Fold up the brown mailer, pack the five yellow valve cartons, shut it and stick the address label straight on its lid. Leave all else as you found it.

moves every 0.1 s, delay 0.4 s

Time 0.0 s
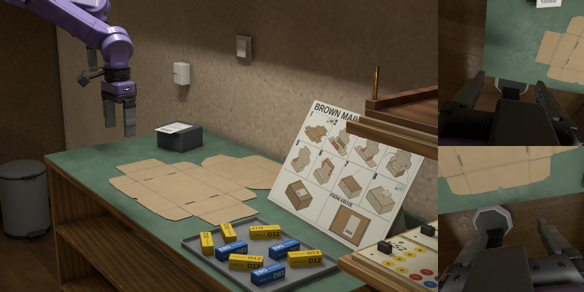C518 R438615629500600500561500420094e366519617 L406599740500600500561500421094e328531709

hold
R500497500 L500497500
R500491500e500491500 L500491500e500491500
R500482500e500482500 L500482500e500482500
R500472500e499474500 L500472500e500474500
R499466500e498470499 L499466500e499470500
R499466500e498469499 L499466500e499470500
R500466500e499469499 L500466500e499469500
R500468500e500469499 L500468500e500469500
R500470500e501469500 L501470500e500469500
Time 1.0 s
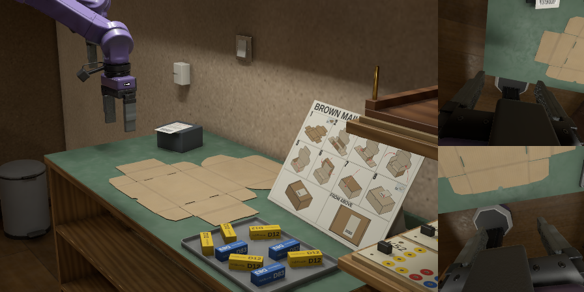C518 R438609630500600500561500420094e366513617 L406593740500600500561500421094e328525709

R500476500e503470502 L500476500e501470500
hold
R500493500
L500498500
hold
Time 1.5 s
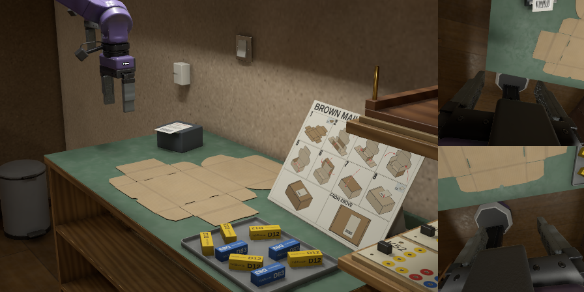C518 R438597630500600500561500420094e365502616 L406580740500600500561500421094e328514709

hold
hold
hold
B501500505
B503500513
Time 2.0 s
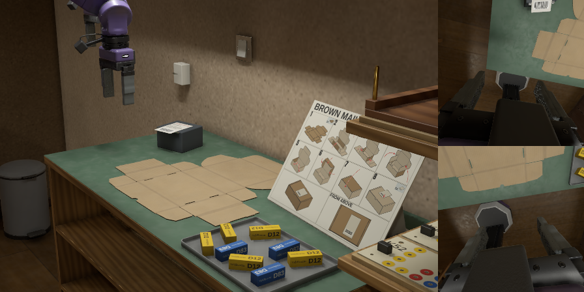C518 R438595630500600500561500420094e366499617 L406579740500600500561500421094e328511709

B505500524
L499500502 B506500533
B508500543
R499499502 B510500552
B512501560
L499500501 B513501567
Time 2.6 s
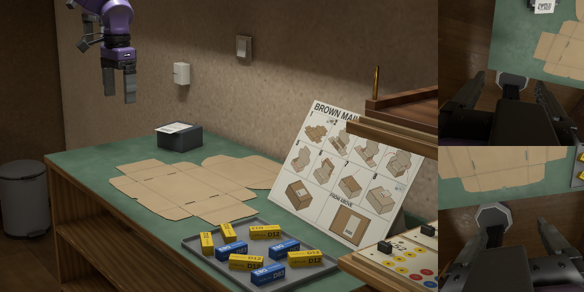C518 R439595635500600500564500423094e368499621 L402579744500600500564500423094e325511711

B514501573
B515501578
R499500501 B516501583
B517501586
L499500500 B517502588
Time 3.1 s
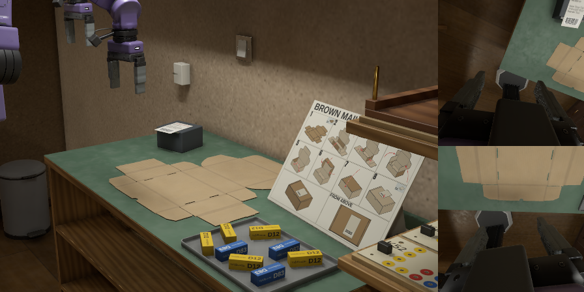C518 R439595665500600500578500437094e372499637 L381579764500600500578500437094e312511717

B517502589
L499500500 B517502588
B517502585
B516502583
B515501580
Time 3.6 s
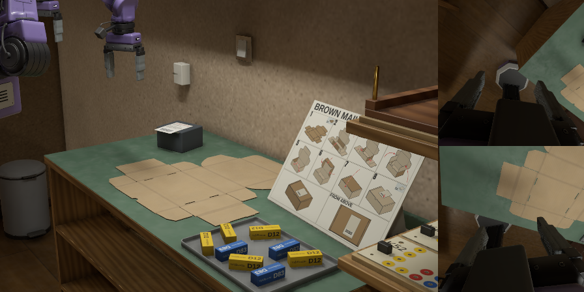C518 R429595707500600500593500463094e373499662 L344579785500600500593500463094e291510719

B515501575
B514501569
B512501563
B510501555
R501499498 L501499499 B509501546
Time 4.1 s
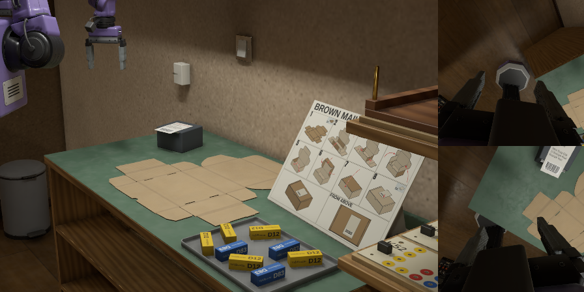C518 R407595744500600500600500491094e367499684 L303579794500600500600500491094e272510716

B507501537
B505501527
R502500499 L502500500 B503501517
R502500499 L503500500 B501500508
B495500503
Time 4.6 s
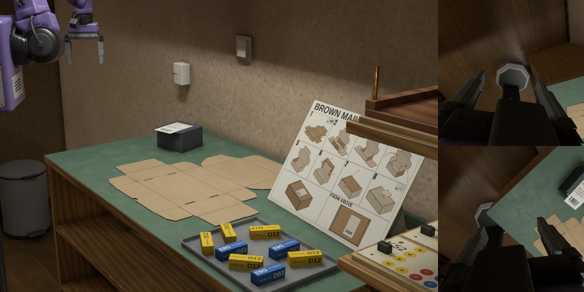C518 R386595764500600500599500511094e360499697 L275579793500600500599500511094e261510711

B486500502
B474500503
B463500506
B453500509
B445500510
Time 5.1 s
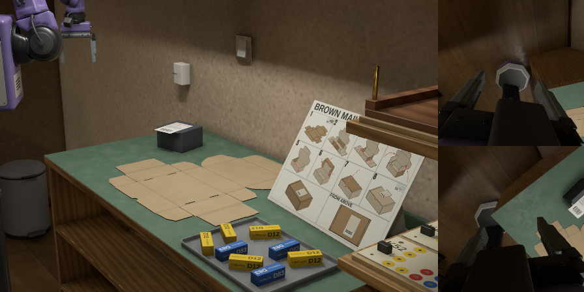C518 R382595767500600500599500515094e359499696 L270579792500600500599500515094e260511708

B438499510
L500499499 B432499510
B428499510
B426499509
B427499510
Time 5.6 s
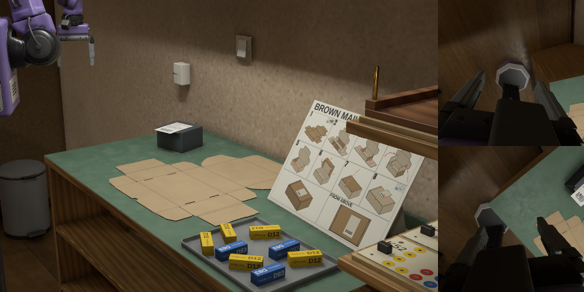C518 R384595744500600500599500517094e362499674 L271579766500600500599500517094e262511683

B429499509
B432500507
B437500507
B445500507
B454500507
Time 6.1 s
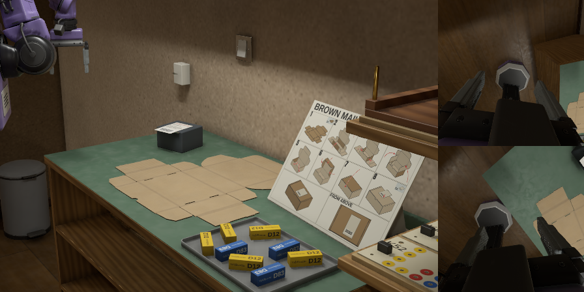C518 R386595713500600500598500520094e367499639 L273578731500600500598500520094e267511645

B463500504
B473500503
B485500503
B495500499
B500500491
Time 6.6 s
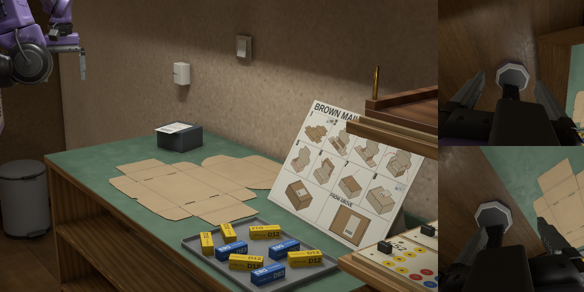C518 R390594686500600500598500522094e371499614 L276578702500600500598500522094e272511618

B502500480
B503500470
R503500498 L503499499 B505500461
B506500452
B506500444
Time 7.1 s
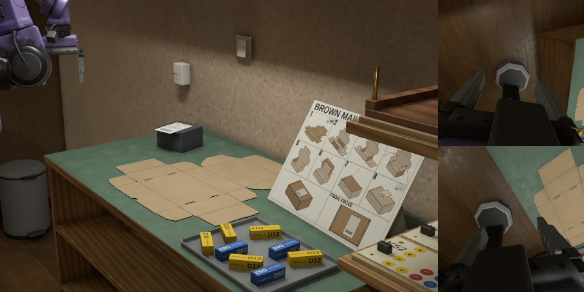C518 R391595681500600500598500522094e373499610 L277579698500600500598500522094e273511616

R501500501 B507499437
L501500501 B508499430
B509499424
R501500499 B509499420
B509499416
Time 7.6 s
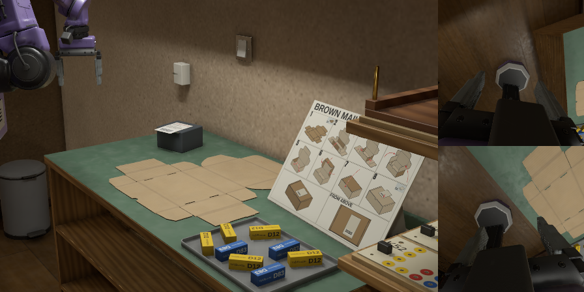C518 R408595674500600500600500507094e380499606 L299579708500600500600500507094e282511629

B510499413
B510499411
B510499411
L501500500 B510499412
B510499414
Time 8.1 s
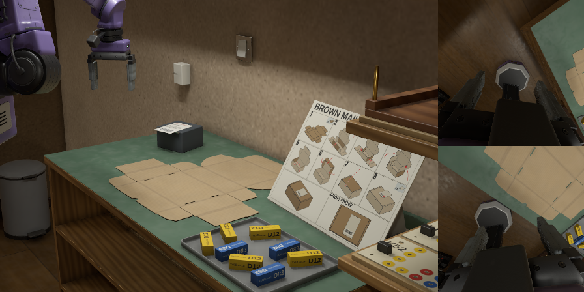C518 R435595655500600500598500479094e389499598 L339579718500600500598500480094e302511646

B509499417
B508499421
L499499499 B508499427
B508499433
B507499441
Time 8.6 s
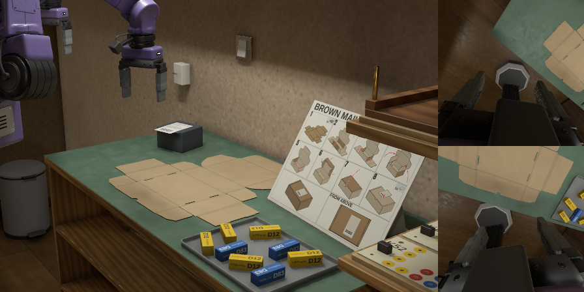C518 R458595627500600500587500451094e396499586 L385579716500600500587500451094e328511658

L499500501 B506499449
L498500501 B505499458
R499499501 B504500467
B502500476
B501500486
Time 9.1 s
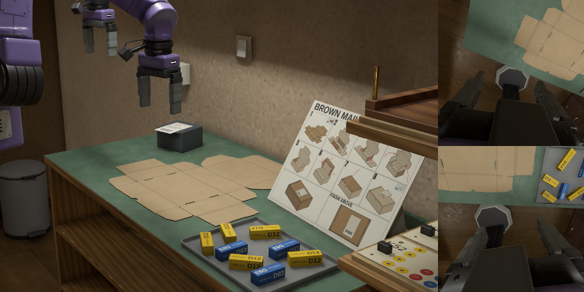C518 R468595601500600500573500432094e399499576 L419579704500600500573500432094e349511662

R499500501 L498500501
R499500501
hold
hold
hold
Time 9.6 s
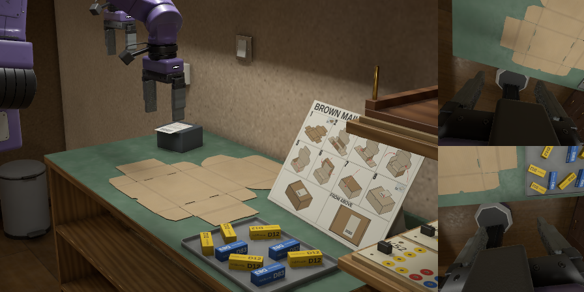C518 R471595590500600500566500425094e400499572 L430579698500600500567500425094e355511662

hold
R514512513501501498460e520502500 L498521498500501500460
R528524527503501497460 L495542496500502500460
R541536540504502495460 L494562495500502500460
R547541545505502495460 L494570494500503500460
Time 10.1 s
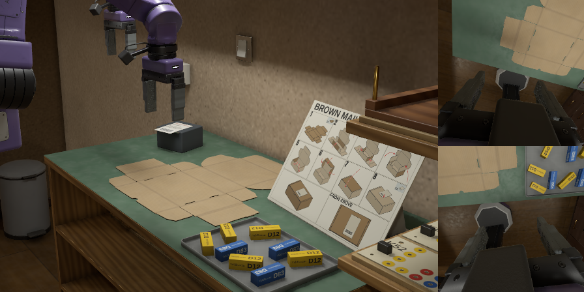C518 R471595591500600500566500425094e400499572 L430579698500600500567500425094e355511662

R549543547505503494463 L494572494500503500463
R548542547505503494500 L492571494500503500500
R547542546505503493500 L491571493500503500500
R547542546505503493500 L491571493500503500500
R548544547505502493500 L492572493500503500500
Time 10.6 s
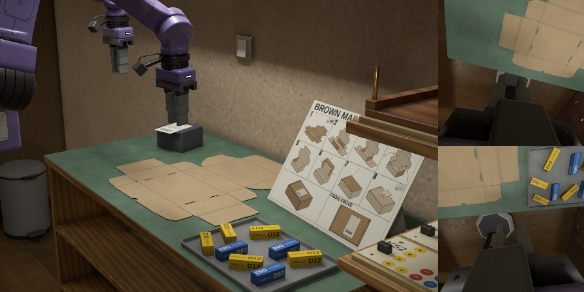C518 R482605601504600503565500424000e416504578 L428596696500600500565500424000e357513663

R549544547505502494500 L493572493500503500500
R548545546506502494500 L494572494500503499500
R546546545506503494500e534557522 L495568495500503499500
R541551540506503493500 L496551497
R535553535505503493500
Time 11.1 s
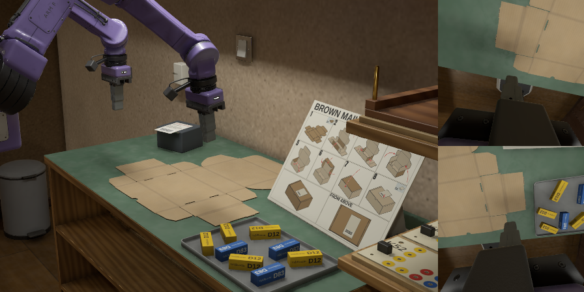C518 R500620618511599508563499422000e432519588 L425623694500600500562500421000e364521666

R524542524
R514526513
R506511505502500498500
hold
hold
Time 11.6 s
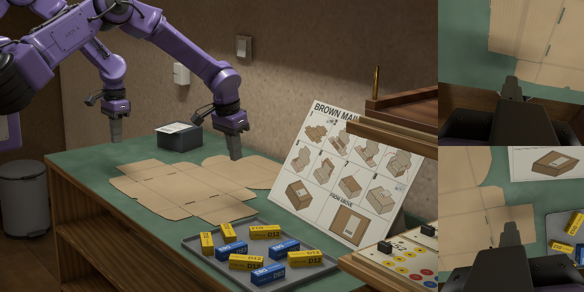C518 R516639634518597513560500420000e444540595 L424644693500600500559500420000e370529668

L500500500
R501503501 L500504500
R506520503 L500522500
R511541506 L500542500
R514557507 L500558500500500501500
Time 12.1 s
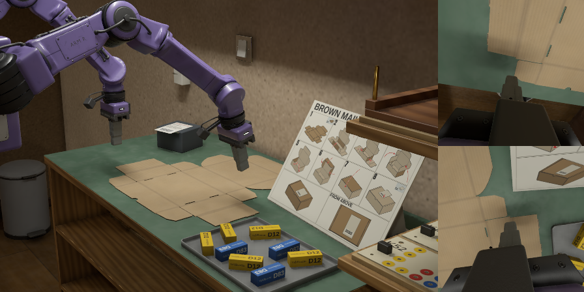C518 R518643636521597515560500420000e445543596 L424644692500600500559500420000e370529668

R516563508 L501563501
R512556506 L501555501
R506543503 L500542500501500500500
R498526502 L503525499
R491513501 L504513497
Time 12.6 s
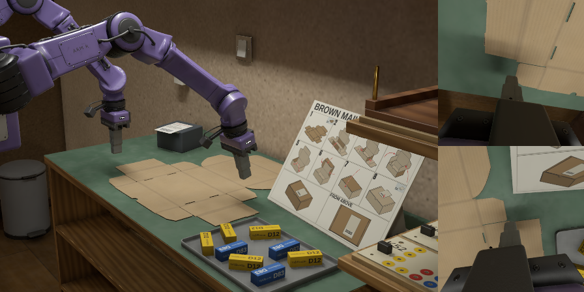C518 R522657638520597515560500420000e449557596 L424658693499600499560500420000e374539670

R483505500 L497505496
R477502499500499499500 L486501494500499499500
R472501498 L475500492500498500500
R469501498500498500500 L468500491500498500500
R467501497 L466500490500498500500
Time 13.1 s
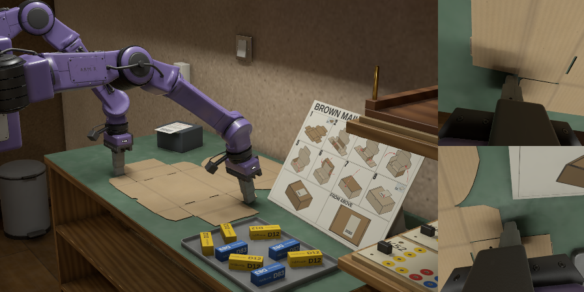C518 R522668639521597515560500420000e450567596 L425669692499600500560501420000e377548671

R467501497500498501500 L466500491
R467501497500498501500 L466500491500498500500
R467501498500498501500e488481507 L466500491
R467501498500498501500e487482507 L466500491500498500500
R467501498500498501500 L467500490499498500500
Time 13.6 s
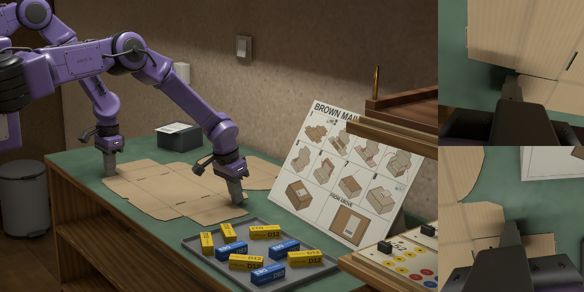C518 R512668638522596516561500421000e446557599 L416669690500600501561501421000e375542671

R467501498500498501500 L467500490499498500500
R469501498500498501500 L468500491499498500500
L475500493
R489500499 L482499496
R498492500 L488491499
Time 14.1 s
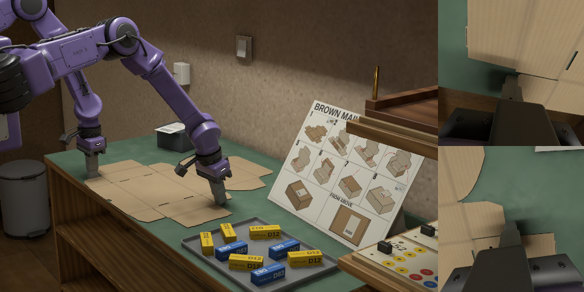C518 R501668637521596517563500422000e442550601 L403669686500600500563500422000e373536671

R500484500 L494484502501500500500
R485479505 L507484511502500499500
R463480509 L522488521504500497500
R444484516497499503500 L534494530505499495500
R439489519495500505500e464482514 L538497533506500495500
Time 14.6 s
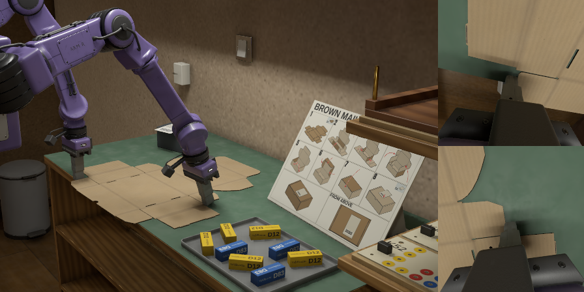C518 R495667636520596517564500423000e440546601 L395668684500600500564500423000e370533672

R453494516495500505500e479489507 L530499526505500496500
R472497510e498492497
R488499503e512495490 L509499506
Re520496486
R499500500500500501500e521497485
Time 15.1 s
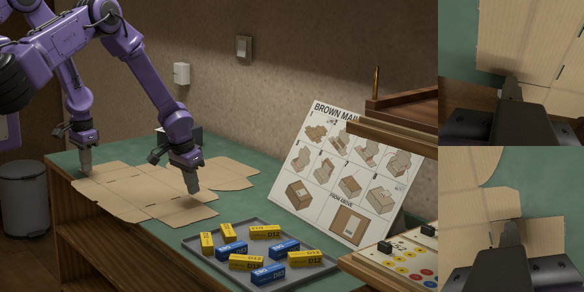C518 R480661641518597515564500423000e430539605 L404664693504600505564501423000e371534671

Re521498485
Re521499484
Re521500484
Re521501483
R500499500500500500540e521502482
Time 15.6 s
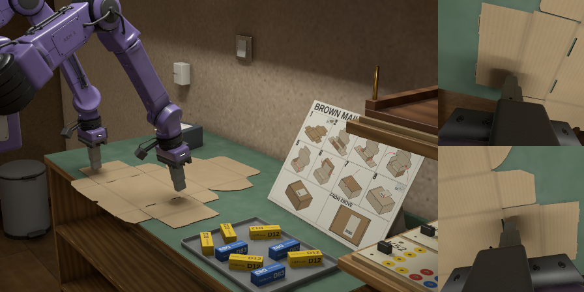C518 R475660642516598513564500423000e435537600 L407664695506600507564502423000e372534671

R488500506497500503540e517505487 L508500507501500499500
R469500515493500508540 L520500517503500497500
R452505522490500512540 L532499528505500495500
R443512524489500513540 L539499534506500494500
R448518519492500510513e495523516 L542499536506500494500
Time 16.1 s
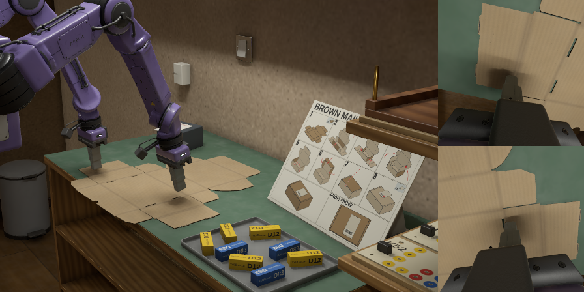C518 R475660643515598512564500423018e443537594 L407664695506600507564502423000e372534671

R460522513495499507500 L543499536507500494500
R475521506 L543501536506500494500
R487519502 L543504535506500495500
R495514501 L535505528504500496500
R498509501500500500500 L522504518503500497500
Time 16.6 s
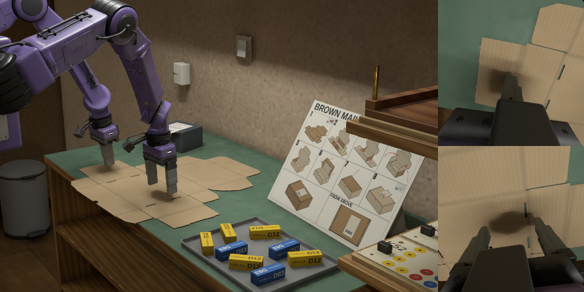C518 R457665650502600501564500423085e442544599 L421664707512598514564503424000e374541673

L511502509
hold
hold
hold
hold
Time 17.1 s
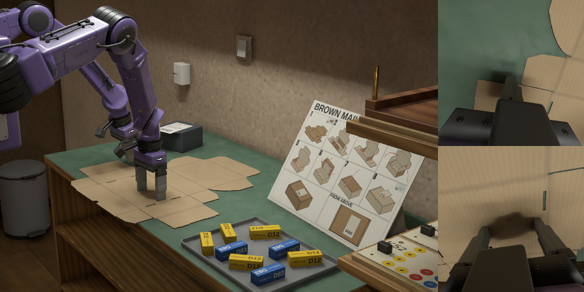C518 R454668651500600500564500423085e442548600 L432665716517597519564504424000e376550674

hold
hold
L502502502
hold
hold
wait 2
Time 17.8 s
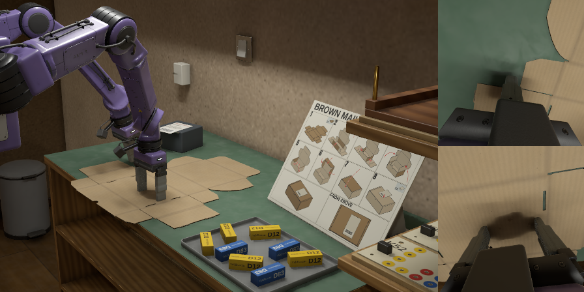C518 R454668651500600500564500423085e442548600 L433665717518596520564504424000e376550674

Le497500505
Le493500511
Le490501516
Le487501519
Le486503521
Le485504522
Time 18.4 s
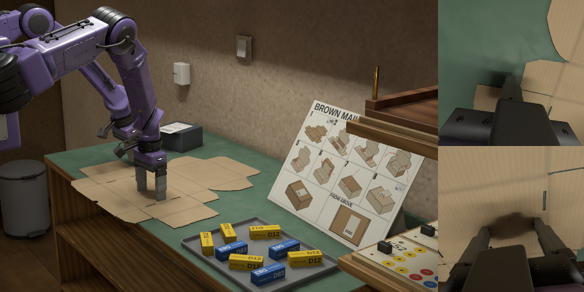C518 R454668651500600500564500423085e442548600 L433665717517596520564504424000e376551675

Le484506523
L504501503e486509520
L509503506500501500500e490514515
L513506507500503500500
L514509507
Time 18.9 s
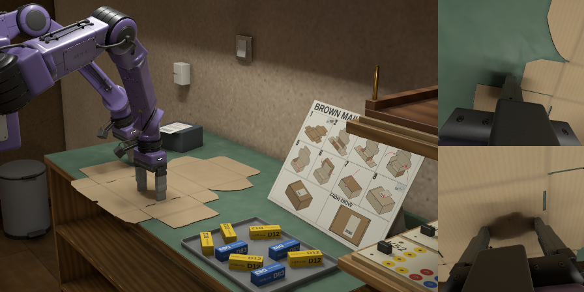C518 R454668651500600500564500423085e442548600 L433665717517597519564504424000e370552683

L512511503500503500500
L511508499
L509503495
L507496495
L505489496
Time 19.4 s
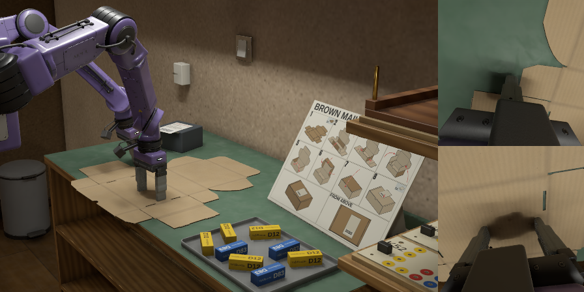C518 R454668651500600500564500423085e442548600 L436667719518597519563504422000e368558687

L504483497
L506477494
L509472490
L513470485
L519471477499500499500
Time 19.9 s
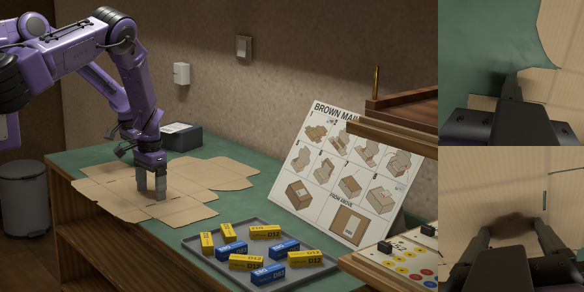C518 R454668651500600500564500423085e442548600 L439665717518596519562504421000e369557686

L525477470497501498500
L530487464493502495500
L532499460489503492500
L532506462487504490500e499517507
L530514464488504490500
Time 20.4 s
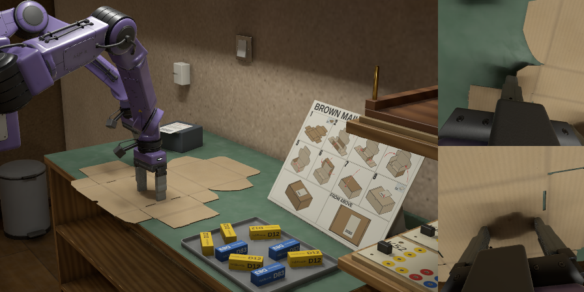C518 R454668651500600500564500423085e442548600 L443654712518596519562504422000e370549683

L527524467491503493500
L523531473494502495500
L518536478
L511533486
L506523492
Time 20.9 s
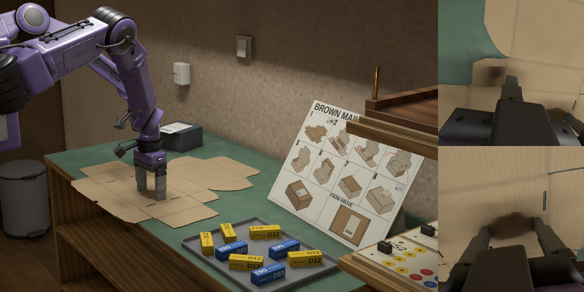C518 R454668651500600500564500423085e442548600 L454656697529596505558487419000e371555683

hold
L502505499500500500500
L500496502
L497483504
L493471507
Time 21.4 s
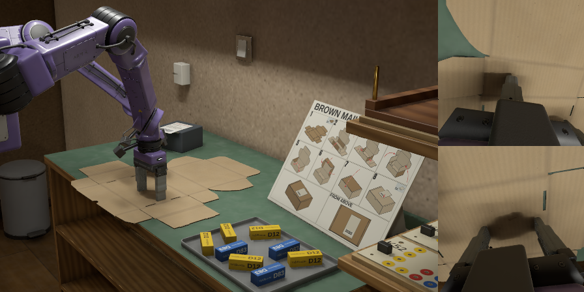C518 R454668651500600500564500423085e442548600 L459666691531595502557484419000e375565680

L490462509
L487459510
L485459512
L479464509502506502500
L468473503507518503500e477462511
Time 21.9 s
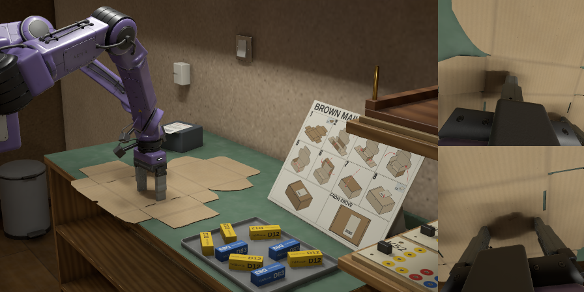C518 R454668651500600500564500423085e442548600 L457660692531595503557484419000e373558681

L457483496513530505500e475461509
L449490491516538506500e475460505
L447495485517542507500e479462499
L448502476516543508500e485466493
L451508465514543508500
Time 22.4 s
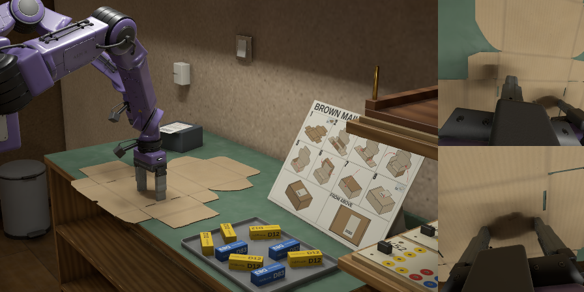C518 R454668651500600500564500423085e442548600 L448647694530595504546489412000e366543685

L454514456513543509500
L456517450511543509500
L456518448511542510500e513483468
L457519447510542510500e516485463
L457519447511542510500e520487455
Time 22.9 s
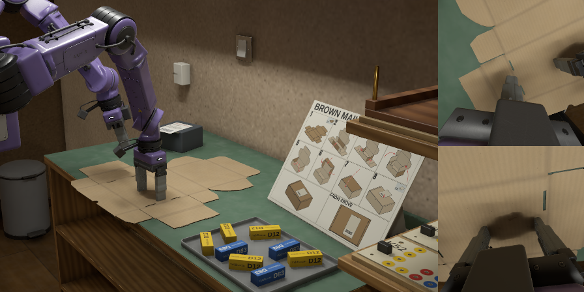C518 R454668651500600500564500423085e442548600 L429647685525596509494511401000e360530682

L459520447511540509500e523491447
L462522447511536507500e523499454
L469527448512528502500e522516478
L481533448514518495500e524539504
L495537455512509489500e524557522
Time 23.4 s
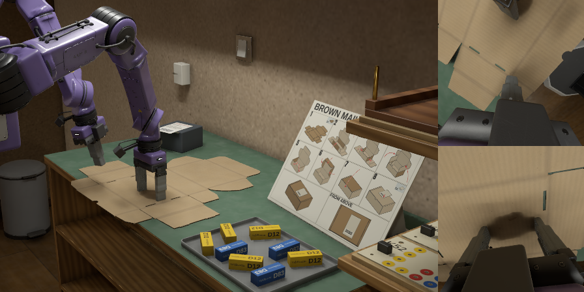C518 R454668651500600500564500423085e442548600 L413653664519597512442521422000e367524667

L507539471e520563529
L511534487503501492500e513553524
L508524498501500496500e507535516
hold
hold
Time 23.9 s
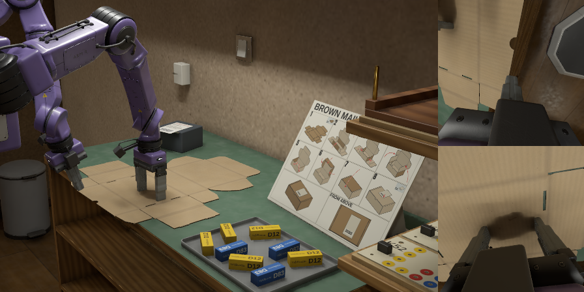C518 R454668651500600500564500423085e442548600 L405665646526594522425534443000e376537665

hold
hold
L497483506499496499500
L494466513497490499500
L495455529494479497500
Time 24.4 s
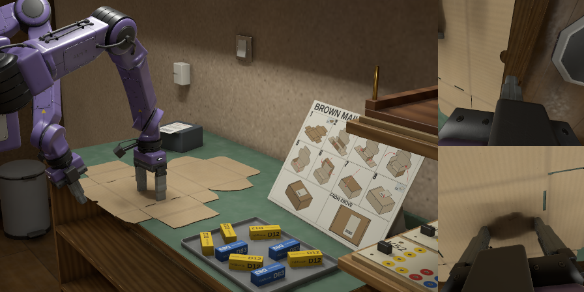C518 R454668651500600500564500423085e442548600 L407671645529593523426537443000e377545669

L499457545491468495500
L509470559489461494500
L518482567488457493500
L525491569488457493500e472500531
L529495571488456493500e477506528
L529497571488456493500e480510526
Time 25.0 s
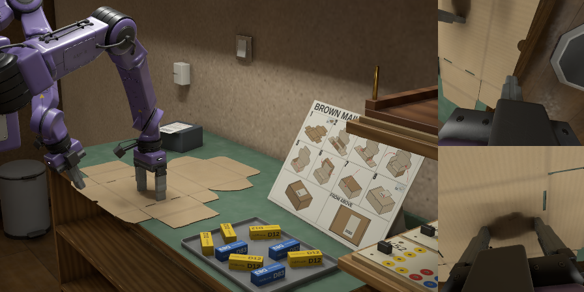C518 R454668651500600500564500423085e442548600 L405659654528593524442536427000e367533677

L530497571488456493500e484514524
L530497571488457493500e486518523
L530498571488458493500e488523522
L532503569489461494500e494531520
L534509566490464494500e500539517
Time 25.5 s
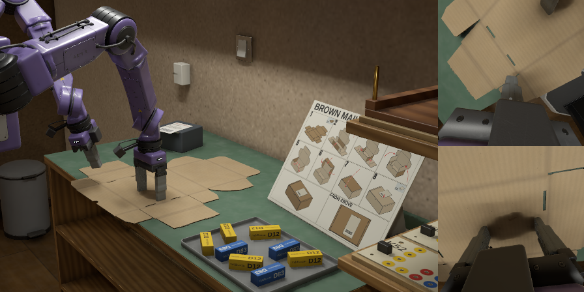C518 R454668651500600500564500423085e442548600 L414655679522595523494525403000e358535687

L537516562492469495500e506546512
L536522556493474495500
L531529543496482497500
L524532528
L516527514
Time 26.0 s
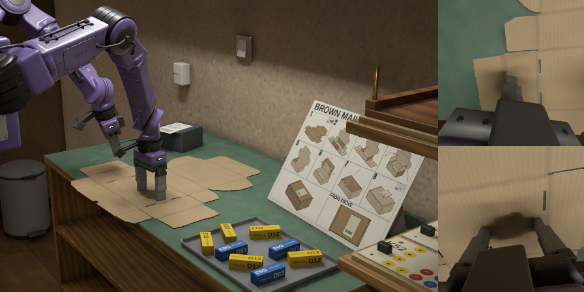C518 R454668651500600500564500423085e442548600 L426655705518596520546510412000e356547695

hold
hold
hold
hold
hold
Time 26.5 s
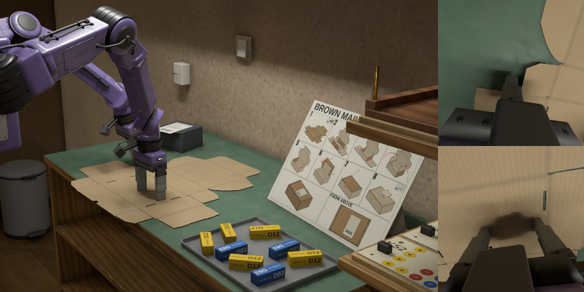C518 R454668651500600500564500423085e442548600 L436665718517597519563504422000e361562694

L504501499
L506500497
L509500495499501500500
L509499494
L509493494
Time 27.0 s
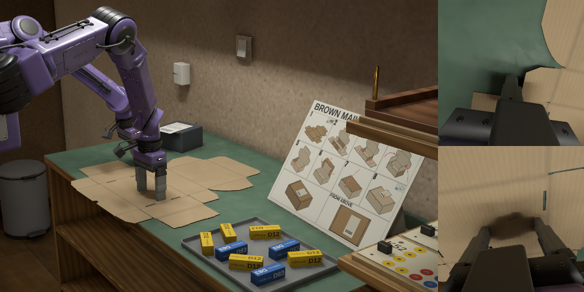C518 R454668651500600500564500423085e442548600 L437666718518596519562504422000e362563694

L508487493
L511479489
L514475484
L519475478499500499500e505485493
L524477472497501497500e505488493
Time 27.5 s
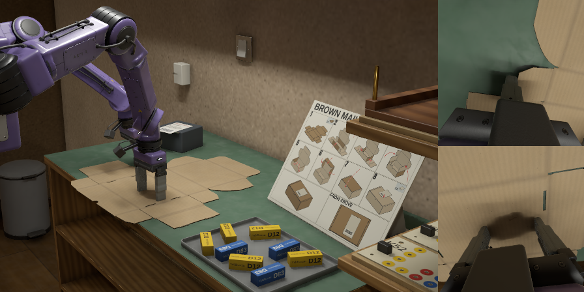C518 R454668651500600500564500423085e442548600 L439664716518597519562504421000e363562693

L528483467494502495500e506497495
L530490463490503493500
L531499463488504491500
L529508464488504490500
L527519468490503492500
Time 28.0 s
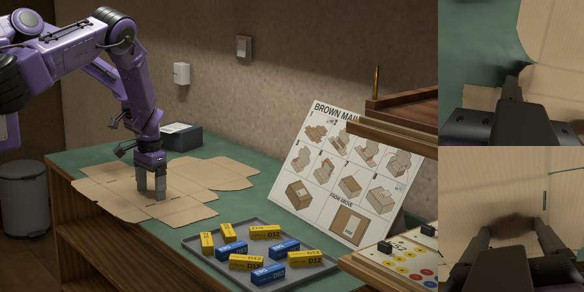C518 R454668651500600500564500423085e442548600 L447654707521597516561500421000e365557691

L523528472
L518534478
L513535484
L508526491
L504516496
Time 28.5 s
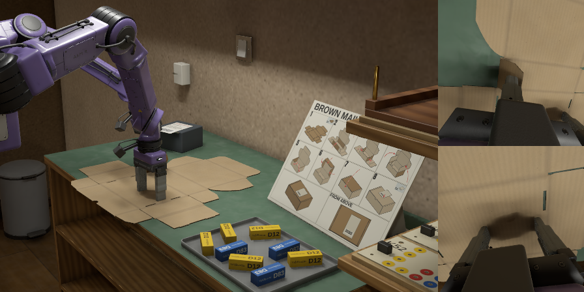C518 R454668651500600500564500423085e442548600 L456658695530595503557485419000e367563689

hold
L501503500
L498492502
L495479505e491482511
L490467508e486472516
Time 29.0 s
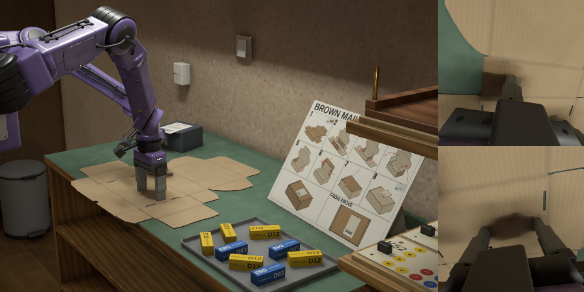C518 R454668651500600500564500423085e442548600 L459666691531595502557483419000e371570685

L487460511e481467518
L485458512e480466517
L483460511501502501500
L473469505505513502500
L461479499511525504500
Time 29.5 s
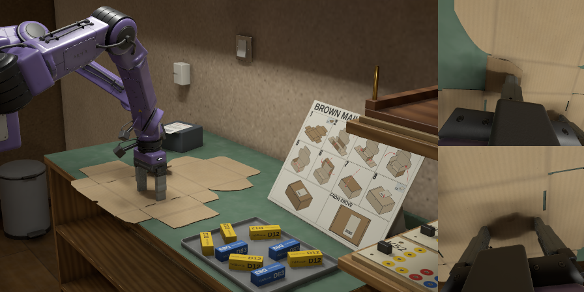C518 R454668651500600500564500423085e442548600 L456658693531595502557483419000e368563688

L451487493515536505500e469466515
L446493489517541507500e469469513
L447499479517543507500e474474509
L450505469515543508500e482478504
L453512459513543509500e491483499
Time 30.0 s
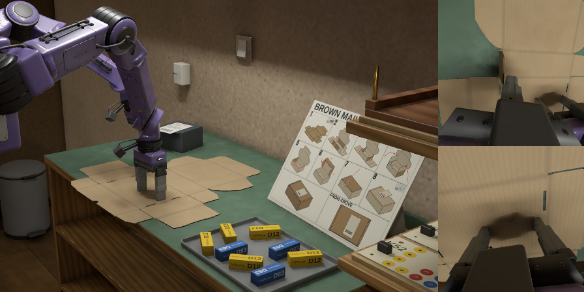C518 R454668651500600500564500423085e442548600 L446646694530595505541492409000e358550694

L456515452512542509500e499487495
L456518449511542510500e504490493
L457519447511542509500e509492490
L457518447511542510500e514493487
L458519446511541509500e519495484
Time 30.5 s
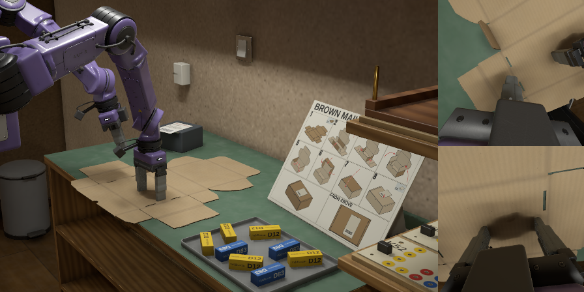C518 R454668651500600500564500423085e442548600 L425648680524597509482514403000e352541696

L462521447511538507500e525499480
L467524447512532504500e532505475
L478530448513522497500e542517469
L490535451514512491500e548530464
L501539465510505490500
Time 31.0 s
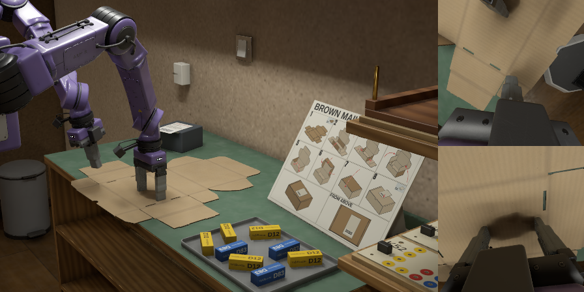C518 R454668651500600500564500423085e442548600 L409655660519597513434522429000e357538691

L507539481
L507529494
hold
hold
hold
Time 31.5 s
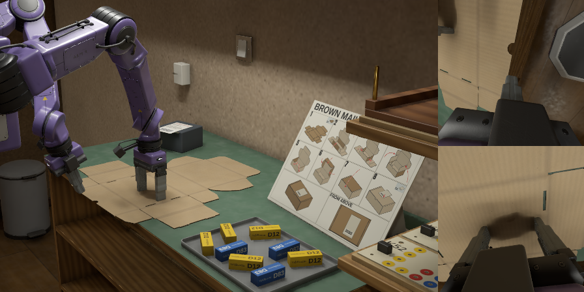C518 R454668651500600500564500423085e442548600 L406668646528593523426537443000e372548680

hold
L501501501
L502501502
L506502504
L509502506
L510496506499500500500
L508487506498500501500
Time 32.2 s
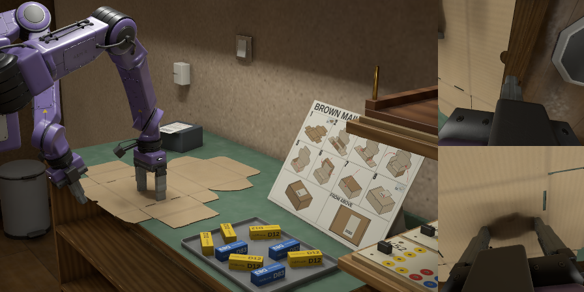C518 R454668651500600500564500423085e442548600 L407671645529593523427537443000e374552679

L509477507497500501500
L512471509496501501500
L517469512493502500500e478475515
L522468514490502499500e473477521
L526472518487503500500e470483525
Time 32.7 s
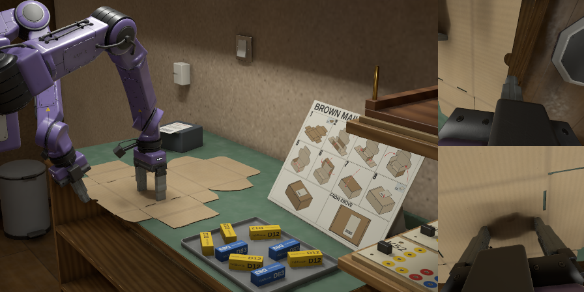C518 R454668651500600500564500423085e442548600 L409669647528594521426535443000e372549680

L529477521484503501500e470491526
L532483524482503502500e472503527
L535487527480502503500e472515530
L536493528480501503500e475528531
L535498528482501503500e481537527
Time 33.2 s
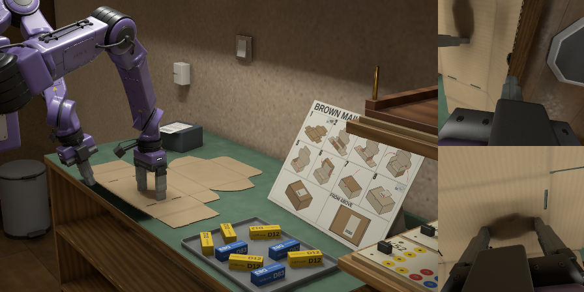C518 R454668651501600501564500423085e442548600 L414658651527596508424526441000e363541687

R499507498 L533505527e489537519
L529510525493500501500e499532509
L521510519
hold
hold
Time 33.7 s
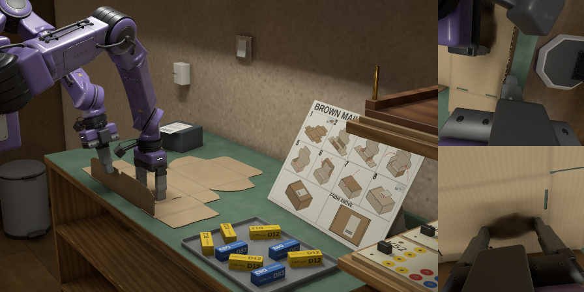C518 R454668651501600500564500423085e442548600 L427655660523596485421509439000e355550697

L502500503
L491493495502500499500
L478487488503500499500
L464487486507500500500e493462494
L454493490511499503500e496459489
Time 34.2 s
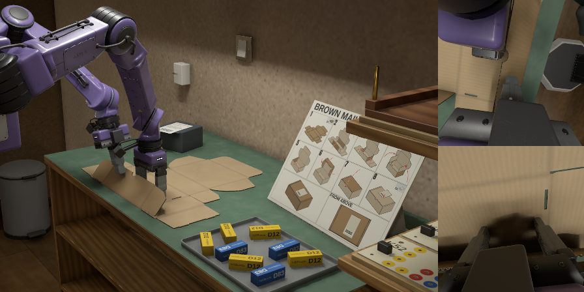C518 R454668651501600501564500423085e442548600 L431657664522596482421506438000e355556698

L448499497514499507500e500460485
L446504505515498511500e503467484
L450510516512498511500
L455515526
L460519534505499505500
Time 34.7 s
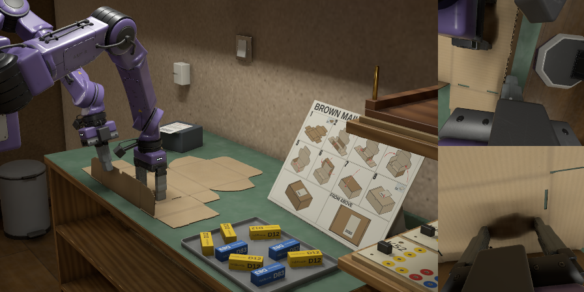C518 R454668651501600500564500423085e442548600 L419653660521597491422511439000e353544696

L465520537e478505516
L475516529e482506514
L486510517500500501500e488505509
hold
hold
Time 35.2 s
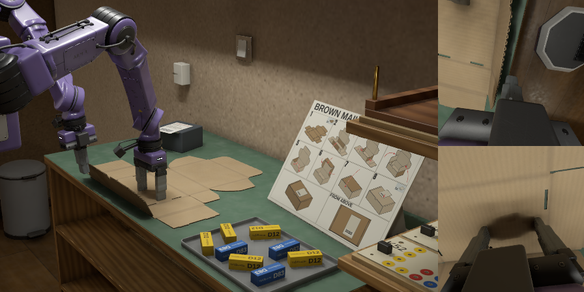C518 R454668651500600500564500423085e442548600 L402658669512599502422511439000e350539695

hold
hold
L504502513499501499500
L509502524498502498500
L518500532496503495500
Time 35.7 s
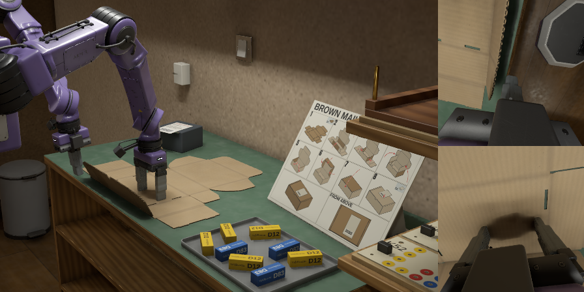C518 R454668651500600500564500423085e442548600 L398661673512599502422510439000e347540698

L525497531494502493500
L533494525492502492500
L538492518492501492500e487522513
L541492507493501493500
L543493498494501493500
L541496486
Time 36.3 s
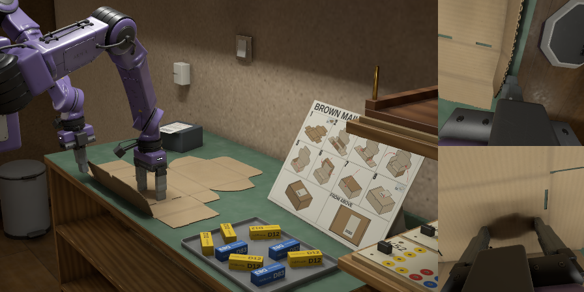C518 R454668651500600500564500423085e442548600 L403660681516599498421512440000e342544702

L538499477497500497500
L530503469498500499500
L523506463498500500500
L512511460498500501500e527503485
L504513461e523502486
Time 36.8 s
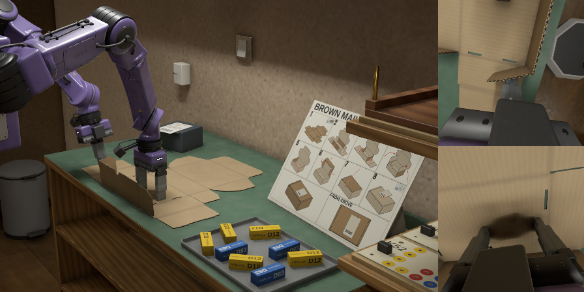C518 R454668651500600500564500423085e442548600 L418658682524597489421513441000e345550703

L499512471499500501500
L498507483
hold
L501501499
L508497505
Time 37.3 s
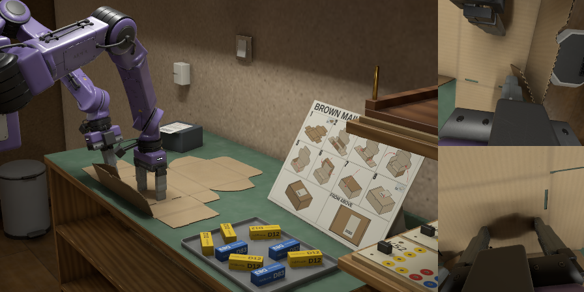C518 R454668651500600500564500423085e442548600 L425661668523596487421511440000e355551697

L517494511500500501500
L525494514499500503500
L530496513497500505500
L532499510496500507500
L532500508495500508500
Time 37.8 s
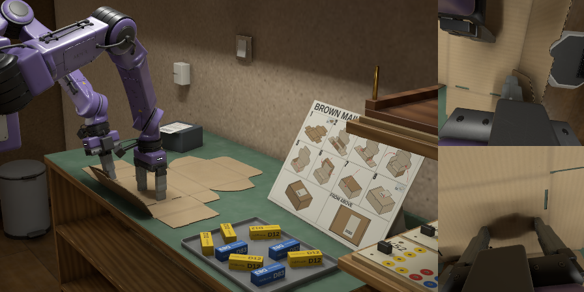C518 R454668651500600500564500423085e442548600 L426661667523596487421511440000e356552697

L528504506
L522507506
L517510506499500502500
L514512507500500501540
L510513505500500500540
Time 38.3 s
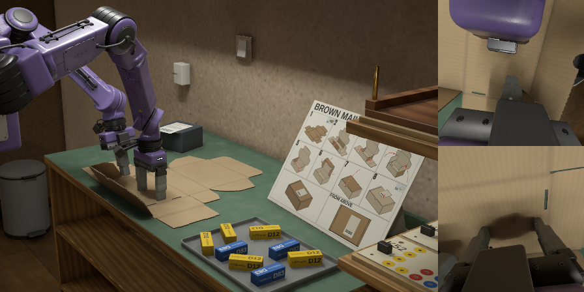C518 R454668651500600500564500423085e442548600 L436660671516597483420503440000e361560694

L507514503500500500540
L504514502500500500529
L502514501
L501514501
R499505498 L501513500
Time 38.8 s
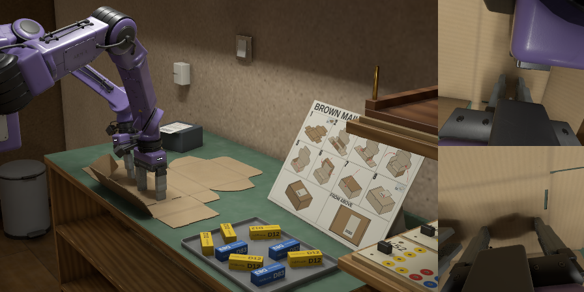C518 R454668651500600500564500423085e442548600 L441664673513597482420500440046e364566692

R499495498 L500511500
R499482496500500500460
R502467484500500500460
R506455470500500500460
R507452456500500500460
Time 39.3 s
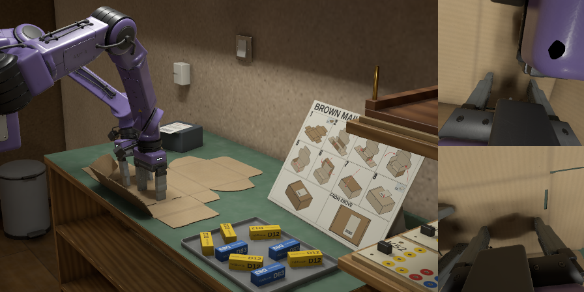C518 R454668651501600501564500423085e442548600 L442667673513597482420500440065e365568691

R506453447501501500460
R503461441504502499469
R498470436507503497500
R489481435508504497500
R480490436507503497500
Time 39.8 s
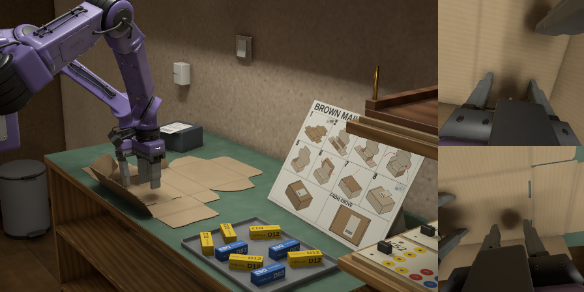C518 R454655642501600501564500423015e442531591 L442668673513597482420500440065e365568691

R470500440
R464511447
R470531462500501500500
R481547478
R492544491
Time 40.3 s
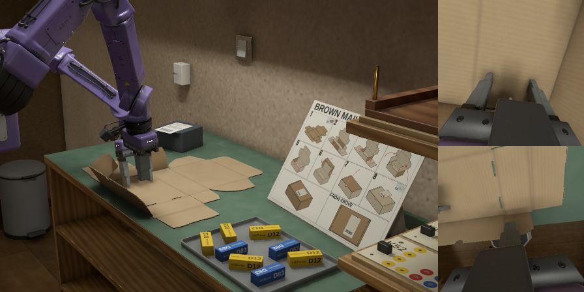C518 R451645618505599510561505421000e435514579 L442668673513598482420500440065e365568691

R498529497
R500513500
hold
hold
hold
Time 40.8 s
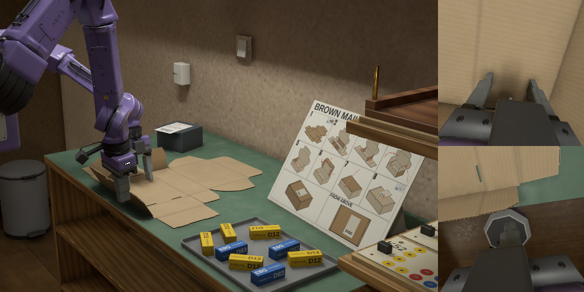C518 R442657606506599511560505420000e431520591 L442668673513598482420500440065e365568691

hold
hold
R503501501
R504502502
hold
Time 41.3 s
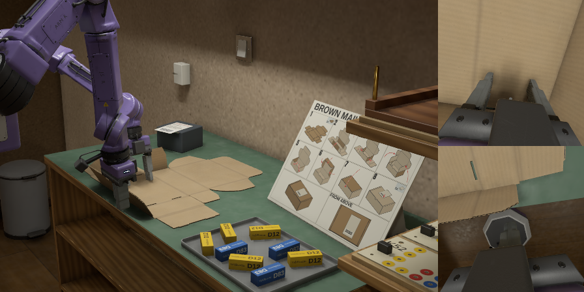C518 R442659606506599511560505420000e431521592 L442668673513598482420500440065e365568691

hold
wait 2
R512507509
R523511517500501501500
R534509522503501503500
R540502523506500504500
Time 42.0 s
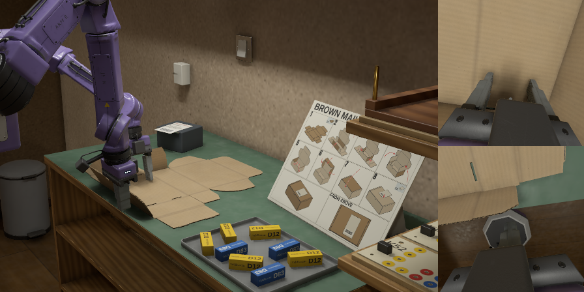C518 R442659606506599511560505420000e431521592 L442668673513598482420500440065e365568691

R540495526509499505500
R538494530510499506500
R530495536510499506500
R519495542510499505500
R506495546
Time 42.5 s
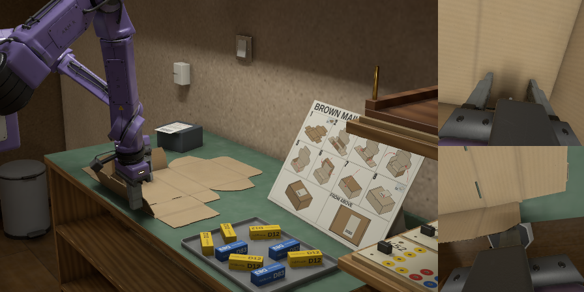C518 R452659613503599516560511421000e443525584 L442667673514597482420500440065e366568691

R493497548505500502500e502511510
R481501544502500502500
R472506538500500502500
R466512527499500502500
R463515519499500502500
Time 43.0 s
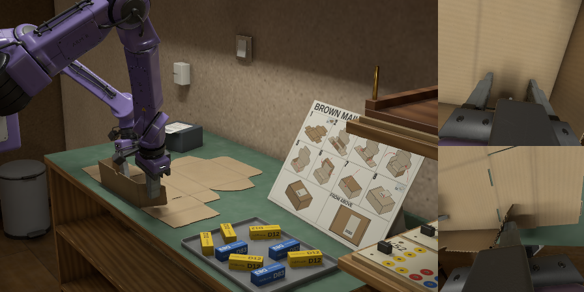C518 R458658627497596526560523424000e453531575 L442668673513598483420500440065e365568691

R471514510
R482509505
hold
R500502502
R512497508
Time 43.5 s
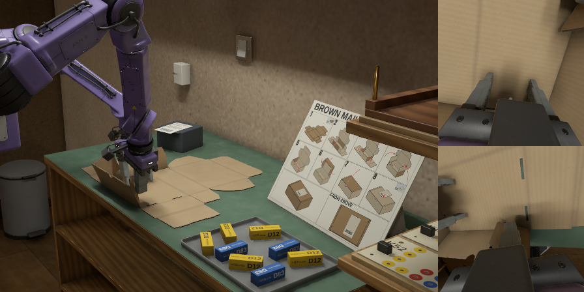C518 R446661638495596526560524423000e447533586 L442668673513598482420500440065e366568691

R524493516
R535492521
R542493520499500500500
R554496510497501495500
R564499499495502489500
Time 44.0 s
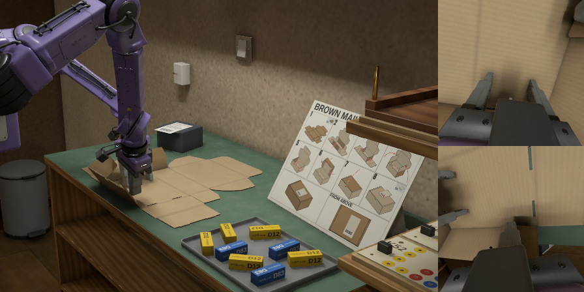C518 R447661640494596526560524423000e448534587 L442668673513598482420500440065e366568691

R572501490493503485500
R575503487493503484500
R578505487493503485500e503511504
R578508487494503486500 Le498509501
R575515489494502488500
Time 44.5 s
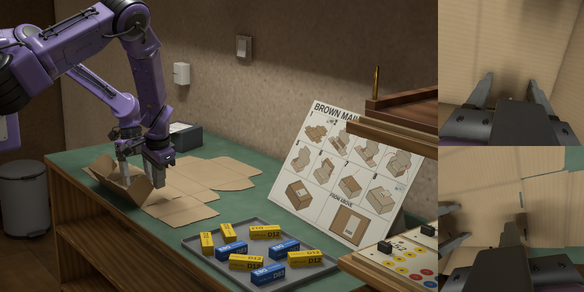C518 R466659642502598522560516422000e452537584 L442668673513598482420500440065e365568691

R567521491495502490500
R548525495497501493500
R528524498
hold
R504510501
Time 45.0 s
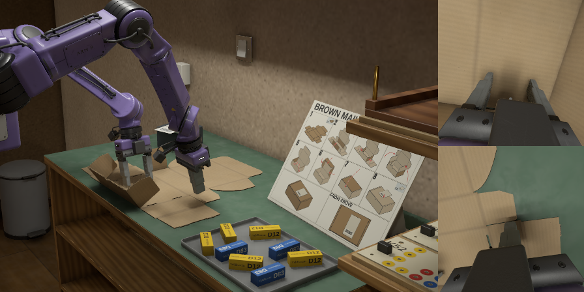C518 R493662638519597514559500419000e455545585 L442668673513598483420500440065e365569691

hold
hold
hold
hold
R502502501
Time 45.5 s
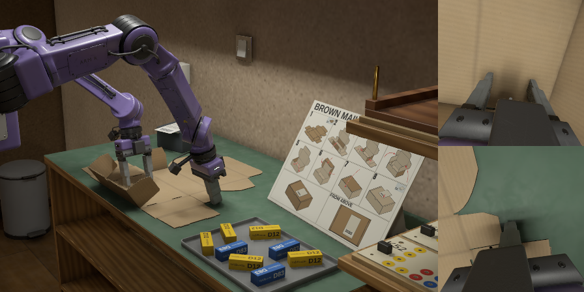C518 R500668637523597513559497419000e456551586 L442668673513598482420500440065e365569691

R501502503
R500502505
R499502508
R499502510500499500500
R499499510
R499495508
R499488506
R499482506
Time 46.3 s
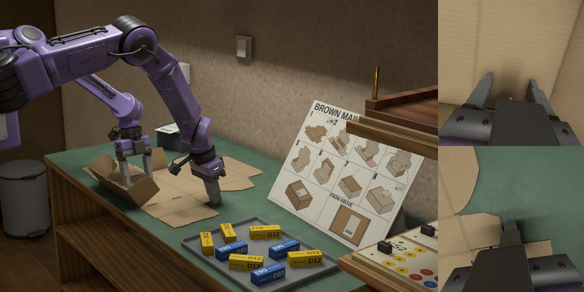C518 R500668638523597513558497419000e455552587 L442668673513598482420500440065e365569691

R496477509
R493473513
R489471519
R483472526
R478478533503499502500
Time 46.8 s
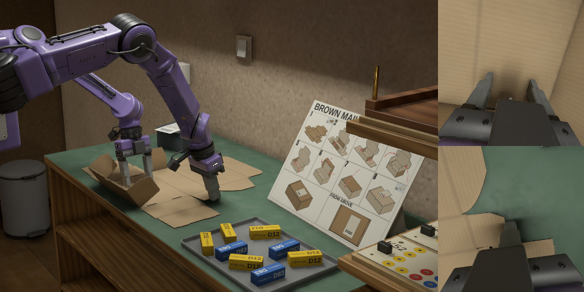C518 R499664640523596513559496419000e454548587 L442668673513598483420500440065e365569691

R473488539507498506500
R470500543511496509500e506509496
R471511543513496511500e512519494
R474517540512496509500e510524498
R476524535509497507500
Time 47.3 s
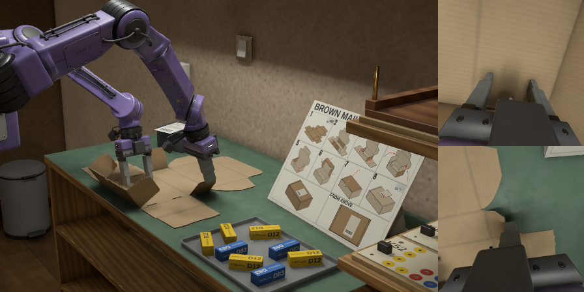C518 R493652648522596515560499420000e450541589 L442668673513598483420500440065e365569691

R480532529506498504500
R485537522
R491533515
hold
R498512504
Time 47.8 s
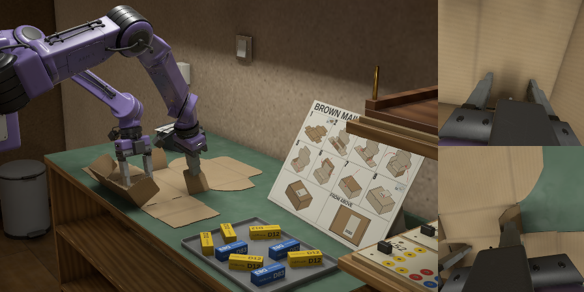C518 R483657662511596527563515423000e453550590 L442668673513598483420500440065e365569691

R500505502
R501498500
R502485497
R504472492
R507462488
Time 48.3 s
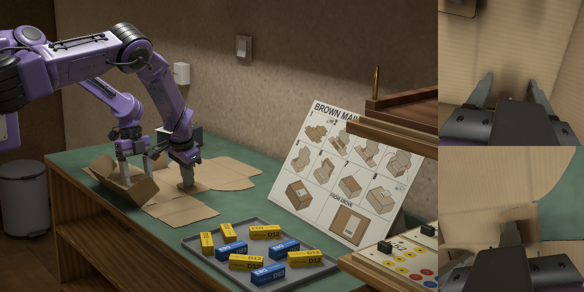C518 R480666666510595530563517424000e452557593 L442668673513598483420500440065e365569691

R508459484
R508459483
R509464484497491500500
R510471486494475498500
R512479488491459496500
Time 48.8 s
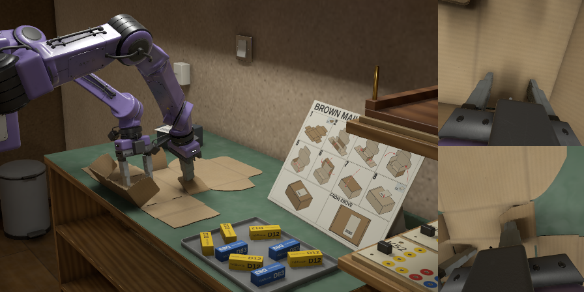C518 R480658663510595530563517424000e452548589 L442668673513598482420500440065e365569691

R513483490489448495500
R513489491488443495540e517522484
R510495493487441495540e512525493
R508501495487441495540e508528501
R506504497488441495540
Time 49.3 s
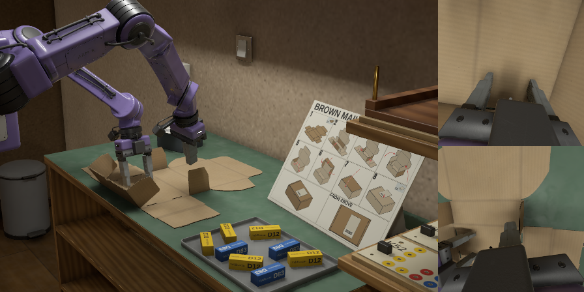C518 R483645657506596527580511441000e457543580 L442668673513598482420500440065e365569691

R505506497488442495540
R504507497488442494516
R504506498490451495500
R503504499493467497500
hold
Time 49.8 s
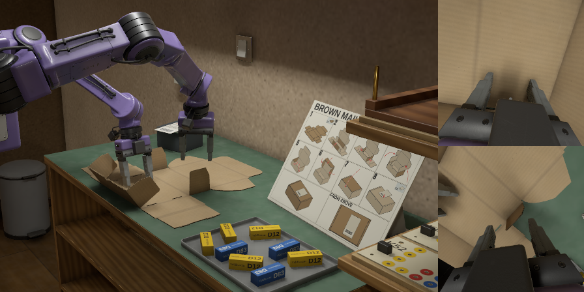C518 R486643655498599512599501512089e460552580 L442668673513598482420500440065e365569691

hold
hold
hold
hold
R501502502500500500500
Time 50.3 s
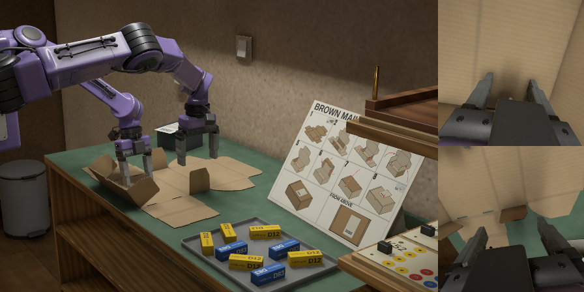C518 R487644654500600500581500559094e459556583 L442668673513598482420500440065e365569691

R501504502
R501512502
R501522502
R501530503
R500532503500499500500
R496526499
R491515495
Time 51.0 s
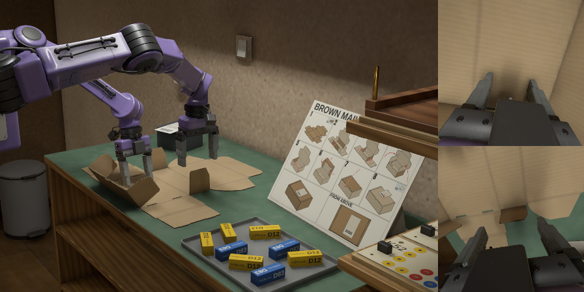C518 R487646654500600500580500560094e459557584 L442668673513598482420500440065e365569691

R485501489e506485487
R481489486e507475482
R477482482498500502500e507473480
R473482479496500505500
R470485477492500509500
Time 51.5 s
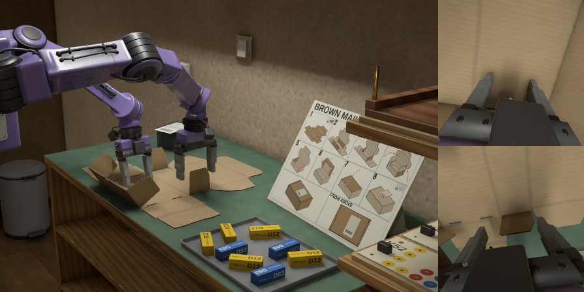C518 R484654653500600500580500561094e459560584 L442668673513598482420500440065e365569691

R468489476490500513500
R466495475488500515500
R466500474488500516500
R466509474492500510500
R469516475497500504500
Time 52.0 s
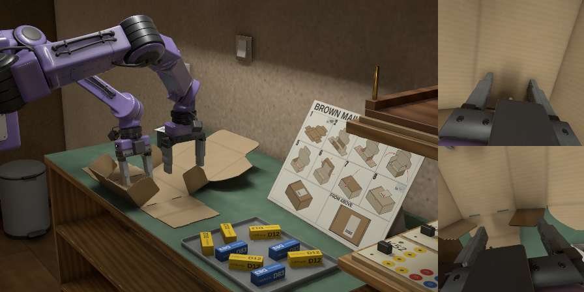C518 R475646646496600497580505560094e461550578 L442668673513598482420500440065e365569691

R477517481
hold
R495511495499500502500
hold
R503508501499500501500e502507500
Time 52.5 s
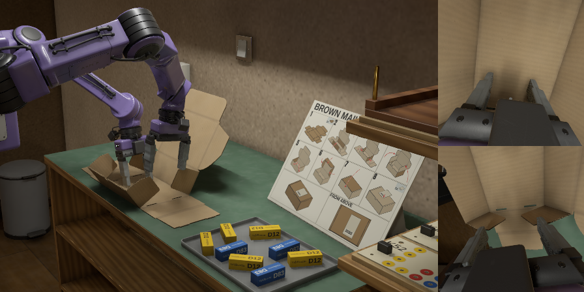C518 R463646637488599491579515559094e461546574 L442668673513598482420500440065e365569691

R505509503500500500500
R507510504500500499500
R508512505501500499497
R509513505501500498500
R509514506501500498500
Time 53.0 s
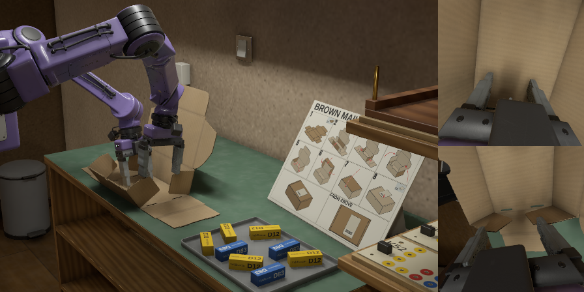C518 R462647636489599492579514560093e462546572 L442668673513598482420500440065e365570691

R510516505502500497500
R509518505502500496500
R508519504502499497497
R506521502502499497500
R504523501501499499497
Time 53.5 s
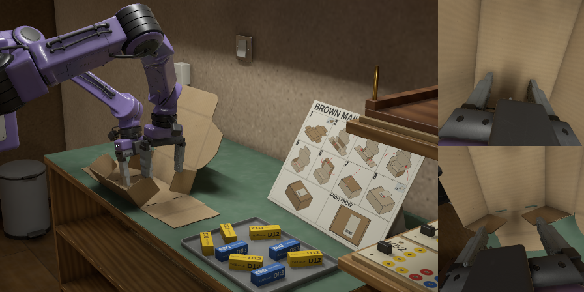C518 R464648638495600497580506560088e461545573 L442667673514597482420500440065e365570691

R503525500
R503503502499500501500 L503503502
hold
hold
hold
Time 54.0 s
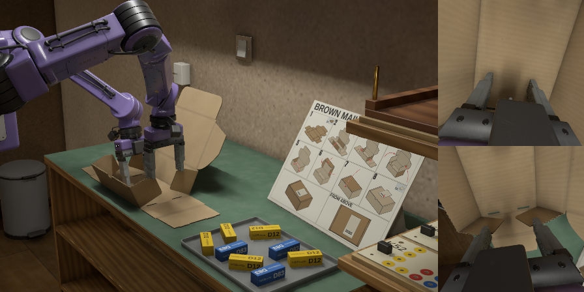C518 R466648639502600502580497560078e461543573 L442667673514597482420500440065e365570691

hold
hold
R501506500
R501507500499500501493
R500508500
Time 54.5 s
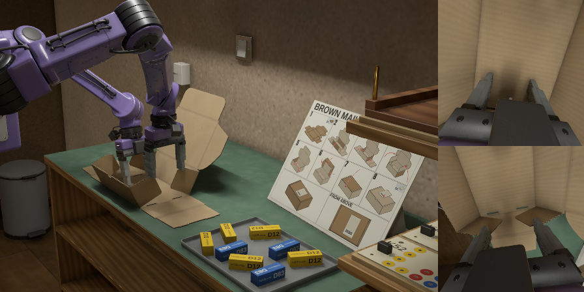C518 R466648640502600501580498560081e460542573 L443667673513598482420500440065e365569691

R500509500499500501489
R500510499
R500510499500500501493
hold
R500510499500500501494
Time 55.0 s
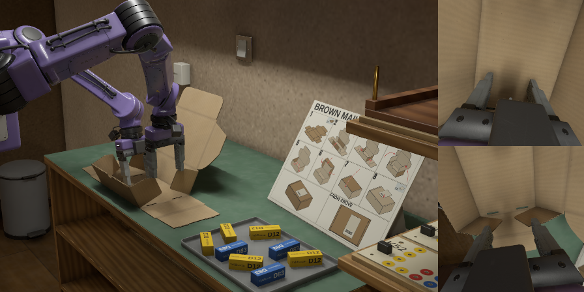C518 R466648640502600501580498560065e460542573 L443667673513597482420500440065e365569691

R500511499
R500510499499500500494
R499511499
R499511499499500501494
R499512499
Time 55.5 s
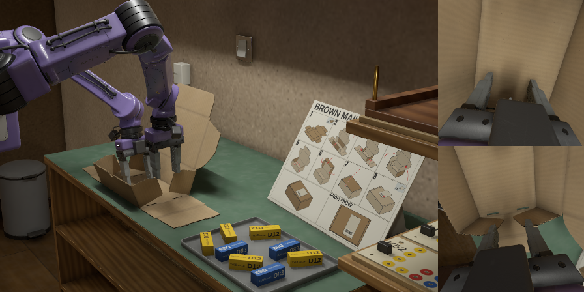C518 R466649640502600502580497560051e460543573 L443667673513598482420500440065e365569691

R499511499500500501495
R499512499
R499511499499500501495
R499512499498500502500
R499512499498500503495
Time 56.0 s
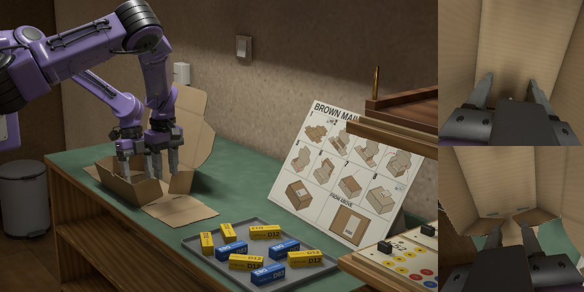C518 R466650639503600502580497560031e460543573 L443667673513598482420500440065e365569691

R499514499498500504500
R500514499497500504496
R500514499
hold
hold
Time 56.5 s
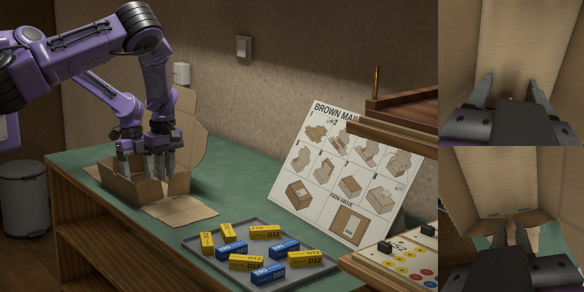C518 R466651639501600501580498560019e460544574 L443667673513597482420500440065e365569691

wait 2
R501512499500500501503
R501512500500500501503
R501513500499500501496
hold
R501511500
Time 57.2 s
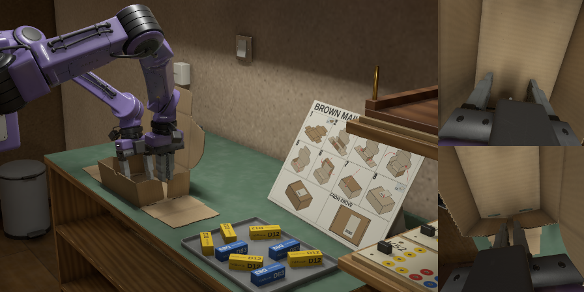C518 R465652639500600500580501560013e461545574 L443667673513597482420500440065e365570691

hold
R501511500500500501495
hold
hold
hold
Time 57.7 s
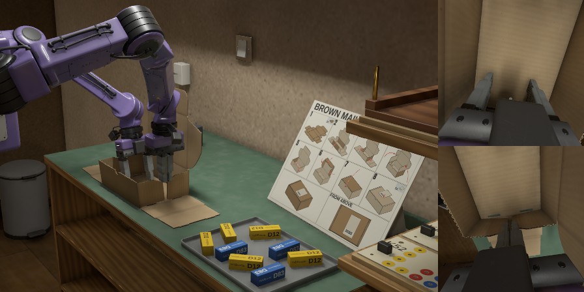C518 R465653639499600499580501560005e461546575 L443667673513597482420500440065e365570691

hold
hold
L501491501
L500478501500500501463
L495462500503500502500
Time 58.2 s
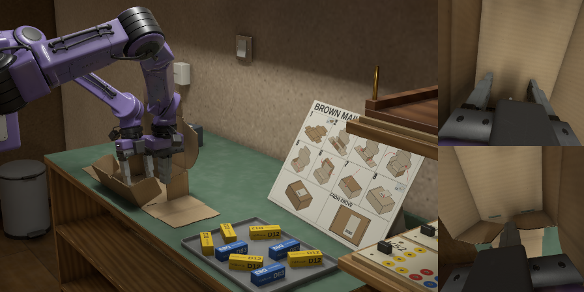C518 R465654639499600499580501560000e461547575 L443667673513597482420500440065e365569691

L487451500507500505500
L480447501510500508500e492449500
L474447504512500510500
L468455511512500510500
L463465518511500509500
L464483522
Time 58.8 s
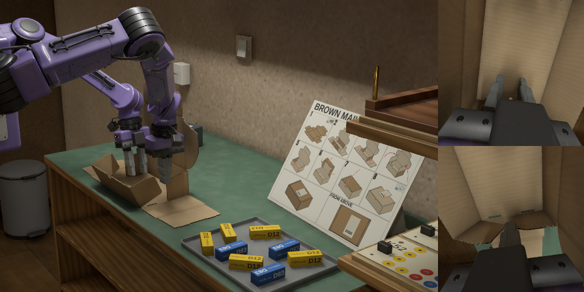C518 R465654639499600499580501560000e461547575 L440655673510599487420501440028e363558692

L468497523
L479505517
hold
L496503505
hold
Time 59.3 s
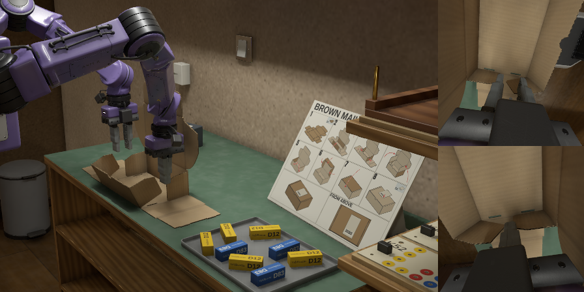C518 R465654639499600500580501560000e461547575 L428642678502600499420501440028e357543693

hold
L501501501500500501500
hold
hold
L500508500e501506502
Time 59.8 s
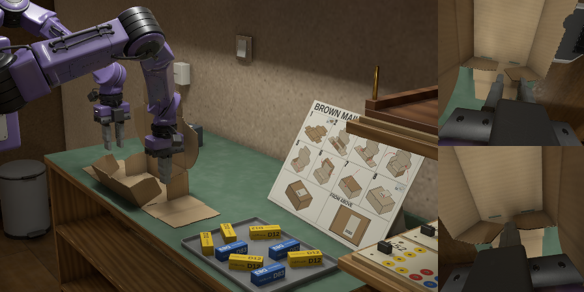C518 R465654639499600499580501560000e461546575 L424643681500600500420500440028e355543694

L499514499e502508502
L499517499e503510502
L501516500
L504513502
L507510504
L509508506
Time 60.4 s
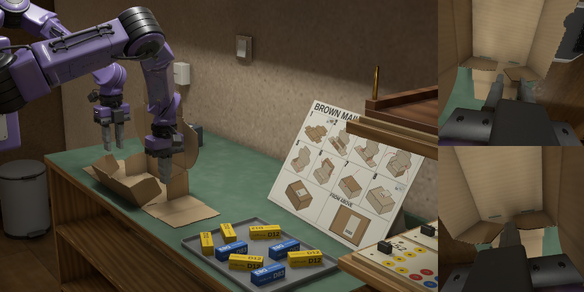C518 R465654639499600499580501560000e461546575 L424645681500600500420500440028e355545695

L510509507
L510509507
L510510507
L509510507
L509511507
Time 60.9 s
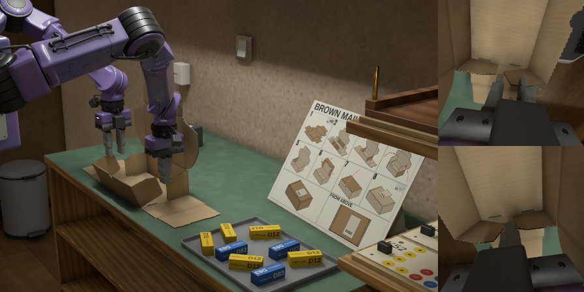C518 R465654639499600500580501560000e461546575 L425649682500600500420500440028e357548694

L509512507
L508512506
L506510504
L504509504
hold
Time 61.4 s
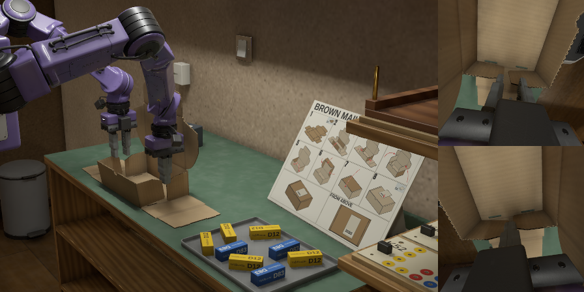C518 R465654639499600500580501560000e461546575 L429651685500600500420500440028e360551694

hold
hold
L504508504
L505508505
hold
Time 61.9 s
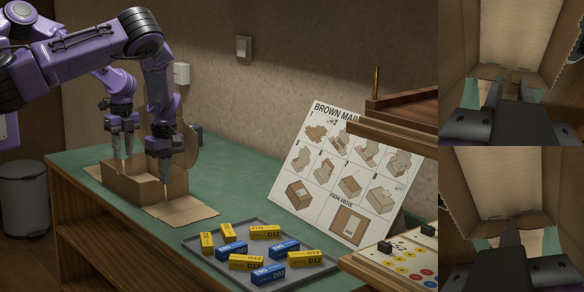C518 R465654639499600500580500560000e461547575 L430651685499600499420499440029e360552693

R502503500 L504508505
R502494501e501499496
R502485501499503501500
R501481502502513500500
R501482501506526499500
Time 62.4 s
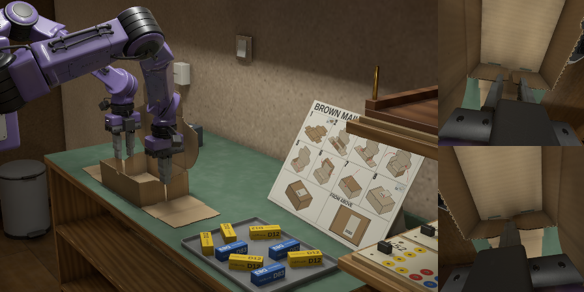C518 R465654639499600500580500560000e461547575 L431652685499600499420498440029e361553693

R501487501509536499500
R501490501510539499500e494477492
R501494501508531499500e500489489
R501497501e508504485
Re514518481
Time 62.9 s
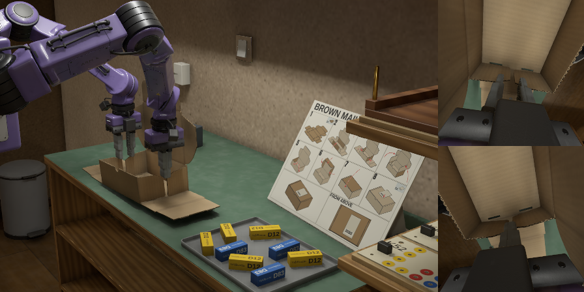C518 R465649639500600504590498544000e460541572 L431652686500600500420500440027e361553693

R501500501502507500534e514519481
R500499500504517500500
R498499498507529499500e500493492
R496499497510538498500
R494500496511542498500
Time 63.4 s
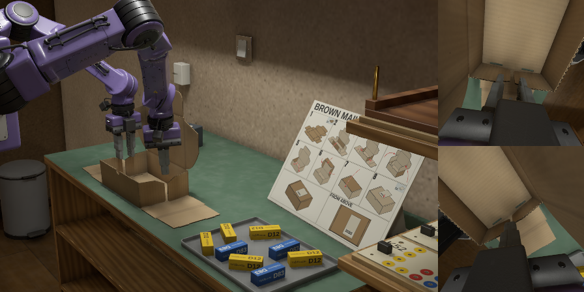C518 R465647639504599511598495517006e462542567 L431652686500600500420500440027e361552693

R493500495511543498500e482471512
R494501496511544499500e478472519
R495503498511544499500e476476524
R498509500511543499500e477483529
R502518503510540499500e482497532
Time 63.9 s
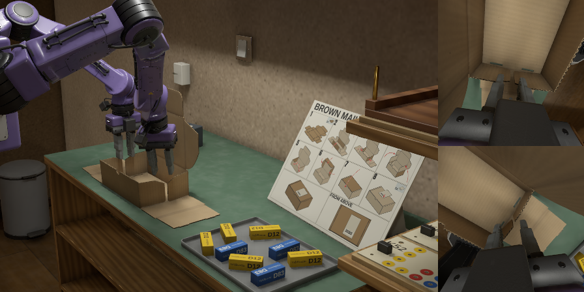C518 R463647637514597520594493467034e460536567 L431652686500600500420500440027e361552693

R506528506509533499500e490510532
R509535508506522499500e497522529
R511539509e503530524
R512540510e506533519
R511536509501502500500
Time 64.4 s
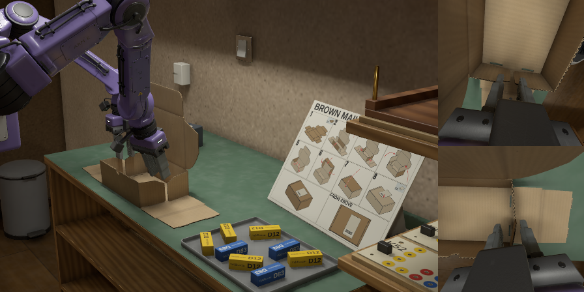C518 R463650637526594522568498427034e452531577 L431652686500600500420500440027e361553693

R508525507
R505514504500501500466
hold
hold
hold
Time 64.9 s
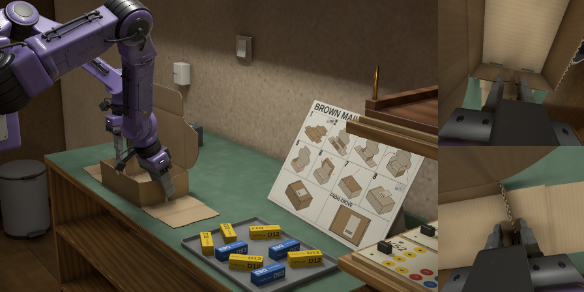C518 R467664640528593522560500420034e454542584 L431652686500600500420500440027e361552693

L500502501
L500491501
L498481504498496499472
L493476512492486496500e476489515
R500501500501499501500 L486477521487476493500e460493525
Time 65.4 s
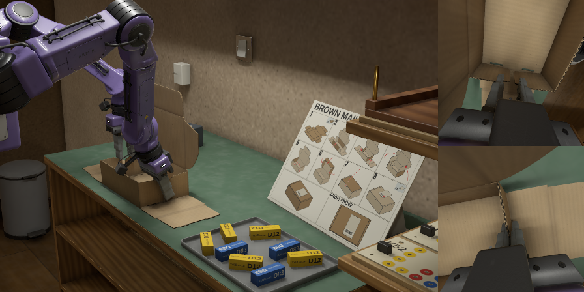C518 R467665641529593521560500420006e454543585 L431652686500600500420500440027e361552693

R500501499503500502500 L481481527482468491500
R500501500504500503500 L480485532481464490500
R500501500505500504500 L481489533480463489500
R501501499506500505500 L482493534480462489500
R501501498507500505500 L483497536480462489500
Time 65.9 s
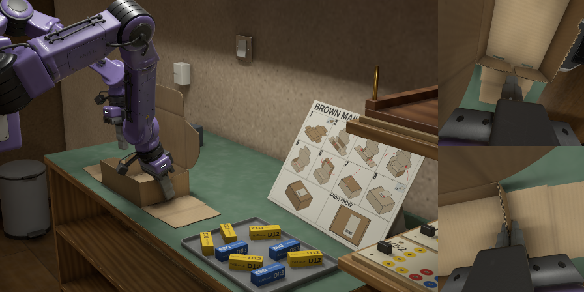C518 R467665641528593522560501420006e454543585 L427644692508599489436496423000e352549699

R501501499506500505500 L483501537480462489500
L484503539480462489500
L484504539480463489500e452522511
L484504539480463489500e452523508
L484505539481463489500
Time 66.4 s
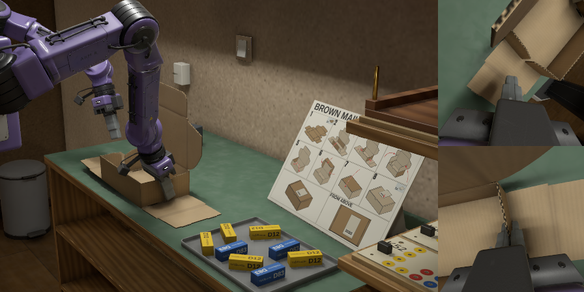C518 R468665641523593529560510420006e457543579 L421642704529592474474482405000e332552707

L484508538482464489500
L484517535484469491500
L485535529489479494500
L488544522
L492538513
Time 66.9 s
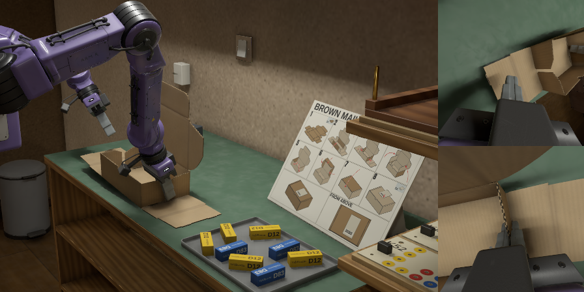C518 R468665641522593530559512420006e458544578 L415644718555579473515459410000e315560710

hold
hold
hold
hold
hold
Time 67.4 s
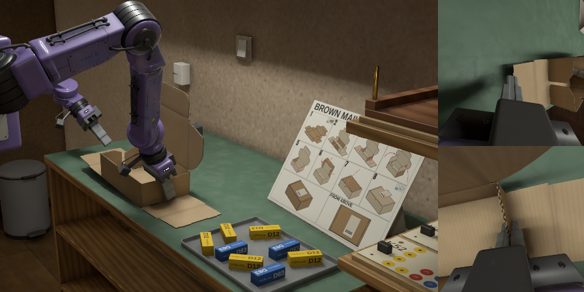C518 R468665641522593530559511420006e458544578 L411656726564573476529449419000e312569711

hold
L500500499
hold
L500499499
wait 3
L500509497
L501517494500499499500
L502523490
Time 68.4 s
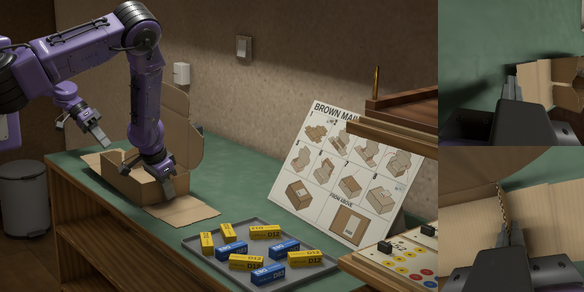C518 R468665641522593530559512420006e458544578 L411656726564573476529449419000e312569711

L504523487
R500501500 L508518484500499499500
L512511481
L514497481
L512484483
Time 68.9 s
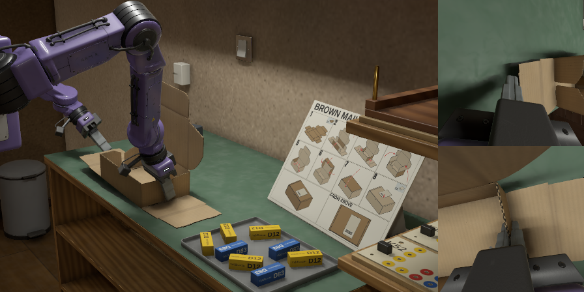C518 R468665641522593530559512420006e458544578 L411662724564573477529449419000e313572711

R500502501499500499500 L513474483
R499503502498500498500 L513471482
R499503502496500497500 L514470483
R499504502495499496500 L514470483
R499505503495499496500 L515470482500500501500
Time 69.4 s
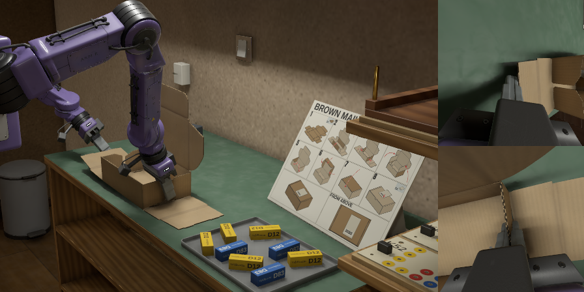C518 R468665640523593529559511420007e458543579 L415661718565573477529449419000e315570711

R498506502494499496500 L517471482501499501512e510474498
R498506502495500497500 L517476483
L518482483500500501519
L517488485499501500500
L518492484499501500519
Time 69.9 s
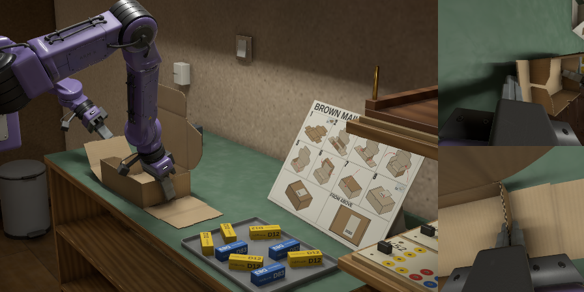C518 R468665641527593525560503420007e455543583 L421649711565573478530449419011e318561711

L520496482499501499500
L523501479499501499519
L525505477
L525508475499501499515
L525511474
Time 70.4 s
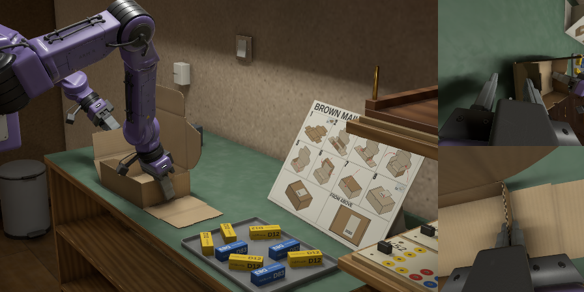C518 R467665641528593523561502421007e454543584 L427644705565573478530449419049e323556710

L523513475499500500507
L518512478500500501500
L512509482502499502493
L508507485503498502500
L505506487504498503479
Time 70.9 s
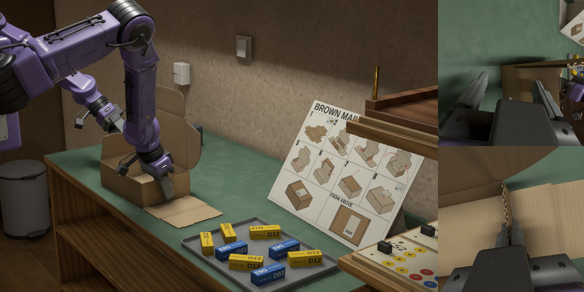C518 R467665641528593523561502421007e454543584 L436647696565572476528448420089e333557708

L504507488504498503500
L503508490504498504487
L503509489507496506500
L502510491510494508491
L501512492514492511500
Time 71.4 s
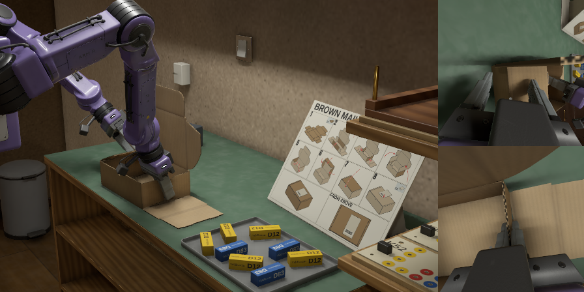C518 R467665641528593523561502420007e454543584 L439649690564574480531451419068e341553705

L500512496516490513500
L499512500518488515500
L498511503519488514500
L499508504515491511500
Le524495456
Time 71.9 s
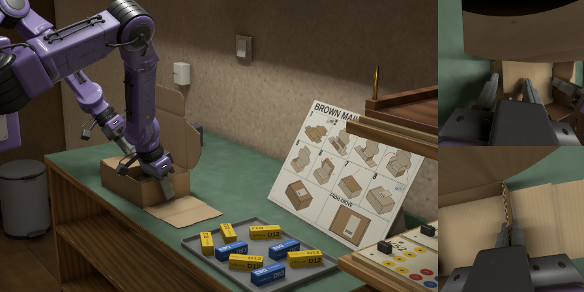C518 R467665641528593523561502420007e454543584 L440652685557582493541464416047e358541691

hold
Le501500498
hold
Le497501507
hold
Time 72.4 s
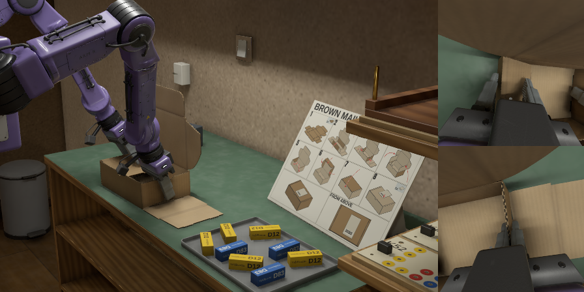C518 R467665641528593523561502420007e454543585 L440655685547588513554484417047e374534667

Le495502511
L500502501500500500500
Le493504516
Le491504519
Le488507525
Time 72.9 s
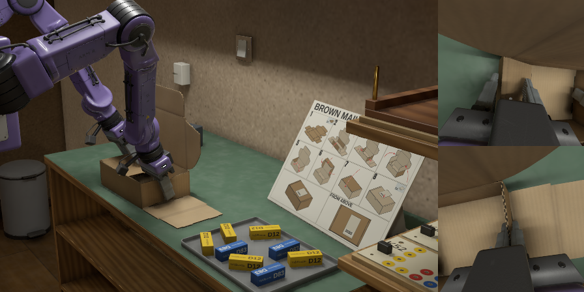C518 R467665641528593523561501420007e454543585 L440655686546588514554485417047e373535669

L500502501500500501495e484510530
L498504503503497504500e493509516
L496507505508494507500e507505493
L496508505510493508500e515502479
hold
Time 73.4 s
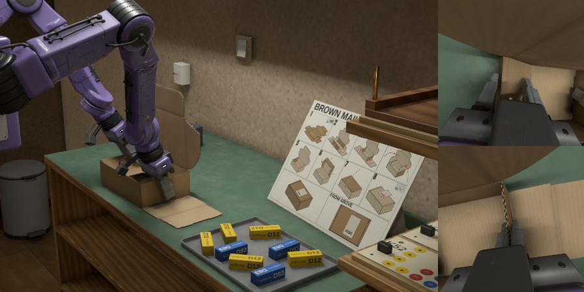C518 R467665641528593523561501420007e454543585 L440655686547587514554485417042e369536676

hold
L500503502502499502487
hold
hold
hold
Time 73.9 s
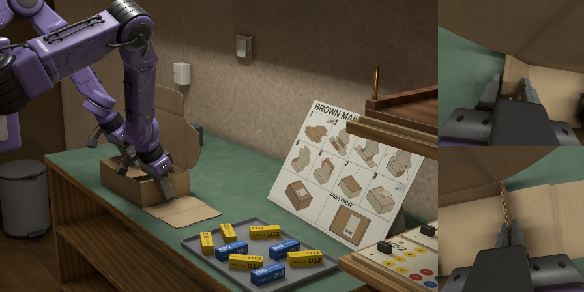C518 R467665641528593523560501420007e454543585 L439656686539589524560496420042e372537673

R501505500 L501502500
L501508501502499502500
L500516502504497504500
L499525503507496506500e515520490
L499530503508494507500e515527494
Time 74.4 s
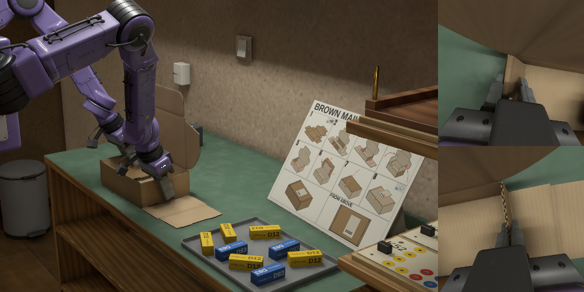C518 R467665641528593523560501420007e454543585 L438657687538589525560497420030e372537673

L498526504507495505500e511524498
L496519505
L496517505502498503490
L496516505502499503490
L496516505502499503490
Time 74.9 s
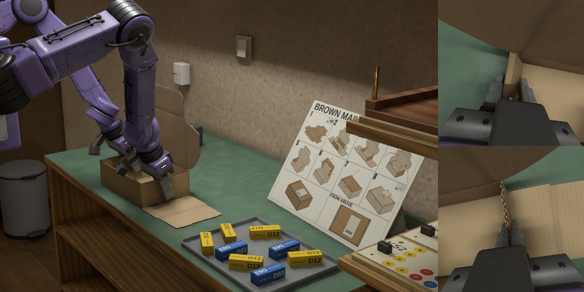C518 R467665641528593523560501420007e454543585 L438662688532588534564506423034e376542671

L496516505502498503490
L496515504501499503490
L497513504498501501490
L498512503496503499490
L498512502496503499490
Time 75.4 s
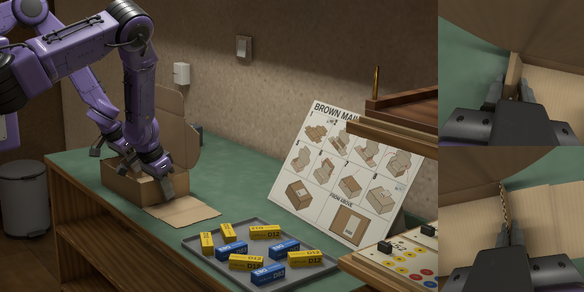C518 R467665641528593523560501420006e454543585 L438662688534588533563505423028e375543672

L497511502498501501490
L497511502500501502490
L497511502501500503490
hold
hold
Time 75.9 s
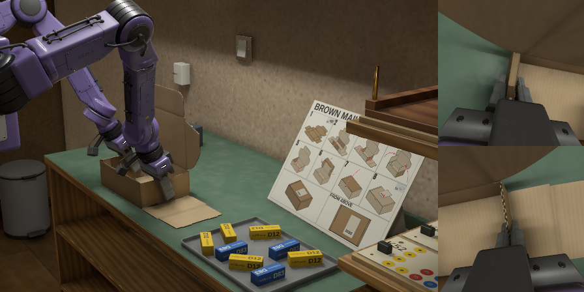C518 R467665641528593522560501420007e454543585 L438662688539588527561497421019e372543676

hold
L499513500505497507513
L500515500509495509500e517512479
L500514501509495509500e515513483
L499505503e506507495
L498503502503498503478e501504501
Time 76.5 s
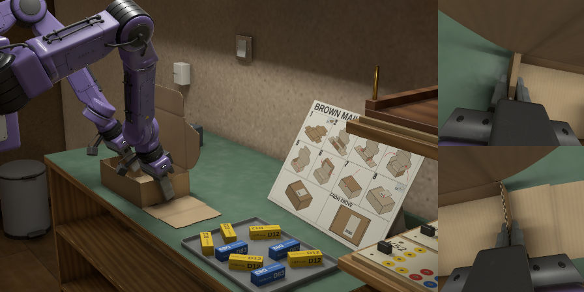C518 R467665641528593523560501420007e454543585 L438662688539588527561497421017e372543676

hold
hold
hold
L502503500502499501500
L502501500498501498500
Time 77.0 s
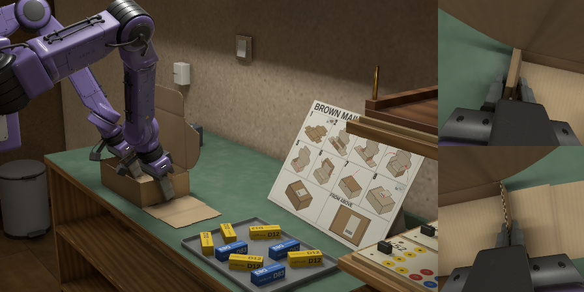C518 R467665641528593522561501420007e454543585 L436665689530589534564508423016e375545674

L503499499495503496500
L502499499495502496500
hold
L501499500499500499500
R501505500
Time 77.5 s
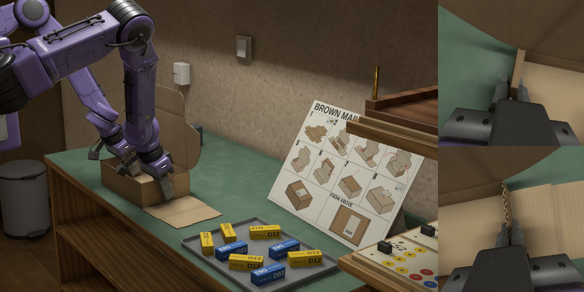C518 R467665641528593523561501420007e454543585 L437665689533589531562505422014e374545676

hold
hold
L501502500500500500508
L501504501
L501507501
L500510501
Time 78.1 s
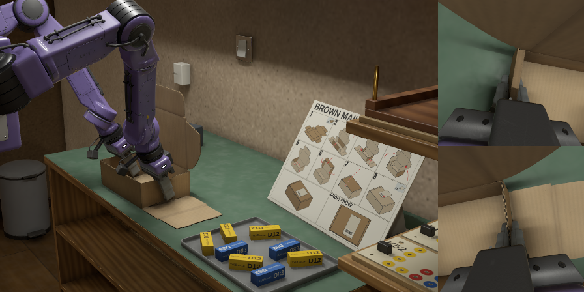C518 R467665641528593523560501420007e454543584 L437665688536589528561500421013e373545677

L500512501
L500514500500500500508
hold
hold
L501512501
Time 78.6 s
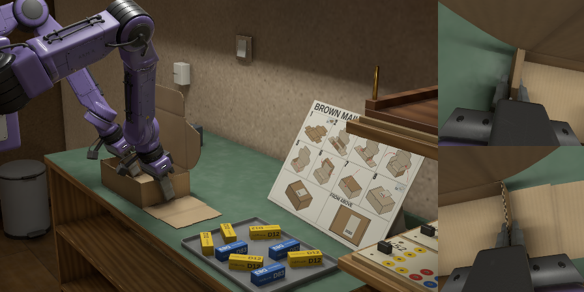C518 R467665641528593523560501420007e454543585 L437665688536589528561500421014e373546677

hold
hold
L501511501
hold
hold
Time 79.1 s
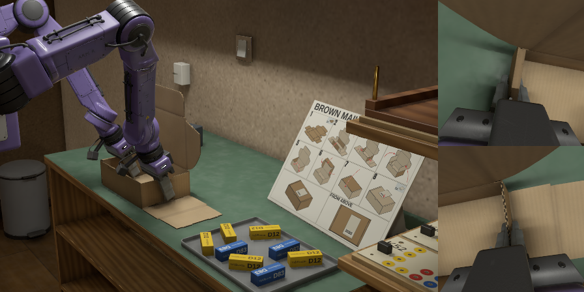C518 R467665641528593523560501420007e454543585 L437666688535590527561500421014e373546677

L501504501501500499510
L501499501501500499506
L501497501
R500505501499500500527 L501498501501500498488
hold
hold
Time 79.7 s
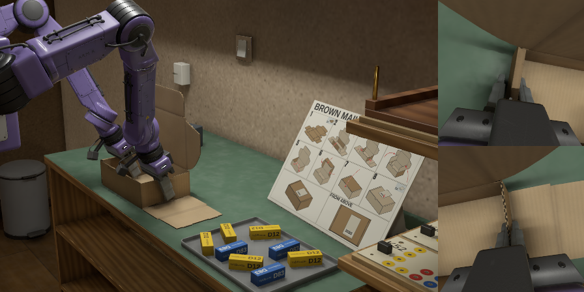C518 R467665641528593523560501420007e454543585 L437666688535590527561500421019e373546677

hold
R499497499 L501499501
R495482495 L501499501501500499504
R490465491
R489451485
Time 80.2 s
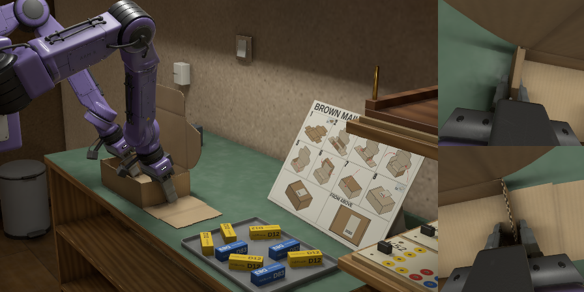C518 R467667641528593522560501420034e454543585 L437666688536589527561500421013e372545677

R492447479501500500500
R509453471507497504500e508464443 L500500500499500499500
R526462466514493508500e520479420 L500500500497500498500
R536473466518491511500 L500500500496500497500
R537482468518490511500
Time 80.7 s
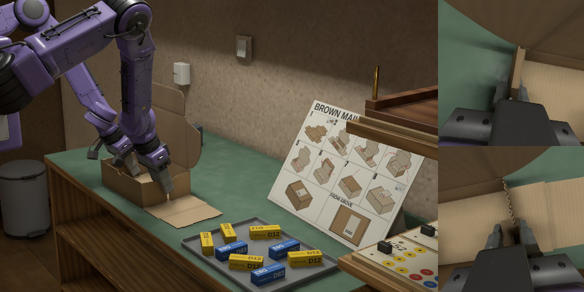C518 R464653637528593523560501420034e452533580 L437665689536589528561500421013e373545677

R536486472518491509466e492482479 L500500500497500497500
R540491473519491509500e488484504 L499500501496500497500
R549496471520491509500e497497508 L499500502495500496500
R555501466521490511500e513518495
R557507462521489512500e525535483
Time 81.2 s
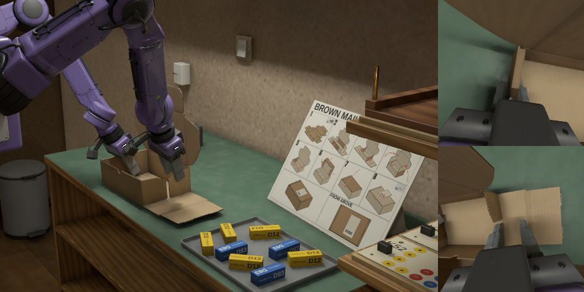C518 R476644625514590542567523429032e456526556 L437665688538589525561496421013e371546680

R547516464516491510500e528542480
R532526472 L501500499
R516534482
R508537488
R504530493501500500500
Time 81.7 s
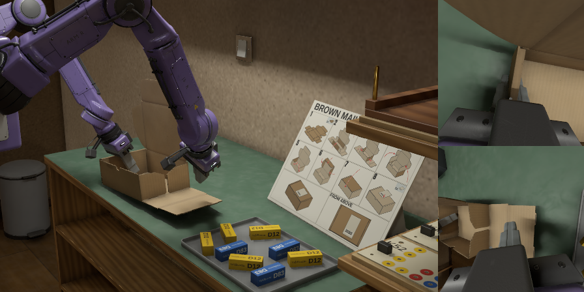C518 R495644614497576565570548447000e460531555 L437665689541589521561491421013e369546683

R503520495
hold
hold
hold
hold
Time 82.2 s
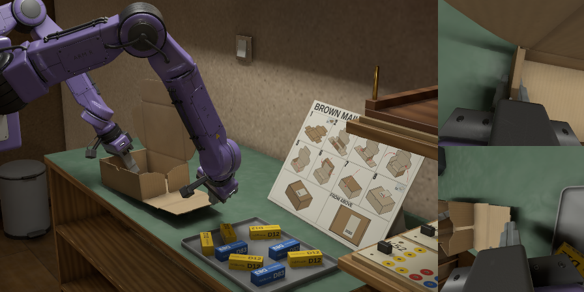C518 R500656609493574567570552451000e466543553 L437665689541589521561491421013e369546683

hold
hold
R499499499
hold
hold
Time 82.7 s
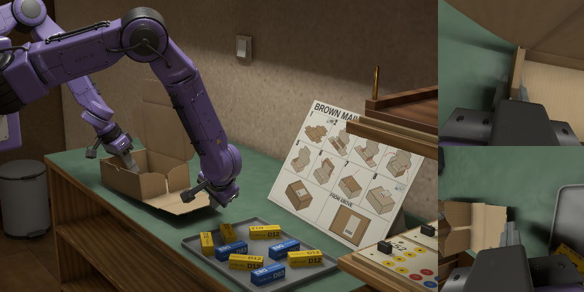C518 R500657608493573568570552451000e466544553 L437665689541589521561491421013e369546683

R499499500
hold
hold
R499508502
R499516504500500499500
R497522507e506519499
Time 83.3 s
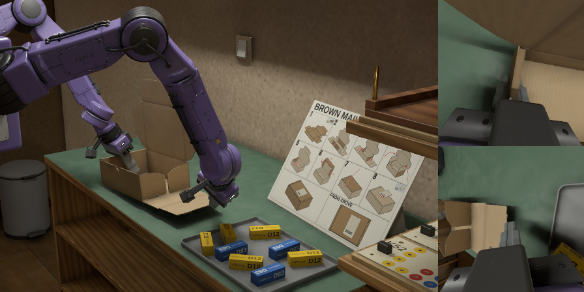C518 R499657608493573568570552451000e466543552 L437665689541589521561491421013e369546683

R496522509e505518499
R491517513500500499500e504515501
R488510516
R487496517
R487483516
R486474518 L503500497501500500500
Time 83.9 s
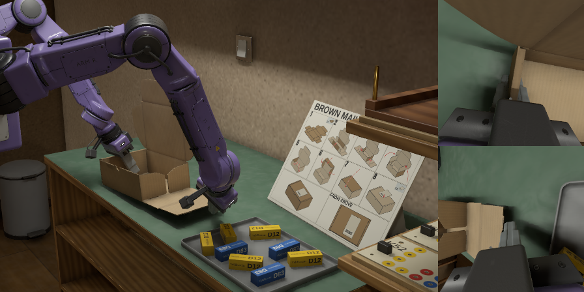C518 R499663610494573568570551451000e467549553 L437665689541589521561491421013e369546683

R484470519 L505501496501500500500
R486469518 L503502498503500502500
R486470518e490474502 L503503498504500502500
R486471519500500500500 L503503498504500502500
R486472521499500499512 L503504498505500502500
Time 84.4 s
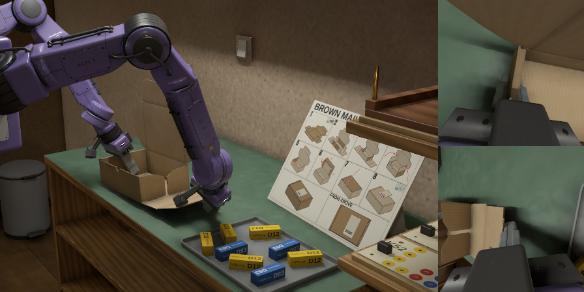C518 R495660616495573568571551450000e466544554 L436665689540589522561492421013e370546682

R487476522
R488482522500500500530
R489487521
R489491521501500501519
R488496523501499501500
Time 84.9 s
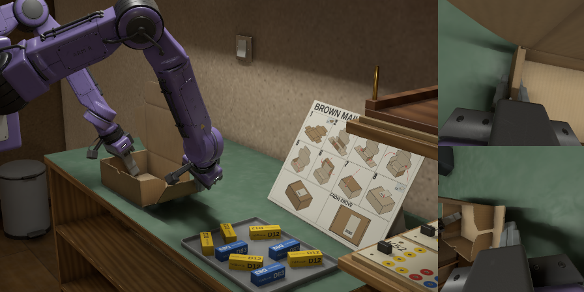C518 R489648622495574567571550450012e462535556 L437666689536590526561499421013e373545677

R485501527501499501519
R483505530501499501500e502509511
R482508531501499501515
R481511530
R481512528500500501507
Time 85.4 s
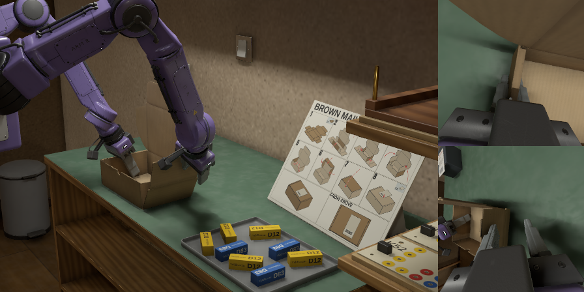C518 R485644630495573568571551451063e460532560 L437666689535590527561500421013e373545677

R484512523499501500500
R486509517498501499493
R488507512498502497500
R490506508497502497487
R490506507497502497500
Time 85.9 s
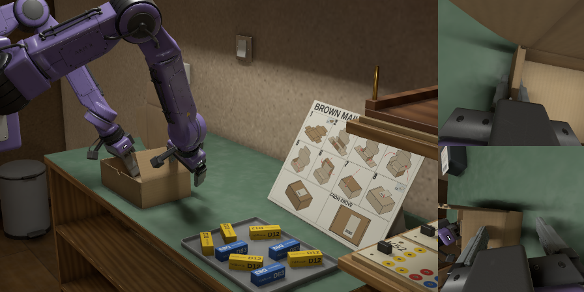C518 R478648642494573568570552451089e461537564 L437666689536589527561500421013e373545677

R490507505495502497487e504507495
R490507505494503496500e496498510
R491509503491504495500e481484535
R493509503489506492491e462473561
R495511502486508490500e443470580
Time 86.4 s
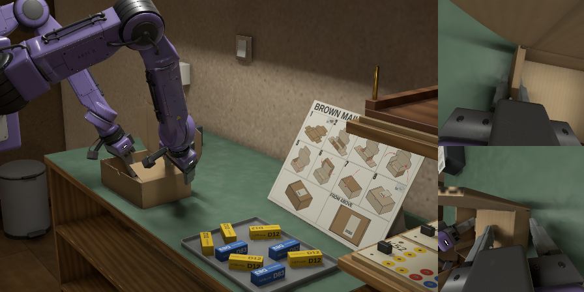C518 R474649646497574567571549449056e463540563 L437666689535590527561500421013e373545677

R498511501483510487500e428475586
R500512499482511485500e419485583
R502510499483511486500e428495566
R502507499488508490500e455500539
R503504499e483501514
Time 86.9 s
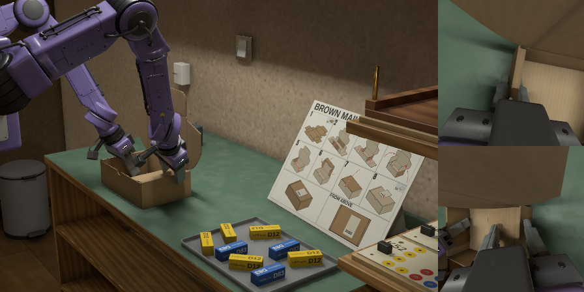C518 R470652647507582557570537439047e450532583 L437666688535590527561500421013e373545677

Re503500498
Re512501491
Re515501489
Re515501488
Re515501488
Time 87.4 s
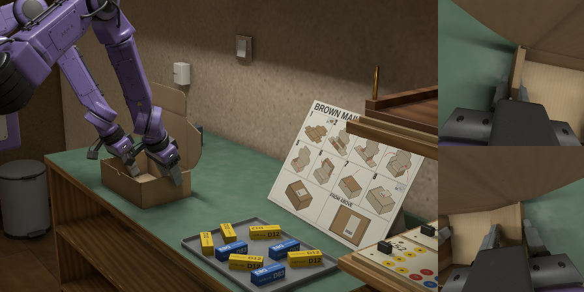C518 R470655647524588541566516427047e434531597 L437666689536590527561500421013e373546677

Re515502488
Re515502488
Re516503487
Re517504486
Re519505484
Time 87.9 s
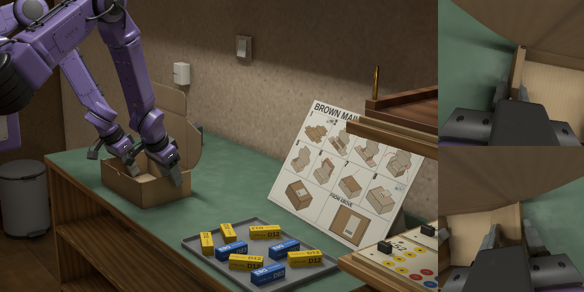C518 R470655647525588541566515427047e439531593 L437666688535590527561500421013e373546677

Re521507481
R502502499499501499495e517507485
R503505497494504495500e494502508
R503507496490506492500e470499531
R503507496490506492500e466498534
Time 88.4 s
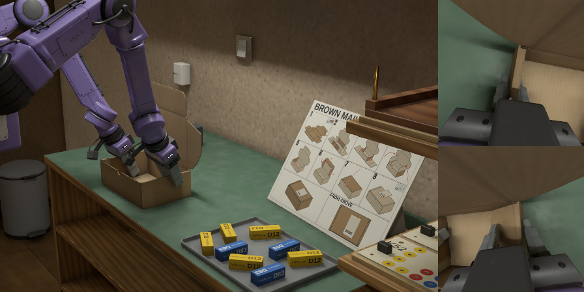C518 R470655647525588541566515427047e446532588 L437666688535590527561500421013e373545677

Re474499525
hold
R503501499498501499487
R503501499
hold
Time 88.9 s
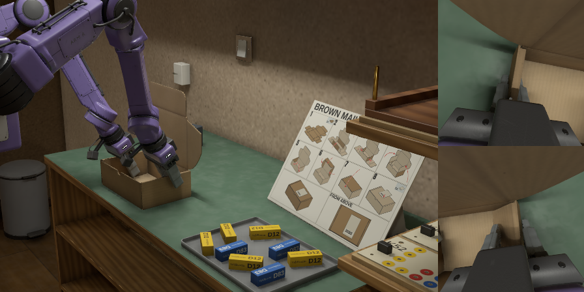C518 R470656646532589532563506423042e440532593 L437666688535590527561500421013e373546677

hold
R501503501
R502510499497502497500
R503519498494504495500e485515521
R503527497492505493500e482523527
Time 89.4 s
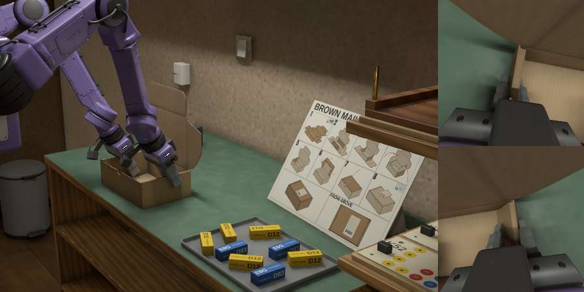C518 R471657645534589530562503422030e438532595 L437666689535590527561500421013e373545677

R504529497491506493500e486526524
R504523496e495520514
R504518494495503498476e503516506
R504516494497502499500
hold
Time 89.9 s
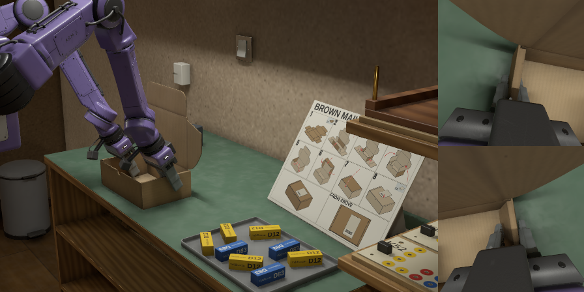C518 R471661645539589525559496420031e434536601 L437666688535590527561500421013e373546677

R504515495498500500500
R503513496501498503500
R502512497502497504500
R501512497500498503500
R501512498
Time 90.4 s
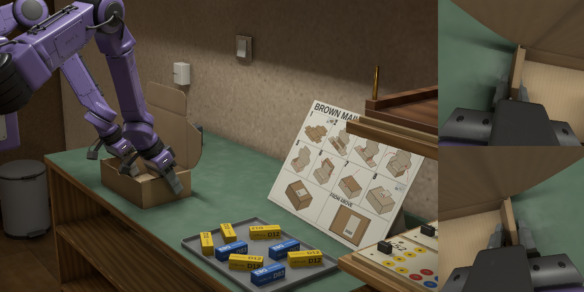C518 R472662644540588524558496419026e437537599 L437666688535590527561500421013e373546677

hold
hold
hold
R500512499498500500508
R500514499
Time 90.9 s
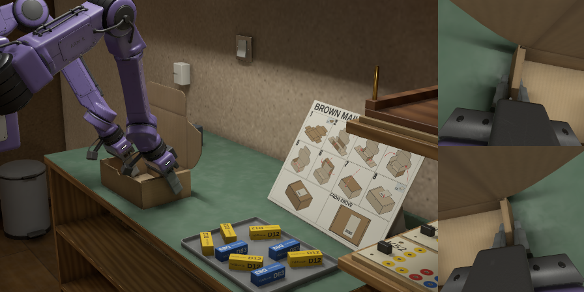C518 R472662644536589529561501421014e443537594 L436666689536589528561500421013e373546677

R501516499499500500508
R501516500
R501515500
R502515500
R502515500499500500500
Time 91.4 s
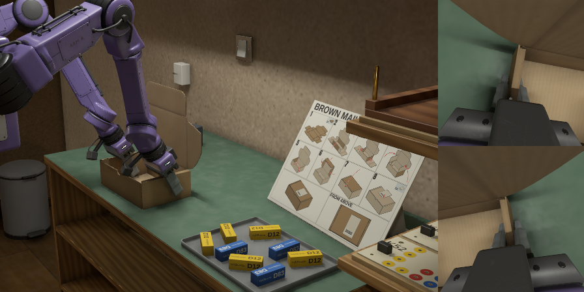C518 R472663643536589528561500421015e443538595 L436666689536589528561500421013e373546677

hold
R502513500
hold
hold
R502506502496502495515
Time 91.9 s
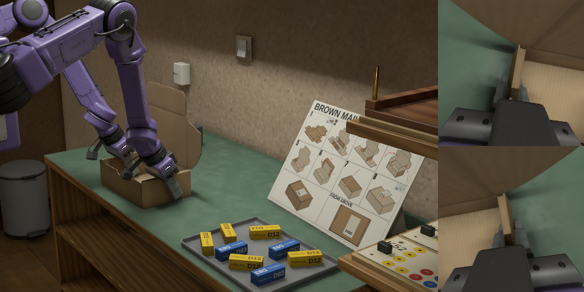C518 R472666643535589527561500421016e443540596 L436666689536589528561500421013e373546677

R501501503493504492500e471501523
R502499502493505492500
R502499502496504494478e488502510
R503501500
hold
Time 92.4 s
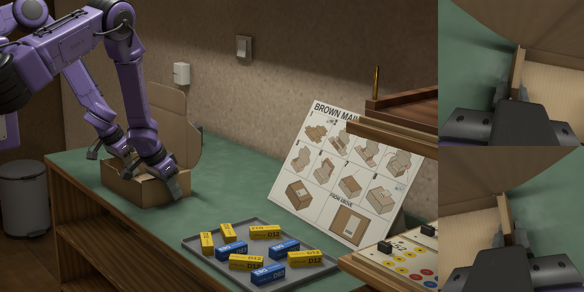C518 R472666643536590525560498420030e439540599 L436666689535589528561500421013e373546677

hold
R503502501499501498500
R502500502502499500500
R501498503505497503500
R501498502505497503500
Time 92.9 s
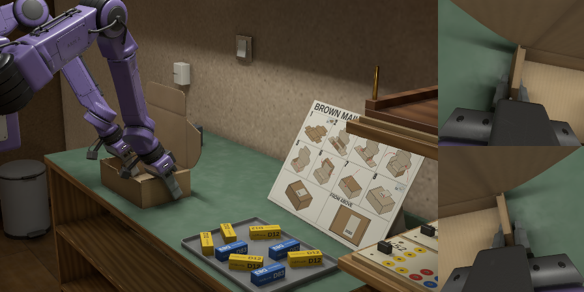C518 R472665643540589521558493419015e438539600 L436666689535589528561500421013e373546677

hold
hold
hold
R500500501501500500500
hold
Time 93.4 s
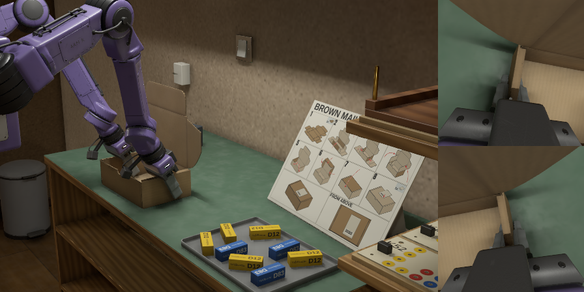C518 R472665643536589526561499420013e442539596 L437666689536589527561500421013e373545677

hold
hold
hold
R501502501500500500508
R501505501
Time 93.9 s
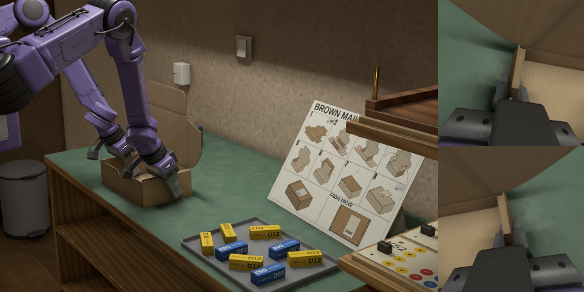C518 R472665643536589527561499421013e443539595 L437666689535589527561500421013e373545677

R501508501
R500509501
R500512501
R500513501
R500513501500500500508
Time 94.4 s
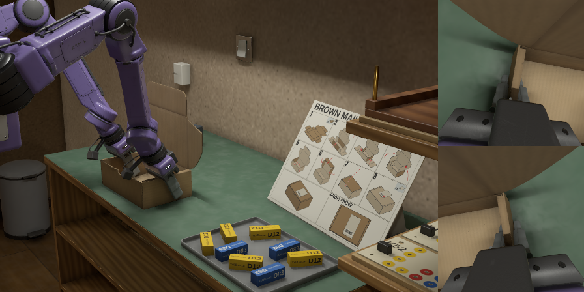C518 R472665643536589527561500421014e443540595 L437666689535589527561500421013e373546677

hold
hold
R501511501501500499500
hold
hold
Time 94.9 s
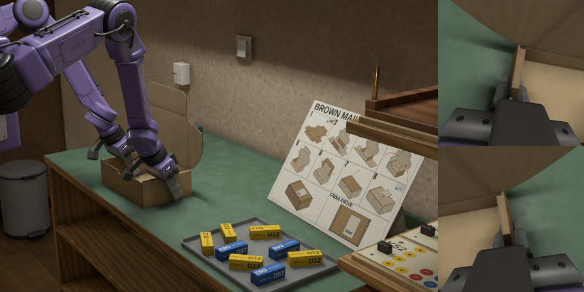C518 R472666643535590527561500421014e443540596 L437666689535589527561500421013e373546677

hold
hold
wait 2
R501504501501500499510 L501501500
R501498501 L500500500
R501496501 L500499500
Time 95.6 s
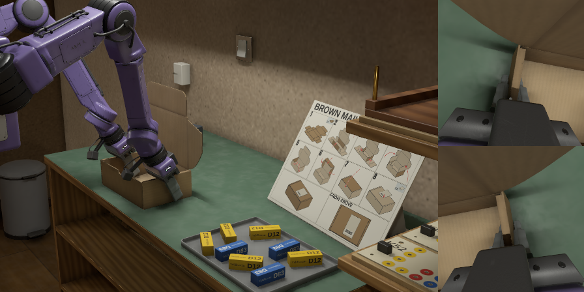C518 R472666643535590527561500421014e443540596 L437666689535589527561500421013e373546677

hold
R501497501501500498500
hold
hold
hold
hold
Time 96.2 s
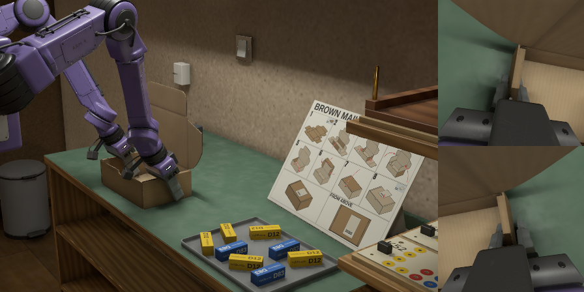C518 R472665643535590527561500421024e443539595 L437666689536589527561500421013e373545677

hold
B504500500
B516500500
B530500500
R503503502 B537500500
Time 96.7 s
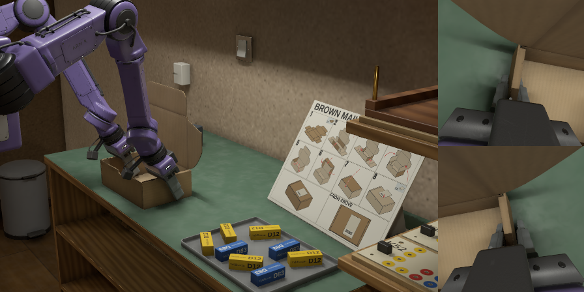C518 R472665643536589527561500421024e443539595 L437666689536589528561500421013e373545677

B531500499
B517500499
hold
hold
hold
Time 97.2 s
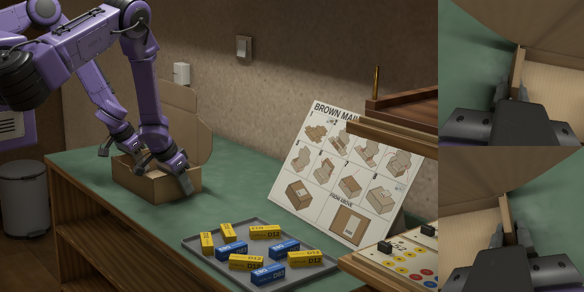C518 R483666653535590527561500421024e453539604 L448666698535589527561500421013e382545685

hold
hold
hold
hold
hold
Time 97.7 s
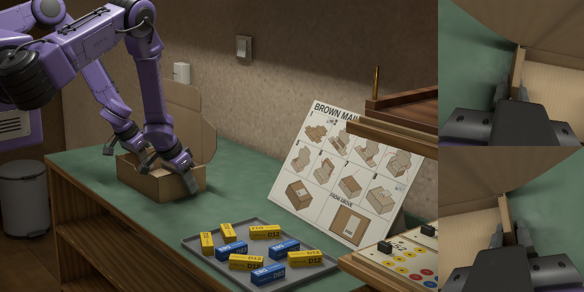C518 R482665652536589527561500421024e454539604 L447665697536589528561500421013e383545686

hold
hold
R500500500500500500506 L500500500500500500517
R500500500
L500499500
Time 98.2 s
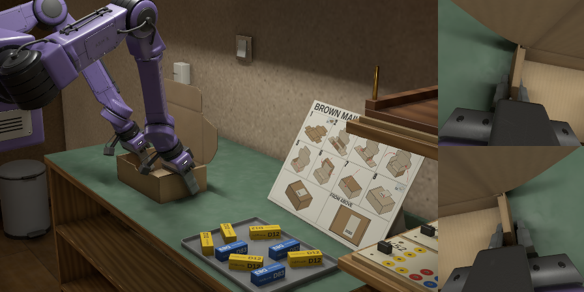C518 R483665652536589527561500421024e454539604 L447665698536589528561500421013e383545686

R500501500
R500501500
hold
R499497499 L499497499
R492481494 L492482494
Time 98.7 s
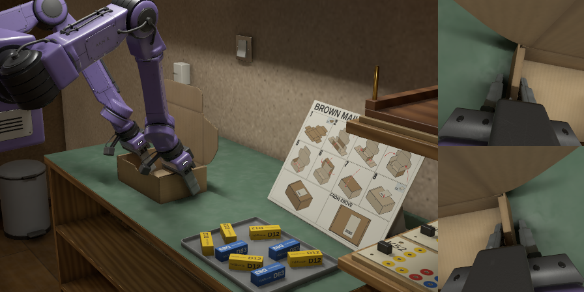C518 R483665652536589527561500421030e454540604 L447665698536589528561500421030e383545686

R485463489 L485464489
R479448484 L479448484
R478441480500499500516 L475442483500502500500
R489443472500491501500 L477447488498511498500
R503450465501481503500 L480455496496521496500
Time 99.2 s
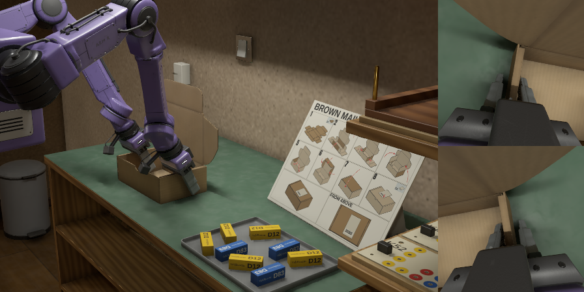C518 R481662652536589527561500421030e453536603 L446662697536589528561500421030e382541686

R517462453500474505500 L483464508494531494500
R525474444498472506500 L486469516493535493500
R529483436496471506500 L487471522494538492500
R530487432494471505500 L487472526495538492500
R531489430491470504500 L486474528497539494500
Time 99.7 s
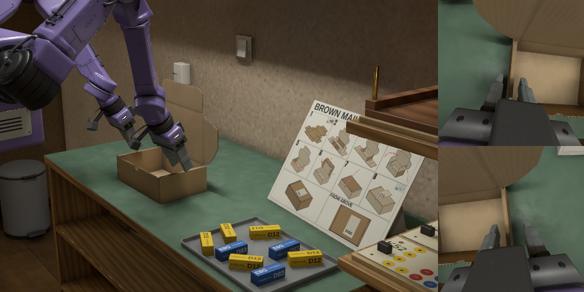C518 R478641641530589533571501430046e449517588 L438643693543588519548496412030e369524688

R533491429489469503500e499492476 L487476530500539496500
R534493429485468501500 L488478529503539498500
R534494430483468500500 L489479528505539500500
R533495433480467499500 L490480527508538503500
R532497435479468498500 L490481526509538505500e511501494
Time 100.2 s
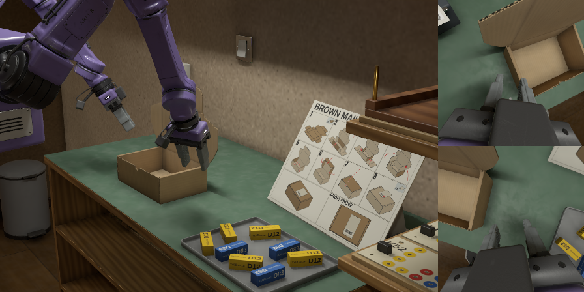C518 R489635617512593534592502462046e453512569 L433632703553584490500488401030e357519692

R532505438478468499500 L491482525511537507500
R531513443478470500500 L491483524512536509500
R524514458483477501500 L492483524513535510500
R515510475 L493484523513533511500
L494488517510525509500
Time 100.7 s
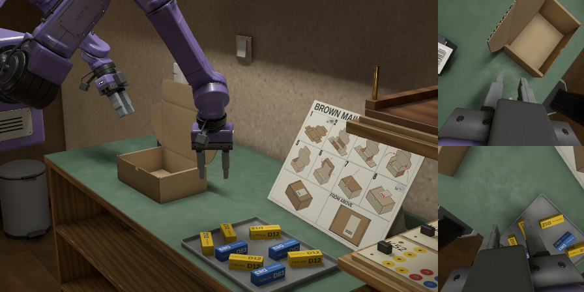C518 R502634590502599512600498507046e453512569 L429624714539588473448497415030e358519691

hold
hold
L499499501
hold
hold
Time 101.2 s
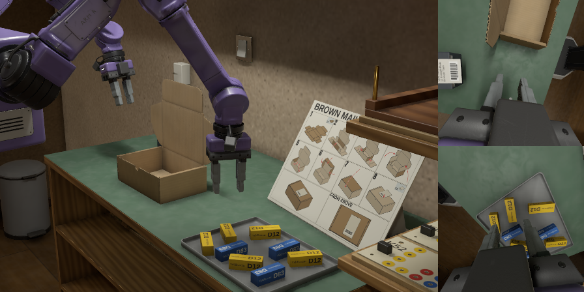C518 R507638582499600500597500522046e457516572 L427619720520595475422500437030e363520688

R501523499500501500500
R501544498500502500500
R501561498
R501563498
R501556499500501499500
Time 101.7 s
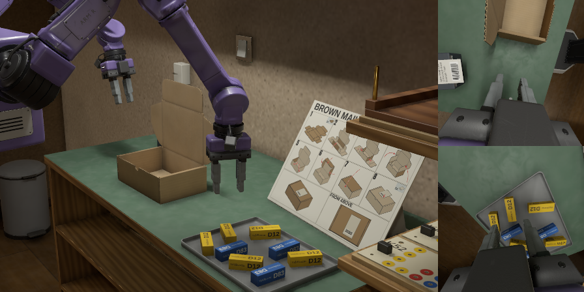C518 R508638582500600500597500522046e457517573 L427619721519595475421500438030e364520688

R499546499
R499530500
R499517500
hold
hold
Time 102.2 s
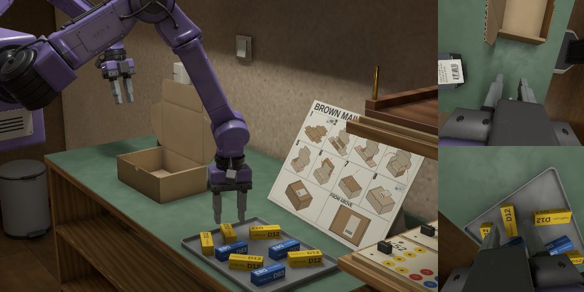C518 R508660581500600500598500521046e468531574 L427619721519595475421500438030e364520688

hold
R499500500500500500460
R499500500500500500460
R500499500500500500474
R500500500
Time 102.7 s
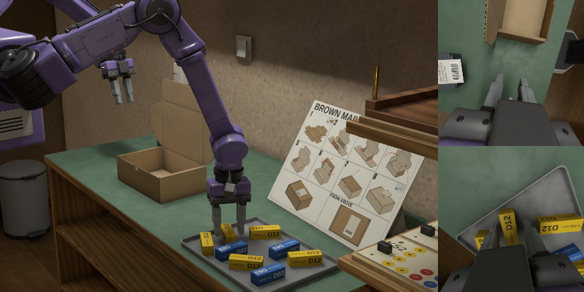C518 R508664581500600500598500521046e470534575 L427619721519595475421500438030e364520688

R500497500
R500485500e493489502
R500471500e487478501
R500459500e481470500
R499455500
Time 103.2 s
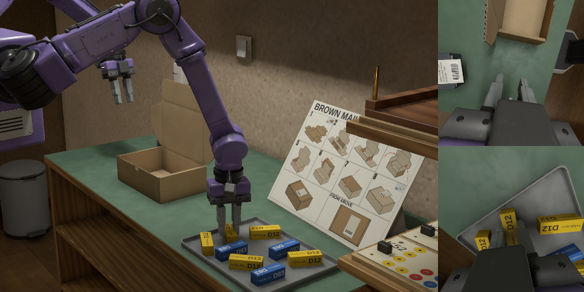C518 R508664581500600500598500521023e470534575 L427619721519595475421500438030e364520688

R499465499
hold
R500491499
hold
hold
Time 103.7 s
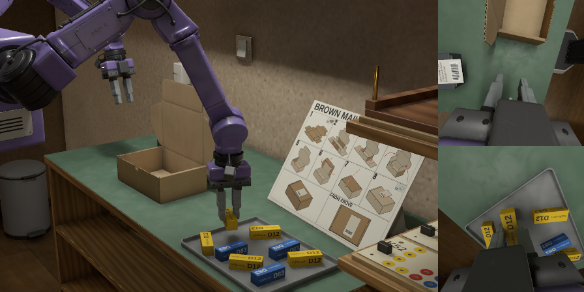C518 R508651581501600500598499521023e464525574 L427619721519595475421500438030e364520688

hold
hold
Re503500489
Re506500479
Re509500469
Re510502464
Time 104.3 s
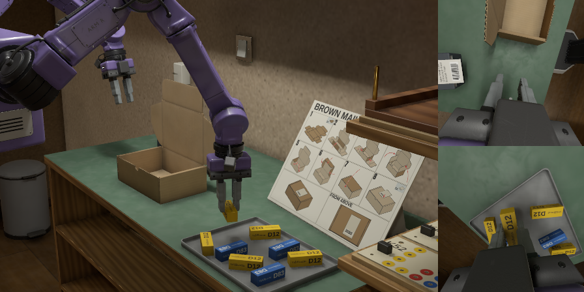C518 R508649581500600500598500521023e463523574 L427619721519595475421500438030e364520688

R500500500e510504462
Re509506460
Re509509459
Re508511457
Re508515455
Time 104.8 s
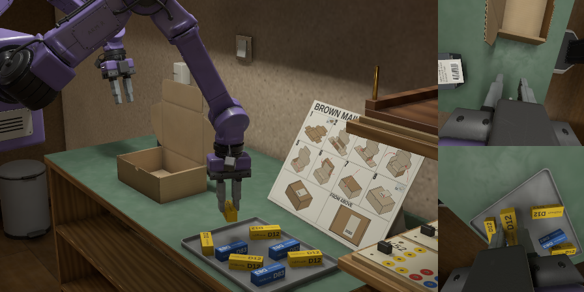C518 R508649581500600500598500521023e465523564 L427619721519595475421500438030e364520688

R500500500e507519453
Re507524451
Re506529450
Re504535449
Re502540450
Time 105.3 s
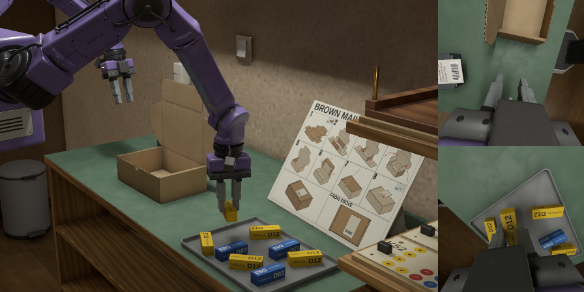C518 R508649581500600500598500521023e468528548 L427619721519595475421500438030e364520688

Re500546451
Re499549456
R501500500e497550461
R496499508500503500500e499538477
R484496527500509500500e505515502
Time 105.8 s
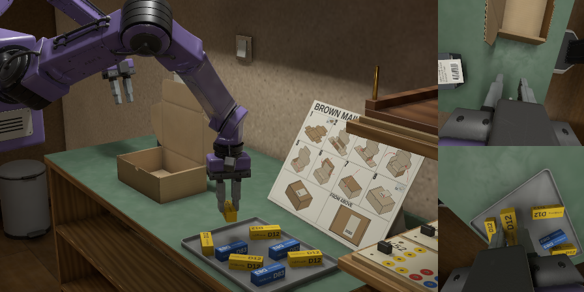C518 R507649581500600500598500521023e470540529 L427619721519595475421500438030e364520688

R472493546500515500500e511491527
R462491561500519500500e514476545
R458491567500520500500e514472555
R456491568501521500500e511473560
R456491568501521500500e507474564
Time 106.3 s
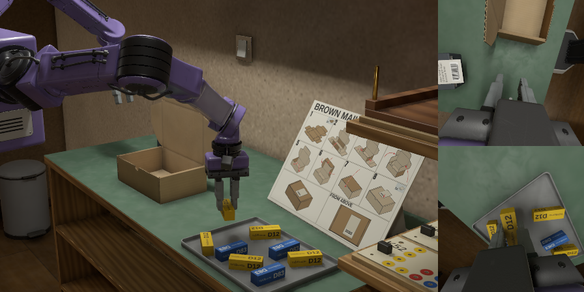C518 R505648587500600500599500514023e471552523 L427619720519595476421500438030e364520688

R456491568501522500500e503477566
R456491568501521500500e499480568
R456491569501521501500e495484568
R456492569501521501500e490486569
R456492569501522501500e485488569
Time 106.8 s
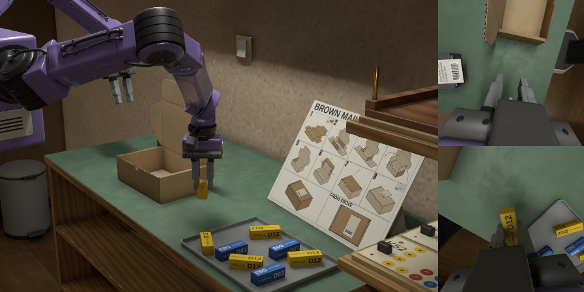C518 R489645612501600499599499487023e475541545 L427619721519595475421500438030e364520688

R456492568501522500500e481491568
R456492568501522500500e477494566
R457492569501521500500e474498564
R456493569501521500500e471502562
R457493569501521500500e468506560
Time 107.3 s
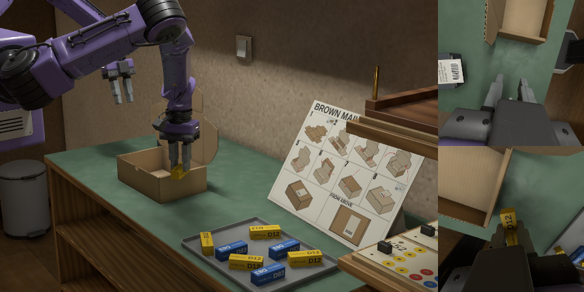C518 R473642637500600499592499460023e471536571 L427619721519595475421500438030e364520688

R456494569501521500500e465510558
R457499568501521500500 L500500500
R457508566501522500500
R464521556501519500500e468534547
R475538538501513500500e479540535
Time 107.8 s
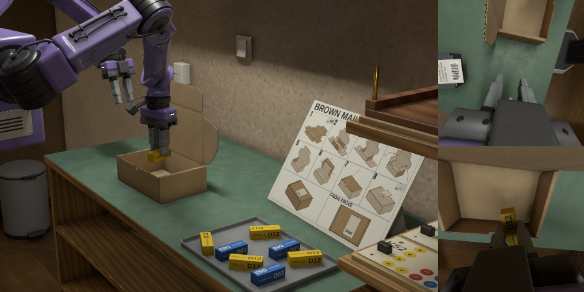C518 R455639666500600499576499434023e461536595 L427619721519595475421500438030e364520688

R488549520
R497553507
R501550501
R501543500
R501533500
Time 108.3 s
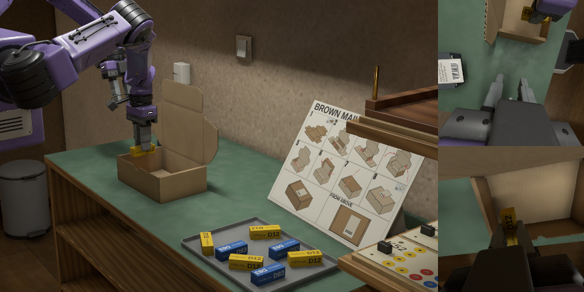C518 R444648682500600499562499421023e450548612 L427619721519595475421500438030e364520688

R501521500
R501511500500500500510
R501504499500500500506
hold
hold
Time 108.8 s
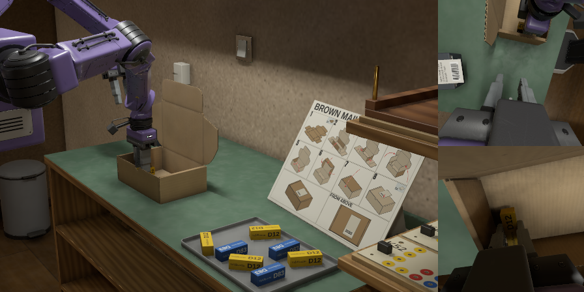C518 R444663683500600500561500421023e448559615 L427619721519595475421500438030e364520688

hold
hold
R500483500
R500465500e505476492
R500445501e506463487
R501438497500499500500e507458484
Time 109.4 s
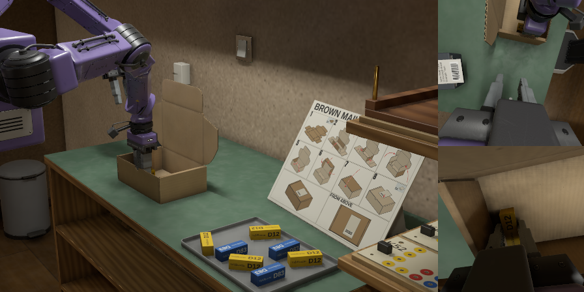C518 R445665682500600499561500421029e448560615 L427619721519595475421500438030e364520688

R508448480500495500500e515458475
R517465460500490500517e524461465
R525480443500486500500e531465455
R529488435499484501500e533470449
R530490432499483501500e532475445
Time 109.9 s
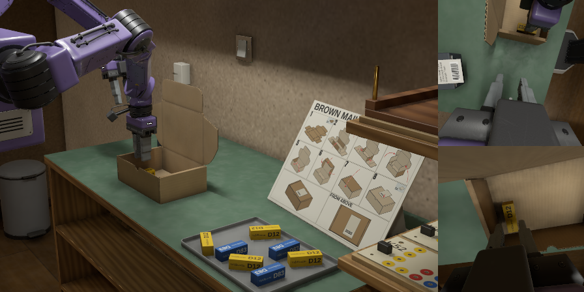C518 R445648682500600500562500421029e450547611 L427619721519595475421500438030e364520688

R530492431499483501500e530479443
R529492431499483500500e528483439
R529493430499483500500
R529493430499483500500
R530493430499483500500
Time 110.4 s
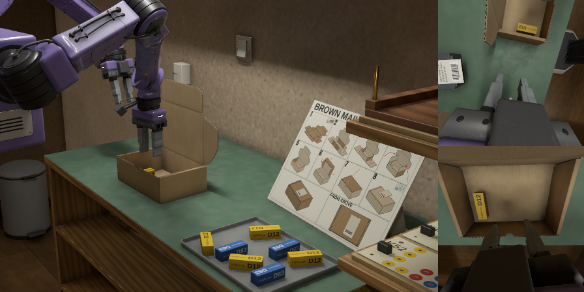C518 R456641657500600500577500437046e462536592 L427619721519595475421500438030e364520688

R530493430499482500500e515497428
R530493431499482500500e512503424
R530493430499482500500
R530494431499483500500
R530494430499483500500e496516419
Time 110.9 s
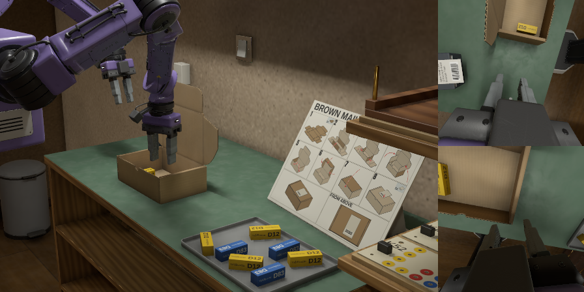C518 R467638634501600501588500453046e470531568 L427619721519595475421500438030e364520688

R530494430499483500500e491522419
R530495430499483500500e485529418
R529496432499483500500e480537421
R525498440499485501500e479540433
R520500450499486501500e480528452
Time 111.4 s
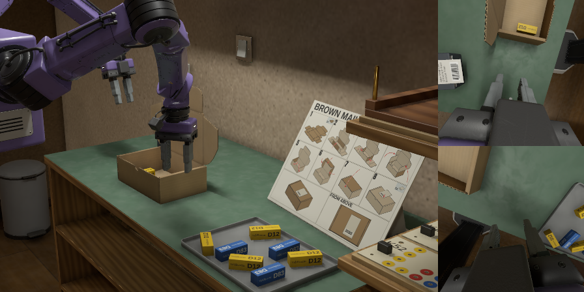C518 R478636608501600501597500474046e470535537 L427619721519595475421499438030e364520688

R516501458498488501500e481482484
R517504458498488500500e480444512
R523509452498487499500e481432525
R525511452499488499500e484448523
R520508464e490471514
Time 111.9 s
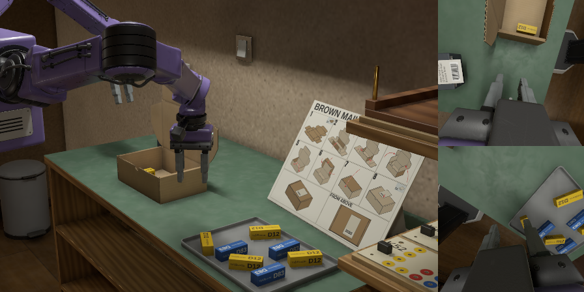C518 R488634586500600501600501493046e463546513 L427619720519595475421500438030e364520688

R512505479
hold
hold
hold
hold
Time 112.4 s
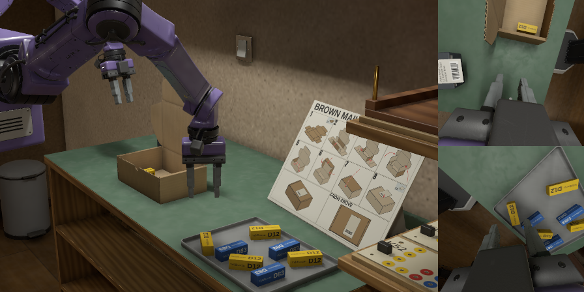C518 R495638571500600500600500507046e458528520 L427619720519595475421500438030e364520688

R500522496500497500500e510502512
R501544492500495500500e520508524
R501560491500495500500e528517529
R501562494e529525525
R500555498e526530519
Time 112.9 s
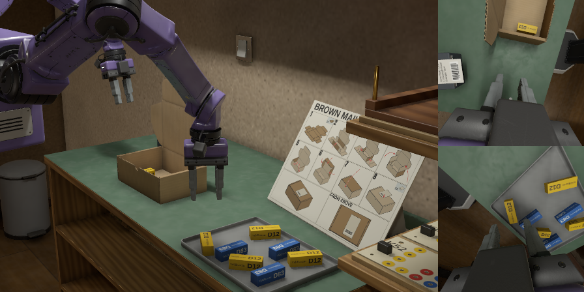C518 R495638571500600500600500507046e458528520 L427619721519595475421500438030e364520688

R500546499
R499531499
R500517500
R500507500
hold
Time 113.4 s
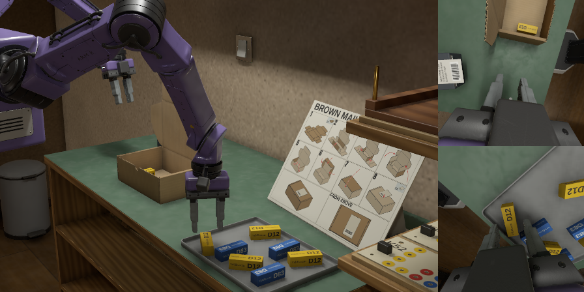C518 R495660569500600499599500512046e468536529 L427619721519595475421500438030e364520688

hold
R500500500500500500460
R500500500500500500460
R500500500500500500468
hold
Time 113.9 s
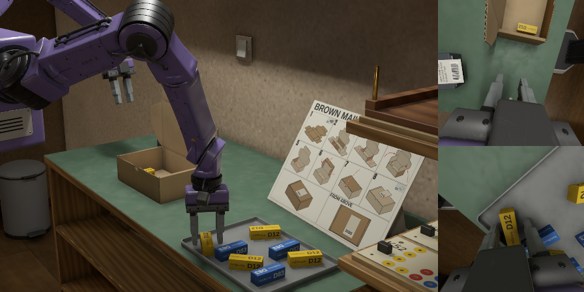C518 R495664569500600500599500512046e470539531 L427619721519595475421500438030e364520688

R500497500
R500485500
R500471500
R499459501
R499455500e479473487
R499465500
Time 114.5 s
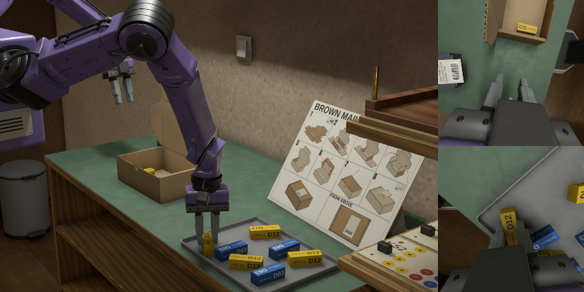C518 R495663569500600500599500512023e470538530 L427619721519595475421500438030e364520688

hold
hold
R500498500
hold
hold
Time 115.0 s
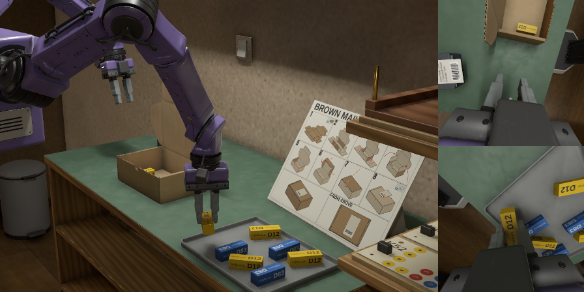C518 R495650569500600500599500512023e463530527 L427619721519595475421500438030e364520688

hold
hold
R492497521500505500500
R484494542500511500500
R475492561500516500500e508485550
R471491569500518500500e507484558
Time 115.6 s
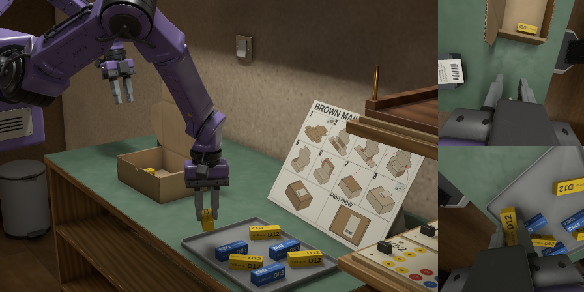C518 R495649569500600500599500512023e463529526 L427619721519595475421500438030e364520688

R469491571500519500500e503486561
R468491571501520500500e500487563
R468491571501520500500
R468492572501520501500
R468492572501520501500
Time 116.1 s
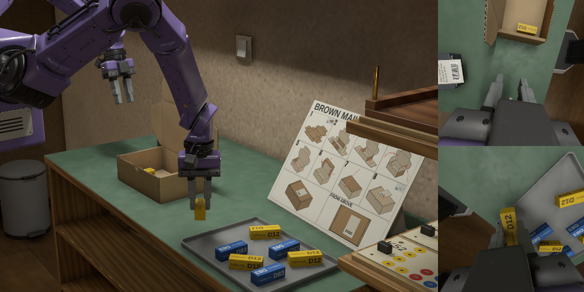C518 R489647586501600499600499496023e465524543 L427619721519595475421500438030e364520688

R468492573501520501500
R468491572501520500500
R469491572501520500500e481502554
R470491572501520500500
R470492572501520500500
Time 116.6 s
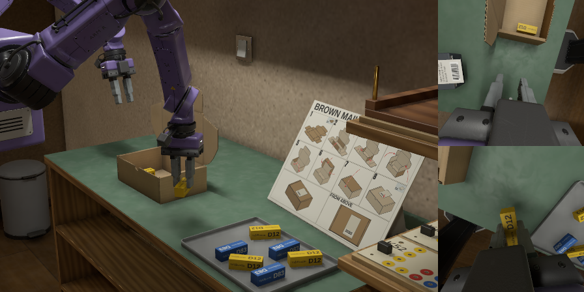C518 R477644612500600499596499471023e462520568 L427619721519595475421500438030e364520688

R470492572501519500500
R469493572501519500500
R468494572501519500500
R468497572501520500500e474521545
R468504569501520500500
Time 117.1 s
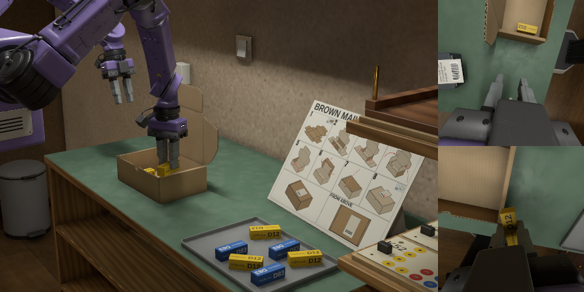C518 R466641639500600499585499447023e454522588 L427619721519595475421500438030e364520688

R470515564501519500500
R478531546501514500500
R487546527
R495552511e501540520
R499552503e508539513
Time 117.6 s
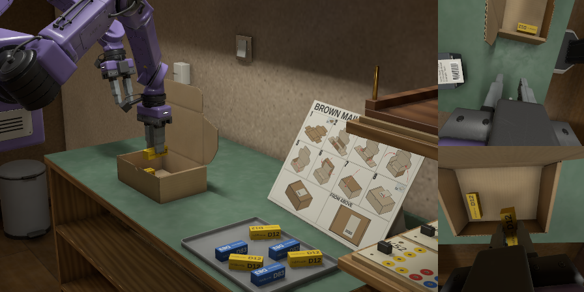C518 R455640666500600499568499427023e444530606 L427619721519595475421500438030e364520688

R502546500e509535508
R502539499
R502527499
R501515499500500500510
R500506499500500500506
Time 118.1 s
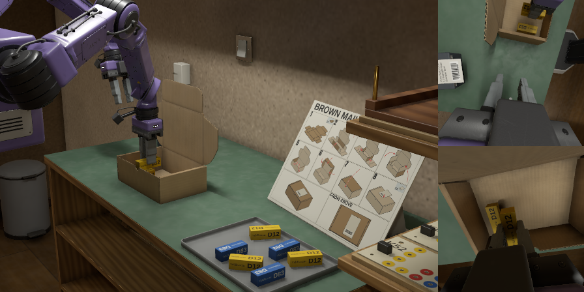C518 R450656675500600499561499421023e443545615 L427619721519595475421500438030e364520688

hold
hold
hold
hold
R500483500
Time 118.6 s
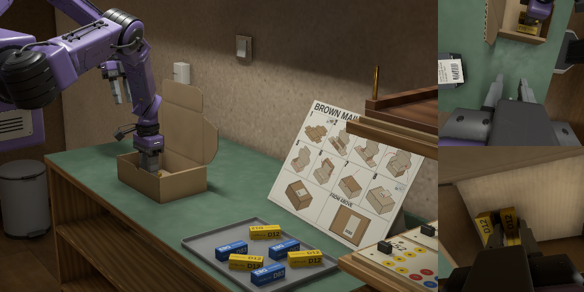C518 R450664675500600499561500421029e444550616 L427619721519595475421500438030e364520688

R500465500
R501445500
R502437497
R515447482500503500500
R530464465500505500517e517464468
R544480449500508500500e525470462
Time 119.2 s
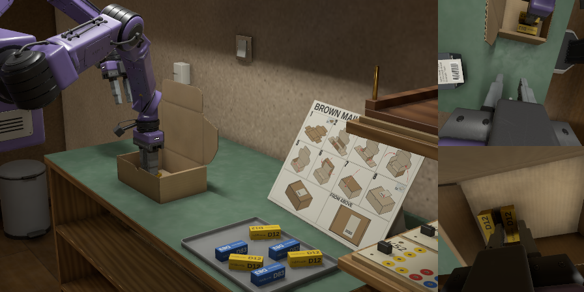C518 R450657675500600500561500421029e444544614 L427619721519595475421500438030e364520688

R551488442500509500500e529475458
R553490439500510500500
R553491438499510501500
R552491438499510501500
R552491439499510500500
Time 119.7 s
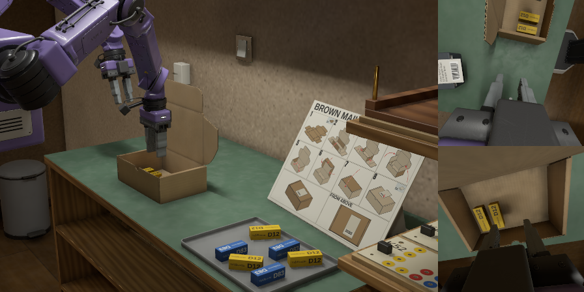C518 R463642661501600500555500416046e449530603 L427619721519595475421500438030e364520688

R553491439499509500500
R553492439499509500500e519493454
R553492438500509500500e519496453
R553492438500510500500e517498453
R552493438500510500500e515500455
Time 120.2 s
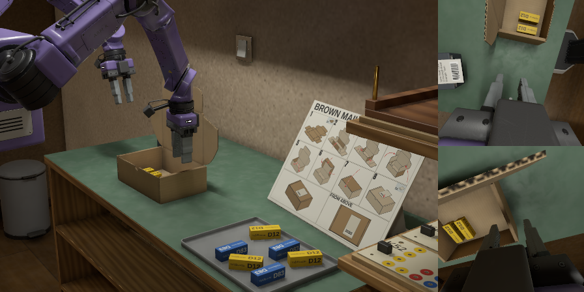C518 R481639640500600500545500411046e458524586 L427619721519595475421500438030e364520688

R553493439499510500500e513503456
R553493439499510500500e512506458
R553493439499510500500e511508460
R553495438499509500500e511510462
R552497438500509499500e511513465
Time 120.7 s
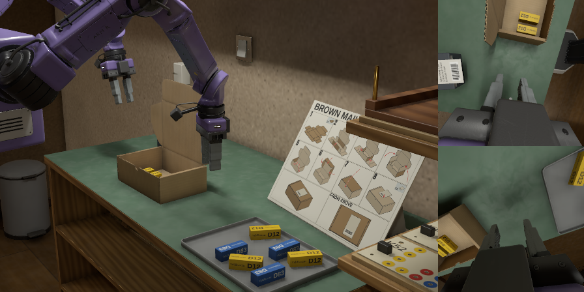C518 R503636615500600500532500405046e464523568 L427619721519595475421500438030e364520688

R551505439500509499500e512519469
R548511443500509499500e513523475
R535512458499507500500e511520484
hold
R508504490
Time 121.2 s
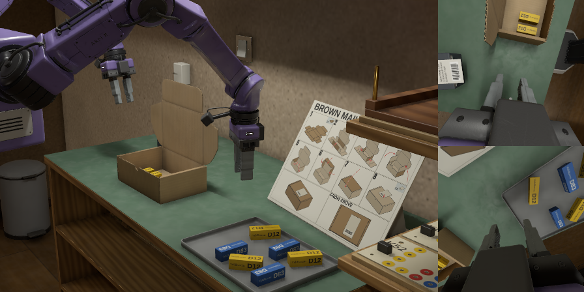C518 R521635594500600500522500402046e469527554 L427619721519595475421500438030e364520688

hold
hold
hold
R501523499500502500500
R501544498500503500500
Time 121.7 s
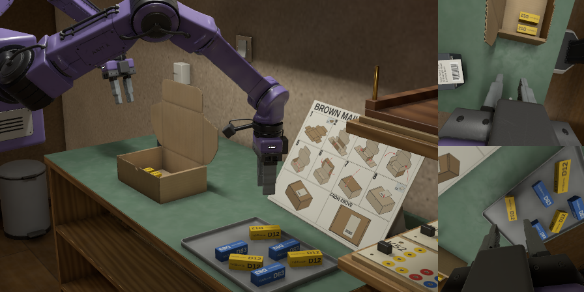C518 R529638584500600500516500401046e472533550 L427619721519595475421500438030e364520688

R501560498500503500500
R501562499
R500555500
R500546500
R499531500
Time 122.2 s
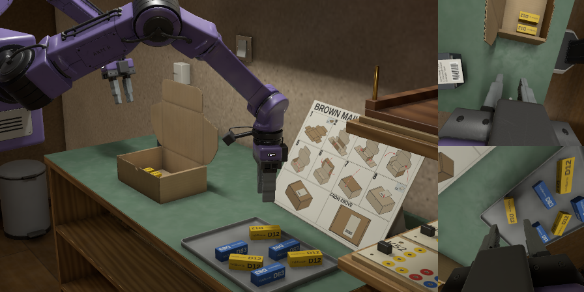C518 R530647584500600499513499401046e474538552 L427619721519595475421500438030e364520688

hold
hold
hold
hold
R500500500500500500460
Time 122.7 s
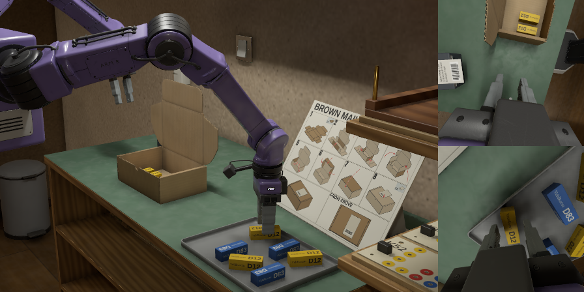C518 R530663583500600499513499401046e478548556 L427619721519595475421500438030e364520688

R500500500500500500460
R500500500500500500460
R500500500500500500490
R500497500500500500490
R500485500500500500490e497490494
R500471500e494481490
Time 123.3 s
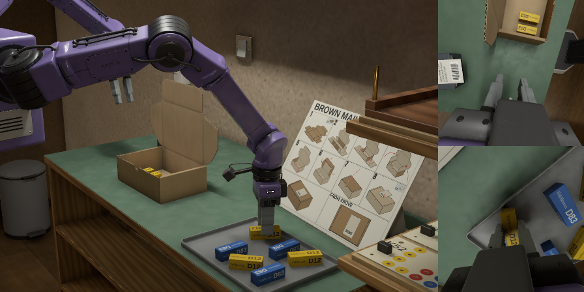C518 R530664583500600500513500401024e478549556 L427619721519595475421500438030e364520688

R500459500
R500455499
R499465500
hold
hold
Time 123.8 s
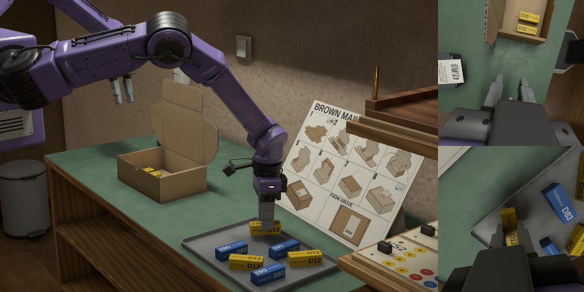C518 R530658584500600500513500401023e477544554 L427619721519595475421499438030e364520688

R500497500500500500500
hold
R500499500
R497499502
R485497516500497500500
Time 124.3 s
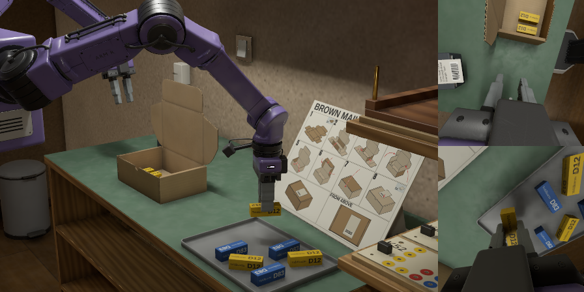C518 R530649584500600500513500401023e475539552 L427619721519595475421500438030e364520688

R471495533500494500500
R460492547500492500500
R453491554500491500500e489479527
R450490555500490500500e488480528
R449491556500490501500
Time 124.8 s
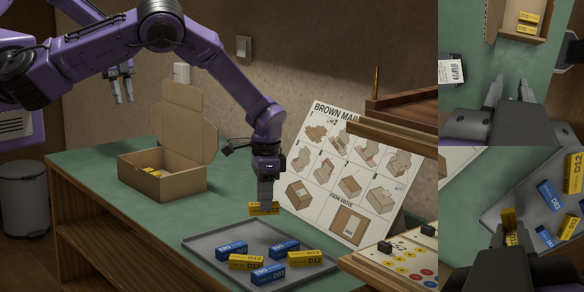C518 R527648587500600500515500401023e474537554 L427619720519595475421500438030e364520688

R450491555500490501500
R450492556500490501500
R450491556500490500500
R450491556500490500500e482489534
R449491556500490500500
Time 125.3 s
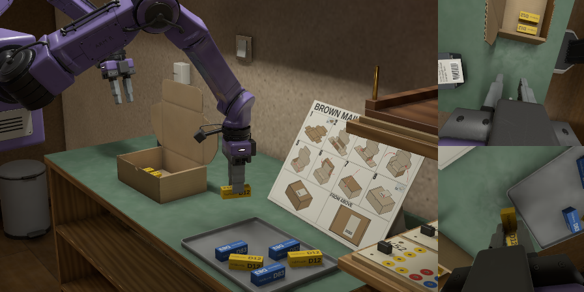C518 R509645607500600500527499404023e469529565 L427619721519595475421500438030e364520688

R450492556500490501500
R450492556500489501500
R450493556501490501500
R449493556501490500500e479500534
R449494556501490500500e479503534
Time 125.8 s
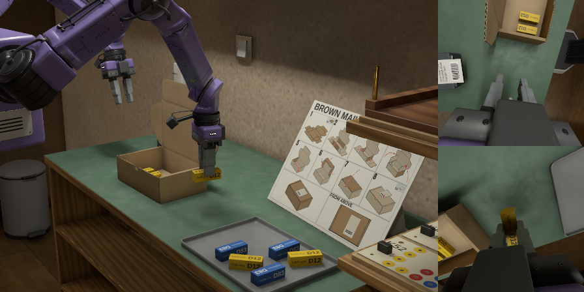C518 R488641631500600499540499408023e462525579 L427619721519595475421500438030e364520688

R449494556500490500500e479506534
R450497556500490500500
R452505555500490500500
R455515551501490500500
R467532537
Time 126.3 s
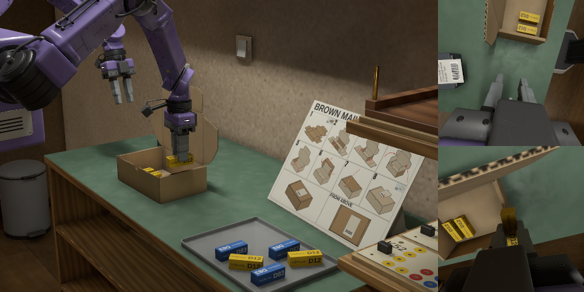C518 R472639650500600499551499414023e454525593 L427619721519595475421500438030e364520688

R480546522501495501500
R492553509
R499552502
R501546499
R501538499
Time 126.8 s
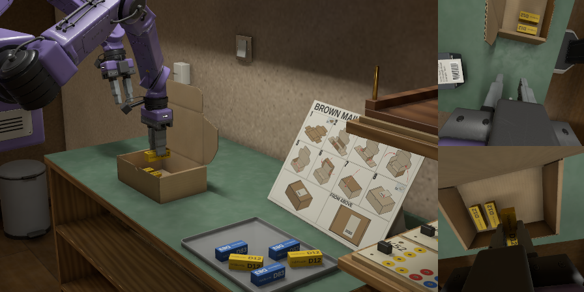C518 R456648667500600499560499420023e447534606 L427619721519595475421500438030e364520688

R500526499
R500515500500500499510
R500506499500500499506
hold
hold
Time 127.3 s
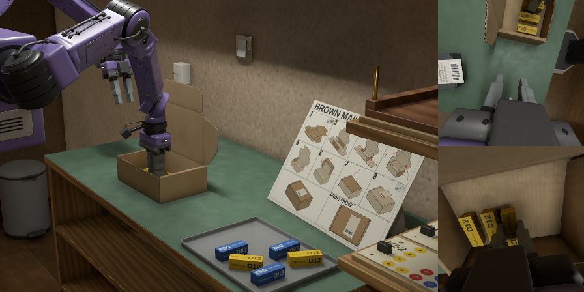C518 R456663668499600500561500421023e448546612 L427619721519595475421500438030e364520688

hold
R500500500
hold
hold
R500483500e503488493
R500465500
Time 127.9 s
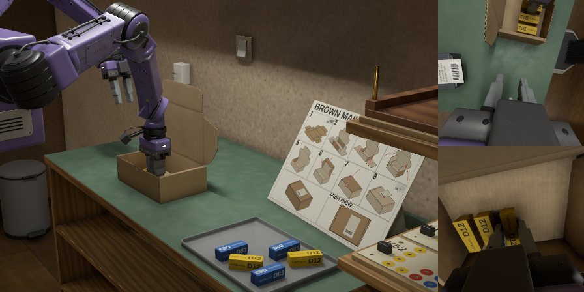C518 R456664667500600500561499421029e447546613 L427619721519595475421500438030e364520688

R501445500
R502437497500501500500
R510448479500505500500
R520465458500510500517
R530480440500513501500
R535488431500515501500e518470455
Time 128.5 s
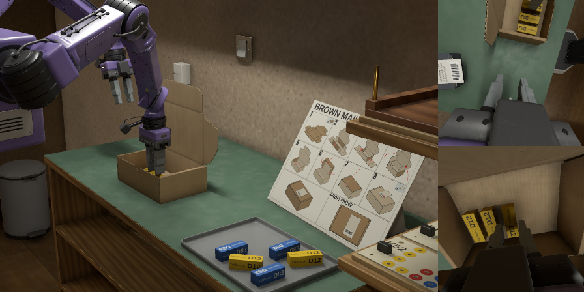C518 R456650667501600500561500421029e447538609 L427619721519595475421500438030e364520688

R536491427500516501500e518474453
R536492426499516500500e516477453
R535492426499516500500
R535492426499516500500
R536492426499517500500
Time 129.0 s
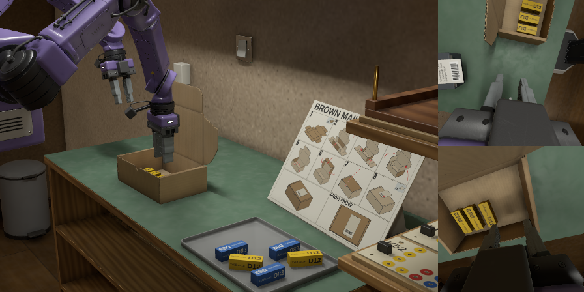C518 R466642648500600501548500412046e452524594 L427619721519595475421500438030e364520688

R536493426499517500500
R537493426499517500500
R536493426500516500500e507492448
R536493426500516500500e506495447
R536493426500516500500e505497448
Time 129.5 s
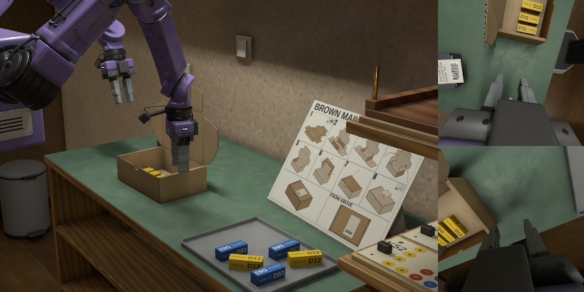C518 R479639621500600500529500404046e456517576 L427619721519595475421500438030e364520688

R536494426499517500500e502499451
R536494426499517500500
R537494426499516500500
R537495426499516500500
R537496425499516500500
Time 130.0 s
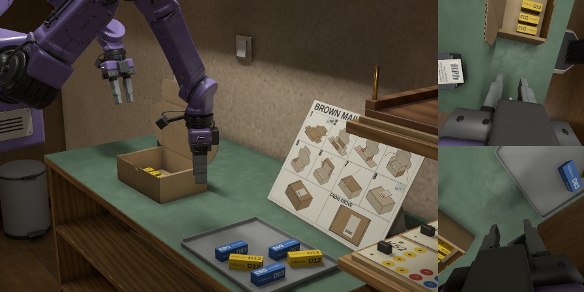C518 R494636591500600501506501400046e458514557 L427619721519595475421500438030e364520688

R537498425499517500500e501511462
R537505427499517500500
R535512432499516500500
R526513450499512500500
R516509470
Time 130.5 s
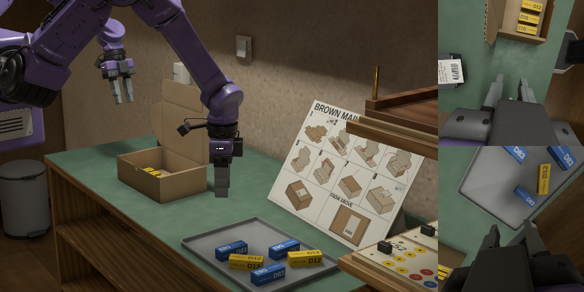C518 R507634567500600501487501401046e458516540 L427619721519595475421500438030e364520688

R507504486
hold
hold
hold
hold
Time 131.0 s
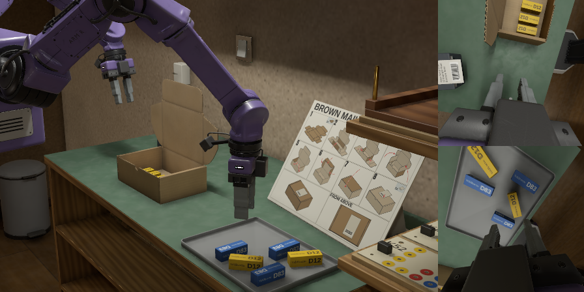C518 R516638549500600500473500404046e460522533 L427619720519595475421500438030e364520688

hold
R502522496500495500500
R503543492500491500500
R503559491500490500500e525541492
R502562492
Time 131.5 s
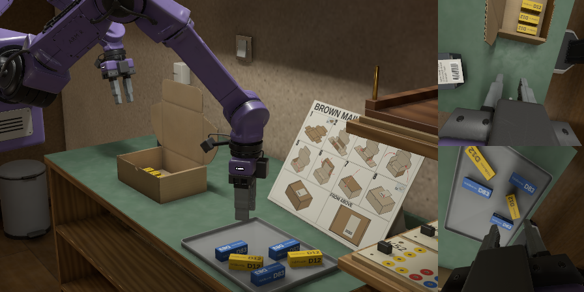C518 R516638548500600500473500404046e460522533 L427619721519595475421500438030e364520688

R501556496
R500547498
R499531500
hold
hold
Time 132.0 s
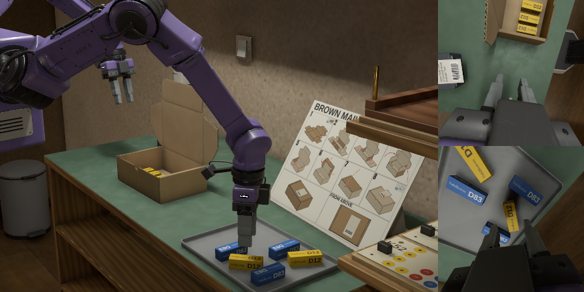C518 R517656546499600500482500402046e468534531 L427619720519595475421500438030e364520688

hold
hold
R500500500500500500460
R500500500500500500460
R500500500500500500468
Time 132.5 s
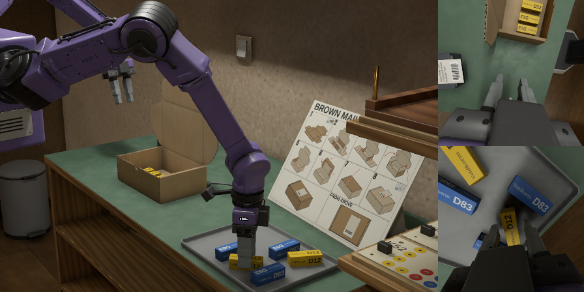C518 R517664546500600500482500402046e471540532 L427619721519595475421500438030e364520688

hold
R500498500
R500485500
R500471500
R500458500
R499455500
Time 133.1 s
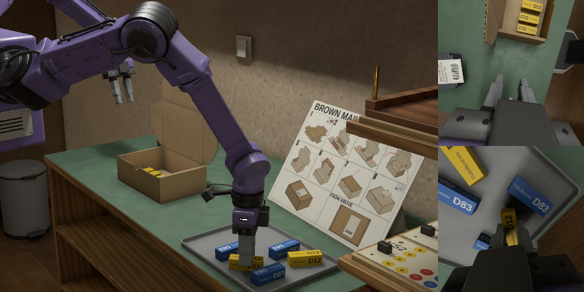C518 R517664546500600500482500402023e471540532 L427619721519595475421500438030e364520688

R499465500
R499479500
hold
hold
hold
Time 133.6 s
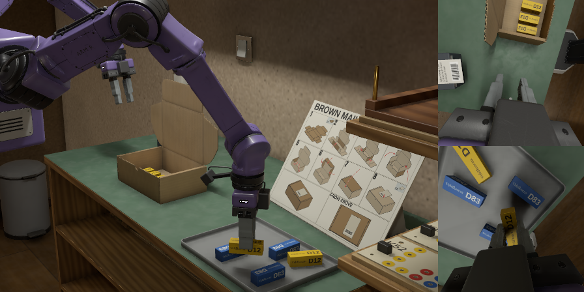C518 R517651546501600500482500402023e466531531 L427619721519595475421500438030e364520688

hold
R490497521500496500500e499495506
R481495541500492500500
R472493560500488500500
R468492567500486500500
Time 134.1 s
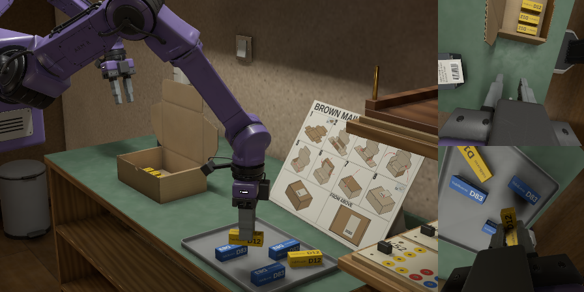C518 R517649546500600500482500402023e465529531 L427619721519595475421500438030e364520688

R466491570500485500500
R466491570500485500500e497485538
R465492569500485501500e496487538
R466492569501486501500
R466492569501486501500
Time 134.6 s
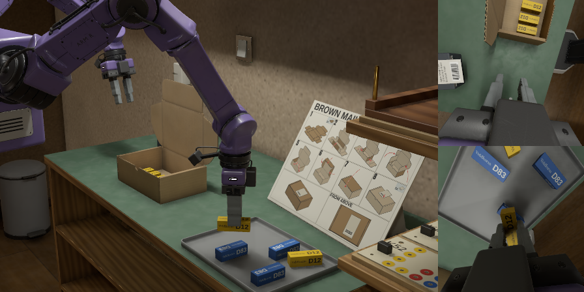C518 R508647565501600499495499400023e464524542 L427619721519595475421500438030e364520688

R466492570501486500500
R465492570500485500500
R465493570500485500500e492497541
R465493569500485501500e492500539
R466493569501485501500e492502538
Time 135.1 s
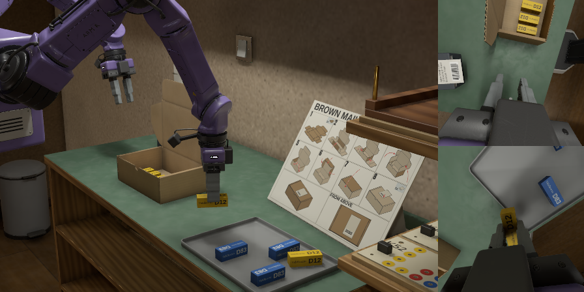C518 R496643591500600499514499401023e462519557 L427619721519595475421500438030e364520688

R466493570501485501500e491503539
R466493570501486500500e490505540
R466493570501486500500
R466494570501486500500
R466495570501485500500
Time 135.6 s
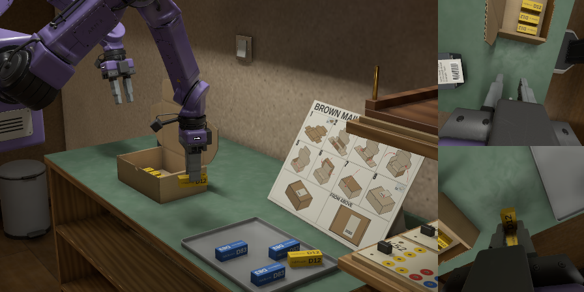C518 R483641617500600499533499406023e459519573 L427619721519595475421500438030e364520688

R465498570501485500500
R465505567500485500500
R467515562500486501500
R475532545e495535537
R485546527501494500500e501539530
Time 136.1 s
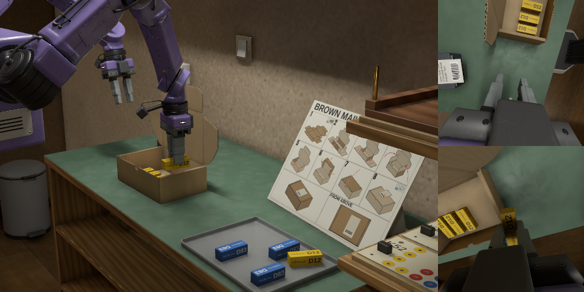C518 R471639643501600500550499413023e454522589 L427619721519595475421500438030e364520688

R494553511e504538523
R499552503e504535519
R501546500
R501539499
R501527499
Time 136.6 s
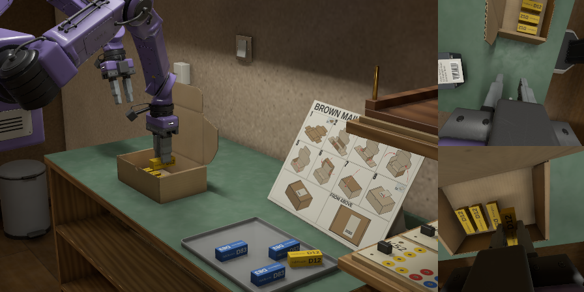C518 R462650660500600499561499420023e452535603 L427619721519595475421500438030e364520688

R501515499500500500510
R501506499500500500506
hold
hold
hold
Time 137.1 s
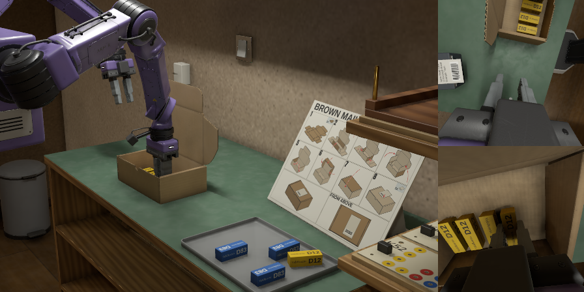C518 R462664660500600500561500421034e453544607 L427619721519595475421500438030e364520688

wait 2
R500483500
R500465500
R500445500
R502437497
R513448482500502500500
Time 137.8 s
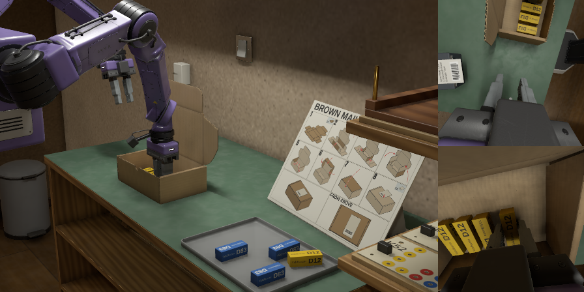C518 R462664660500600499561499421029e453544607 L427619721519595475421500438030e364520688

R528465464500504500517e513471463
R540481449500506501500e520479457
R547489442500507501500e523485454
R548492440500508501500e522488454
R548493439499508500500e520490454
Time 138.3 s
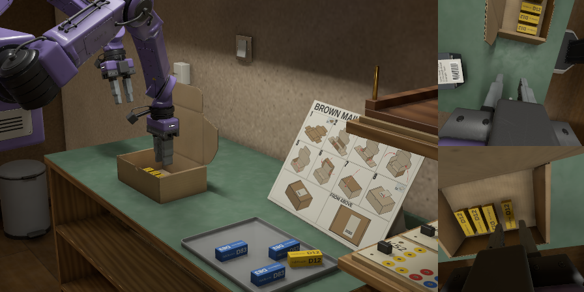C518 R465645657501600500560500420029e453530599 L427619721519595475421500438030e364520688

R547492439499508500500e518492454
R547493439499508500500e516494453
R548493439499508500500e515497453
R549493439500508500500
R549493439500508500500
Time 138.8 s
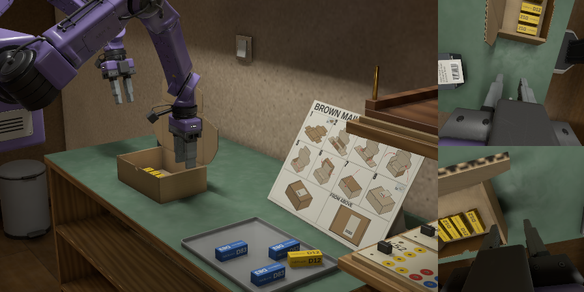C518 R483641635500600500552500414046e461525581 L427619721519595475421500438030e364520688

R548493439500508500500
R548493440499508500500
R548494439499508500500e507508459
R548494439499508500500e507510460
R548494439499508500500e506512461
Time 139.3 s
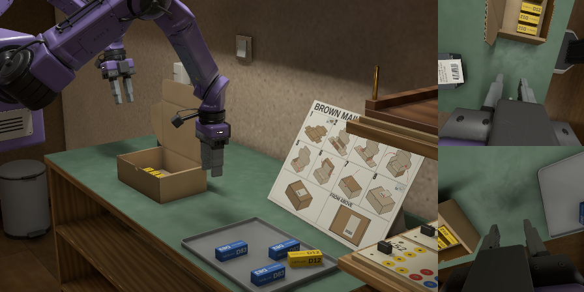C518 R501638612500600501542501409046e466524563 L427619721519595475421500438030e364520688

R549494439499508499500e506514465
R549494439499508499500
R548495439500508499500
R548495439500508500500
R548496439500508500500
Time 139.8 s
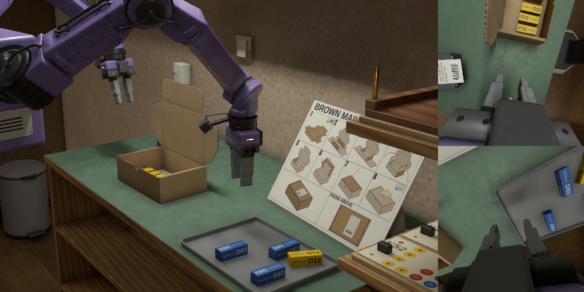C518 R519636589500600500533500406046e469528548 L427619721519595475421500438030e364520688

R549499439499508500500
R548506440499508500500e511534489
R544512444499508499500e513538493
R532512458
R519508475500504499500
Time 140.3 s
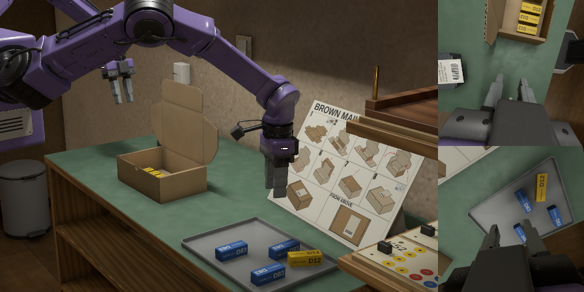C518 R538634566500600500523500403046e471536539 L427619721519595475421500438030e364520688

hold
hold
hold
hold
R500523500
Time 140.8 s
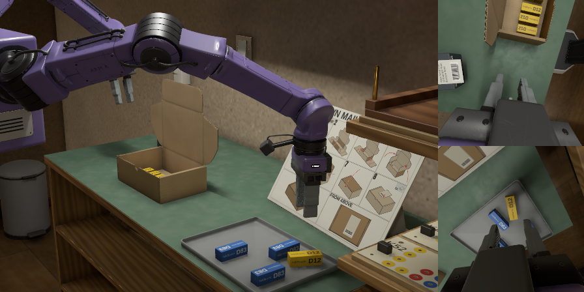C518 R549637551500600500516500401046e475546537 L427619720519595475421500438030e364520688

R500545499
R500560499
R501562499
R501555500
R500546499
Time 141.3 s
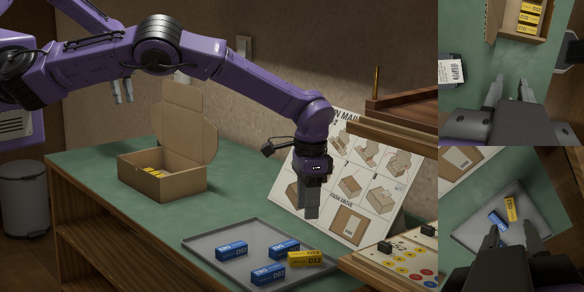C518 R549644551500600500515500401046e476549538 L427619721519595475421500438030e364520688

R499531499
R499518499
hold
hold
hold
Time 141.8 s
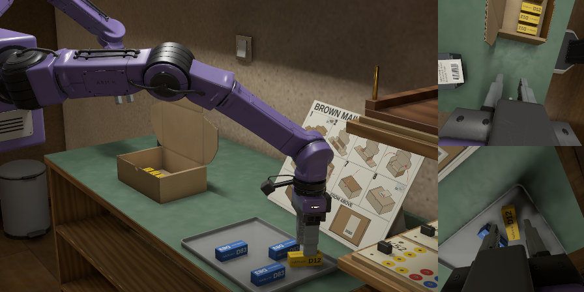C518 R549662551500600500515500401046e479562543 L427619721519595475421500438030e364520688

R500500500500500500460
R500500500500500500460
R500499500500500500465
hold
R500497500
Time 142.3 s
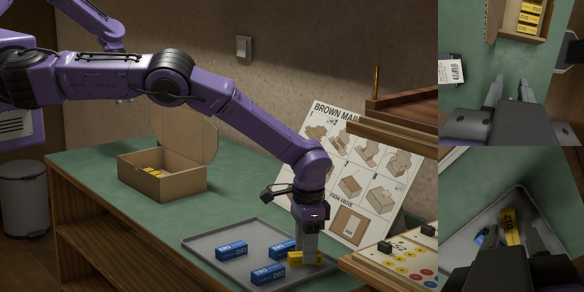C518 R549664551500600500515500401035e479563543 L427619721519595475421500438030e364520688

R500485500
R500471500
R500458501
R499455500
R499465500
hold
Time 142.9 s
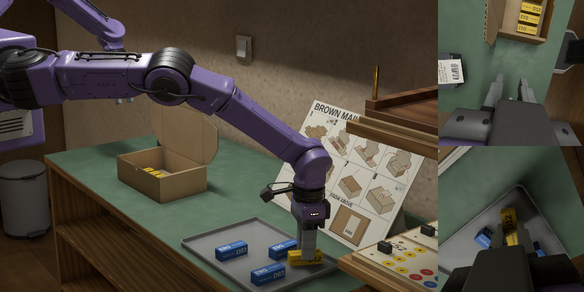C518 R550661551500600500515500401023e479561542 L427619721519595475421500438030e364520688

hold
hold
R500499500
hold
hold
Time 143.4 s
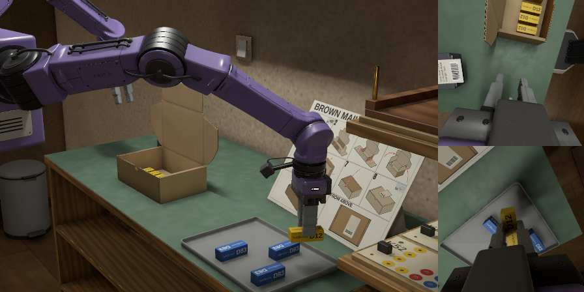C518 R549649551500600500515500401023e477553540 L427619721519595475421500438030e364520688

R485497518500498500500e496486497
R471495536500495500500e493474498
R458493553500493500500
R452491560500492500500
R449490561500491500500
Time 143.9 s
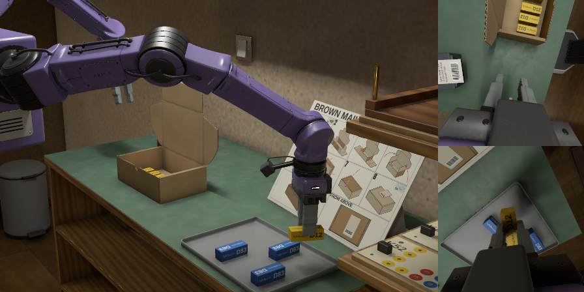C518 R549649551500600500516500401023e477552540 L427619721519595475421500438030e364520688

R449491561500491501500
R449492561500491501500e490470524
R449492561500491501500e491474527
R449492561500491501500e490476529
R449491562500491500500e490478532
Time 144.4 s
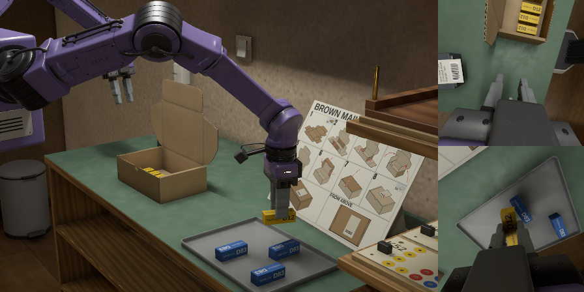C518 R532646573501600500525499403023e473538544 L427619721519595475421500438030e364520688

R449492561500492500500
R449492562500492500500
R449493561500491501500
R449493561501491501500
R449493561501491501500
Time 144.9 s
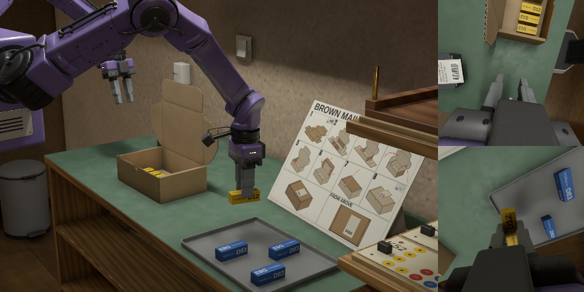C518 R514643596501600499536499407023e470529555 L427619721519595475421500438030e364520688

R449493562501491501500e484493539
R449494562500491500500e484496540
R449495562500492500500
R449496561500492500500
R450498561500492501500
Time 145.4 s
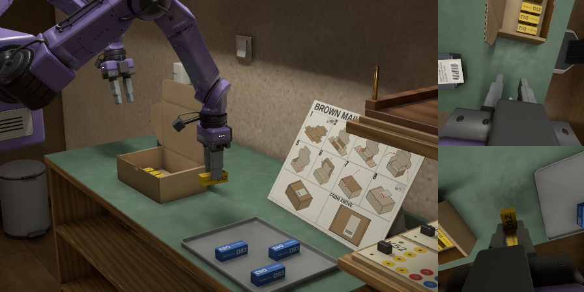C518 R495640619500600500547499412023e464523571 L427619721519595475421500438030e364520688

R451505560501491501500
R454515556501491501500
R466532541
R480546524501496500500
R491553510e504536526
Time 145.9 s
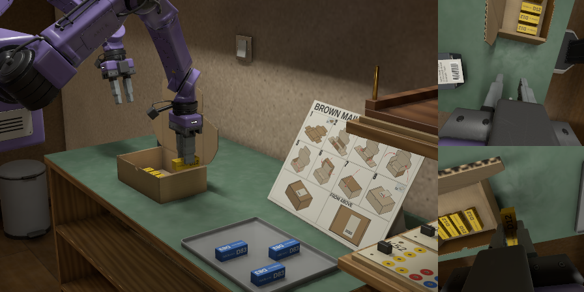C518 R476639642500600499556499417023e457524587 L427619721519595475421500438030e364520688

R498552502
R500546500
R501538499
R501526499
R501515499500500499510
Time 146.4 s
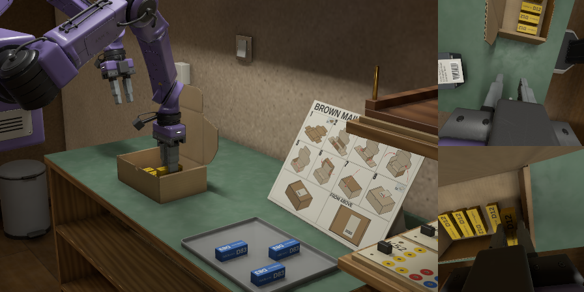C518 R467654653500600499561500421023e455535600 L427619721519595475421500438030e364520688

R501506500500500499506
R500502500
R500500500500500500500
hold
hold
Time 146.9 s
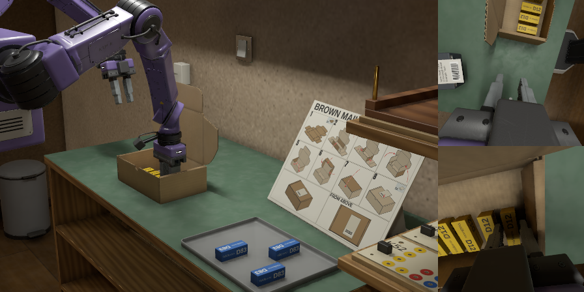C518 R467664652500600500561500421029e456542603 L427619721519595475421500438030e364520688

hold
R500483500
R500465500
R500446500
R500436499500498500500e496459474
R502439497502489500500
R505447494505479500506
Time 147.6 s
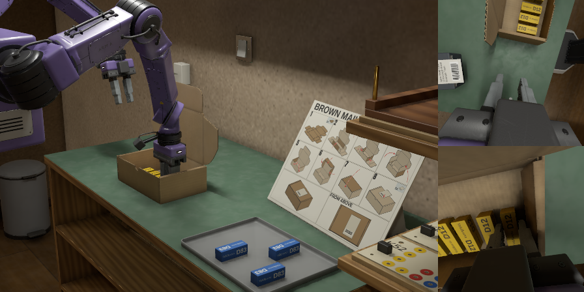C518 R468661652500600500561500421029e456539602 L427619721519595475421500438030e364520688

R511458488506470499500
R516466483507465499500
R521472478508463499500
R523475475508463499500
R524478474508463499500e528507438
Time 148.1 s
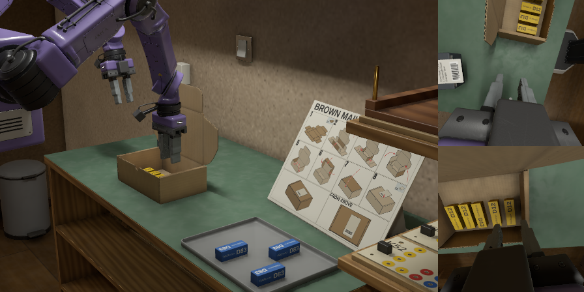C518 R469640651500600504573502431035e456526590 L427619721519595475421500438030e364520688

R525479474508463499500e526512438
R526480474508463499500e524518438
R527480474508463499500
R528481474508463499500
R528481474508463499500
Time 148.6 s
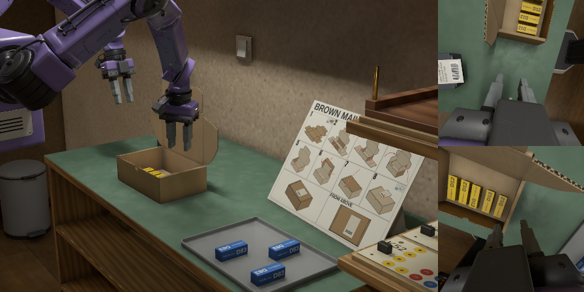C518 R477630642498599514596506473035e465525569 L427619721519595475421500438030e364520688

R529482474508463499500
R530484475508463499500
R533487479508463499500
R534491483508464499500
R526495489506473499500
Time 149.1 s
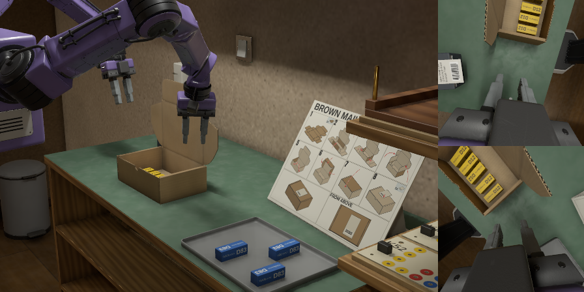C518 R487622633490597522597505522035e472533548 L427619721519595475421500438030e364520688

R516498494
hold
hold
hold
hold
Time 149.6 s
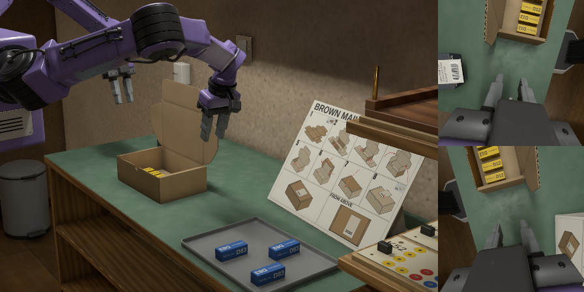C518 R498619626481595525581500559035e474541541 L427619721519595475421500438030e364520688

R501491521499500500500 L512502500492500494505
R502483542 L524504501485500489500
R502478561498500501500e503493559 L533506503478500484500
R500482568e501497564 L537508505475500482500
R497500560499500501500 L539512501478500483500
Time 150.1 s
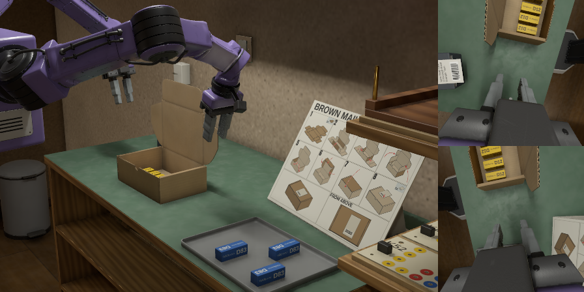C518 R499619627481595525580500561035e474542541 L428619720520595475421500438035e364521689

R495520546 L540516494482500486500
R494534529 L536520486
R494537517 L530523481
R495528509501500500500 L523525480
L517524482
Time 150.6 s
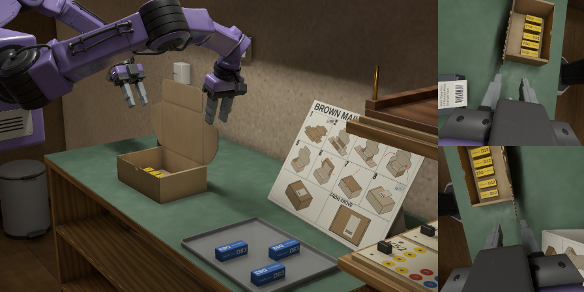C518 R499615649480595522579503561035e475541563 L441623721537579450421498439035e363538702

R498507502 L511518487
R499502500500500500465 L505510492500500500465
L502504497
R500500500
hold
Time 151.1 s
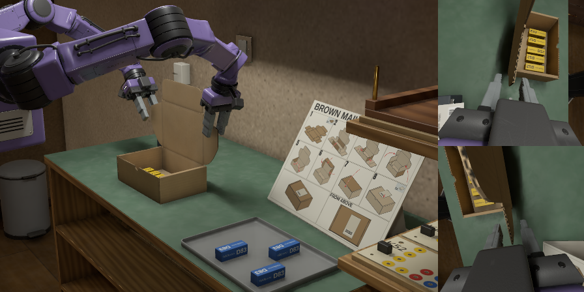C518 R497625653480595523579502561035e475545568 L450631714539575446421498439035e369547702

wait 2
Re502505496
Re505513492
Re508522490
Re508526487
Re508530487
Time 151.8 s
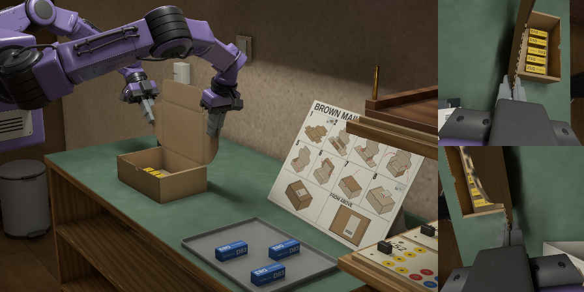C518 R497625653480595523579502561006e476545568 L450632714539575446421498439006e369548702

R500500500501500500500e507530487
Re506531488 L500500499500499500500
R498500499501507500500 L498500497500492500500e498487498
R495500498501517500500 L496500494500484500500
R492500496501525500500e502500481 L493500491500476500500
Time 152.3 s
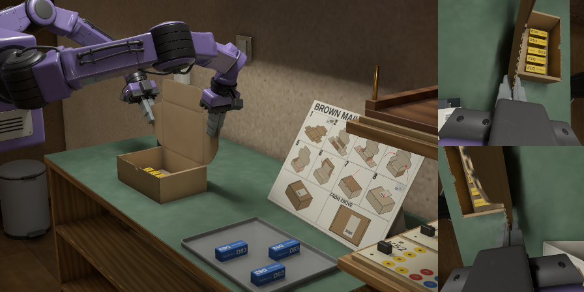C518 R497625653480595522579502561006e478554565 L450632714539575446421498439006e369548702

R490500496501529500500e501496481 L491500489500471500500
R489500496500531500500 L492500488500469500500
R488500498500532500500 L493500487500468500500
R488500499500532500500 L494500487500469500500
R487500499500532500500 L494500486500469501500
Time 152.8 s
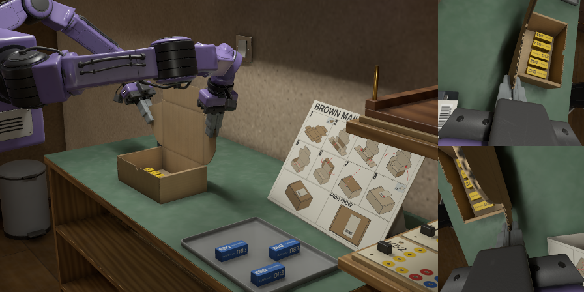C518 R495625652487595527591501541006e479558559 L449632712551575458438499422006e366539701

R487500500500532500500 L495500485501469500500
R487500500501531500500e497486496 L496501484501468500500
R486500501501531499500e497486499 L497502483501469499500
R486500501502531498500e497487501 L496502483501469499500
R485501502503531498500e497487503 L496503484502470498500
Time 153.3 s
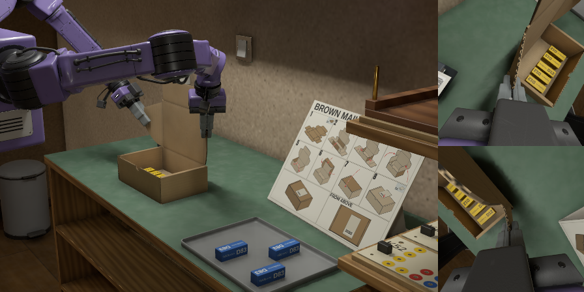C518 R492625651498596529600501504006e479553554 L447632708563575479470499405006e358529701

R486502503504531497500 L497503486502469496500
R486503502505531496500 L499503487503469494500
R486504501506530495500 L501502486503469492500e511533507
R485505501507530495500 L502503485504469491500e524525500
R484505501509529494500 L502504485504470489500
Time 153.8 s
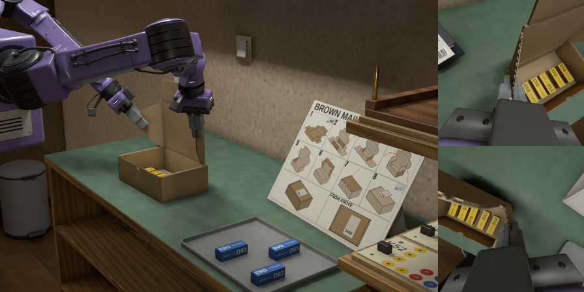C518 R487625651513594530593499464005e478548554 L445633702567574508510501401006e343541713

R483506501511528493500 L501506485505471487500
R483508500513526491500e496492517 L501507485505473484500
R483511497515522488500e497497518 L499510485508478481500
R483514493517516484500e500504516 L497513486511484478500
R483516490517507481500e503513513 L494516489514493477500
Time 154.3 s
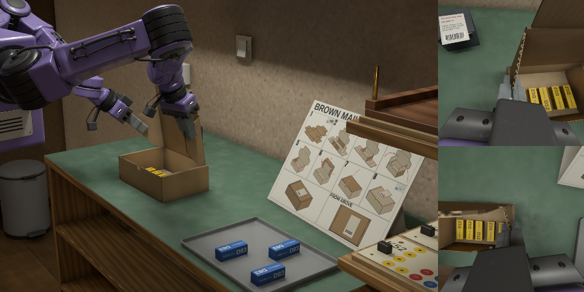C518 R481626652531590530573498431005e476542560 L445634696566565538548503412006e351551714

R485517488516499478500e507523507 L491517492517501478500
R488514491512495482500 L492514495514504484500
L495508497509504490500
hold
L499501499
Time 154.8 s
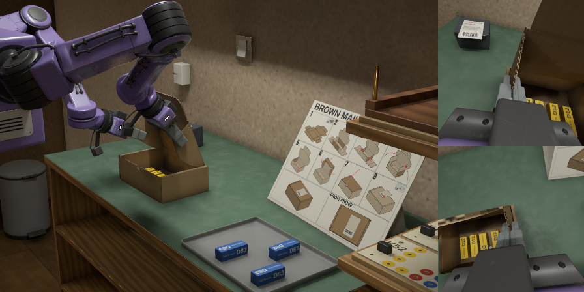C518 R475631649554574539558500419002e476544565 L444639692571540558564499423006e367558706

hold
R499501500500500500500
hold
hold
R500500500500500500520
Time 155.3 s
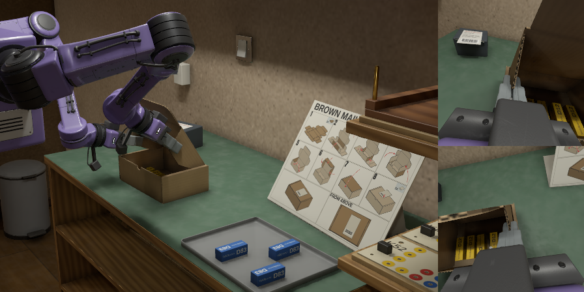C518 R474633648560566546561500421002e477548565 L442641692576529558561500421006e371560704

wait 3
R500499499
R495495496
R489488491
R484482487
R481478484
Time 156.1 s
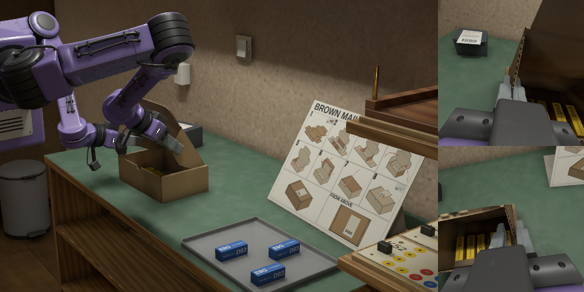C518 R474633648560566546561500421022e477548565 L442641691576529558561500421006e371560704

R491474477495493501500
R503470470489484502500
R513461472484476503500
R516453481481471505500e482481420
R515446497481469505500
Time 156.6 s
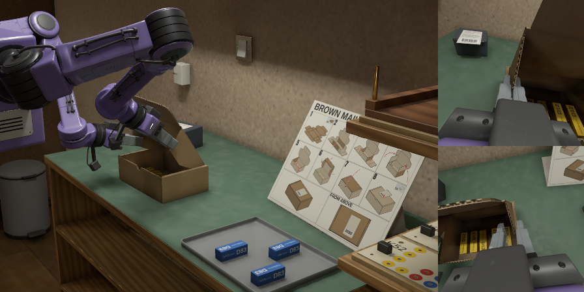C518 R469627643559566546562500422022e476544561 L442641691576529558561500421006e371560704

R513442511481468505534
R511440522481467505500
R509440529481467506500e491477512
R505444535481467506500e496479530
R500449540481468506500e499482545
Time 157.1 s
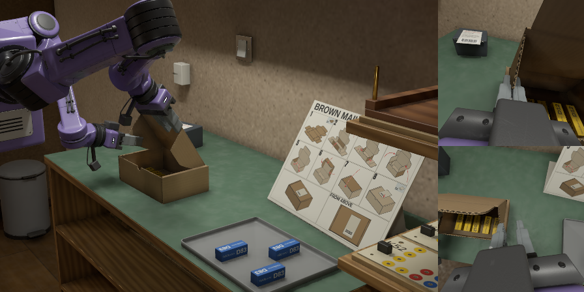C518 R474611637540579546585488448022e471536536 L442641691576529558561500421006e371560704

R492461546481467506500
R484473552481467506500
R476490554481467506500
R471505554481468506500
R467518551481468505500e490515584
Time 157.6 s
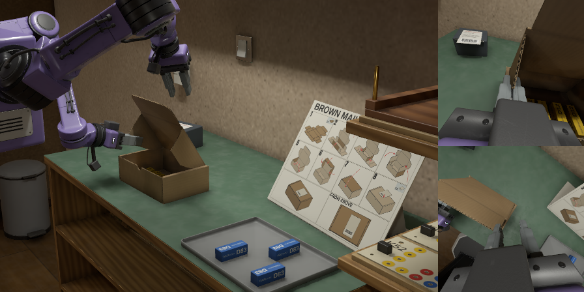C518 R476590651515593534599486495056e468528547 L442641691576529558561500421006e371560704

R466525549481468505500
R466529547481468505500
R467532544482469505500
R473535534486476504500
R482539520492485502500
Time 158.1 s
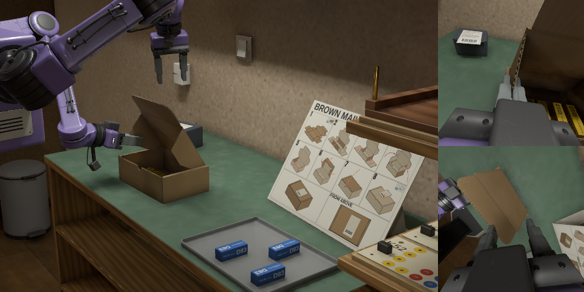C518 R467592669499599513594496534056e466529578 L442641691576529558561500421006e371560704

R491531508
R498520501
R500509499
hold
hold
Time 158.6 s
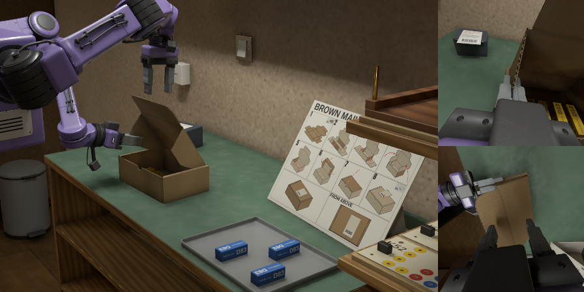C518 R457605681493600494580509560056e458540600 L442641692576529558561500421006e371560704

hold
R496503496500498501500
R493506492499497501500e506503495
R489510490498496502500
R489513489498498503500
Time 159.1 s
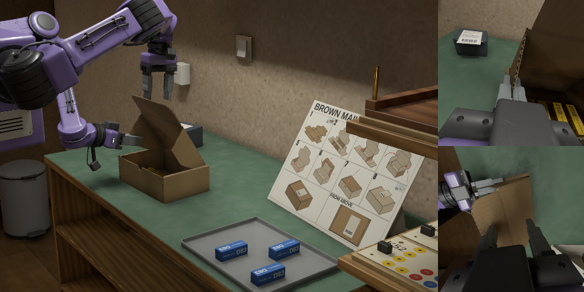C518 R457607680493600495579509560056e458541600 L442641691576529558561500421006e371560704

R490516490497499504500
R491518491496500505500
R493521493495499506500
R495523495494499506500
R497524497494499506500
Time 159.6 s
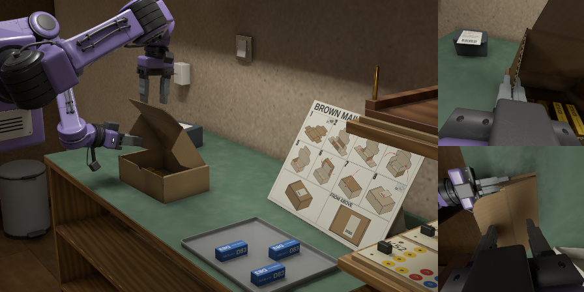C518 R454610678491599493577512562055e460542599 L442641691576529558561500421006e371561704

R499523498495500505500
R501519499501500498500
R501513499508500490495
R502508500512500485500e508484482
R502506500513500485497e508484482
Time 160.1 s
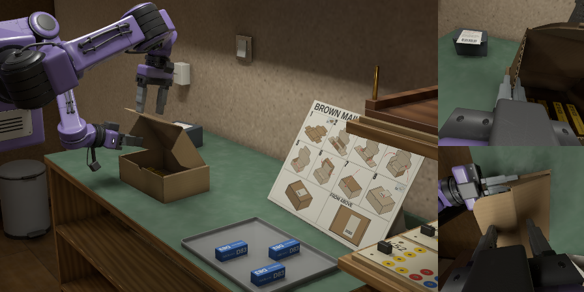C518 R451617676482597486576523561056e460547601 L442641691576529558561500421006e371561704

R504508501507500491500e505496491
R506513504501500498500
R509516506497500502500
R510517508496500504500
R509514506
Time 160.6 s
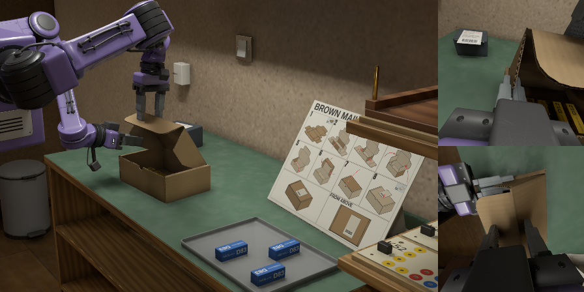C518 R452620676495600496578506563049e462544597 L442641691576529559561500421006e371561704

hold
hold
R503504501500500500497
hold
R501502500
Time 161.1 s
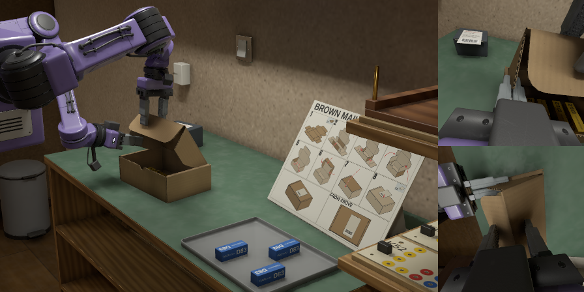C518 R454625678491599493577511563049e461549601 L442641692576529559561500421006e371561704

hold
R501502500500501500492
hold
hold
hold
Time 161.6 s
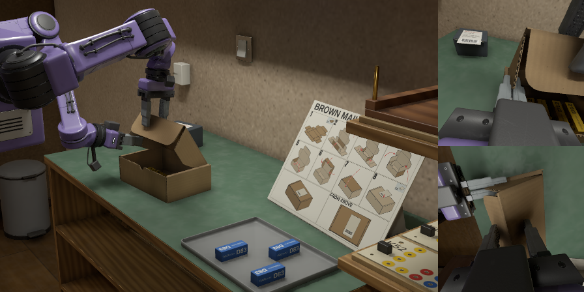C518 R454625678491599493577511563047e461549601 L442641692576529559561500421006e371561704

L500500500500500500516
hold
L500500500
hold
L499500499
L491497493
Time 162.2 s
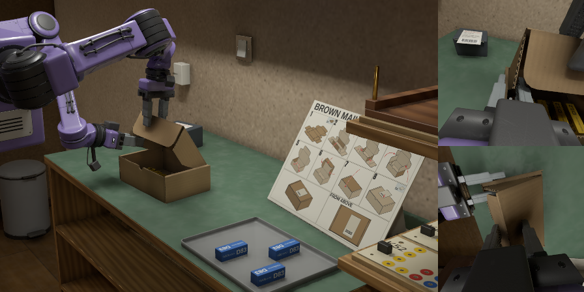C518 R455625678491599493577511563041e461549601 L442641691576529558561500421022e371561704

L483493487
L475490481
L472490482
L470495498e495491502
L469500519e483493511
L468505537e472494519
L469507543e468493521
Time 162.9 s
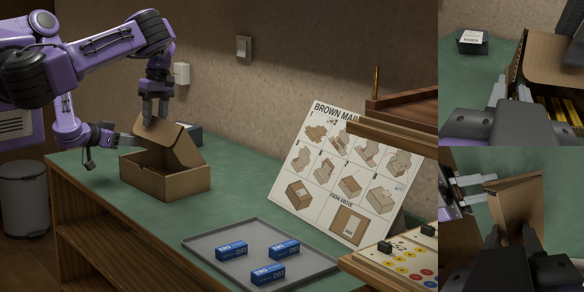C518 R455625678491599493577511563041e461549601 L437639688576529558561500421022e372558703

L477506534
hold
hold
L499500503
hold
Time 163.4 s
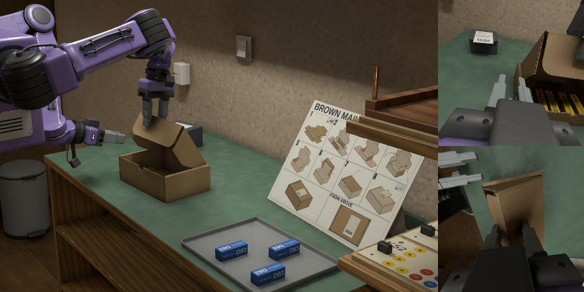C518 R455625678491599493577511563041e461549601 L425640697576529558561500421022e363555708

L500500501
R500503499500500499500 L500500503499500499508
R497507496504501494500 L499497513492498491500
R493513493509501489500 L498495525484496482500
R489518490513501484500 L502494535477494474500
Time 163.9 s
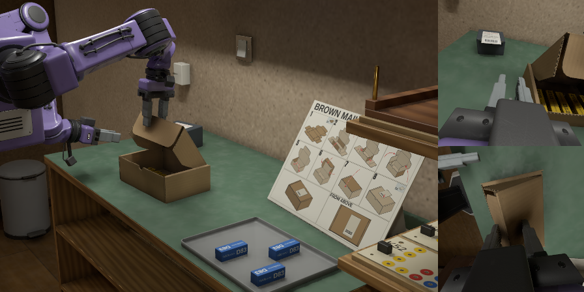C518 R455625678491599493577511563041e461549601 L423640699576529558561500421022e362554709

R488521489515500482500 L507495540473493470500
R488522489516500481500e499479489 L513497541471493468500
R489523490516500482500 L517498541471493468500
R489523490516500482500 L520499541471493468500
R490524491516499482500 L521500540471493468500
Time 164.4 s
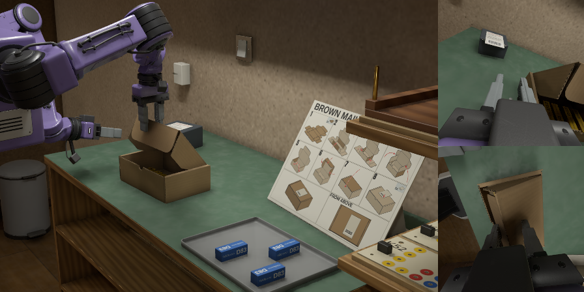C518 R452629676505600504578494562040e462544597 L424639707579524557562472427030e352556714

R491525492515499482500 L522500539471493468500
R491525493514499484500e483490514 L523501539471493468500e493525502
R490522492505498493500e488500514 L524502538471493468500e498526500
R489520491496498504507e500508505 L525504538471493468500e503527498
R489516491488498513500e510514499 L526507535471493468500e509528496
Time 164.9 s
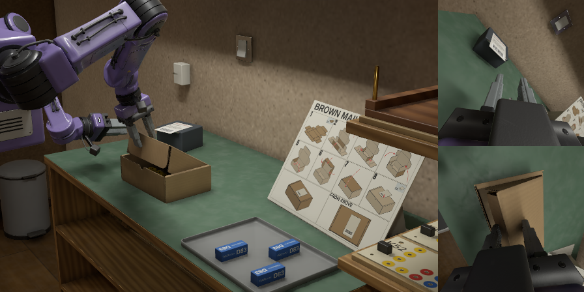C518 R448638672529592525572462558041e458536597 L431638723580512558546425452030e344564717

R491514492484499518508e516521495 L527509531472493470500e514529493
R492512493483499520500 L520508522479495478500
R493513494483500519506 L512506512487497487500
R495515496486500517500
R496516497489500513500 L502501501
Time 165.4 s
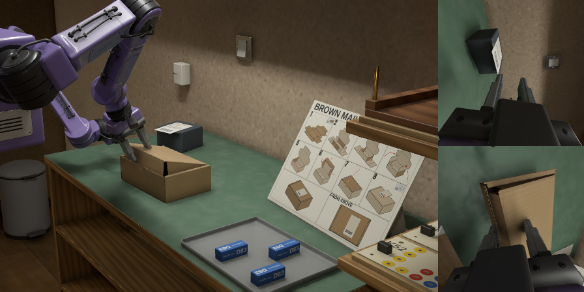C518 R444645669527593523572465560057e457538600 L440640737577502563512401488030e345575717

R498513499493500509500 L501500500
R499507499
R499492500
R502477500500500501500
R514463503503500504500e512488478
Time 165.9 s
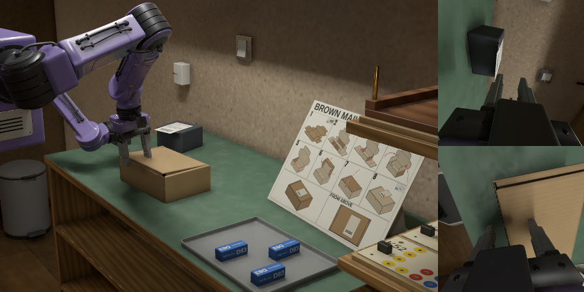C518 R443650668507600506576491564063e462548599 L443641740576500565500400500030e347578716

R528453505506499509500e522492464
R540449506509499512500e528499455
R547448507510499514500
R549448507511499515500
R547450508510500514500
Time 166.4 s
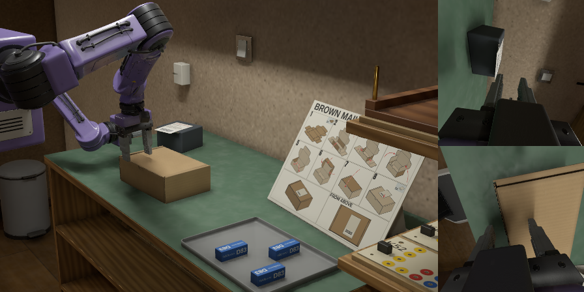C518 R445642668503600507576494564063e465545595 L443641740576500565500400500030e347578716

R534462506508500511500
R520477503
hold
hold
hold
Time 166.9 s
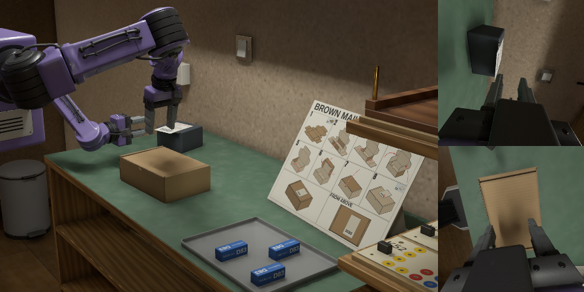C518 R462623671485597519576499564063e473546580 L443641740576500565500400500030e347578716

hold
L508515509
L517528517
L524531524
L527523525
L525512523
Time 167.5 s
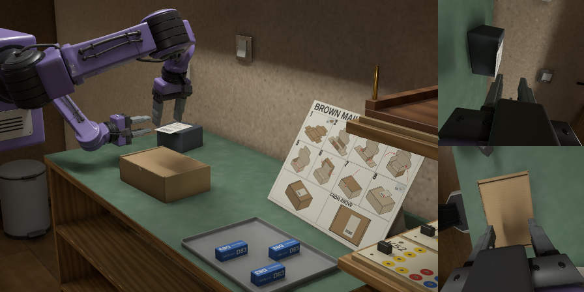C518 R464621671482596521576500564063e473547578 L443641740576500565500400500030e348578715

L522505519
L515501513
L509500508
hold
hold
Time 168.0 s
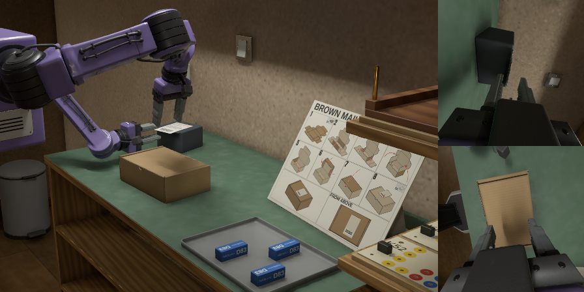C518 R464621671482596521577500564063e473547578 L453650749576500565500400499030e356586710

R500500500
L500500500500500499470
hold
hold
hold
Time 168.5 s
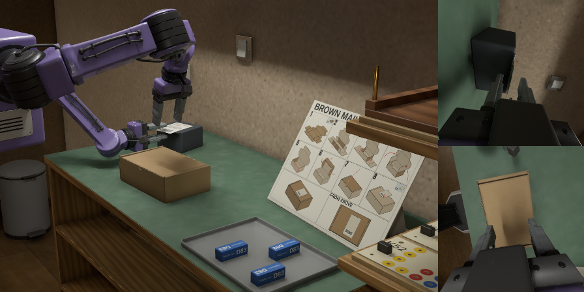C518 R464621671482596521576500564063e473547578 L455650751576500565500400500030e358587709

hold
hold
L499499499
L495498496
L491496492
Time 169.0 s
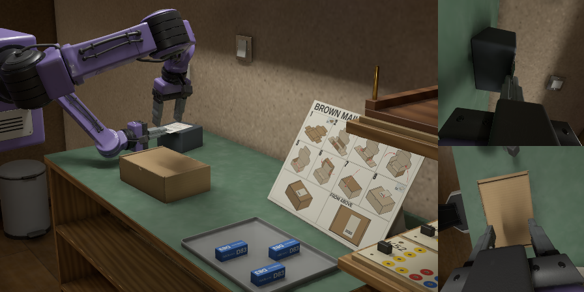C518 R464621671482596521576500564063e473547578 L455650751576499565500400500000e358587709

L486495488
L485492488
L484487486
L484480487
L483474485e479480513
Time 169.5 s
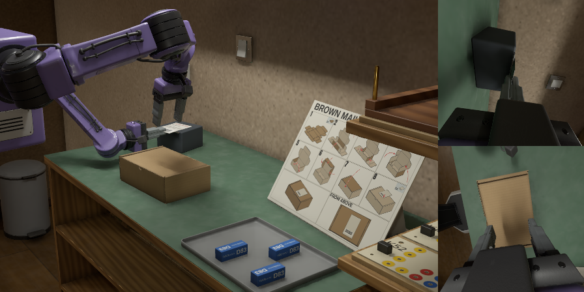C518 R464621671482596521576500564063e473547578 L453649749576500565500400500000e357586710

L483470485
L483466485
L484464486
L488471490
hold
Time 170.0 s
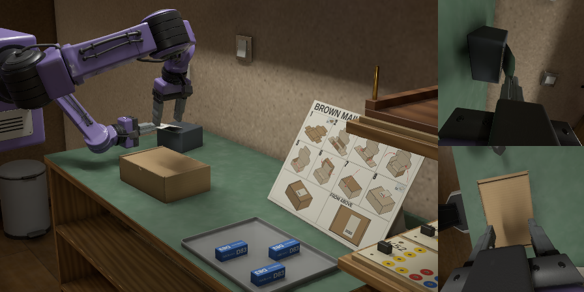C518 R464621671482596521576500564063e473547578 L447642744576500565500400500000e350579714

hold
hold
hold
hold
L495497479499501501500
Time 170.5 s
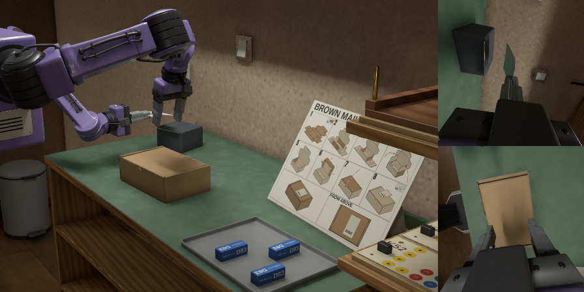C518 R464621671482596521576500564063e473547578 L442633740576500565500400500000e344572717

L492495459498503502500
L494495439498504502500
L501497429498505502500e511501497
L508500425498505503500e520506494
L513502424497505503500
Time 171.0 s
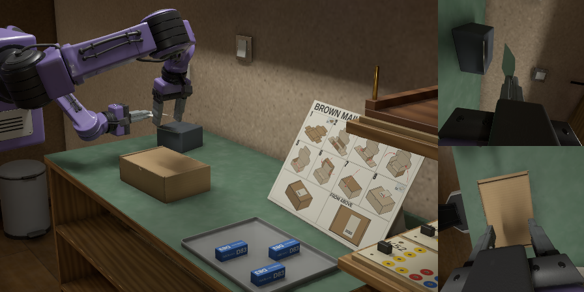C518 R464621671482596521576500564063e473547578 L442632736576501565500400501000e343572718

L514503424497505503500
L516502424497506502500
L516503424497506502500
L517503424497506503500
L518503425498505503500
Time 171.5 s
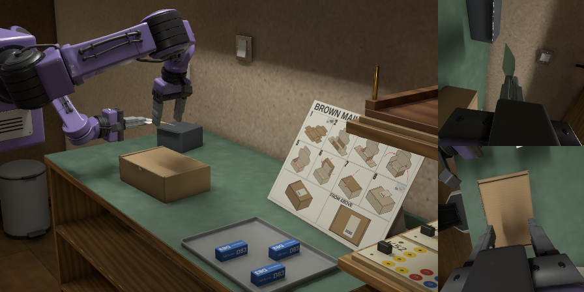C518 R464621671482596521576500564063e473547578 L444632709580505559504400504000e350573715

L519504425498505503500e541515471
L523505427497505503500e540518467
L525506431497505503500e535520467
L520504449498504502500e526514474
L512503470
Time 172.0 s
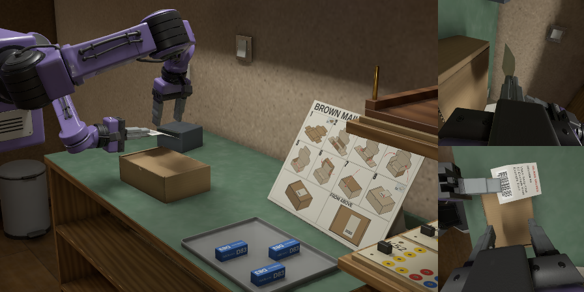C518 R464621671482596521576500564063e473547578 L451633678584510553508401507000e366577707

hold
L502500496
hold
hold
R508518506500500500460 L499511498500501500500
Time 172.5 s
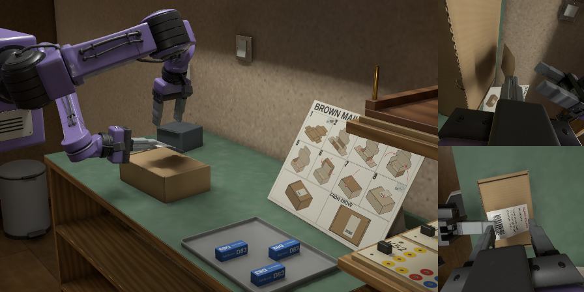C518 R464621671482596521576500564063e473547578 L457634662586513550511401508000e376582698

R515536512500500500460 L498521496499502500500
R520552516500501500460e499534523 L497527496
R520555517500501500473e498537522 L498525497
R515551512 L498522498
R508543507 L498518497
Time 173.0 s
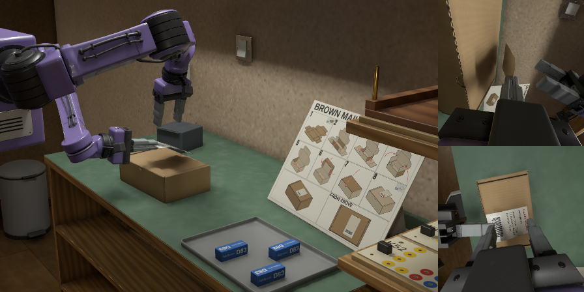C518 R467626673482596521576500564018e473549580 L457638662586513548511401509000e376584697

R503536502 L498513498
R500529501
R501523501
R500517500
R500511500
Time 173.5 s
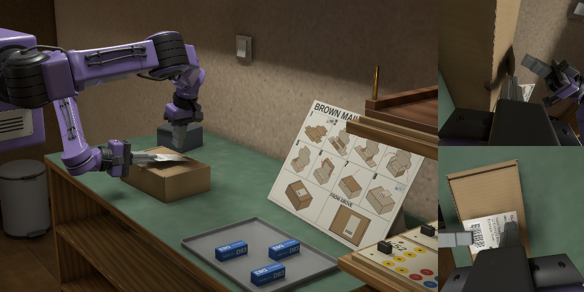C518 R471643677482596521577501564000e473561587 L456645661587514548511401509000e376588695

L500499500500500500512
L500497500
L500495500
L500496500
L498497499
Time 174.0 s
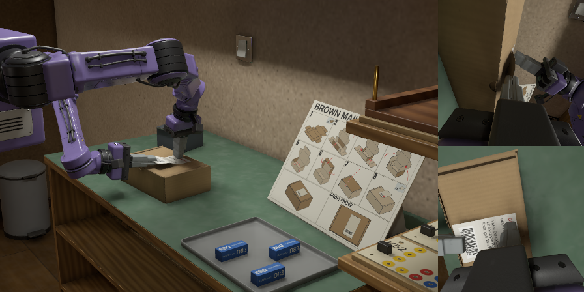C518 R471648677482596522577500564000e472563588 L456646661587514548511401509012e376589695

L488497493
R500502499 L475496487
R498497498 L463494483
R494491494 L455493485e500495502
R483489486 L453492500e493491510
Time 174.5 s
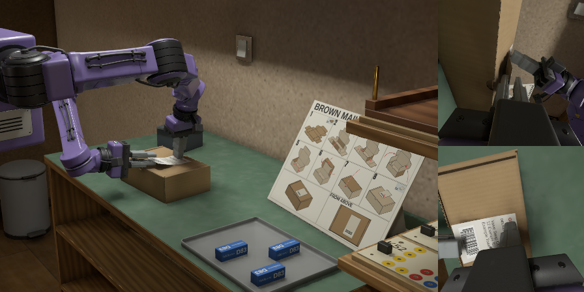C518 R471648677483596522577500564000e472564588 L455644660587514548511401509012e376588695

R473490478e508484480 L453492517e484487520
R474498479 L453492531e477482527
R481507485 L455493539501499500540e472480530
R490512492 L458494544500499500540
R497512497 L462496548500499500540
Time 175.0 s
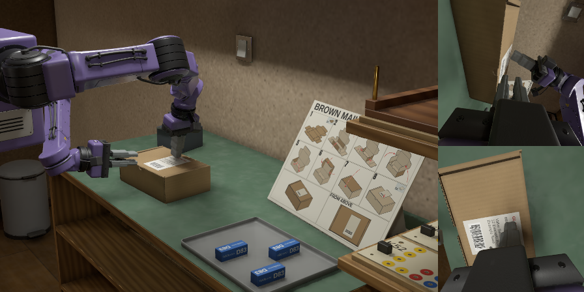C518 R468646674483596521577500564000e473560585 L440642657587514547511401509012e375585697

R499509498 L464497551500499499512
R499503499 L465497551
R497496498 L466497552
R493490494 L468497549
R484488487 L476498536
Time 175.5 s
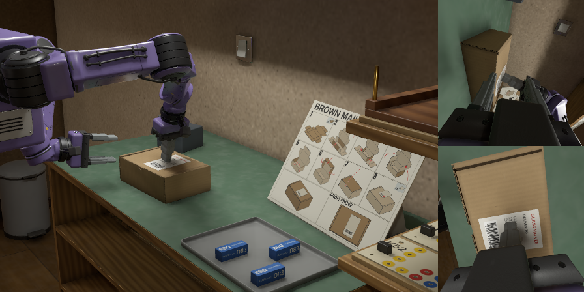C518 R463649670482596521577500564000e474560582 L424640673587514547511401509060e363577709

R476490480 L485498521
R476499480
R483508485
R492512492
R497512497
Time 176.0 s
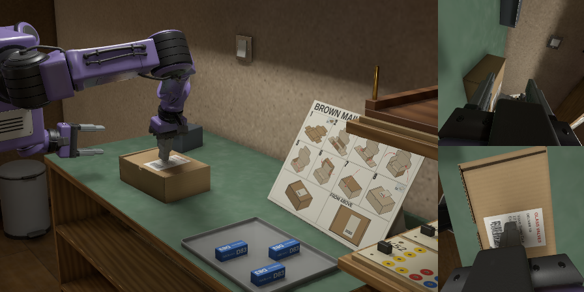C518 R459646667483596521577500564000e475557580 L414639690587513548510401509060e350568716

R499508499
hold
hold
hold
hold
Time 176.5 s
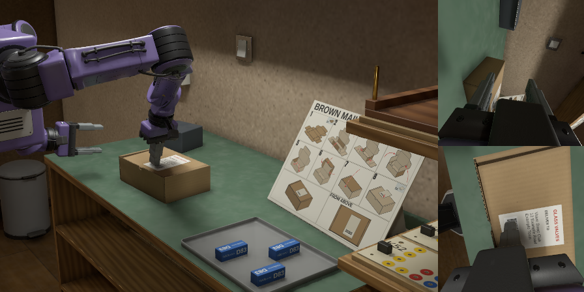C518 R455649664482596521577500564000e475556579 L413639690587513548510401509060e349568716

R499493500e501500497
R500482500499500500540
R503465503500500500540
R508452505500500500540
R518446503500500500526
R527446499e501483482
R536449494
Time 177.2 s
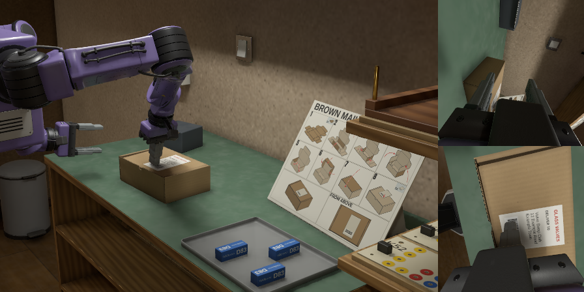C518 R455647664482596521577500564018e475554578 L413639690587513548510401509060e349568716

R537453492
R529466493
R517480496
hold
hold
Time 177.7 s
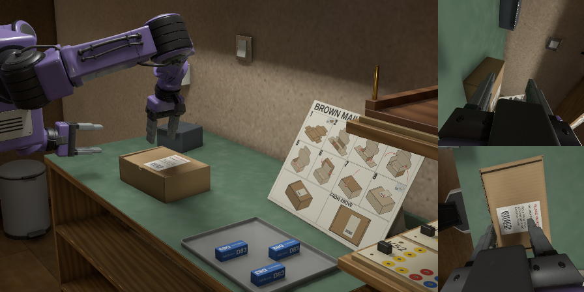C518 R463628664483596521577500564059e476548572 L413639690587513548510401509060e349568716

hold
hold
R500500499
hold
hold
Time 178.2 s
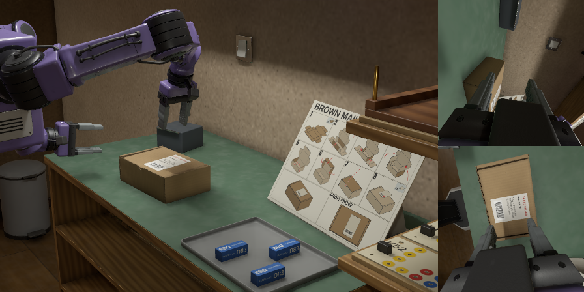C518 R469621662482596521577500564059e476546570 L413639690587513548510401509060e349568716

hold
hold
hold
hold
hold
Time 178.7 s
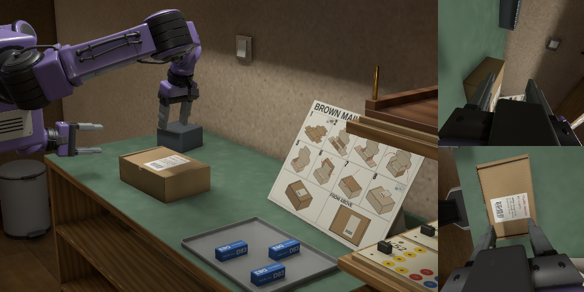C518 R469621662482596521577500564059e476546570 L413639690587513548510401509060e349568716

hold
hold
hold
hold
hold
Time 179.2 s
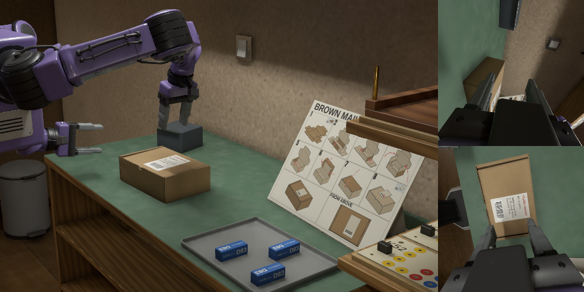C518 R469621662482596521577500564059e476546570 L413639690587513548510401509060e349568716

done
